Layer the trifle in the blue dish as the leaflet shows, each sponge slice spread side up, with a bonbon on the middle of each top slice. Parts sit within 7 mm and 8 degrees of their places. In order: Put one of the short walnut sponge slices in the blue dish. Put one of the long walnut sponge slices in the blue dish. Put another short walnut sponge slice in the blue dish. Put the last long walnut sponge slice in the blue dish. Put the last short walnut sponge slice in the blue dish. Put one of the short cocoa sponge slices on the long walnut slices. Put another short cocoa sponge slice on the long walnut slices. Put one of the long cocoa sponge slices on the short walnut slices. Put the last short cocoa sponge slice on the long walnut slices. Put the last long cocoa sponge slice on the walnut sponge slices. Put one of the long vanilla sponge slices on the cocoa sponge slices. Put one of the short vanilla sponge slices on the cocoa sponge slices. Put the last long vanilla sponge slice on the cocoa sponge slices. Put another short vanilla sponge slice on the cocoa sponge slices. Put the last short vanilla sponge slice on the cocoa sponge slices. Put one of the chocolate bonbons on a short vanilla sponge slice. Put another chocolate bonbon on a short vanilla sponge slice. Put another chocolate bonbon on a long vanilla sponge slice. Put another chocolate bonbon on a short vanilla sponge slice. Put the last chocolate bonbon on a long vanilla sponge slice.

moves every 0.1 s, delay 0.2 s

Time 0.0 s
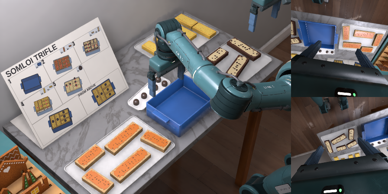C545 R600745591500600500424500435110e661702633 L516762528501600500425500434110e552709463

hold
B501502501
B503506503
B505511505
B508517508
B510523511
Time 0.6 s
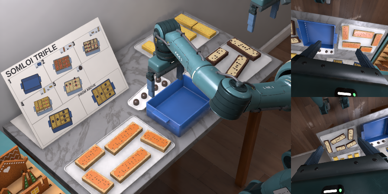C545 R598745590499600500424500435110e660702633 L514762527500600499425500434110e551709463

B512527513
B513530515
B515533516
B516535517
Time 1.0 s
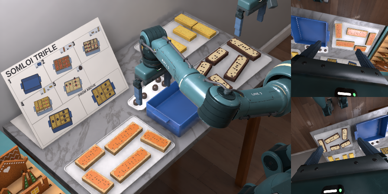C545 R585745585500600500427500432110e647702630 L503762518501600500427500431110e544709456

B516535517
B515535517
B515534517
B515533516
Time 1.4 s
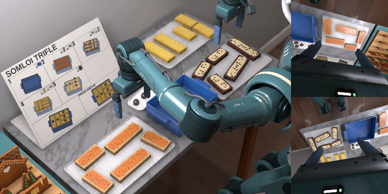C545 R566745575500600500430500428110e626702624 L488762505501600500431500427110e532709445

B513530515
B511526513
B510520510
B508516508
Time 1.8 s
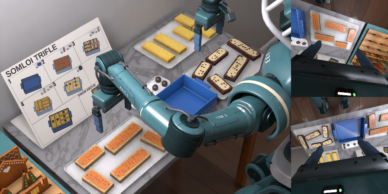C545 R549745566500600500434500425110e606702617 L475762492501600500435500424110e521709434

B505511505
B502505502
hold
hold
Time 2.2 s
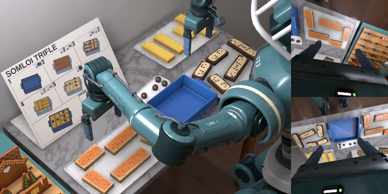C545 R542745562500600500435500424110e596702613 L469762486501600500436500423110e516709428

hold
hold
hold
hold
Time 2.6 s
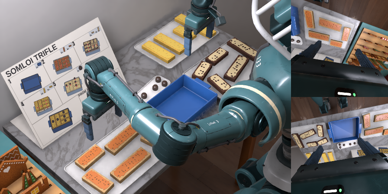C545 R542745562500600500435500424110e596702613 L469762486501600500436500423110e516709428

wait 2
L500500498
L499500497
L499501495501501500500e503500497
L499501492
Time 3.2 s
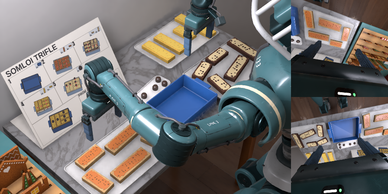C545 R542745562500600500435500424110e596702613 L469762486501600500436500423110e516709428

L499501491501501500500
L498502489501502500500e504505493
L498503488501503500500e506503493
L499503487502503500500e506505492
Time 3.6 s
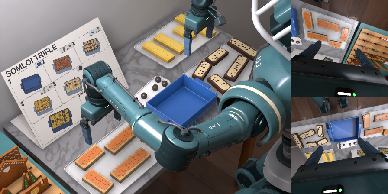C545 R542745562500600500435500424110e596702613 L469762482501600501435502424110e517711425

L499504487502503500500e506507491
L499505487502504499500e505509491
L500507487503505499500e505511491
L500509487503505499500e506512490
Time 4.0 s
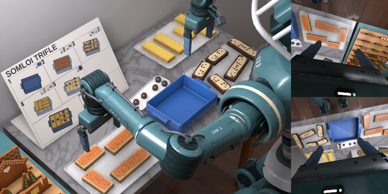C545 R542745562500600500435500424110e596702613 L468764477501600504431504428110e519713422

L501510489503506499500e505513491
L501511491503508499500e504514492
L501512493503509499500e503516493
L501513496504509499500e501516495
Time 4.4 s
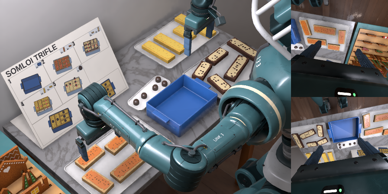C545 R542745562500600500435500424110e596702613 L468768472504599509425509435110e522719417

L501514498504510499500e500517496
L502514501504512499500e499517497
L502514504504513499500e498518498
L501514507504514500500e495516501
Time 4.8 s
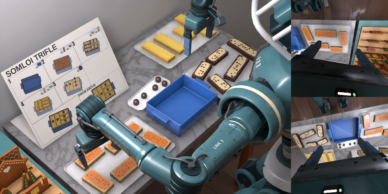C545 R542745562500600500435500424110e596702613 L468774471507599515416514448110e522726415

L501513510504515500500e494515502
L501512512504515500500e491514504
L500510514503516501500e491513505
L500508515503517502500e489511507
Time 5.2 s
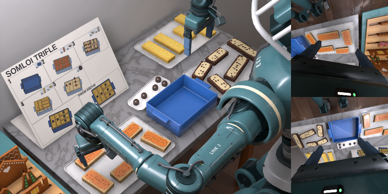C545 R542745562500600500435500424110e596702613 L469780474512597519406517469110e521733415

L500507516502517502500
L499505517502517503500
L498503516501517503500e489504510
Re500497500 L498501515500517503500e489500510
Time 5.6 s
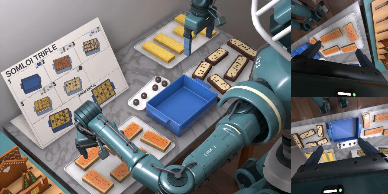C545 R542745562500600500435500424110e596702613 L469783481514597519401515495110e516738418

Re500499499 L498499515500517504500e490497510
L497497515500518505500e490497511
Re500500499 L496495514499519505500e489494512
L496495511498516505500e491493511
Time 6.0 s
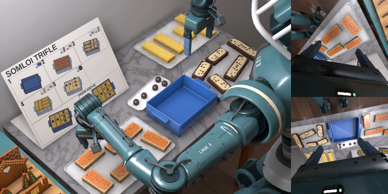C545 R542745562500600500435500424110e596701613 L468783487514598517402511519110e512739422

Re500501500 L496494509498514505500e493492509
L496494507497513504500e494492508
L496492505497512504500e496490507
L496493504497511504500e496491506
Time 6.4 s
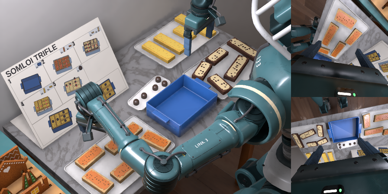C545 R542745562500600500435500424110e596701613 L467781492510599511409504542110e508736427

L496493503498510504500e497492505
L496493501497508504500e498492504
L496493501497507504500e499491503
L497494500498506503500e499492503
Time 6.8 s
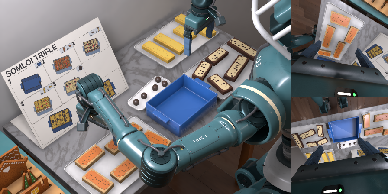C545 R542745562500600500435500424110e596701613 L465778493505600505417501556110e506733430

L497494500498505502500e499493503
L497496499498504502500e499496502
L498497499498503501500e499497502
L499498500499502501500
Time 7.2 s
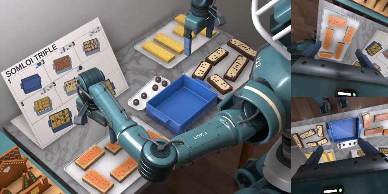C545 R542745562500600500435500424110e596701613 L463775494501600501423500563110e506729431

L499498500
L500499500500501500500
hold
hold
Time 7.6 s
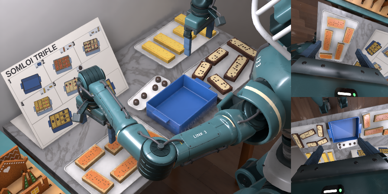C545 R542745562500600500435500424110e596701613 L463774493500600500424500565110e506728432

R504503507500501500460 L497507502500500500460
R508507517500503500460 L494514505500500500460
R514513529500509500460 L490525509500500500460
R519519537500515500465 L487536511500499500468
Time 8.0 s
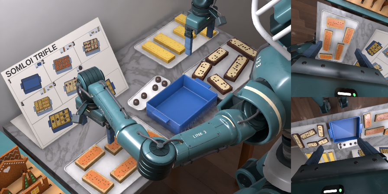C545 R543746564499600500435500424103e597702614 L462776494500600500425500566100e505728432

R520523541500522500500 L486542511e491501514
R521524543500527499500 L485543511e490501517
R522525543500530499500 L485542511e489504519
R521524542500530500500 L488540510e490506518
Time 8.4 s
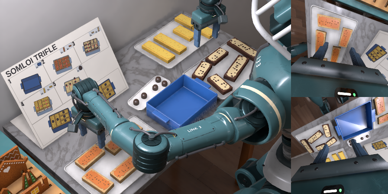C545 R552755580499600500417499445067e608706625 L456792499501600500424501565065e502729437

R520525541500530500500 L491530507
R521525541500529499500 L494519504
R521526541500529499500 L497509502
R521526542501530500500e536514509
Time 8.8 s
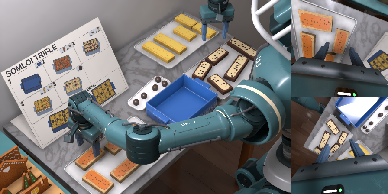C545 R561766599500600500401500488064e625712634 L452807502501600500424501565064e498731446

R521526542501530500500e535514507
R520525541500530500500e532515505
R520526541500530500500
R519525539501528500500
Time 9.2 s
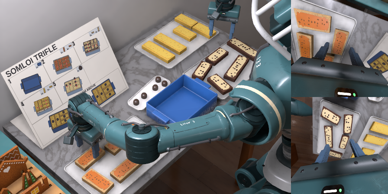C545 R571777617500600500406500533064e641719639 L451808503500600500424500565064e497732447

R515519529501521500500
R509512518500513500500
R504506509500507500500
R501502503
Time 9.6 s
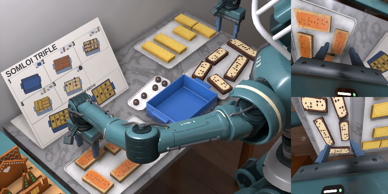C545 R579787631500600500424500565064e652726639 L452808503500600500424500565064e497732446

hold
hold
L502506502499501501500
L503513503
L502516502499501501500
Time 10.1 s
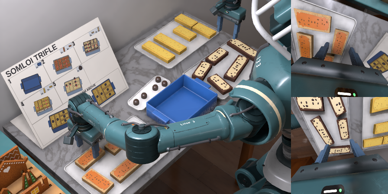C545 R579788633500600500426500568064e654727639 L451808503500600500424500565064e497732446

L501516500
L500512500500500500500
L500507499500500500479
L500503500
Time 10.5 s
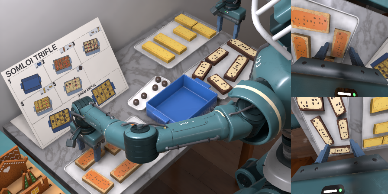C545 R579788633500600500426500568064e654727639 L452815503499600499425500566064e496734448

L500502500
hold
hold
hold
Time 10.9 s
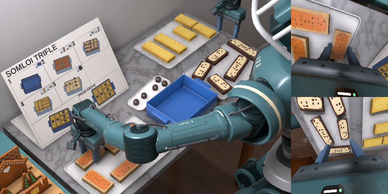C545 R579788633500600500426500568064e654727639 L452817503499600499425500566047e496734448

hold
L500495500
L501487501
L508475506
L518468512
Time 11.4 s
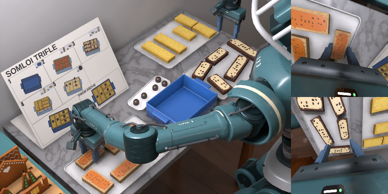C545 R579788633500600500426500568064e654727639 L452816503499600499425500566044e496734448

L529473520e503487497
L538481526
L542488528
L543491529
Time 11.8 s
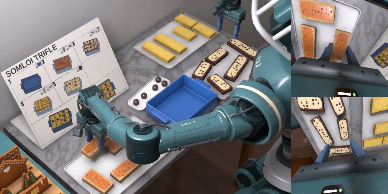C545 R579788633500600500426500568064e654727639 L460805508498600499425499566044e498730446

L542493528500501499500
L543493529e495490518
L543494529e495487521
L543494529
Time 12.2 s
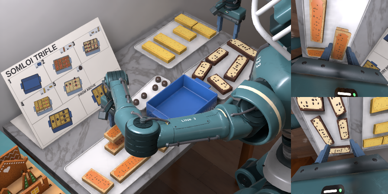C545 R579788633500600500426500568064e654727639 L479800520498600499426500567044e497727449

L543495529
L543496529500501499500
L543496529
L544496529e498490538
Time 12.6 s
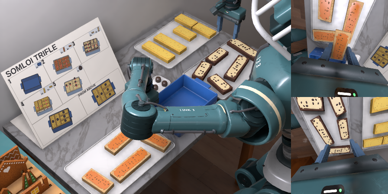C545 R579788633500600500426500568064e654727639 L498798532498600499426500567044e494723461

L543497529e501488542
L544497530e503491544
L543498529500501499500e505494543
L543499529e508495545
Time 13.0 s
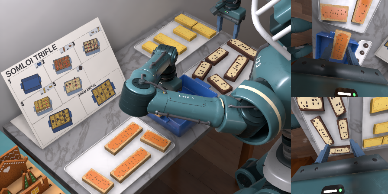C545 R579788633500600500426500568064e654727639 L517796545499600498426500567044e494718478

L542501529e510497544
L540503526e513500543
L530505519e511501532
L518505512
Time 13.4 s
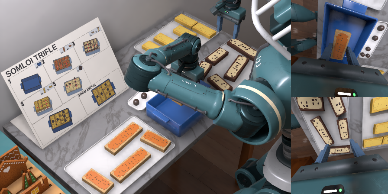C545 R579788633500600500426500568064e654727639 L536796557499600498427500568044e498716498

L508503506
L502501502
hold
hold
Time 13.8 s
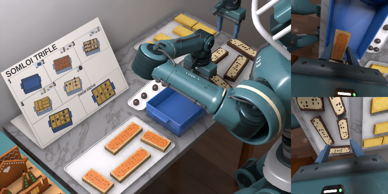C545 R579788633500600500426500568064e654727639 L546798563499600498427500568044e502717508

L500500500
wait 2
L501507499500502500500
L502516497
L501526498
L500531500
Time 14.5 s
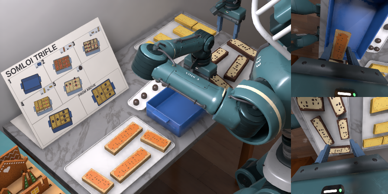C545 R579788633500600500426500568064e654727639 L546799563499600499428500569044e502718509

L500530500
L500524500e500511505
L500516500e501505504
L500509500500500500509
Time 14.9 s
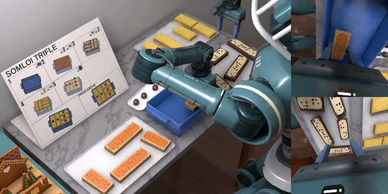C545 R579788633500600500426500568064e654727639 L546811562499600499428500570044e501725512

L500504500
hold
hold
L500500500499500499500
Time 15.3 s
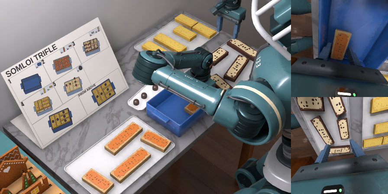C545 R579788633500600500426500568064e654727639 L546816562499600499428501570053e502727513

L500500500495500495500
L500499500491500490500
L499498500490501488500
L499498499489501487500
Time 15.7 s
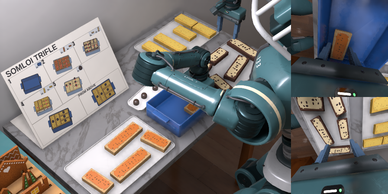C545 R579788633500600500426500568064e654727639 L546816562504600493428508569053e502728513

L500499500489500487500
L501499500489500489486
L503499497493500493500
L505500495
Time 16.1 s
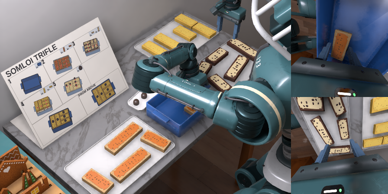C545 R579788633500600500426500568064e654727639 L546816562523594476432533566053e501735513

L506500495e500497500
L505500496e500496500
Le500498500
hold
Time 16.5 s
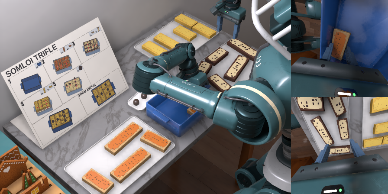C545 R579788633500600500426500568064e654727639 L548815561527592472434538564039e501737514

hold
L496492501
L491484501
L479478495
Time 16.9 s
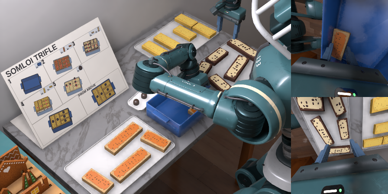C545 R579788633500600500426500568064e654726639 L549815560527592472434538564039e501736514

L467475487
L460477480501500501500e488483465
L457483475502500502500e489484461
L456487474505500505500
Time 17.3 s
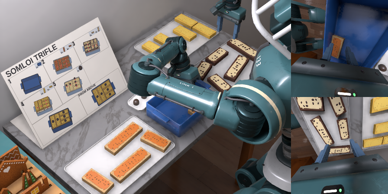C545 R579788633500600500426500568064e654726639 L538805557526593473433538564039e498732507

L455489474507499509525
L455492473508498510500
L453494473509498511500e499491451
L453497473509498511500
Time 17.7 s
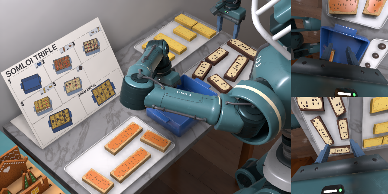C545 R579788633500600500426500568064e654727639 L518799546518597482430526566047e493726488

L454499473508498510500
L454504472507498509500
L456510472505498507500
L461520474502498504500e505509475
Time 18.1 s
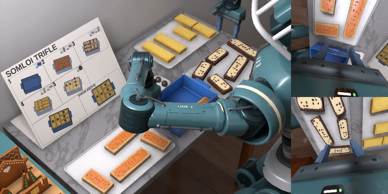C545 R579788633500600500426500568064e654727639 L497798534504600496426506566064e493725466

L467526479
L478524487500499501500
L489519493500499500500
L496511497500499500500
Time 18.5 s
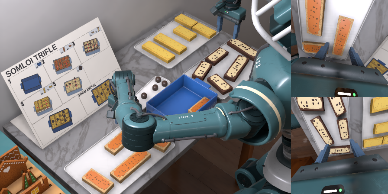C545 R579788633500600500426500568064e654727639 L481807525499600499424500565064e495729454

hold
hold
hold
hold
L502503501499501500500
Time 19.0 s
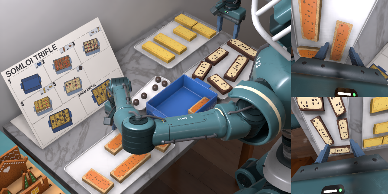C545 R579788633500600500426500568064e654727639 L479811523499600499423500564064e495732454

L503507502
L502510501
L501511500
L501509500
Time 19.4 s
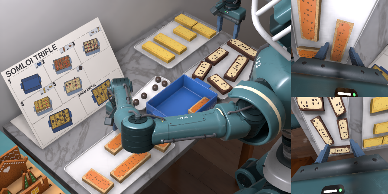C545 R579788633500600500426500568064e654727639 L480813524499600498424501565064e494732455

L500506501500500500479
hold
L500502500
hold
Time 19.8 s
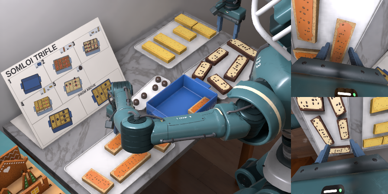C545 R579788633500600500426500568064e654727639 L480817524499600498424501565055e494734456

hold
hold
hold
L500494500
L501485500
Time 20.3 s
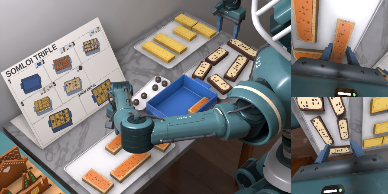C545 R579788633500600500426500568064e654727639 L480817524499600498424501565044e494734456

L504469502500494500500e502488497
L509459506500486500500e503482497
L517465511500477500500
L526477516499470500500
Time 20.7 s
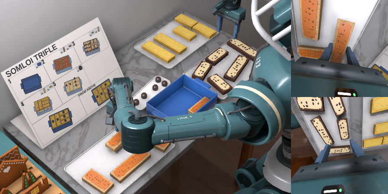C545 R579788633500600500426500568064e654727639 L481810524499600498422501562043e494731455

L531486520499467499500
L533492522500466499500
L534496522500466500500e497490522
L534498521500466500500e498488525
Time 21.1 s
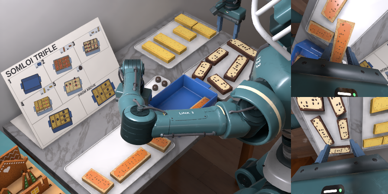C545 R579788633500600500426500568064e654727639 L491798531500600498403500525043e494726458

L534499521500465499500
L533500521500466499500
L533502521500467499500
L532503520500468499500
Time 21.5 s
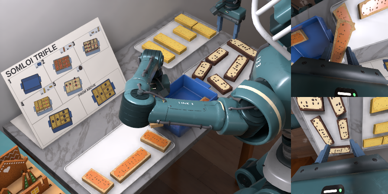C545 R579788633500600500426500568064e654727639 L507797540500600498404500473043e493722469

L524504515500475499500
L515504509500484500500
L507503505501492500500
hold
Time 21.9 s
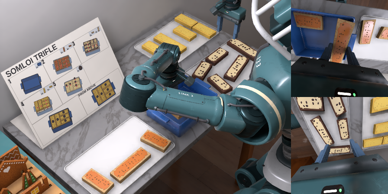C545 R579788633500600500426500568064e654727639 L520798547501600498425500433043e494720481

hold
hold
hold
L501506500500499501500e501498504
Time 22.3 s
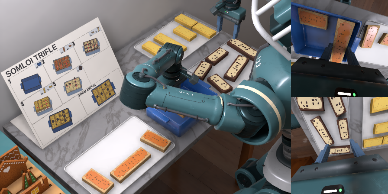C545 R579788633500600500426500568064e654727639 L521799549501600499430500428043e494720483

L501514500499499502500
L501523500
L500530500
L500529500
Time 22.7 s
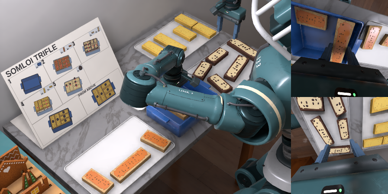C545 R579788633500600500426500568064e654727639 L522803549500600498431498428043e494721485

L500523500
L500514500
L500508500501499500510
hold
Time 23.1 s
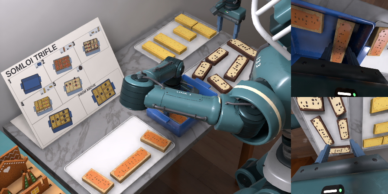C545 R579788633500600500426500568064e654727639 L522815549500600498431498428043e493727488

L500501500500500500500
hold
L500500500499500501500
L500499500495500505500
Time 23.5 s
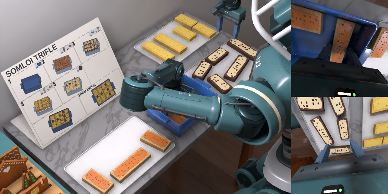C545 R579788633500600500426500568064e654727639 L522816549500600499431499427053e493728488

L500498500490500509500e508489530
L501498500488500511500
L502499500487500511500
L501499499488500511500
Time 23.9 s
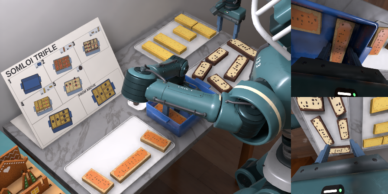C545 R579788633500600500426500568064e654727639 L522816549490599489432485428053e495726495

L500499499489500511486
L498499497493500507500
L496500495497500502500
L495500494
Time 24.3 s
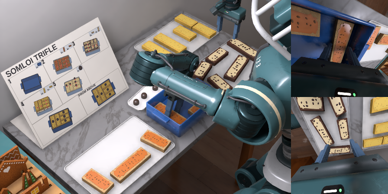C545 R579788633500600500426500568064e654727639 L522815548474593473436462433043e500724509

L496500495
L498500497
L499500499
hold
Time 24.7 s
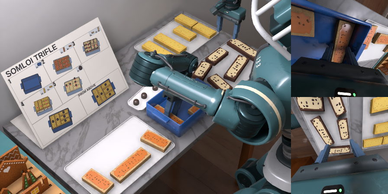C545 R579788633500600500426500568064e654727639 L520815546474592472437461433039e500724509

hold
L502492502
L502483503
L498472498
L491465489e498476478
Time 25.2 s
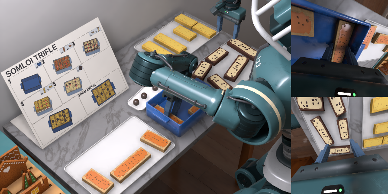C545 R579788633500600500426500568064e654727639 L520814546474592472437461433039e500723508

L481470477501500499500
L473481467503500497525
L468490463505499496500
L467495462506498495500e494502433
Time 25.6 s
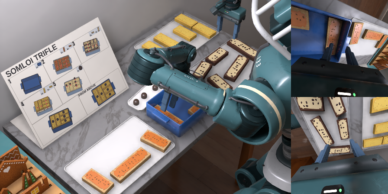C545 R579788633500600500426500568064e654727639 L516801542474593472436462433039e498715498

L468497463506498494500e498512432
L468499463507498494500e503522431
L467501462507498494500
L468501462507498494500e514525440
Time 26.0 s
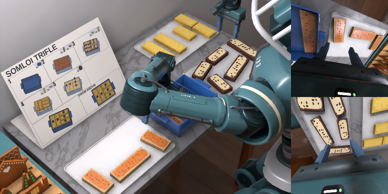C545 R579788633500600500426500568064e654727639 L502798526483597480435474429064e495717469

L467502462507498495500e518527445
L468504462507498495500
L468506462506498495500
L468507463505499496500
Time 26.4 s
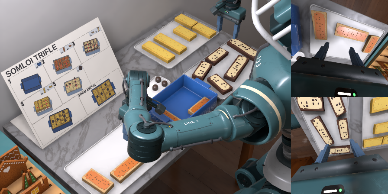C545 R579788633500600500426500568064e654727639 L488798510493599491435489425064e500728441

L468509462503499498500
L468512462501498499500
L469516465500498500500
L472520468499498501500
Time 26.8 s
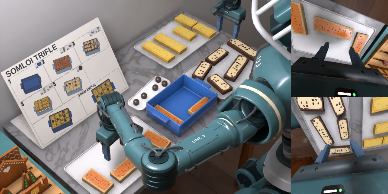C545 R579788633500600500426500568064e654727639 L473802493500600499437499423064e508735428

L480519477
L489515488
L496508495
hold
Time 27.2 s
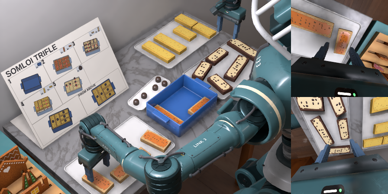C545 R579788633500600500426500568064e654727639 L461809480500600499439499421064e510738425

L500500500
hold
hold
L500504501
L499507502501500500500
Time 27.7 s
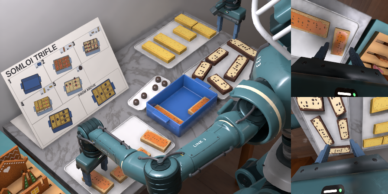C545 R579788633500600500426500568064e654727639 L460811479500600499439499421064e510738425

L499510502
L500511501
L500508500
L500505500500500501479
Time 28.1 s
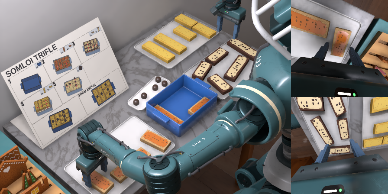C545 R579788633500600500426500568064e654727639 L460814479500600499439499421064e509738426

L500503500
hold
hold
hold
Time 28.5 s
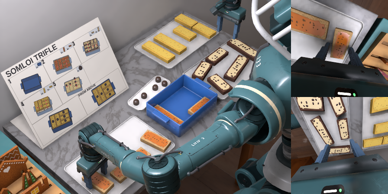C545 R579788633500600500426500568064e654727639 L460817480499600500438499421056e509738427

hold
hold
hold
hold
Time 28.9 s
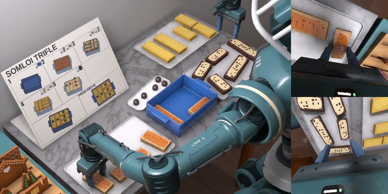C545 R579788633500600500426500568064e654727639 L460817479499600500439499421044e509738426

L500493500
L501485502
L508475511500502500500
L517469522500505499500
L525474533500509500500
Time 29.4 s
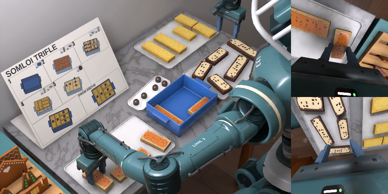C545 R579788633500600500426500568064e654727639 L460813480499600500438499421044e509738426

L531483541500514500500
L533489544499519500500
L533492544500522500500e485488522
L533493545500523499500
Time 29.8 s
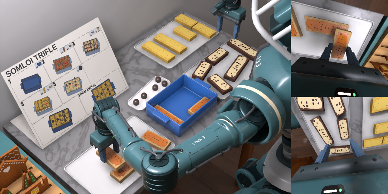C545 R579788633500600500426500568064e654727639 L472802495499600500426499433044e508736428

L533493544500523499500
L534495545500524500500
L534496544500524500500
L534495544501523499500e486487541
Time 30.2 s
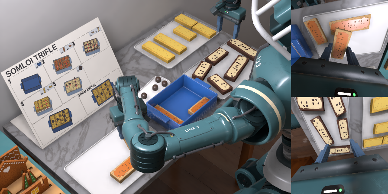C545 R579788633500600500426500568064e654727639 L487799514499600499407498463044e500731440

L533496544501523499500
L534496545500524500500
L534497545500524500500
L534497544501523500500
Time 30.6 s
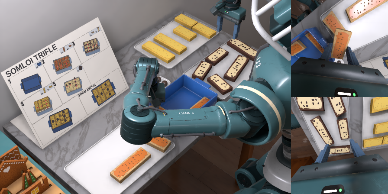C545 R579788633500600500426500568064e654727639 L503798534499600500400499499044e494726458

L533498544501523500500e500494551
L534499544500523500500e504495554
L534499544500523500500e508498553
L533501543501523499500e511503550
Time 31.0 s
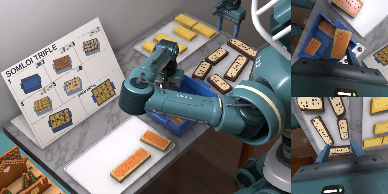C545 R579788633500600500426500568064e654727639 L518797553498600500406499534044e493724481

L531503541501522499500e513504546
L524505532501517500500
L515506520501511500500
L507504509501506500500
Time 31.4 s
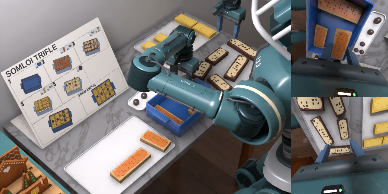C545 R579788633500600500426500568064e654727639 L532798571499600500423499564044e498724504

L502501503
hold
hold
hold
L499507500499499500500
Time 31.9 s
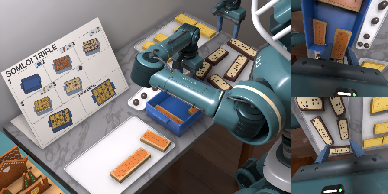C545 R579788633500600500426500568064e654727639 L535799575499600501428499569044e500726510

L499514500498499500500
L499524500
L499531500
L500529500
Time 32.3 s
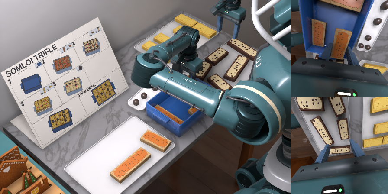C545 R579788633500600500426500568064e654727639 L535803575499600499427500569044e501728511

L500523500
L500515500e501506503
L500508500500500500509e501501502
L500503500
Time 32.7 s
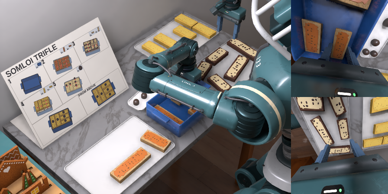C545 R579788633500600500426500568064e654727639 L535815575499600499427500569044e501735513

L500501500
hold
L500500500501500501500
L499499499504500505500
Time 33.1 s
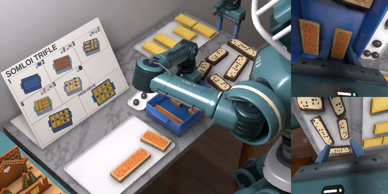C545 R579788633500600500426500568064e654727639 L535816575499600499427500569053e501735513

L499499499509500510500
L499498499511500512500
L499498499511500512500
L499499499511500512500
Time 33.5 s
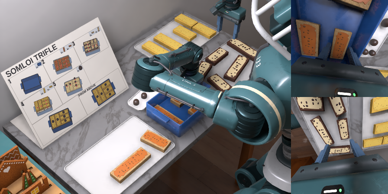C545 R579788633500600500426500568064e654727639 L535816574489599508428486568053e501733513

L499499499511500512486
L497499502
L495499505502500502500
L494500505e501497501
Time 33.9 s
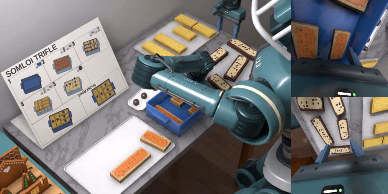C545 R579788633500600500426500568064e654727639 L534815574473593524433464564048e501731513

L495500504
hold
hold
hold
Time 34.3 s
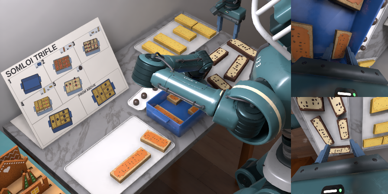C545 R579788633500600500426500568064e654727639 L532815576473593525433463564039e501730513

L502492497
L503483491
L497475479
L490470467
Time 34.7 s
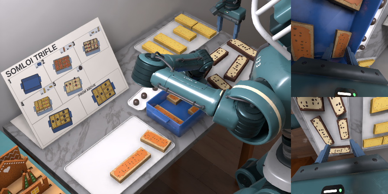C545 R579788633500600500426500568064e654727639 L533813575473593525433463564039e501729513

L482475459499500499500
L477483455497500498525e488485444
L474488453495500495500e492489439
L473490452493500493500e496495436
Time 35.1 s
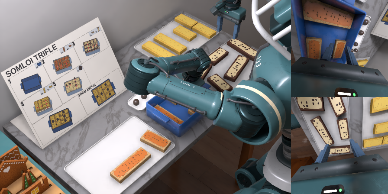C545 R579788633500600500426500568064e654727639 L527802560474593524432464564039e496722498

L472493451492500492500e501501437
L473495452492500492500e505505440
L472497452492500492500e509509443
L471499452492500492500e512511448
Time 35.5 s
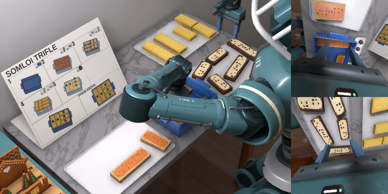C545 R579788633500600500426500568064e654727639 L515798539484598515429478567064e494719470

L471502452492499492500
L471504452492499493500
L471508452494500495500e517524460
L470513454
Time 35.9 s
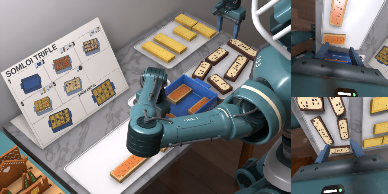C545 R579788633500600500426500568064e654727639 L502797519496600503427495568064e499724446

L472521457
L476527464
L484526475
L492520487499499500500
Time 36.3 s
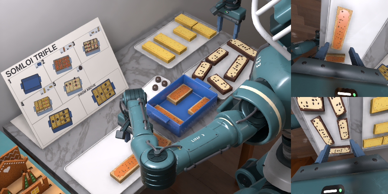C545 R579788633500600500426500568064e654727639 L490804500499600500427500569064e507734429

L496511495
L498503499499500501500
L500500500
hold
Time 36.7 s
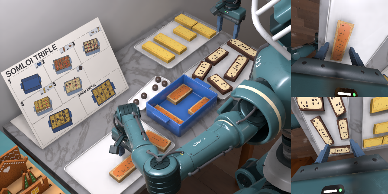C545 R579788633500600500426500568064e654727639 L486812495500600499427500568064e509737426

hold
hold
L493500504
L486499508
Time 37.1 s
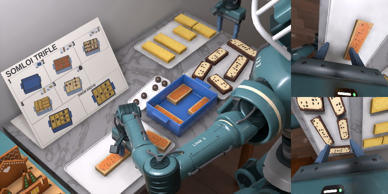C545 R579788633500600500426500568064e654727639 L486812495499600499427500568064e509737426

L484499509
L486500507
L491500504
hold
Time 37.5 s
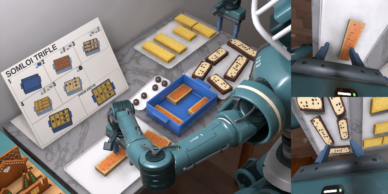C545 R579788633500600500426500568064e654727639 L481811498499600499427500568064e506736430

L500500500501501500500
L500500500
L500500500500500500500
hold
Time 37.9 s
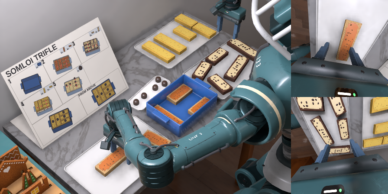C545 R579788633500600500426500568064e654727639 L479812499499600499427500569064e505736431

hold
L495500503
L489499505500500499500
L487499506
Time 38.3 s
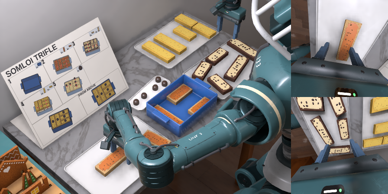C545 R579788633500600500426500568064e654727639 L479812499499600499427500569064e505736431

L488500506
L493500504
L498500501
hold
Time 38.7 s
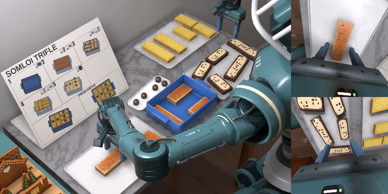C545 R579788633500600500426500568064e654727639 L474811501500600499427501569064e503734435

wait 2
L500503501499499500500
L500507501499499501500
L500510501
L501511500
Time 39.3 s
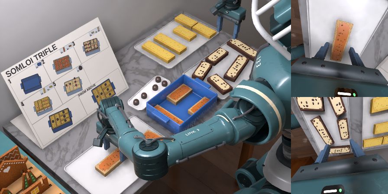C545 R579788633500600500426500568064e654727639 L474812502500600498427501568064e502734436

L500509500
L500505500500500500479
hold
L500501500
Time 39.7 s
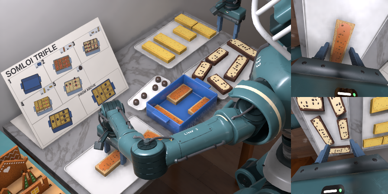C545 R579788633500600500426500568064e654727639 L474816502499600498427501568064e501735437

hold
hold
hold
hold
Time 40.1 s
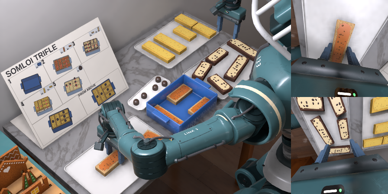C545 R579788633500600500426500568064e654727639 L474817502499600498427501568045e501735437

L500495500
L501487501
L506474507500497500500
L513467514500493500500
L523470524500485500500
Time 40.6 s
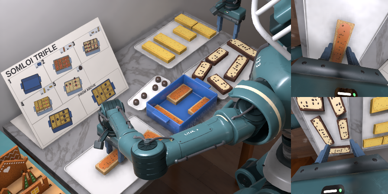C545 R579788633500600500426500568064e654727639 L474814502499600498427500568044e502735437

L531480531500477499500
L534487535500472499500e489487523
L535490536500470499500e488486529
L536492537500469500500e488488532
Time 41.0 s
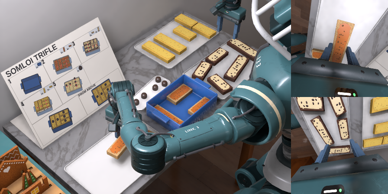C545 R579788633500600500426500568064e654727639 L484802511499600498413500550044e500732440

L537493538501467499500e489489536
L536494537501467499500e491489538
L536495536500468499500e492491541
L536496537500468499500e495489545
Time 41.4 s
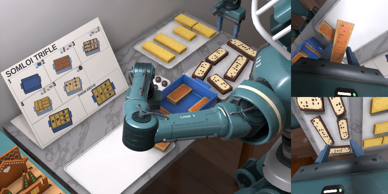C545 R579788633500600500426500568064e654727639 L500798527500600499400500505044e495726455

L537498538500468499500
L535500536500469500500
L533503534501470500500
L524505525501477499500
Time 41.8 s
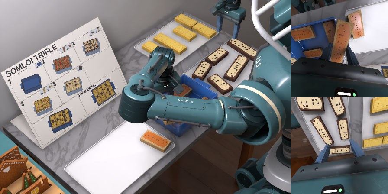C545 R579788633500600500426500568064e654727639 L516797543501600498409500458044e493721475

L515506515500485499500
L507504507500492500500
L502501502501498500500
L500500500
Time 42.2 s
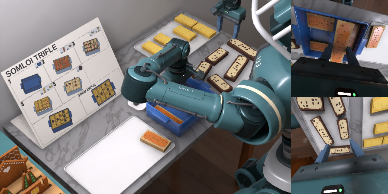C545 R579788633500600500426500568064e654727639 L527799554501600499429500429044e495721490

hold
hold
L500506499500500501500
L500513499
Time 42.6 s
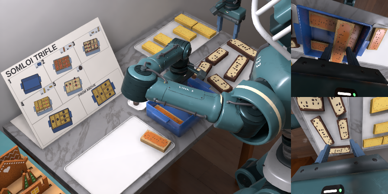C545 R579788633500600500426500568064e654727639 L528799554501600500431500428044e495721491

L500522499499500501500e500507508
L500528500e500510510
L500527500
L500520500
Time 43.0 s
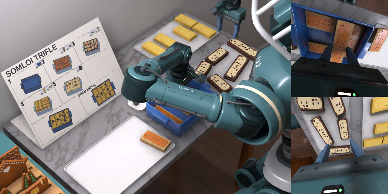C545 R579788633500600500426500568064e654727639 L528805554500600499431499428044e495723492

L499513500
L500508500500500500509
L500503500
hold
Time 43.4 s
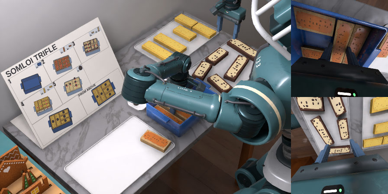C545 R579788633500600500426500568064e654727639 L528814554500600499431499428044e494728495

hold
hold
hold
L500491500
L499481497
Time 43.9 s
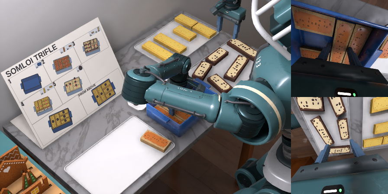C545 R579788633500600500426500568064e654727639 L528815554499600499431499428053e494728495

L493471488
L487467478501499500500
L481474466501497500500e499486453
L477487458500495500507e500494446
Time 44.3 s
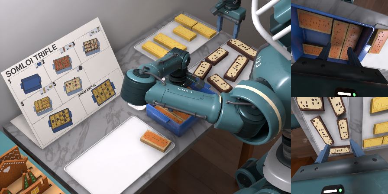C545 R579788633500600500426500568064e654727639 L525805551499600499431499428053e494725490

L474496454500494500500e503502442
L474504454500493500500e506509443
L477515458499493500500e507514451
L481524465499494500500e507517464
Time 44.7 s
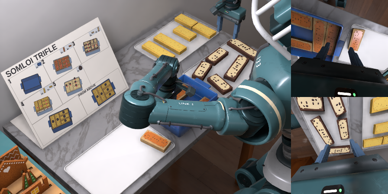C545 R579788633500600500426500568064e654727639 L515800533500600500437500423060e494722467

L489525479499495501500e504511483
L496520493499497501500e499507497
L499511500e498504503
L499504501500499500500
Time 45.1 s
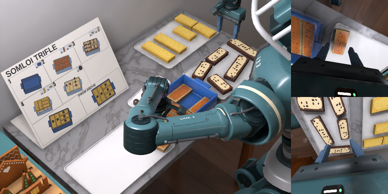C545 R579788633500600500426500568064e654727639 L508809520499600500443500418060e496728451

hold
hold
hold
L500501499500500500504
L499501499500500501500e500504498
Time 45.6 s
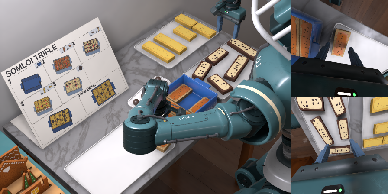C545 R579788633500600500426500568064e654727639 L508811521500600500444499417060e496729452

Le500505497
hold
L500500500
hold
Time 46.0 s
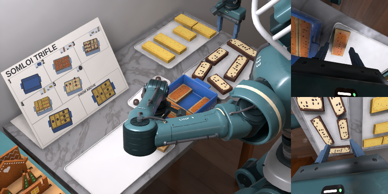C545 R579788633500600500426500568064e654727639 L508812520499600500444499417064e496730451

hold
L500504500
L500507500
L500510500
L500510500
L500508499
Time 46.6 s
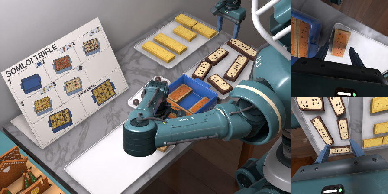C545 R579788633500600500426500568064e654727639 L508813520499600500444499417064e495731451

L500505500500500500479
L500503500
L500502500
hold
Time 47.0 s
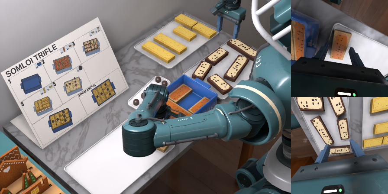C545 R579788633500600500426500568064e654727639 L508817520499600500444499417062e495732452

hold
hold
hold
hold
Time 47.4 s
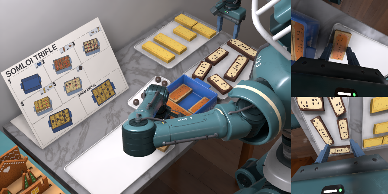C545 R579788633500600500426500568064e654727639 L508817520499600500444499417045e495732452

hold
L500494500
L500485500500501499500
L501469502501506500500
L504458506501512500500e504482497
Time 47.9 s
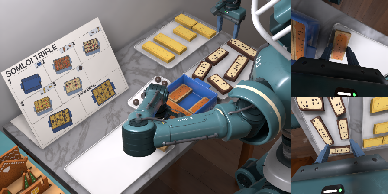C545 R579788633500600500426500568064e654727639 L508815520499600499444499417043e495732452

L511460515500521500500
L516469525499529500500
L520483531499533500500
L522492534500534500500
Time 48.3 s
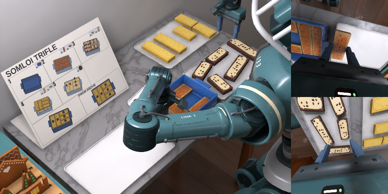C545 R579788633500600500426500568064e654727639 L511799525499600501426500433043e496726452

L523498535501534500500
L524501534501533500500e498494545
L523502534500533500500
L523503535500534500500
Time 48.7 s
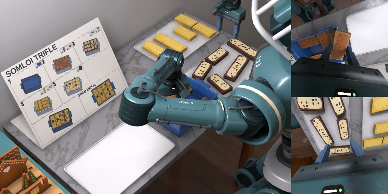C545 R579788633500600500426500568064e654727639 L521796539499600500402499479043e493722469

L523504535500534500500
L523505535501534500500
L523504534501533499500e509504540
L521504532501531500500e510503536
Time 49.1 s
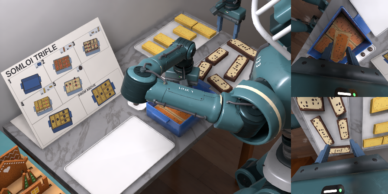C545 R579788633500600500426500568064e654727639 L531797555499600500405499531043e494721490

L516503524501524500500e509504528
L510502516500516500500
L505501508500508500500
hold
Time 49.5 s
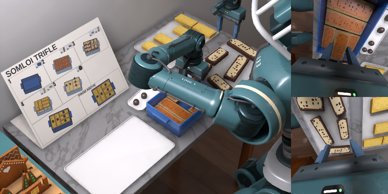C545 R579788633500600500426500568064e654727639 L540799567500600500425500566043e499723505

L500499500501500500500
hold
hold
hold
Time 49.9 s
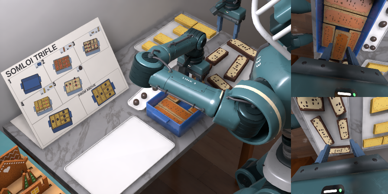C545 R579788633500600500426500568064e654727639 L541799568500600501428500570043e500724508

L499506500499499500500
L499513500498499501500
L499523500
L499528500
L500526500
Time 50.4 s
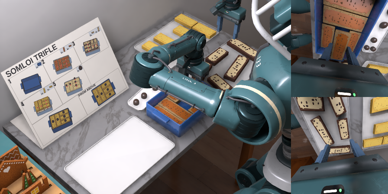C545 R579788633500600500426500568064e654727639 L540802568500600499428500569043e500725509

L500520500
L500513500
L500508500500500500510
L500503500
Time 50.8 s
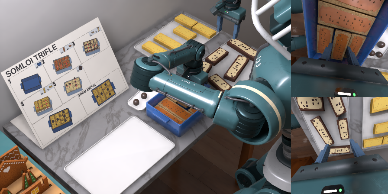C545 R579788633500600500426500568064e654727639 L540813568499600499428500569043e500731511

hold
hold
L500500500
hold
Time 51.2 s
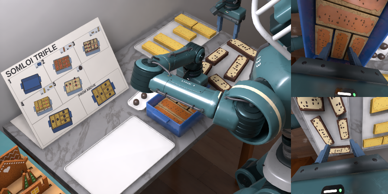C545 R579788633500600500426500568064e654727639 L540815568499600499428500569053e500733511

hold
R497509500 L499491499e500491498
R492520501 L496480496
R488534502 L486473486
R485544503 L475470476
R487538502e481510502 L467474468
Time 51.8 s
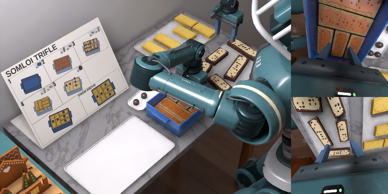C545 R577794633500600500426500568064e652728640 L539809566499600499428500569053e499729510

R491525501e487505501 L463482464
R495511500 L462487462500500500500
R499504500 L461489461e497496446
L461491461500499500500e501498448
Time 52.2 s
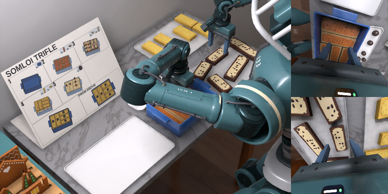C545 R572808634500600500426500568064e644732641 L524799552499600499428500569053e494724490

L461490462500498500489
L461491461
L460492460499499501500
L460492461499498501500
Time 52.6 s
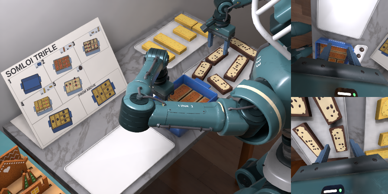C545 R572808634500600500426500568064e644733641 L506794536500600500427500568045e493723466

L460492461e513505463
L460493461500498500500e514505466
L461493461
L462493462499499501500
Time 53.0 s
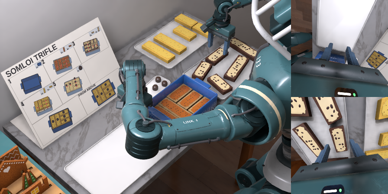C545 R572808634500600500426500568064e644733641 L489791519500600500425500566042e498727447

L463494464499498501500
L470495471
L481498481
L491499491
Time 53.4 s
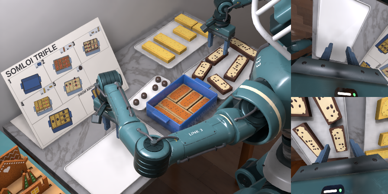C545 R572808634500600500426500568064e644733641 L472788503500600499423500564042e503730435

hold
hold
hold
hold
R500506500
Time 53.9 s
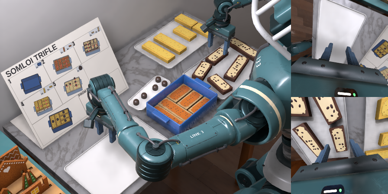C545 R572808634500600500426500568064e644733641 L468788500499600499423500564042e504731433

R500511500501501499500
R501515501
R500515500
R500511500
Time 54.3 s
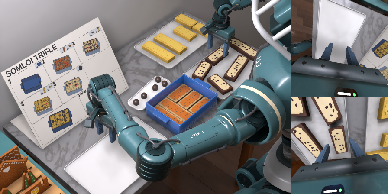C545 R572812634501600501427500568064e643734641 L468788500499600499423500564042e504731433

R500506500500500500479
R500503500
hold
R500501500
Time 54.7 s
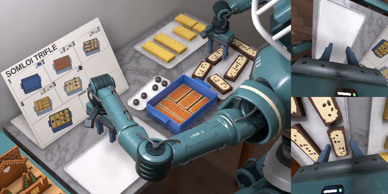C545 R572816634501600501427500568054e642736641 L468788500499600499423500564042e504731433

hold
hold
hold
R500493500
R499485498
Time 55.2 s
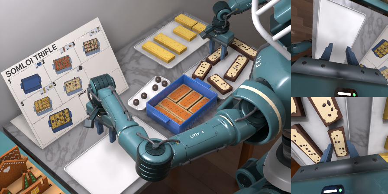C545 R572816634501600501427500568044e642736641 L468788500499600499423500564042e504731433

R492474490 L500500500
R485467478e487483498
R478472467e476484497
R473482459e465490495
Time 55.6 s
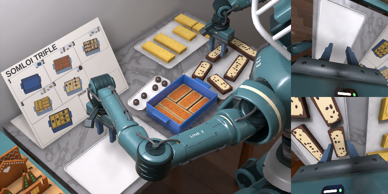C545 R571810632501600501427500568043e642733641 L468788500499600499423500564042e504731433

R470488455e458491492
R469491454e456493489
R469492454e458494487
R470494455499501501500e457495483
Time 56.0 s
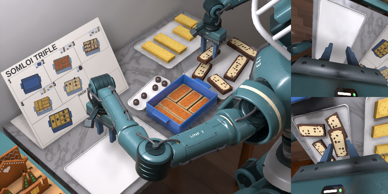C545 R559800616501600501427500568043e627728639 L468788500499600499423500564042e504731434

R469494454
R470495455
R469496454
R469496454
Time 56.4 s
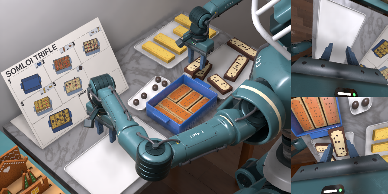C545 R545797596500600501428500569043e608725632 L468788500499600499423500564042e504731434

R470497454
R470499454
R469501455
R471503457
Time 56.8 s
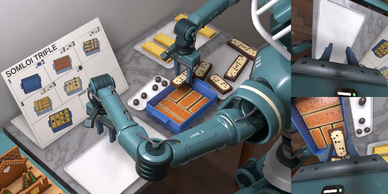C545 R531796576500600500428500569043e590726619 L468788500499600499423500564042e504731434

R478505467500501501500
R487506480
R494504492
R497501498
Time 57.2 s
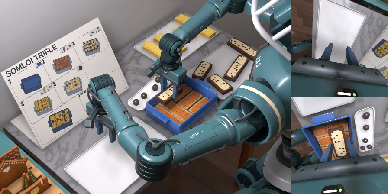C545 R519797558501600500428500569043e576729604 L468788500499600499423500564042e504731434

R499500500
hold
hold
hold
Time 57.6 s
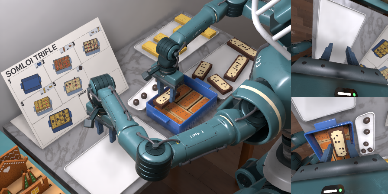C545 R517798555500600500428500570043e575730601 L468788500499600499423500564042e504731434

R500508502501499500500
R499517504501499499500
R499523503
R500525501
R501519500
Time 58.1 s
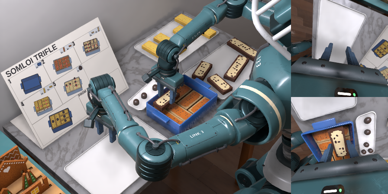C545 R517801556500600501428499569043e574732601 L468788500499600499423500564042e504731434

R500511500500500500510
R500504500
hold
R500500500
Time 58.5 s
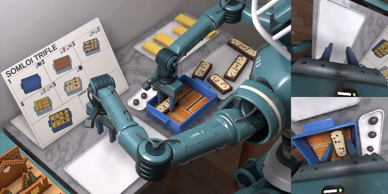C545 R517810557501600501428500569044e574736600 L468788500499600499423500564042e504731433

R500500500501500501500
R500500500505500506500e500490499
R500499500509500510500
R500498500511499512500
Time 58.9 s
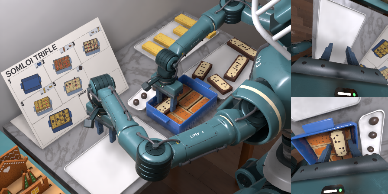C545 R517810557500600502428499569053e574736600 L468788500499600499423500564042e504731433

R500498500511500512500
R500499500511500512500
R500499500510500512486
R498499503506500507500
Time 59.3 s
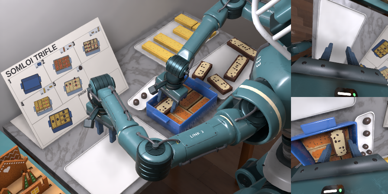C545 R517809557484597517430476567053e573729599 L468788500499600499423500564042e504731434

R495499505
R494500505
R495501504500500500500
hold
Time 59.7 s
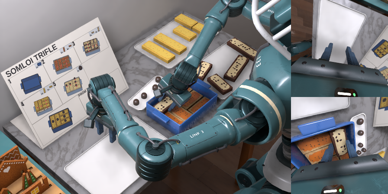C545 R516809558473593527433462564039e573726596 L468788500499600499423500564042e504731434

R499500501
hold
hold
R503492499
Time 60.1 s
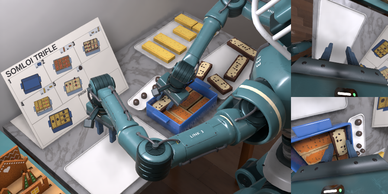C545 R514809559473593527433462564039e573727596 L468788500499600499423500564042e504731434

R508484501
R516479512500500499500
R524479525498499498500
R529484535495497495500
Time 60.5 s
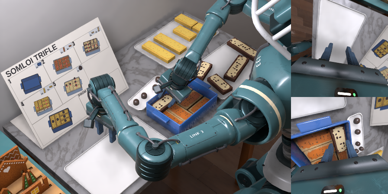C545 R517805559473593527433462564039e574724598 L468788500499600499423500564042e504731434

R530491540493495492525e535491543
R530496542492494490500
R530499542492494489500
R529502543492493488500
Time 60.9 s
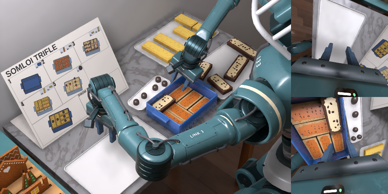C545 R530798575480596518427473562047e586718614 L468788500499600499423500564042e504731433

R529504543492493488500
R529507543493494490500
R527510542496494493500
R525516540498494496500
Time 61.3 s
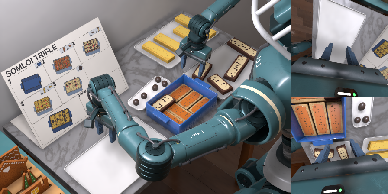C545 R543799593495600504418494556064e604721629 L468788500499600499423500564042e504731433

R522521536500494498500e526508512
R514521524501495499500
R507517513500497500500
R503510505500499500500
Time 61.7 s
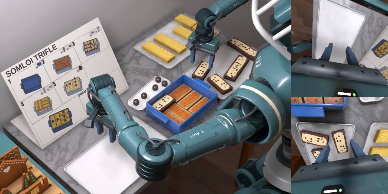C545 R554807610500600501413500549064e618726636 L468788500499600499423500564042e504732433

hold
R500500500
hold
hold
R499503501
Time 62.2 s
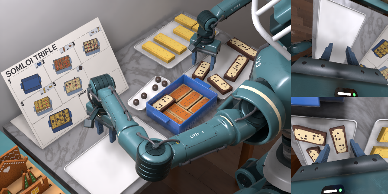C545 R555811612500600501412500547064e620728637 L468788500499600499423500564042e504732433

R499507501500501500500
R500510500
R500511500
R500508500
R500505500500500500479
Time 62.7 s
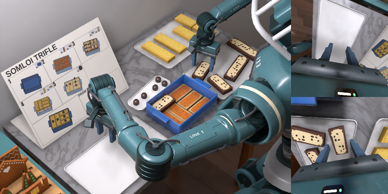C545 R555813612500600501412500548064e619729637 L468788500499600499423500564042e504732434

R500503500
hold
hold
hold
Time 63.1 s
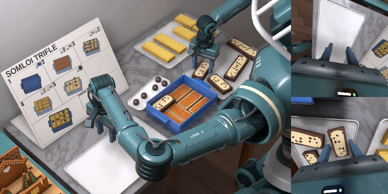C545 R555816612500600501412500548053e618731637 L468788500499600499423500564042e504732434

hold
hold
hold
hold
R500495500
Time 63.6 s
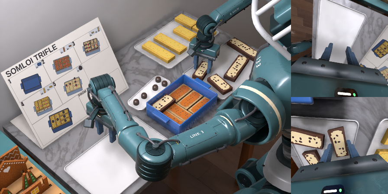C545 R555816612500600501412500548044e618731637 L468788500499600499423500564042e504732434

R500487499
R498472496
R495461490500501500500
R491464477500503500500
R487473463500504500500e478482488
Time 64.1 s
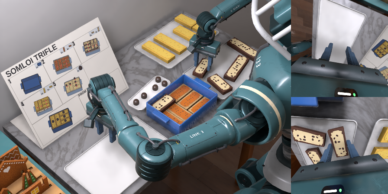C545 R555810611500600501412500548044e619728637 L468788500499600499423500564042e504732434

R484483456500504500500
R482489454500505500500
R482493453500506500500
R483495452500505500500
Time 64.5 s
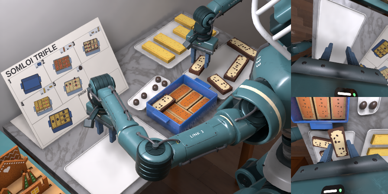C545 R549797597500600501415499553044e611721632 L468788500499600499423500564042e504731434

R483496452500505500500
R482498452500505500500e466496470
R482500452500505500500e467498467
R482501452500505501500e470500466
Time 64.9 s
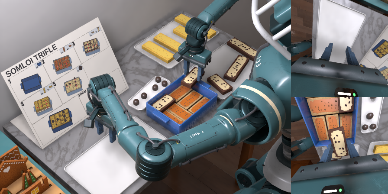C545 R541795576500600502420499560044e595719622 L468788500499600499423500564042e504731434

R483503453499505501500e472504466
R484505456499505500500e475505466
R488507468500504500500
R493507480
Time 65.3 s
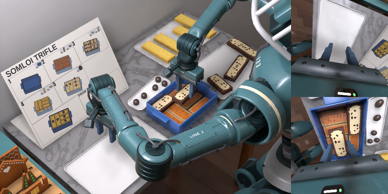C545 R532795555500600501425499566044e581719607 L468788500499600499423500564042e504731434

R497505492500501501500
R499502498
hold
hold
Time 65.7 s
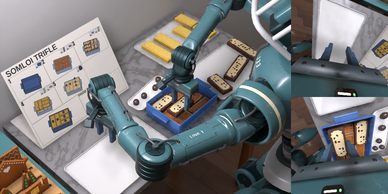C545 R529798545500600502427499569044e575721599 L468788500499600499423500564042e504731434

hold
R500508500499501500500
R500517500
R500524500
R500525500
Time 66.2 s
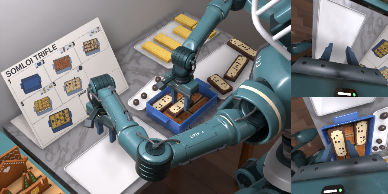C545 R529799545500600501428499569044e575722599 L468788500499600499423500564042e504731434

R500519500
R500511500500500500509
hold
R500501500
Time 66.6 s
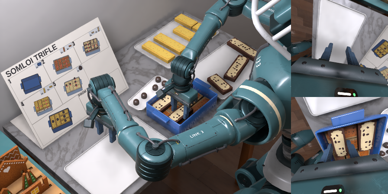C545 R529809545500600501428500569044e574727598 L468788500499600499423500564042e504731433

hold
hold
hold
R500499500499500499500
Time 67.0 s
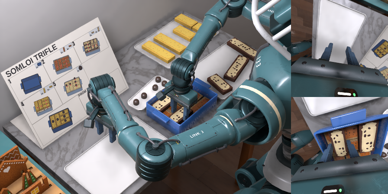C545 R528810545500600501428500569048e573728598 L468788500499600499423500564042e504731433

R500499500495500495500
R500499500490500490500
R500499500488500488500
R500499500489500488500
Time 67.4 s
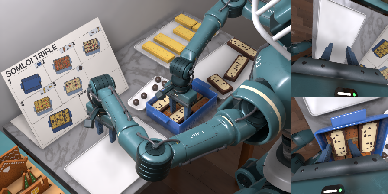C545 R529810545503600498428504569053e574729599 L468788500499600499423500564042e504731433

R500498500489500488500
R500498499489500489486
R503500498493500493500
R505500495498500497500
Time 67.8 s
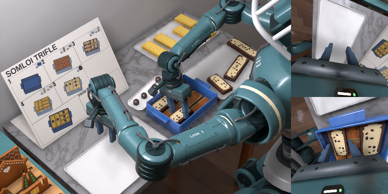C545 R529809545521596480431529566053e574738601 L468788500499600499423500564042e504731433

R506500494
R505500496
R502500498
hold
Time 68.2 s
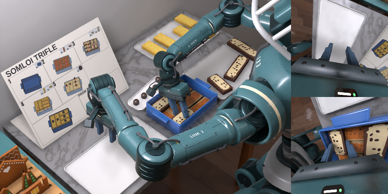C545 R530809543527593474433538564039e574740601 L468788500499600499423500564042e504731433

hold
hold
R498493503
R497484508
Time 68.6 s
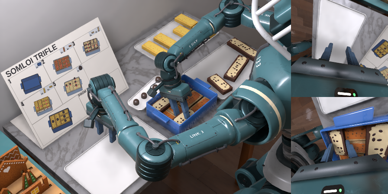C545 R531809543527593474433537565039e574740601 L468788500499600499423500564042e504731434

R500476519501501501500
R506472529501503501500
R514478538501507501500
R522489542503511502525
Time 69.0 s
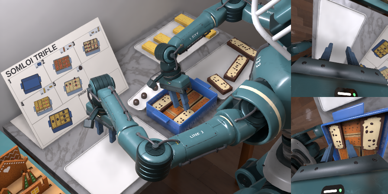C545 R531801549526593475434536566039e575737604 L468788500499600499423500564042e504731433

R525497543504516503500
R527501544505519504500e542484537
R528504543506520503500
R528505542507521503500
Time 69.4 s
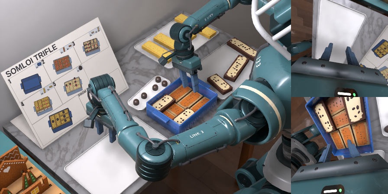C545 R541797567517595475447530579053e590730620 L468788500499600499423500564042e504731434

R529506542507522502500
R529506543508522502500
R530507543508522501500
R530508543508521500500
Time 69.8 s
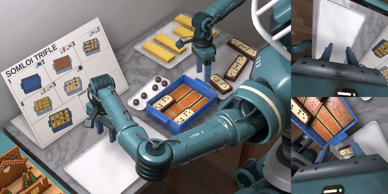C545 R554799586505598481475519595064e610725633 L468788500499600499423500564042e504732433

R530508543508521500500e542496510
R530508542508521499500e539497507
R531508542508521499500e539500505
R531508542507522498500
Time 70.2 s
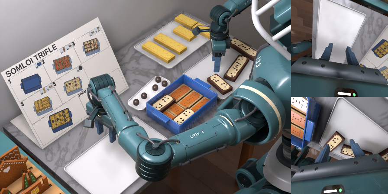C545 R567803604500600492507508599064e629723638 L468788500499600499423500564042e504732433

R531508541504521498500e540512502
R531508541502521499500e546519501
R532508541501522499500e545517498
R531508541501521500500e540515494
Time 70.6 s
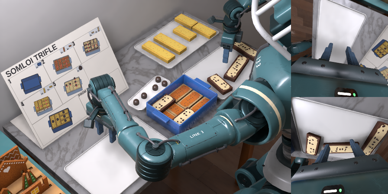C545 R582806622501600500539500592064e647725640 L468788500499600499423500564042e504732433

R530508539500521500500e536516492
R528507538500520500500 Le501498499
R521504529501515499500
R514503519501510499500
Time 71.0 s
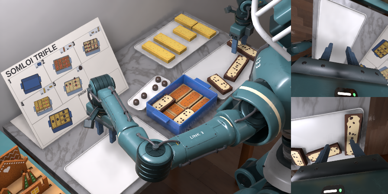C545 R596810640500600500567500574064e666733637 L468788500499600499423500564042e504732433

R507502509
R502500502500501500500
hold
R499500500
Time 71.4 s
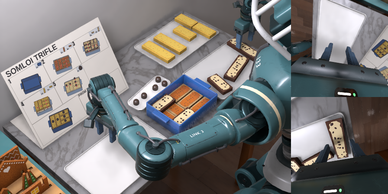C545 R601811647501600500576499565064e672735635 L468788500499600499423500564042e504731434

hold
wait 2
R500503498
R501506497501500501500
R501509497
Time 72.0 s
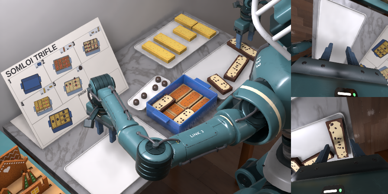C545 R601811647501600500576499565064e672735635 L468788500499600499423500564042e504731434

R501511499
R500509500
R500505500500501500479
R500503500
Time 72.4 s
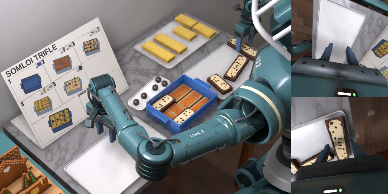C545 R601814646500600501576499565064e672736635 L468788500499600499423500564042e504731434

R500501500500500500500
hold
hold
hold
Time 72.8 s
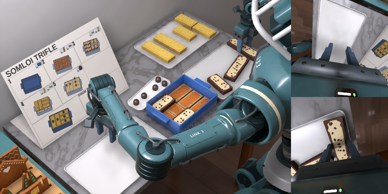C545 R602816646500600501577499564047e671736636 L468788500499600499423500564042e504731434

hold
R500494500
R499485498
R492474490
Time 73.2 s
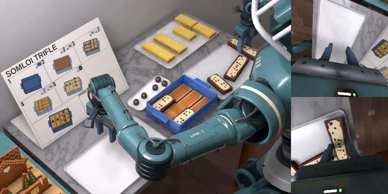C545 R601816646500600501576499564044e671736636 L468788500499600499423500564042e504731434

R484467479
R475473468500499500500
R470484460
R467491456499498499500
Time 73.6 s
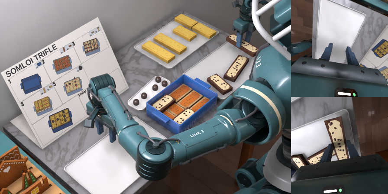C545 R598806641500600501577499564044e671734636 L468788500499600499423500564042e504731434

R467493457499498500500
R467494457500498500500e452485504
R467495456500498500500
R466495456
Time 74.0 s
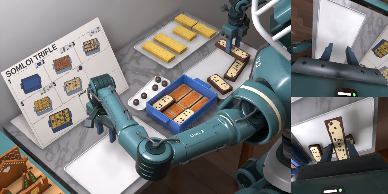C545 R583800623500600501575499566044e654729640 L468788500499600499423500564042e504731434

R467496456499499500500
R467497456499498500500
R467497457499498501500e449493485
R467497457499498501500
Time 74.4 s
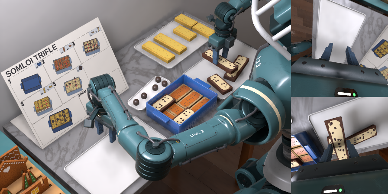C545 R568798604501600501573499568044e631724639 L468788500499600499423500564042e504731434

R466498457
R467500456500498500500
R469500459
R476502468
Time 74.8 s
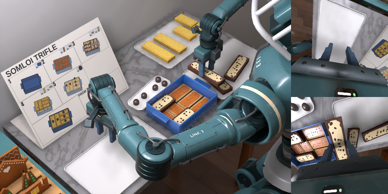C545 R553797585501600500572499570044e608722631 L468788500499600499423500564042e504731434

R484503480500499501500
R492502491
hold
hold
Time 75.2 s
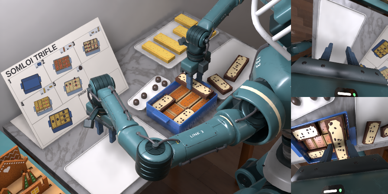C545 R542798571501600501570499571044e593724622 L468788500499600499423500564042e504731434

hold
R500500500
hold
hold
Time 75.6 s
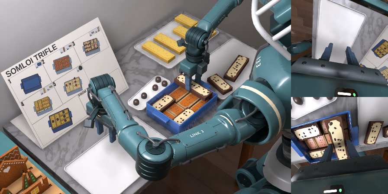C545 R541798570500600501570499571044e592724621 L468788500499600499423500564042e504731434

R500508500
R499517500499499500500
R499522500
R500523500
R500518500
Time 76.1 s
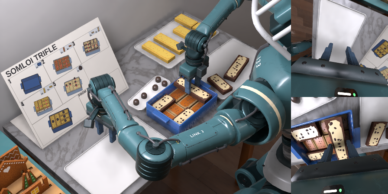C545 R541803571500600500569500572044e592726621 L468788500499600499423500564042e504731434

R500511500500500500509
hold
R500501500
hold
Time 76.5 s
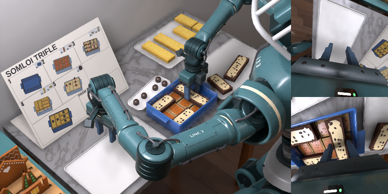C545 R541810570500600500569500572049e591730621 L468788500499600499423500564042e504731434

R500500500501500499500
R500500500505500495500
R500499500510500491500
R500498500512500489500e477493473
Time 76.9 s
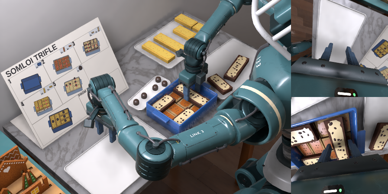C545 R541810570502600501569498572053e590731621 L468788500499600499423500564042e504731434

R500498500513500489500
R500499500513500489500
R501499500512500489486
R503499502507500493500
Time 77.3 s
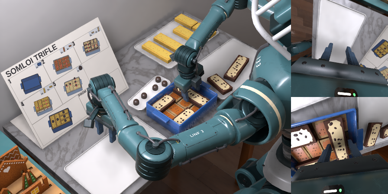C545 R541809570518596519567474569053e581728611 L468788500499600499423500564042e504731434

R505500505
R506500507
R504500505
R502500502
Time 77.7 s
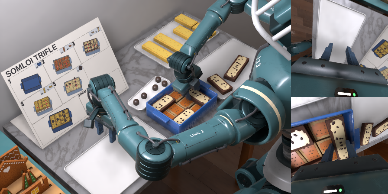C545 R543809572527593527564462567039e577729604 L468788500499600499423500564042e504731434

hold
hold
R498491498
R498481497499500501500
R507472503497501503500
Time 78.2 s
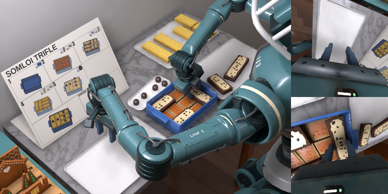C545 R544809573526593527564462567039e578728606 L468788500499600499423500564042e504731434

R518470512494503506500
R527481519491505509500
R532494523489507511525
R532504524488507512500
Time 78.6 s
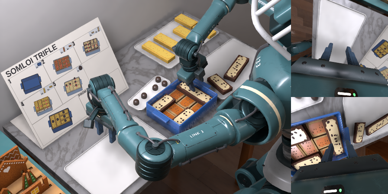C545 R547798574522595522567469567039e584721612 L468788500499600499423500564042e504731434

R533510524489507512500
R533519524492507509500
R531527523495507505500
R521527516498506502500e526513511
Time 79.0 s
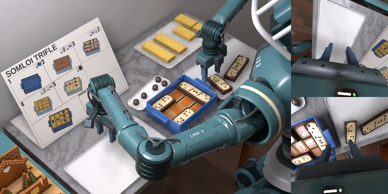C545 R561799584505600505578493563060e609721632 L468788500499600499423500564042e504731434

R510521508500504500500
R503511503
R501504501500501500500
hold
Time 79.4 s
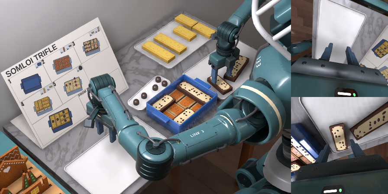C545 R571809591500600500583500556064e623727638 L468788500499600499423500564042e504731434

hold
R500500500
hold
hold
R500504500501500499500
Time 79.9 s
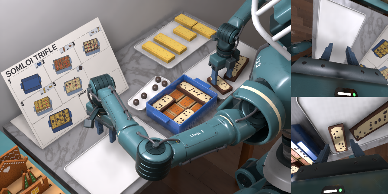C545 R571811591500600500583500555064e623728638 L468788500499600499423500564042e504731434

R499508500
R499510500
R499510501
R500508500
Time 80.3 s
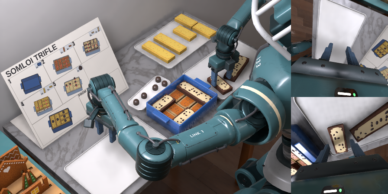C545 R571813591501600501583499555064e622729638 L468788500499600499423500564042e504731434

R500505500500500500479
R500503500
R500502500
hold
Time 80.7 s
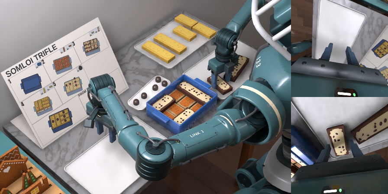C545 R571816592501600501583499555054e621731638 L468788500499600499423500564042e504731434

hold
hold
hold
R500494500
R499484500500499500500
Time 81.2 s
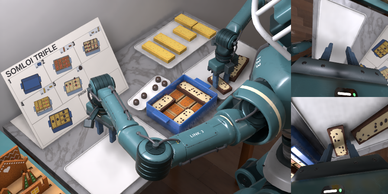C545 R571816592501600501583499555044e621731638 L468788500499600499423500564042e504731434

R495469496500494500500
R490459491500488500500
R481465483500479500500e482479490
R473477477500470500500e469485485
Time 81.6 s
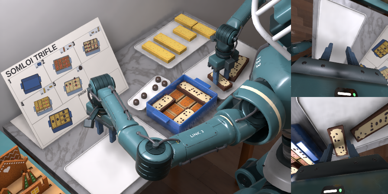C545 R570809591500600501581499558043e621727638 L468788500499600499423500564042e504731434

R469485474500466500500
R468490472500465500500
R468494471499465500500
R468496472499466501500
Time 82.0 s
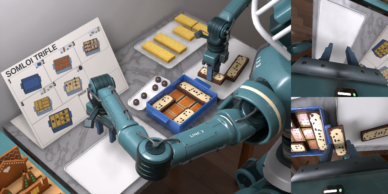C545 R559797582500600501551499586043e610721632 L468788500499600499423500564042e504731434

R468497472499466501500
R468498472500465501500
R467499472500465501500
R468501472500465500500
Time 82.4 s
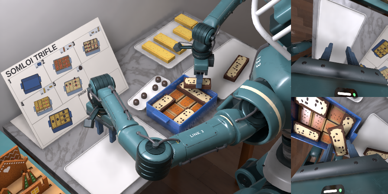C545 R545795570500600500501500600043e595723623 L468788500499600499423500564042e504731434

R468503472500465500500
R470506473499467501500
R478507481500475501500
R487507489500483501500
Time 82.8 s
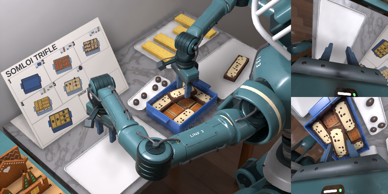C545 R530795557500600500449500586043e581727610 L468788500499600499423500564042e504731434

R494505495500492501500
hold
hold
hold
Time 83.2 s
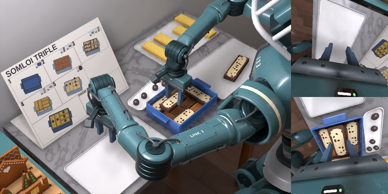C545 R523798551500600500428500569043e576730604 L468788500499600499423500564042e504731434

hold
R500507501500500499500
R500515502
R500520501
R500521500
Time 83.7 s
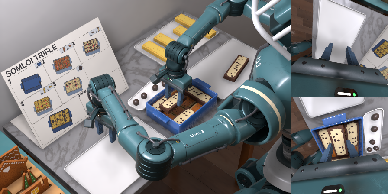C545 R523799552500600500428500569043e576731603 L468788500499600499423500564042e504731434

R500516499
R500509500500500500510
R500504500
hold
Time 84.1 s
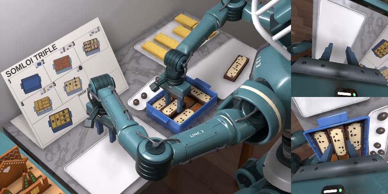C545 R523807552500600500428500569043e575736603 L468788500499600499423500564042e504731434

hold
hold
hold
R501492501
R504484505
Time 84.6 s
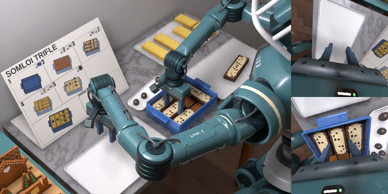C545 R523809552500600500428500569053e575736603 L468788500499600499423500564042e504731434

R515481515e512482517
R526482526e521480528
R533487533500498500500e529487536
R535493535500497500511
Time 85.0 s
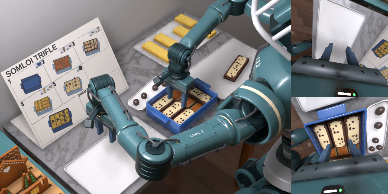C545 R528802556500600500428500569053e578732607 L468788500499600499423500564042e504731434

R536497536500497499500
R536500536500496499500
R536502536500496499500
R536502536500496499500
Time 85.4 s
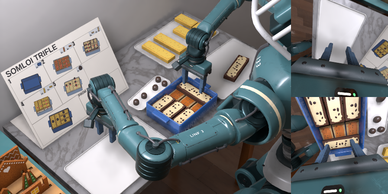C545 R544799572500600500425500566064e592728622 L468788500499600499423500564042e504731434

R537503537501496500500
R536504536501496500500e549499522
R536506536500496499500e550501518
R536507536500496499500e551504514
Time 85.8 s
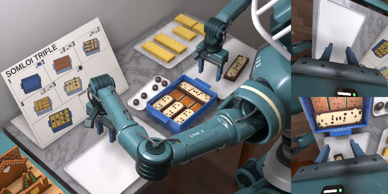C545 R560800587499600501421499561064e612728634 L468788500499600499423500564042e504731434

R536508535500496499500e551507510
R535509535500496500500e553508506
R535513534500497500500e552509502
R531515531501497500500
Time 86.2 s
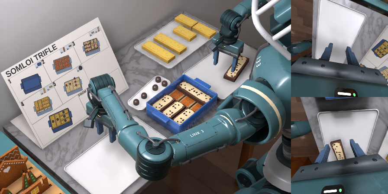C545 R576803603500600500417500556064e635729640 L468788500499600499423500564042e504731434

R523515523501497499500
R513512513
R505507506
R501502502500500500500
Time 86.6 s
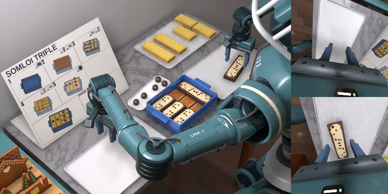C545 R588810614500600500415500552064e655734640 L468788500499600499423500564042e504731434

hold
R500500500
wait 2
R501503501
R502507503
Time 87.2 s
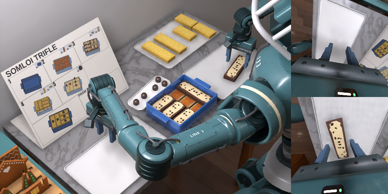C545 R589811615500600500415500552064e657734640 L468788500499600499423500564042e504731434

R502510502
R501511501501500500500
R500509500
R500505500500500500479
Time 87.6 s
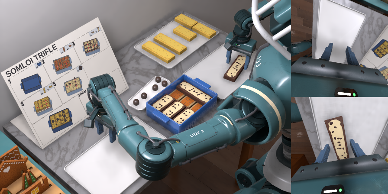C545 R590814616500600501415500552064e657736640 L468788500499600499423500564042e504731434

R500502500
R500502500
R500501500
hold
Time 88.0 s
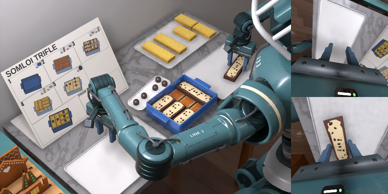C545 R590816616500600501415500552048e656736640 L468788500499600499423500564042e504731434

hold
hold
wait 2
R500493500
R499484499
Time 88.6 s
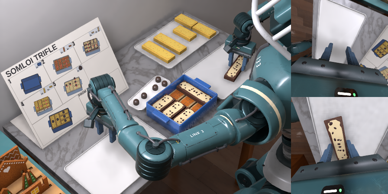C545 R590816616500600501415500552044e656737640 L468788500499600499423500564042e504731434

R491472492500503500500
R483465483500509500500
R473469474500519500500e464481502
R468479468500528500500e452481500
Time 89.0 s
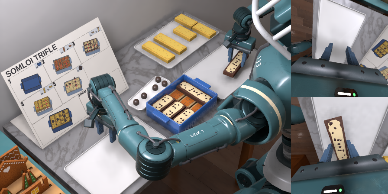C545 R587807613500600501417500556044e656734640 L468787500499600499423500564042e504731434

R465485466500533500500
R465488466500536500500
R465490466500536500500
R466492465500536500500
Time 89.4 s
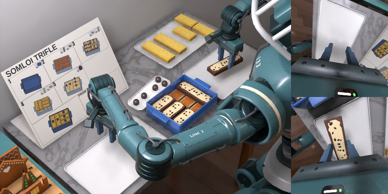C545 R573798600500600501448499585044e636727640 L468788500499600499423500564042e504731434

R466493465500536500500e452491482
R465494466500536501500e455492479
R465496466500536501500e457494476
R465498466500535500500e459495473
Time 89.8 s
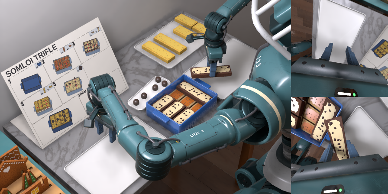C545 R557794585501600501500499600044e614723634 L468787500499600499423500564042e504731434

R466502466500535500500
R468506468500534501500
R476509476500526501500
R486511487500517501500
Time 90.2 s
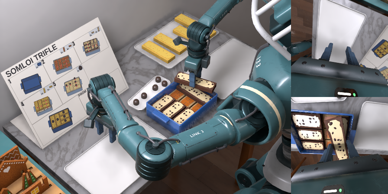C545 R542795570502600500551499586044e595722622 L468788500499600499423500564042e504731434

R494507495500509501500
R498502499
hold
hold
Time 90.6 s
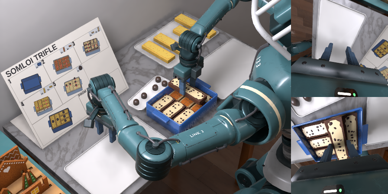C545 R536798565501600500569499572044e587724616 L468788500499600499423500564042e504731434

hold
R500508499
R499516498
R499521499
R499521500
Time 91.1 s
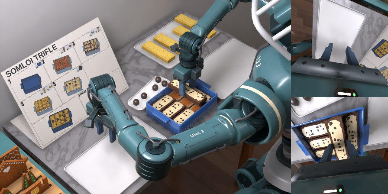C545 R536800564501600500569500572044e586724616 L468788500499600499423500564042e504731434

R500516500
R500509500500500500509
R500504500
hold
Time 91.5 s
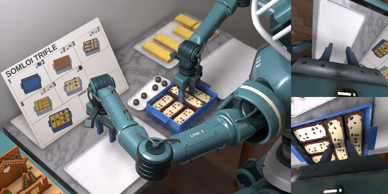C545 R536808564501600500569499572044e585729615 L468788500499600499423500564042e504731434

hold
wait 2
R500492500
R499482502
R496471511
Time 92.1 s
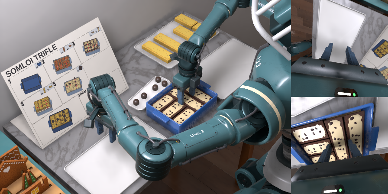C545 R535809564501600500569499572053e585730615 L468788500499600499423500564042e504731434

R492465522
R486472534
R483482543500500501511
R482490546500499501500
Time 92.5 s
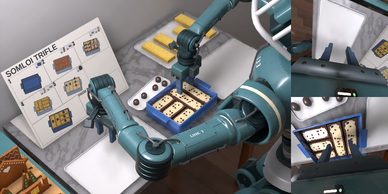C545 R534797569500600500569500572053e588724617 L468788500499600499423500564042e504731434

R483493544
R486496534
R491498523
R496499511
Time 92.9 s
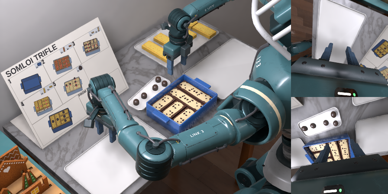C545 R527791589500600500569500573064e593724622 L468788500499600499423500564042e504731434

R499500503
hold
hold
B501497504
B506491515
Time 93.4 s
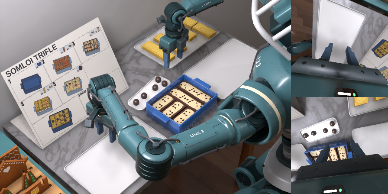C545 R524791595500600500569500573064e593725622 L468788500499600499423500564042e504731434

B512483528
B516477537
B517476539
B515480534
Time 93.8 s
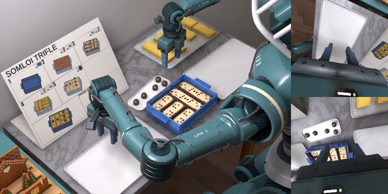C545 R521791595500600500565500576064e589725626 L470788498499600499421500561042e508731433

B509488521
hold
hold
R500502506 B500500500
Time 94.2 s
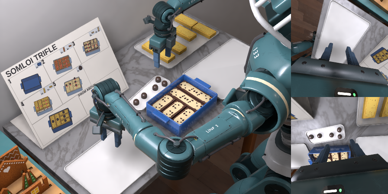C545 R514791597500600500557500582064e578725633 L472788494500600499415500553042e517731434

R499506517
R497512530500502500500
R497516538500503500500
R497519543500504500500
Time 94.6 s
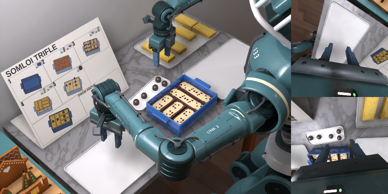C545 R514792600500600500557500582064e579725635 L472788494500600499415500553042e517731434

R496520545500505500500
R497521545500505500500
R497520545500504500500
R496520544501504500500
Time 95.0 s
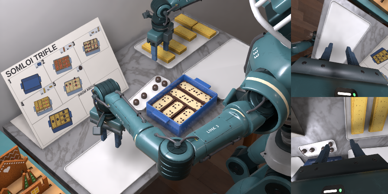C545 R513800618500600500562500578064e583731640 L472788494499600499415500553042e517731434

R496518541501504500500
R497513530500503500500
R498508520
R499503509
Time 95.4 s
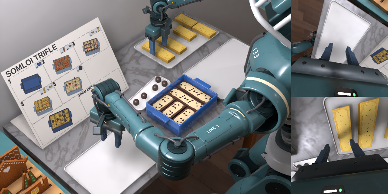C545 R512808637500600500567500574064e584737641 L472788494499600499415500553042e517731434

R500500503
hold
hold
hold
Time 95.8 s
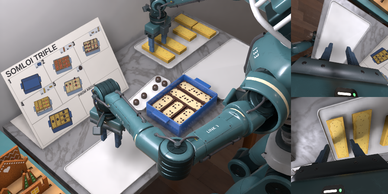C545 R511811643500600500568500573064e584739641 L472788494499600499415500553042e517731434

R501503500501501500500
R502507499
R501510499500501500500
R500511500
R500509500
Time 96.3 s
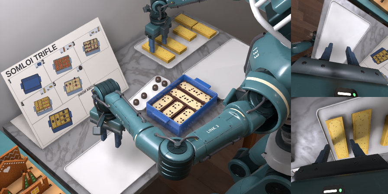C545 R512812643500600501569499573064e585740642 L472788494499600499415500553042e517731434

R501505500500500500479
R500503500
hold
hold
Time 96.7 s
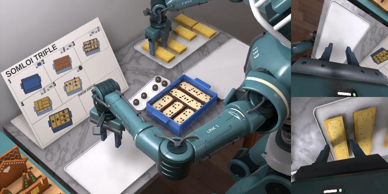C545 R512815643500600501569499572060e584742641 L472788494500600499415500553042e517731434

hold
hold
hold
R500493500
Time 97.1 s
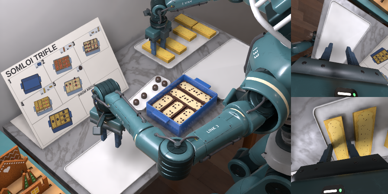C545 R512816643500600501569499572044e584742641 L472788494499600499415500553042e517731434

R500485498
R501473488
R503467474
R504472460
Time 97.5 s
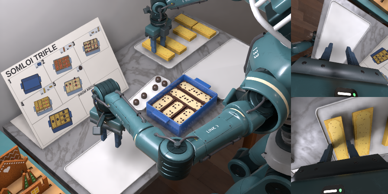C545 R512811642500600501569499572044e585740642 L472788494500600499415500553042e517731434

R505482450e496483495
R504488446
R504490445
R505493444
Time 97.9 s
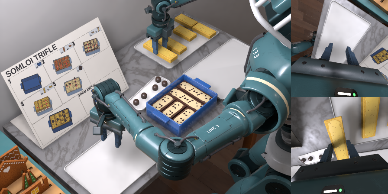C545 R513801623500600501569499572044e585732641 L472788494500600499415500553042e517731434

R505493444
R505494444
R505495445500500499500
R505496445
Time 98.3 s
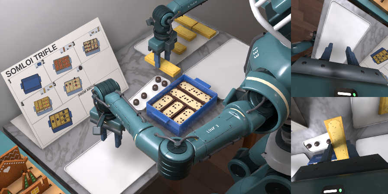C545 R515797599500600501569499572044e579728636 L472788494500600499415500553042e517731434

R504496445
R505497445499501500500
R505499445
R504501446
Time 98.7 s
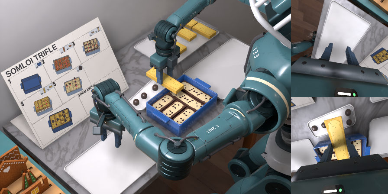C545 R516796574501600501569499572044e571726625 L472788494500600499415500553042e517731434

R504503449
R504505460
R503506475
R501504489
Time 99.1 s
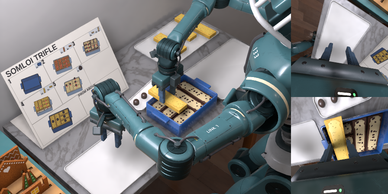C545 R518797551501600501570499572044e563727610 L472788494500600499415500553042e517731434

R500502497
hold
hold
hold
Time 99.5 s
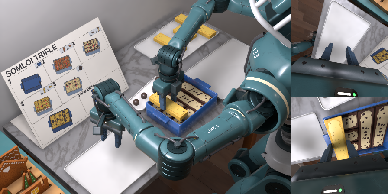C545 R518798546501600500570499572044e561728605 L472788494499600499415500553042e517731434

R500503499
R500507499e499500497
R500511500
R500511500
R500509500
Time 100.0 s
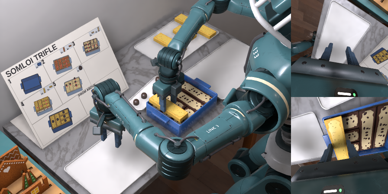C545 R518800546501600500570499572044e561728605 L472788494500600499415500553042e517731434

R500506500500499501509
hold
R500501500500500500500
hold
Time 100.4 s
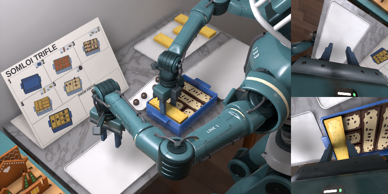C545 R518804546500600500569500572044e561730604 L472788494499600499415500553042e517731434

hold
hold
hold
hold
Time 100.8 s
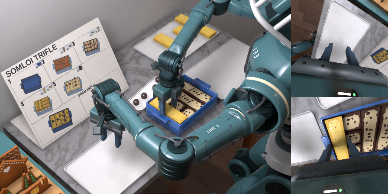C545 R518804546500600500569500572053e561730604 L472788494499600499415500553042e517731434

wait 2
R500493502
R501485508
R504483524
R507487539500500500511
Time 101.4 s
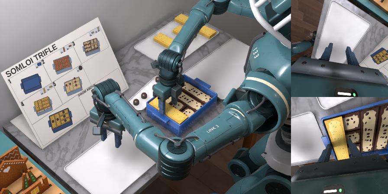C545 R518802547500600500569500572053e561729605 L472788494500600499415500553042e517731434

R507493548
R508499551
R509502551
R508504551
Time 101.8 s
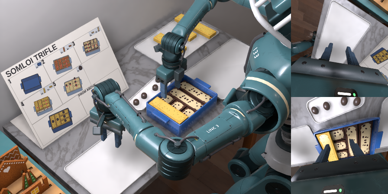C545 R521797564500600500569500572064e567725618 L472788494500600499415500553042e517731434

R508505551
R508506550
R508506551
R508506550
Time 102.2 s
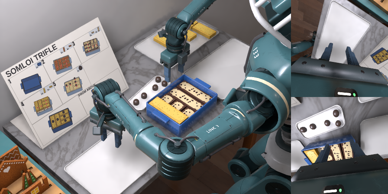C545 R526799587500600500569500572064e578726634 L472788494500600499415500553042e517731434

R508507551500499499500
R508508551
R508507550
R508507550e525501515
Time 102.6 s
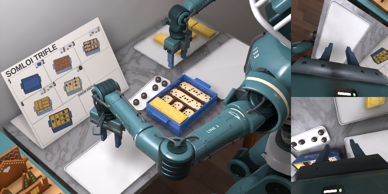C545 R530802609501600500569500573064e591728645 L472788494500600499415500553042e517731434

R508507551
R507507551
R508508550
R508508551
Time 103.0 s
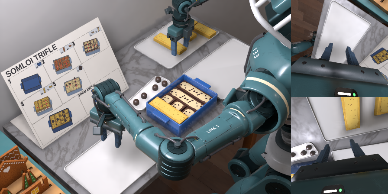C545 R534805632501600500569500573064e601730652 L472788494500600499415500553042e517731434

R508507551
R508507551
R507507550
R507507546
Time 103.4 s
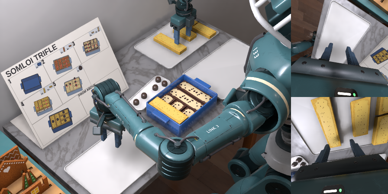C545 R538808654501600500569500573064e609733655 L472788494499600499415500553042e517731434

R505504535
R504502523501499501500
R502500511
hold
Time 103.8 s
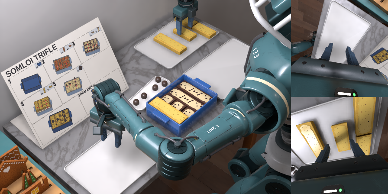C545 R541811672501600499569500573064e611737656 L472788494499600499415500553042e517731434

R499500500
hold
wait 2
R500503500500501499500
R500507500
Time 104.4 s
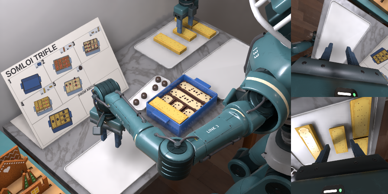C545 R541811674500600500568500573064e612737656 L472788494499600499415500553042e517731434

R500510500
R500511501
R500508501
R500505500500500500479
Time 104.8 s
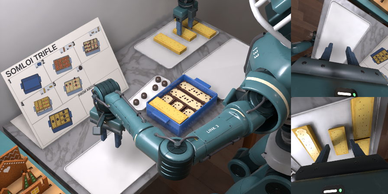C545 R541814674501600500569499573064e611738656 L472788494499600499415500553042e517731434

hold
R500502499
R500501500
hold
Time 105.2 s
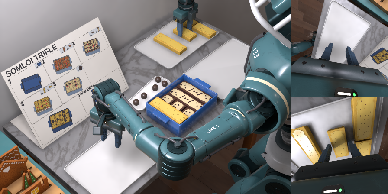C545 R541816674501600500569499573048e610739656 L472788494499600499415500553042e517731434

hold
hold
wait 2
R500493500
R500485498
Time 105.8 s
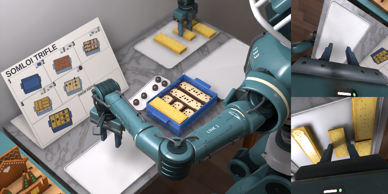C545 R541816674501600500569499573044e610739656 L472788494499600499415500553042e517731434

R498473487500498500500e504482500
R497467474500494500500e505478500
R497472459500487500500e503483500
R496483450500481500500
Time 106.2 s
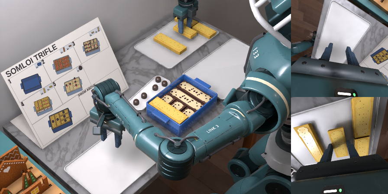C545 R541810672501600500568499574043e611736656 L472788494499600499415500553042e517731434

R495491446499477500500
R495493445499474500500
R496495445500472499500
R495495445500472500500
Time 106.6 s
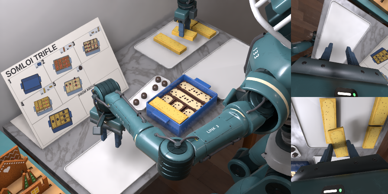C545 R539801651500600501546499589043e611730656 L472788494500600499415500553042e517731434

R495495445499473500500
R495496445499473500500
R495497444499473500500e474495486
R495498446499473500500e472495483
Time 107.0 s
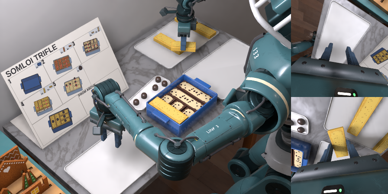C545 R536799627500600501505499600043e604728653 L472788494500600499415500553042e517731434

R496498446500473500500
R496498445500473500500
R495499444499473500500
R496501448499475500500
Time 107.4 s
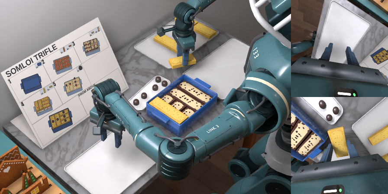C545 R533798603500600501464499593043e592727646 L472788494500600499415500553042e517731434

R497503460500480500500
R498503475500487500500
R498501488499494500500
R499500496
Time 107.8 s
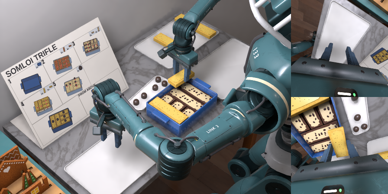C545 R531798581500600501432499574043e579727635 L472788494500600499415500553042e517731434

hold
hold
hold
R500504500
R499507500500499500500
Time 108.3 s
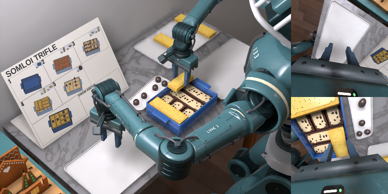C545 R531798577500600501429500570043e577728633 L472788494499600499415500553042e517731434

R499510500
R500511501
R500508501
R500505500500500500510
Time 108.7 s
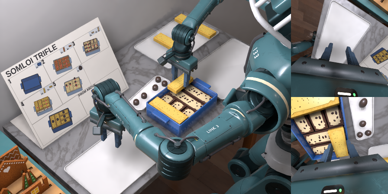C545 R530801577500600500428500569043e577729633 L472788494499600499415500553042e517731434

hold
hold
hold
hold
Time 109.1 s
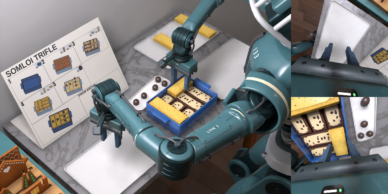C545 R530804578500600501428500569053e577731633 L472788494499600499415500553042e517731434

hold
R500493502
R500485506500501500500
R498483521500506500500
R496487536500511500511e519491518
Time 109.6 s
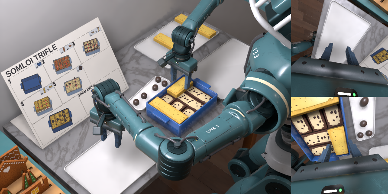C545 R530802578500600501428500569053e577730633 L472788494500600499415500553042e517731434

R495495545500519500500e521496520
R494502549500526500500e521500519
R495508550500529500500
R495509550500530500500
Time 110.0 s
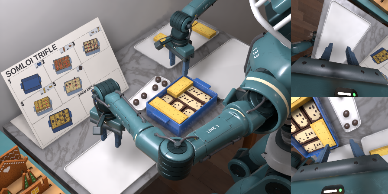C545 R529797594500600500445500584064e584727640 L472787494499600499415500553042e517731434

R495510550500531500500
R495511549501530500500
R494512549501530500500
R494512549500530500500
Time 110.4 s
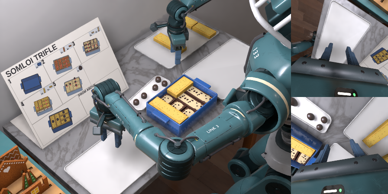C545 R527801616500600500489500599064e593730647 L472788494499600499415500553042e517731434

R495512549500530500500
R495511548501530500500
R495511548501530500500
R495510545501527501500
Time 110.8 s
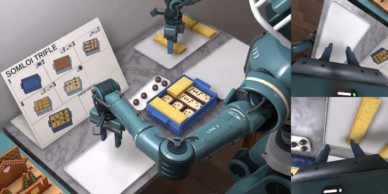C545 R526807638500600499534500594064e597733650 L472788494499600499415500553042e517731434

R497507535501521501500
R498504522501513500500
R498502510500506500500
hold
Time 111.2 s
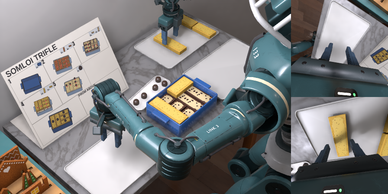C545 R524810655500600500566500575064e597737650 L472788494499600499415500553042e517731434

hold
hold
hold
R501503498501500499500
R502506497
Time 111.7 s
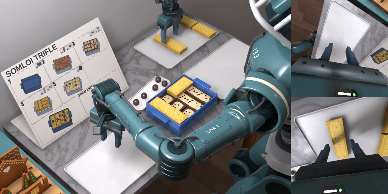C545 R524811657500600500568500573064e597738650 L472788494499600499415500553042e517731434

R501509497
R501510499500501500500
R500509500
R500506500500500500479
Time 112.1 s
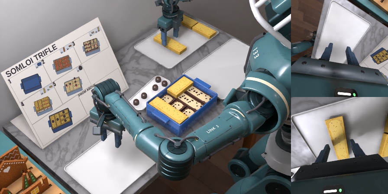C545 R524813656501600501568499573064e596739650 L472788494499600499415500553042e517731434

R500503500
R500501500
hold
hold
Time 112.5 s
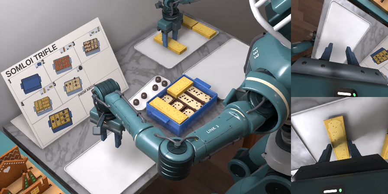C545 R524816656501600501569499573048e596740650 L472788494499600499415500553042e517731434

hold
hold
R500494500e500493500 Le500500500
R500487498
R500475489
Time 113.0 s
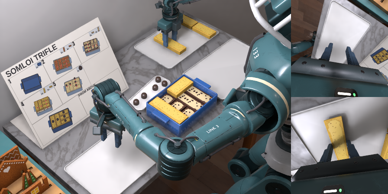C545 R524816656501600501569499573044e596740650 L472788494499600499415500553042e517731434

R501467479
R502472465
R502482454
R502488449
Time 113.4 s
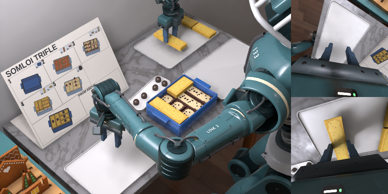C545 R524806651500600501569499573044e597734650 L472788494499600499415500553042e517731434

R502490449
R503493448
R503494448
R502494449
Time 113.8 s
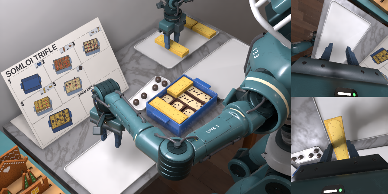C545 R525800630500600501569499573044e595729648 L472788494500600499415500553042e517731434

R502494449e482492485
R503495448499501500500e480491482
R503496448
R502497447
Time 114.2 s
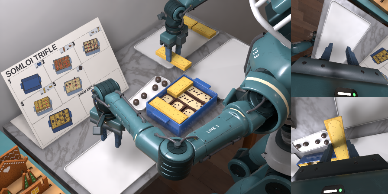C545 R526797607500600501569499573044e588726643 L472788494499600499415500553042e517731434

R502497448
R502498448
R503499448
R503501448
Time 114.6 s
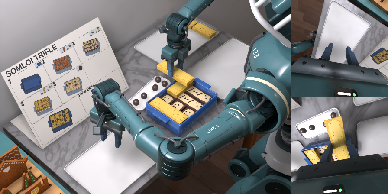C545 R526796584500600500569499572044e579723634 L472788494500600499415500553042e517731434

R502503452
R502506464
R501506478
R500504490
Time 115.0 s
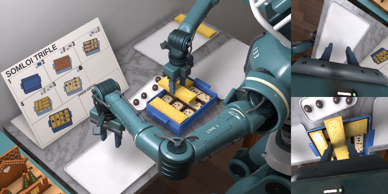C545 R527796561500600501569499572044e569723620 L472788494499600499415500553042e517731434

R500501497
hold
hold
hold
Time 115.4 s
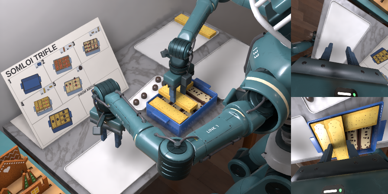C545 R527798555500600500569499572044e566724616 L472788494499600499415500553042e517731434

R500504500
R500508500
R500511500
R500512499
R501509499
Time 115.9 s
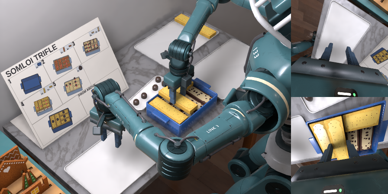C545 R527800555500600500569500572044e566725616 L472788494499600499415500553042e517731434

R500506500500500500509
hold
hold
hold
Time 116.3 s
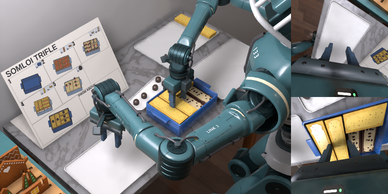C545 R527804555500600500569500572053e566727615 L472788494499600499415500553042e517731434

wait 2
R501491504
R503483510
R508483526
R512488543500500500511
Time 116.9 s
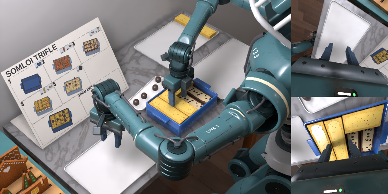C545 R527801556500600500569500572053e566727616 L472788494500600499415500553042e517731434

R513495552e529492540
R514501553e531496538
R515503553e533499536
R515504553
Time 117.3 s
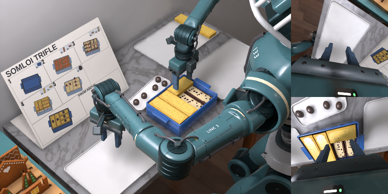C545 R533797575500600500569500572064e576722630 L472788494500600499415500553042e517731434

R514506554
R514507553
R515508553
R514507554
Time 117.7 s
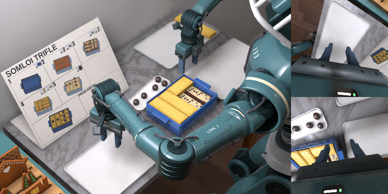C545 R540799599500600500569500572064e592723645 L472788494500600499415500553042e517731434

R515508554501500500500e536504517
R514508552
R513507552
R514508553
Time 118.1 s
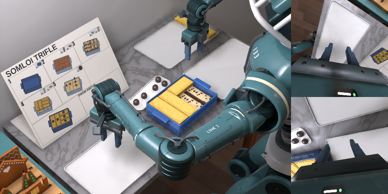C545 R547803622500600500569500572064e609726654 L472788494500600499415500553042e517731434

R515509553500499500500
R515508554
R514507553e520503503
R514508553
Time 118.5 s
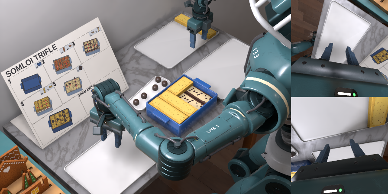C545 R554806646500600500568500573064e623730659 L472788494500600499415500553042e517731434

R513507553
R513507550
R511505539
R507503525
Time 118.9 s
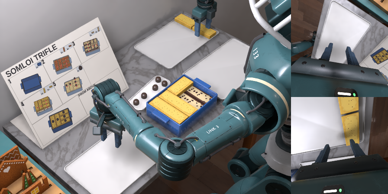C545 R560809669500600500568500573064e631732660 L472788494499600499415500553042e517731434

R502501512
hold
R500500500
hold
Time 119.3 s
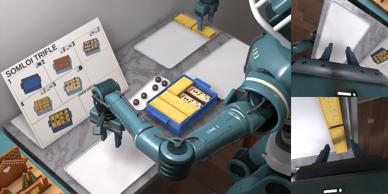C545 R563811678500600500568500573064e633734660 L472788494499600499415500553042e517731434

hold
R500503500
R499507500500500499500
R499510500
R499510499
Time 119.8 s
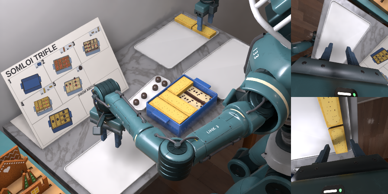C545 R563812678500600500568500573064e633734660 L472788494499600499415500553042e517731434

R500508500
R500505500500501500479
R500503500
hold
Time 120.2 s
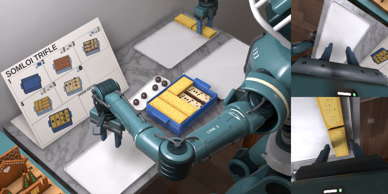C545 R563815678501600500568499573064e631736660 L472788494499600499415500553042e517731434

hold
hold
hold
hold
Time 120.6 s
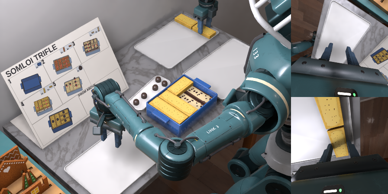C545 R563816678501600500569499572045e631736660 L472788494499600499415500553042e517731434

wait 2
R500493500
R500485498
R499475487500498500500
R498469474500496500500
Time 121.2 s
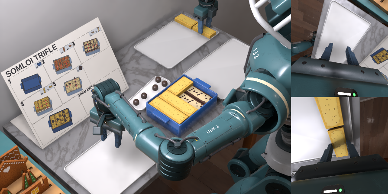C545 R563815678501600500569499572044e631736660 L472788494500600499415500553042e517731434

R496474461500492500500e504486499
R495484451500487500500
R495491446500482500500
R495494447500480500500
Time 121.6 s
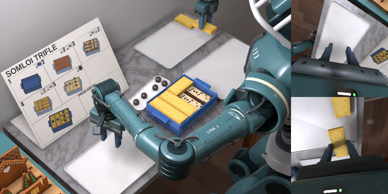C545 R562803668500600501564499577044e634731660 L472787494499600499415500553042e517731434

R495495446499478499500
R495495445499477499500e480492497
R495496446499478500500e478491496
R495496446499478500500
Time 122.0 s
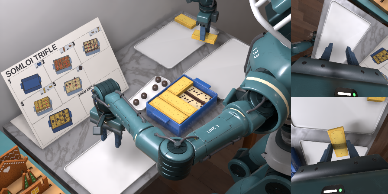C545 R559800644500600501538499592044e630729659 L472788494500600499415500553042e517731434

R495496445500478500500
R495497445500478500500
R495497446499478500500
R495498447499478500500e462493484
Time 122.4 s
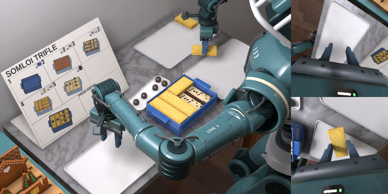C545 R556798620500600501505498600044e618725657 L472788494499600499415500553042e517731434

R495498446499478500500e459494480
R495498446499478500500e458494475
R495499446499478500500e459497473
R494499446500478500500
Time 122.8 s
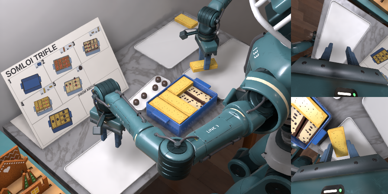C545 R553797596500600501471499596044e601723650 L472788494499600499415500553042e517731434

R495500446500478500500
R495501450499480500500
R497502461499484500500
R498502475499489501500
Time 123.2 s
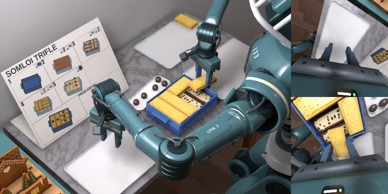C545 R551797572500600502441499581044e582722636 L472788494499600499415500553042e517731434

R498501488
hold
R500500500500500500500
hold
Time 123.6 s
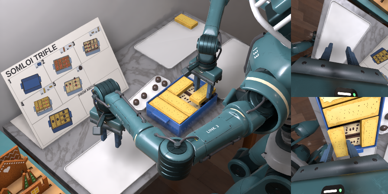C545 R549798560499600501428499569044e574723628 L472788494499600499415500553042e517731434

R500500500
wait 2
R500504501
R500508502499500499500
R500511501
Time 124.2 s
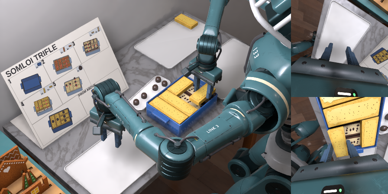C545 R549798560499600501428499569044e574723628 L472788494499600499415500553042e517731434

R500511501
R500509500
R500506500500500500509
hold
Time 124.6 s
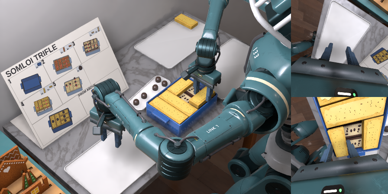C545 R549803561500600500428500569044e573726628 L472788494500600499415500553042e517731434

hold
hold
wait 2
R499492502
R499485508500501500500
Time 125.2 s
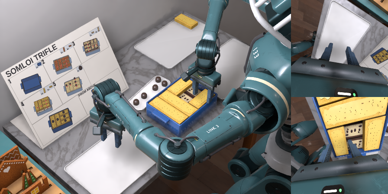C545 R549804560500600500428500569053e573727628 L472788494499600499415500553042e517731434

R499484524500503500500
R498487540500505500511e527490528
R497493549500508500500
R497499551500512500500
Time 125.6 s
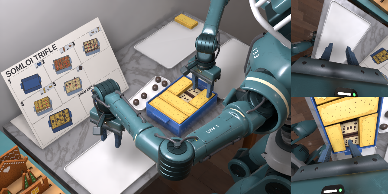C545 R549799565500600500429500571053e577724632 L472788494500600499415500553042e517731434

R497502551501515500500
R497503550501517500500
R497504549500518500500
R497505549500518500500
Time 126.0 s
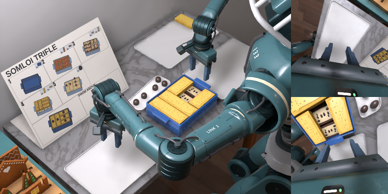C545 R548797587500600500442500582064e592723645 L472788494500600499415500553042e517731434

R497506549501517500500e524502512
R497506548501517500500
R497506548501518500500
R497507548501518500500
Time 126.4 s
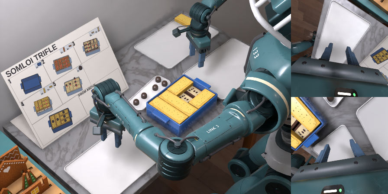C545 R547799609500600500466500594064e605725653 L472787494499600499415500553042e517731434

R496506549500518500500
R497506548500517500500
R497506549501518500500
R497507549501518500500
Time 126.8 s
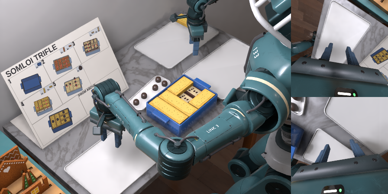C545 R546802631500600500493500600064e614728656 L472788494499600499415500553042e517731434

R497507549501518500500
R497507549501518500500e499502500
R497507548500517500500
R496506548500517500500
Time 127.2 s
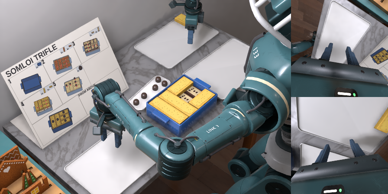C545 R546805653500600500521500598064e618731658 L472788494499600499415500553042e517731434

R497507549501518500500
R497506549501518500500
R497506548501517500500
R497506544501516500500
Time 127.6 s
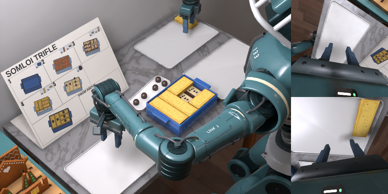C545 R545808674501600500546500589064e615734657 L472788494499600499415500553042e517731434

R497504533501513500500
R498502522501508501500
R499500511501504501500
R499500503500501500500
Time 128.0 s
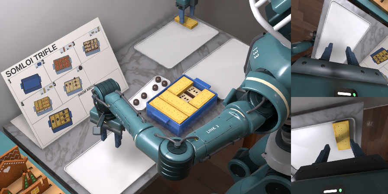C545 R544810693501600500566499575064e606739655 L472788494499600499415500553042e517731434

R499500500
hold
hold
R501504501
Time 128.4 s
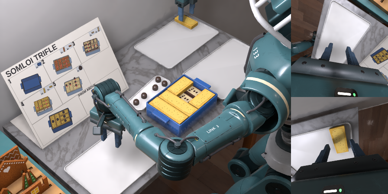C545 R544810695500600500569500573064e604740654 L472788494499600499415500553042e517731434

R501507501
R500510500
R500511500
R500509500
R501506500500500499479
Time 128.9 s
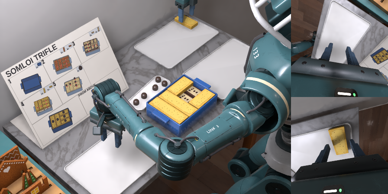C545 R544813696500600500569500573064e604742654 L472788494499600499415500553042e517731434

R500503499
hold
R500501500500500500500
hold
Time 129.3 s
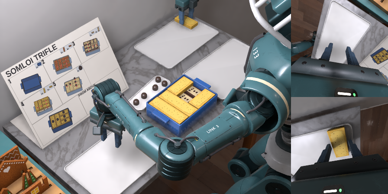C545 R544816696501600501569499573050e603743653 L472788494499600499415500553042e517731434

hold
hold
R500494500
R500487498
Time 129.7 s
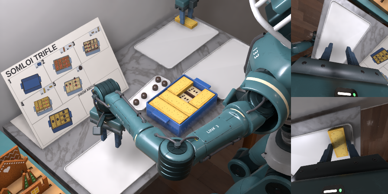C545 R544816696501600501569499573044e603743653 L472788494499600499415500553042e517731434

R500476488500499500500
R500469476500497500500
R500473462500493500500
R500484452499489500500
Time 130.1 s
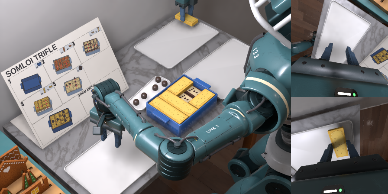C545 R544808692501600501568499574043e606739655 L472788494500600499415500553042e517731434

R499491450499486500500e515487503
R499494450499483500500e509487501
R500495452500482500500e503490500
R499496452499482500500e502496500
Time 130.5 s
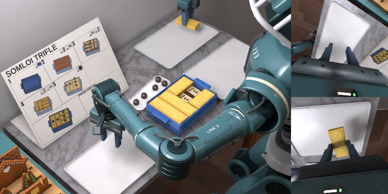C545 R543802672500600501553499585043e615732657 L472788494500600499415500553042e517731434

R499497453499482500500e498497499
R500497452499482500500
R500497453499482500500
R499497453500482500500
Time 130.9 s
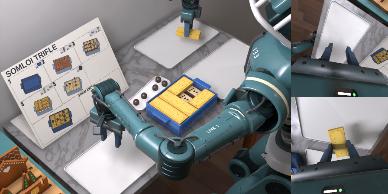C545 R543800651500600501528499596043e616728657 L472788494500600499415500553042e517731434

R499498453500482499500
R499498452499482499500
R500498452499482500500
R500498453499482500500e481493491
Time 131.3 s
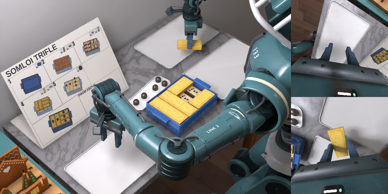C545 R542799630500600501501499600043e611727655 L472788494500600499415500553042e517731434

R500498454499482500500
R500498452500482500500
R499499453500482500500
R499500453499482500500
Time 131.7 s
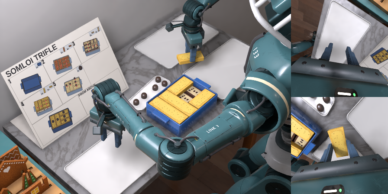C545 R542798609500600501473499596043e602725651 L472788494499600499415500553042e517731434

R500500453499482500500
R500500454500482500500
R500500454500482500500e472497475
R500501456499483500500
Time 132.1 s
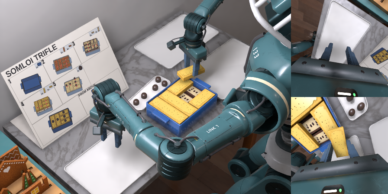C545 R541798588500600501447499585043e590724644 L472788494499600499415500553042e517731434

R499502466499487500500
R499503478500492500500
R500502490500496500500
hold
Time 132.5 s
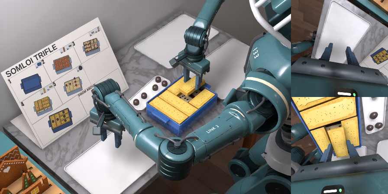C545 R540799571500600501430500571043e578724633 L472788494499600499415500553042e517731434

hold
hold
hold
R500505499
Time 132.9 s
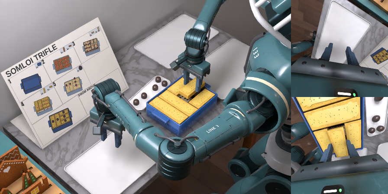C545 R540799570500600501428500569043e577724632 L472788494499600499415500553042e517731434

R500510499499500500500
R500511500
R500509501500500501510
hold
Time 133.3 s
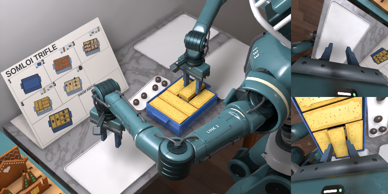C545 R540802569500600500428500569043e576726632 L472788494500600499415500553042e517731434

R500501500500500500500
hold
hold
hold
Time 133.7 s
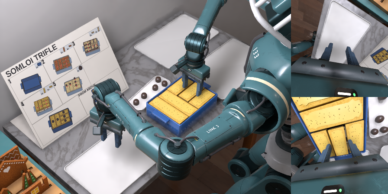C545 R540804569500600500428500569053e576727632 L472788494499600499415500553042e517731434

R501491501 L503500509
R502481504 L507501520
R510474515 L512502533
R518471527 L516502545
R524477537 L518502551e480488532
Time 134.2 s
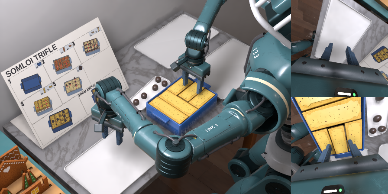C545 R541800570500600500428500569053e577725633 L474788498499600499415500553042e515730436

R528486543500500499526 L518504553e480487536
R529492545 L517505552e481491538
R529495545500500500500 L518506551e483493540
R530496546 L519506551e485494543
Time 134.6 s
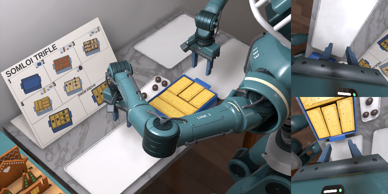C545 R551790585499600500428500570056e594720645 L481789519499600498415500553042e507725449

R531497547 L518506552e487495546
R530498546 L518508551e490497546
R529498545 L518509550
R529499545 L518510550
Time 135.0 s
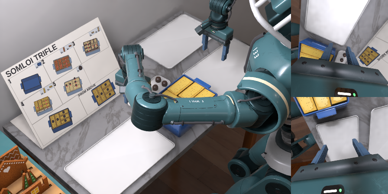C545 R565788605499600499428500570079e619722656 L490792541499600498415500553042e501723469

R528499543 L517511551
R522499533 L517514550e502506550
R514499522 L518517549e506507550
R506500511 L516520546
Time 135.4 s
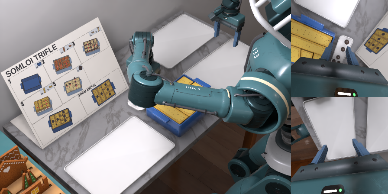C545 R578787624499600499428500569079e645729659 L498796564499600498415500552042e499724491

L514523541
L510522529
L505517516
L502509507
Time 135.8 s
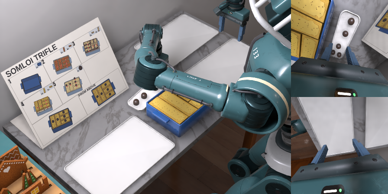C545 R582787630499600499428500570079e652731658 L506805584499600498415500553042e503730512

L500503502
L500501500500500499500
hold
hold
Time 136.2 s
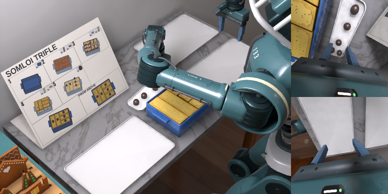C545 R582787630499600500428500570079e652731658 L507810588499600499415499553042e504733517

L501507499
L502514498501499501500
L502518498e500504501
L501517499500500500500e501506504
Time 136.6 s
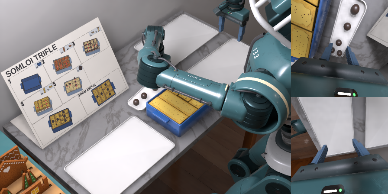C545 R582787630499600500428500570079e652731658 L508811588500600499415500553042e504734517

L500512500
L500508500
hold
hold
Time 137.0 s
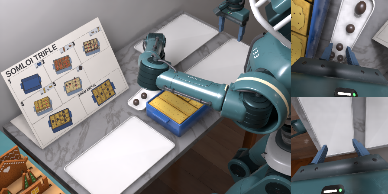C545 R582787630500600500428500570079e652731658 L508818588499600499415500552042e504737517

L499499500500500500478
hold
L500500500
hold
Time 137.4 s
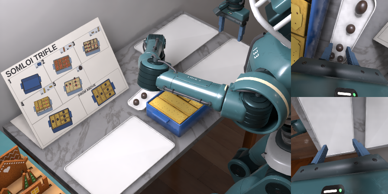C545 R582787630499600500428500570079e652731658 L508819588499600499415500552041e504737517

hold
hold
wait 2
L500494500
L500486500
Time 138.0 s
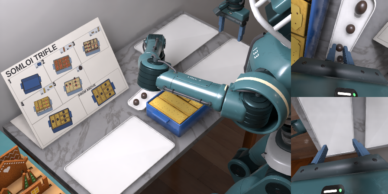C545 R582787630499600500428500570079e652731658 L508819588499600499415500552022e504737517

L503471498
L509459495
L520460487e498472486
L532470479e498473483
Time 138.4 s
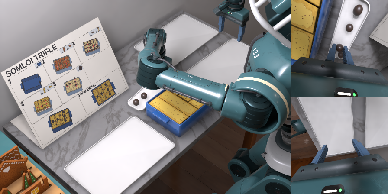C545 R582787630500600500428500570079e652731658 L509810587499600499415499552022e504734516

L539480475e498480483
L542487473e499484485
L544492472e500487488
L545495472e500490491
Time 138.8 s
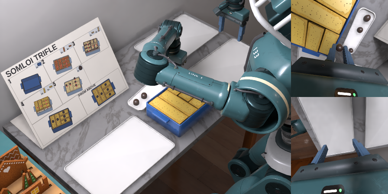C545 R582787630499600500428500570079e652731658 L523798577499600499415499552022e503723509

L544499472e501492496
L541504474e502494500
L530507481
L518509488
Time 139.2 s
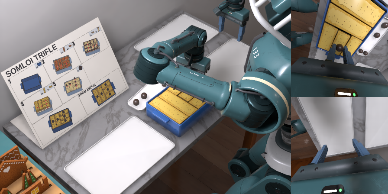C545 R582787630499600500428500570079e652731658 L542796565499600500415499552022e503718505

L509506495
hold
L501501500
hold
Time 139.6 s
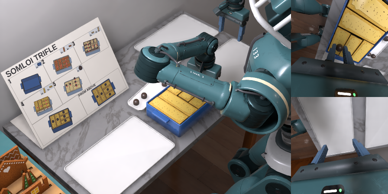C545 R582787630500600500428500570079e652731658 L549799560499600499414499552022e504718506

hold
hold
L501502498500501500500
L502504496
L501507497
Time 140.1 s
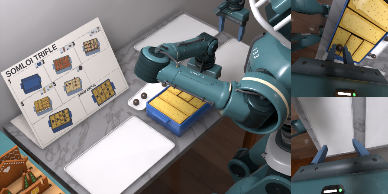C545 R582787630499600500428500570079e652731658 L549799560499600499415500552022e503718506

L501509498
L500508499
L500505500499500500511
hold
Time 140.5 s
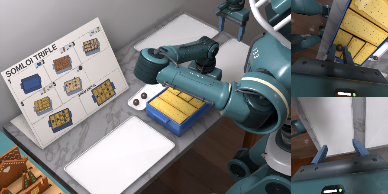C545 R582787630499600500428500570079e652731658 L549802559499600499415500553022e503719506

L500501500
hold
hold
hold
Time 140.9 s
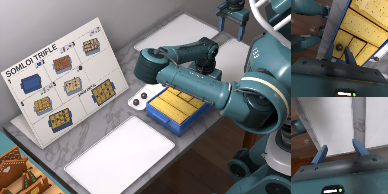C545 R582787630499600500428500570079e652731658 L549803559499600498415500553033e503720507

L499491500
L496481501
L484473505
L470472510500500500508
L457483514e498495485
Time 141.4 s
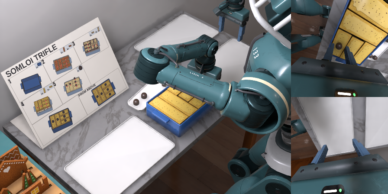C545 R582787630499600500428500570079e652731658 L549799559499600498415500553033e503718505

L450496516
L448505516
L449510516501500500500
L450516516e497514503
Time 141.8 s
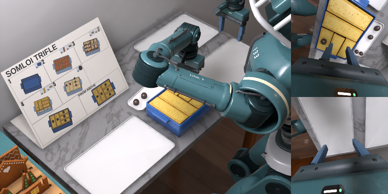C545 R582787630499600500428500570079e652731658 L532791565500600498415500553041e502717499

L451521515e498515508
L455526514e498520512
L462531512e499521514
L474528508e500517512
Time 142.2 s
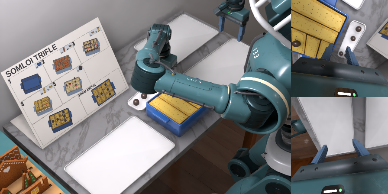C545 R582787630499600500428500570079e652731658 L510798572500600499415501553041e501724500

L486522505e500513507
L495512502e500507504
L499504501500499501500e500503501
hold
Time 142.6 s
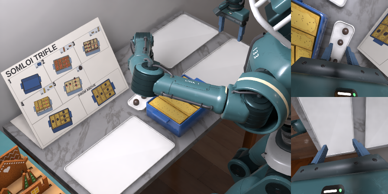C545 R582787630500600500428500570079e652731658 L498809576500600499415501553041e500731505

hold
hold
L501508501
L501515502
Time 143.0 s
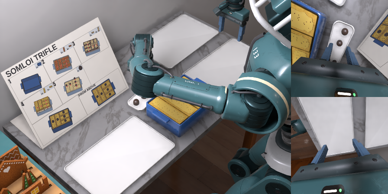C545 R582787630499600500428500570079e652731658 L497810577499600499415500552041e500732505

L500518501
L500517500
L500513500
L500508500
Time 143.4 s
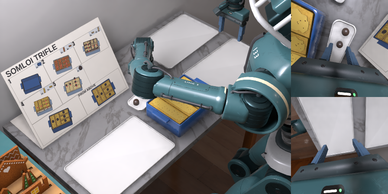C545 R582787630499600500428500570079e652731658 L498815577499600499415500552041e500735506

hold
hold
L500500500500500500478
hold
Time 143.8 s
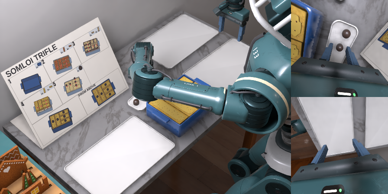C545 R582787630499600500428500570079e652731658 L498819577499600499415500552041e500737507

hold
hold
hold
hold
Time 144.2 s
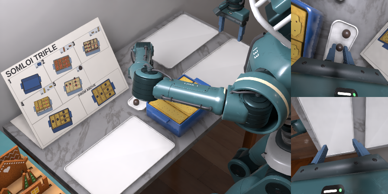C545 R582787630499600500428500570079e652731658 L498819577499600499415500552023e500737507

L500495500
L501488500
L504475500e500484496
L509465500e501476496
L522465501500501500500
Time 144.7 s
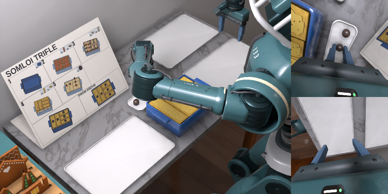C545 R582787630500600500428500570079e652731658 L498817577499600499415500552022e500736506

L536472501
L543480500
L546485501
L546491501
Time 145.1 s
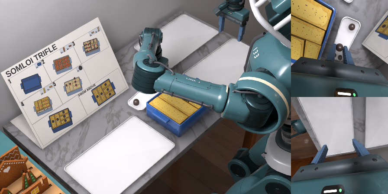C545 R582787630499600500428500570079e652731658 L507803577499600499415500553022e501727505

L543496501e505491511
L531503500500500499500e504495509
L518507500
L507506500
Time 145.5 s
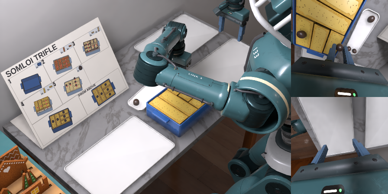C545 R582787630500600500428500570079e652731658 L527798577499600499415499553022e503722509

hold
hold
hold
hold
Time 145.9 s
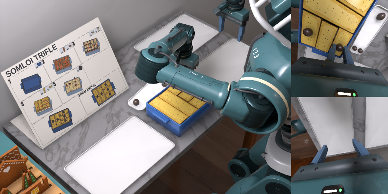C545 R582787630499600500428500570079e652731658 L531800577500600499415500553022e504723511

L500503500
L501505501
L501506501
L500506500500499501511
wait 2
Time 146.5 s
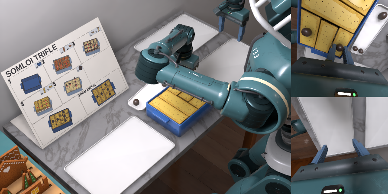C545 R582787630499600500428500570079e652731658 L532802577500600499415500553022e504724511

L500501500
hold
hold
hold
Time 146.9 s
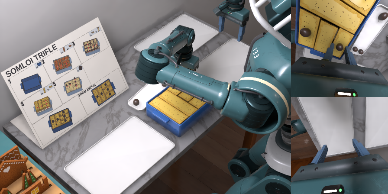C545 R582787630499600500428500570079e652731658 L531803577499600499415499552033e504724511

L499491500
L496483499
L482480495
L466483492500501500508
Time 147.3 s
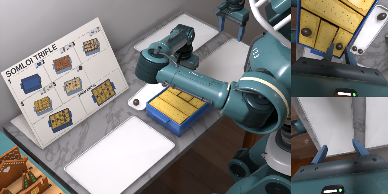C545 R582787630500600500428500570079e652731658 L531801577499600499415499552033e504724511

L456493490e494499477
L452504489e494506481
L452512489e494511483
L453517489e495514488
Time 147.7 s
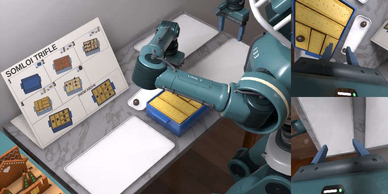C545 R582787630499600500428500570079e652731658 L516796574499600499415500553041e502722503

L456522490500500500500e496515492
L462525491e497515496
L474522494
L485517497
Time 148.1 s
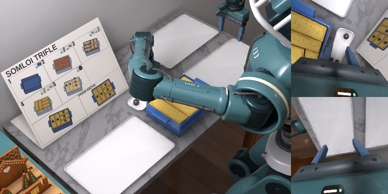C545 R582787630499600500428500570079e652731658 L496804569500600499415501553041e499728498

L494509499
L499503500
hold
hold
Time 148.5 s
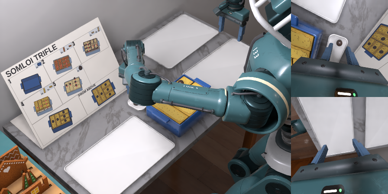C545 R582787630499600500428500570079e652731658 L490810568500600499415500553041e499732497

L500500500
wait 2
L500507500
L500514500500499500500
L501518500
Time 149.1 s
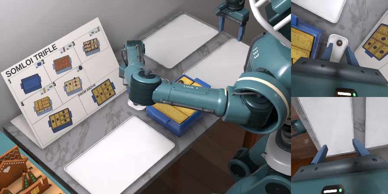C545 R582787630499600500428500570079e652731658 L490810568499600499415500553041e499732497

L500517501
L500513500
L500507500
hold
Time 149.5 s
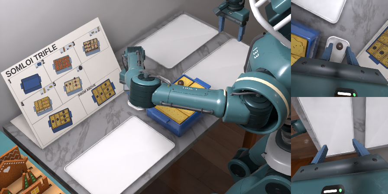C545 R582787630499600500428500570079e652731658 L490818568499600499415500552041e499736498

hold
L500500500500500500478
hold
hold
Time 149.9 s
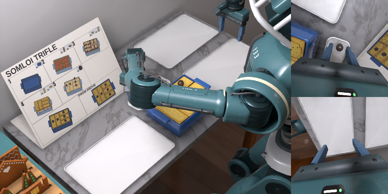C545 R582787630499600500428500570079e652731658 L490819568499600499415500552040e499737499

hold
hold
hold
L500494500
L500486500
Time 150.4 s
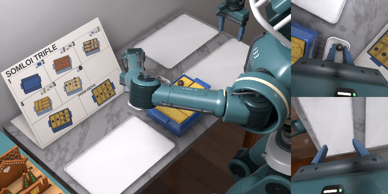C545 R582787630499600500428500570079e652731658 L490819568499600499415500552022e499737499

L502472498e500483496
L506462495e501475490
L517464487
L528473478
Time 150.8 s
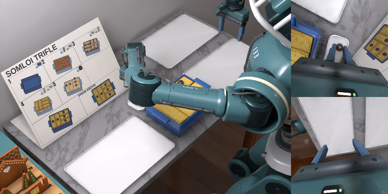C545 R582787630500600500428500570079e652731658 L491810568499600499415500552022e498733497

L535484472
L538494470
L539499470499500500500e502492476
L537501471e503492480
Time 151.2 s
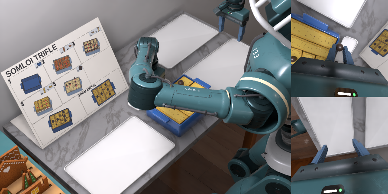C545 R582787630499600500428500570079e652731658 L503800557499600499415500552022e499725487

L529501478
L518501486
L508501493
hold
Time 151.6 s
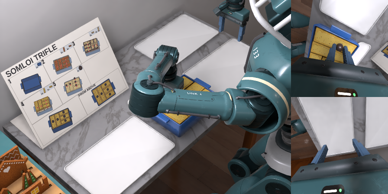C545 R582787630499600500428500570079e652731658 L517800546499600499415499552022e500722478

hold
L500500500
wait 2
L502503500500501500500
L504505500
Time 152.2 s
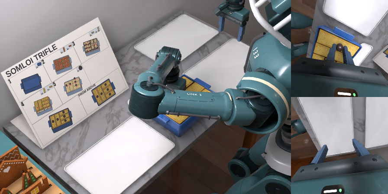C545 R582787630499600500428500570079e652731658 L518800545499600499415500552022e500723476

L503507500
L501507501501500500511
hold
L500501500
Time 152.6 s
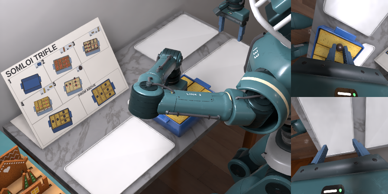C545 R582787630499600500428500570079e652731658 L519802545499600499415500553022e499723477

hold
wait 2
L500491501
L499483506500499500500
L497482521500494500500
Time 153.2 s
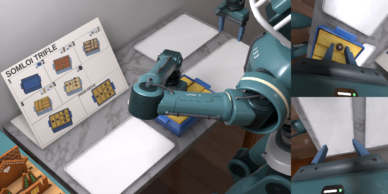C545 R582787630499600500428500570079e652731658 L519803545499600499415500553033e499724477

L494486535499488500509
L493494541499484500500e500495539
L494502540500482499500e502498539
L494507538500482500500
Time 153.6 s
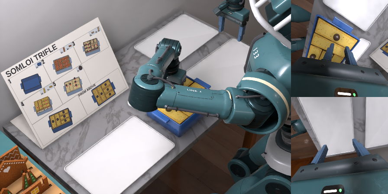C545 R582787630499600500428500570079e652731658 L518796554499600499410500544038e499721484

L494509538500482500500
L494510538501481500500
L493511538501481500500
L493513537500482500500
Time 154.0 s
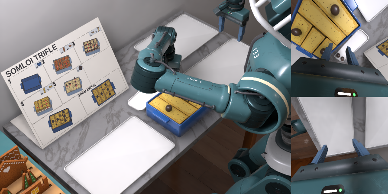C545 R582787630500600500428500570079e652731658 L516798571500600498402500518042e501722501

L494514537500482500500
L494515536501482500500
L494517533501483500500
L496515523500487500500
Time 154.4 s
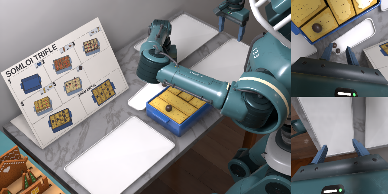C545 R582787630500600500428500570079e652731658 L513804588500600498401500489042e505728517

L497511514500491501500e508507514
L498506506e504501506
L499502502501499500500e501499502
hold
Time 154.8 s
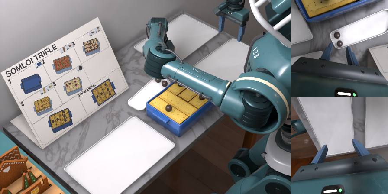C545 R582787630500600500428500570079e652731658 L511810599500600498405500469042e510734527

L500500500500500500500
hold
hold
hold
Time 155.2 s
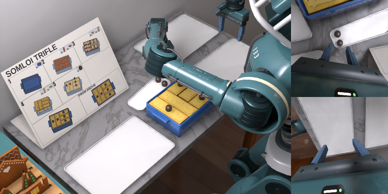C545 R582787630499600500428500570079e652731658 L511810600501600499405500468042e511734528

L499507499500500501500
L499515499
L500518499500500501500
L500516500
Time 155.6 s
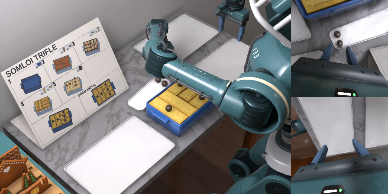C545 R582787630499600500428500570079e652731658 L511812599500600499405499468042e511734528

L500513500
L500508500
hold
hold
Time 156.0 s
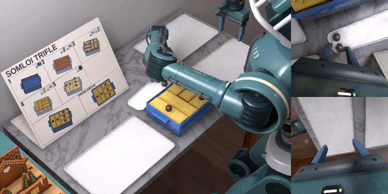C545 R582787630499600500428500570079e652731658 L511819599499600499405499468042e511738529

L500500500500500500477
hold
hold
hold
hold
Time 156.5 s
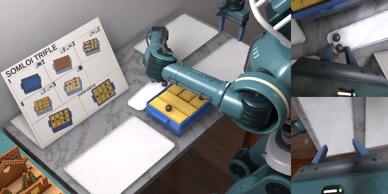C545 R582787630499600500428500570079e652731658 L511819599499600499405499468033e511739529

hold
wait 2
L500495500
L501487500
L504473497
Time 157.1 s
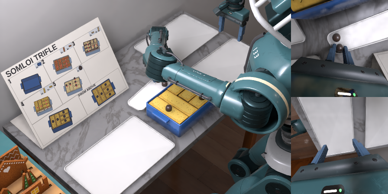C545 R582787630499600500428500570079e652731658 L511819599499600499405499468022e511739529

L508462492e495473487
L517463483e493470481
L525468475e492472476
L530474470e493474475
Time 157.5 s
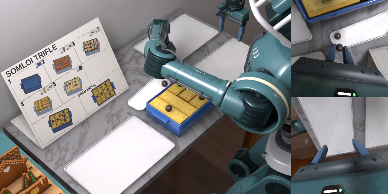C545 R582787630500600500428500570079e652731658 L513808598499600499405499468022e509732526

L532478468e495476476
L534483467e496480477
L535489466e497484480
L533500468e498491486
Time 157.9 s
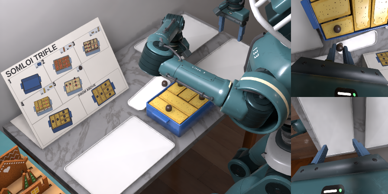C545 R582787630499600500428500570079e652731658 L525796585499600499405499468022e506720515

L529510472500501499500e498497491
L519516481
L510516490
L504510497
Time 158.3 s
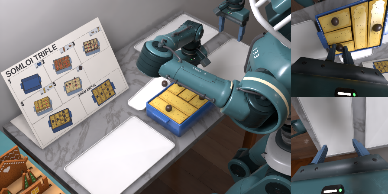C545 R582787630499600500428500570079e652731658 L539795571499600499405499468022e505715509

hold
hold
hold
hold
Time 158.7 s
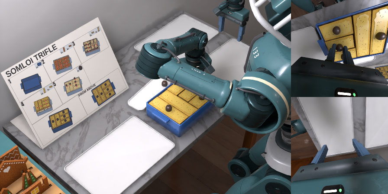C545 R582787630499600500428500570079e652731658 L541800568500600499405499469022e505717509

L499504500499499500500
L498507499499499501500
L498508500
L499507500500500500511
hold
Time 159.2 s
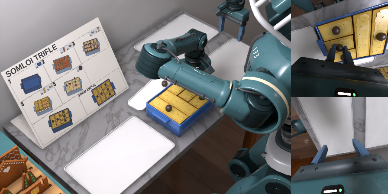C545 R582787630499600500428500570079e652731658 L541801568499600498405499468022e505717510

L500501500
hold
hold
hold
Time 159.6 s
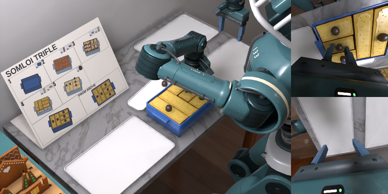C545 R582787630499600500428500570079e652731658 L541803568499600498405499468033e504719510

L500493500
L498485502
L490478510
L481477520500500500508
L474488528
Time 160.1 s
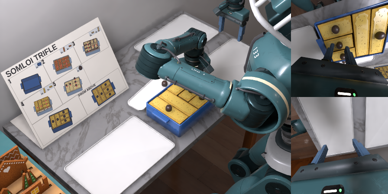C545 R582787630499600500428500570079e652731658 L540799569499600498405498468033e505717509

L470500532e504507516
L468511533e504513520
L470518531e504519522
L474527527e504523521
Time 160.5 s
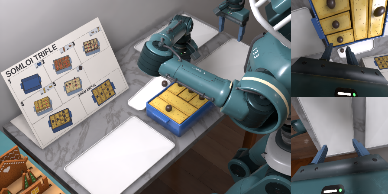C545 R582787630500600500428500570079e652731658 L528795582499600498405499468041e506718513

L479532521e504524518
L487527513e503518512
L494519506
L499510502
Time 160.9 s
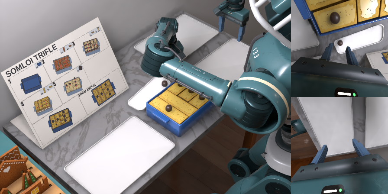C545 R582787630500600500428500570079e652731658 L518807593499600498405499468041e508727522

hold
L500501500
hold
hold
hold
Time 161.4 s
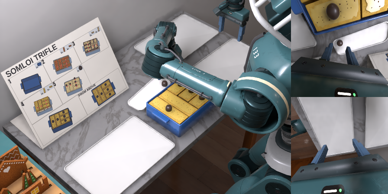C545 R582787630499600500428500570079e652731658 L517810594499600498405498468041e508730524

L499506500501501499500
L499513500
L499517499
L500517500
L500513500
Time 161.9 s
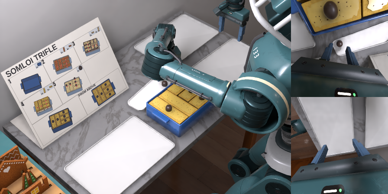C545 R582787630499600500428500570079e652731658 L517813594500600499405499469041e508733524

L499507500
L500503500
hold
hold
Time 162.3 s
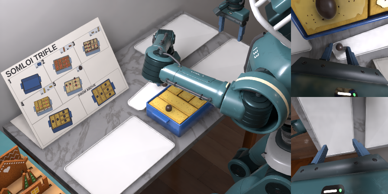C545 R582787630499600500428500570079e652731658 L517819594500600499405499469041e508736524

L500500500500500500478
hold
hold
hold
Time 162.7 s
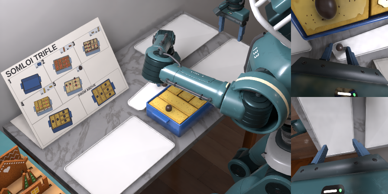C545 R582787630499600500428500570079e652731658 L517819594500600499405499469039e508736524

hold
hold
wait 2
L500493500
L500483499
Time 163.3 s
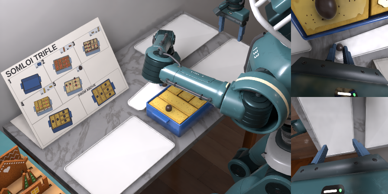C545 R582787630499600500428500570079e652731658 L517819594500600499405499469022e508736524

L501467495e498477492
L503455488e496469484
L507457474e493469474
L511467460
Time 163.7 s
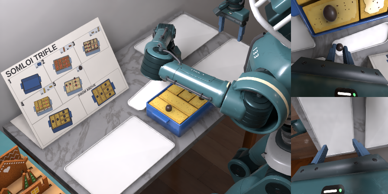C545 R582787630500600500428500570079e652731658 L517808592499600499405499469022e507731522

L514479452
L515487449
L515497448499499500500
L514505450e496493461
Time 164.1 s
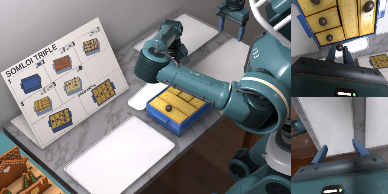C545 R582787630499600500428500570079e652731658 L522796574499600500405499469022e503719507

L510512464
L506515480
L503511492
hold
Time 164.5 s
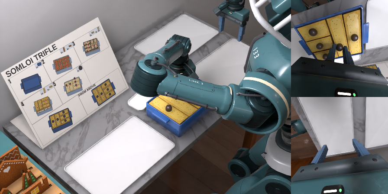C545 R582787630499600500428500570079e652731658 L527798556499600499405499468022e501716491

hold
hold
hold
L500504499
L501507499
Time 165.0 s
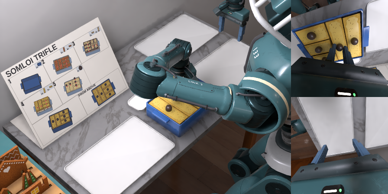C545 R582787630499600500428500570079e652731658 L527800555500600499405499468022e501718490

L501507499
L500506500500501500512
L500504500
hold
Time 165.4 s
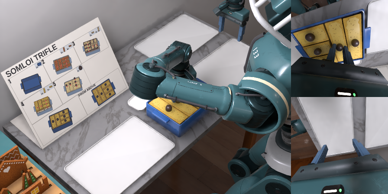C545 R582787630499600500428500570079e652731658 L528802554500600499405499468022e500719490

hold
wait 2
L499492499
L498483497
L494475486
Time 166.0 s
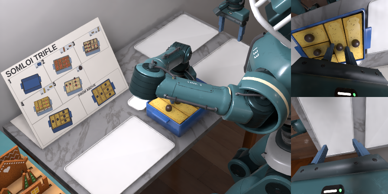C545 R582787630499600500428500570079e652731658 L528803554500600499405499469034e500719491

L488472474
L482478463e507492451
L479487457500500501540e510498447
L478493455500500501540e512506446
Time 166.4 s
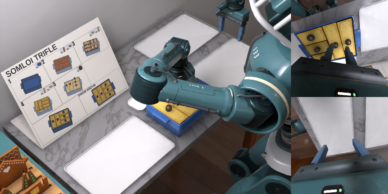C545 R582787630499600500428500570079e652731658 L524793548500600499405499469034e501716481

L478496454499500500540e515511446
L478497453499500500540
L478498453499500500540
L477499453499500500540
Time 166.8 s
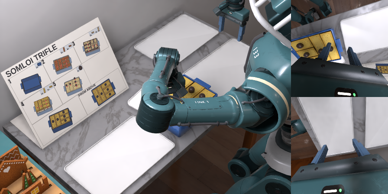C545 R582787630499600500428500570079e652731658 L515789529499600499405499469057e506717456

L476500452499500500535
L477500453
L478501454499499501500
L478501454
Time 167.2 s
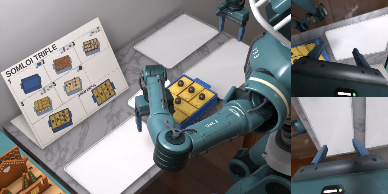C545 R582787630499600500428500570079e652731658 L505788509500600499405500469093e517728435

L478500456
L483500466
L489500478
L495500490
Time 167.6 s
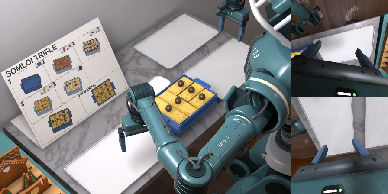C545 R582787630499600500428500570079e652731658 L495788489500600500405499468110e529738422

hold
hold
L500500500
hold
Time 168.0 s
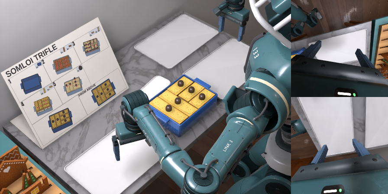C545 R582787630499600500428500570079e652731658 L492788484499600499405499468110e532741420

hold
hold
hold
hold
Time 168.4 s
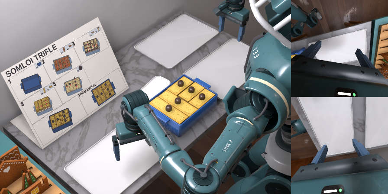C545 R582787630499600500428500570079e652731658 L492788484499600499405499468110e532740420

hold
hold
hold
hold
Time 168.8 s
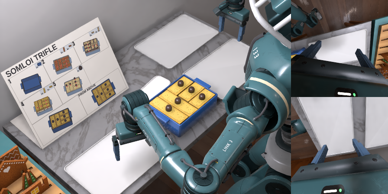C545 R582787630499600500428500570079e652731658 L492788484499600499405499468110e532740420

done
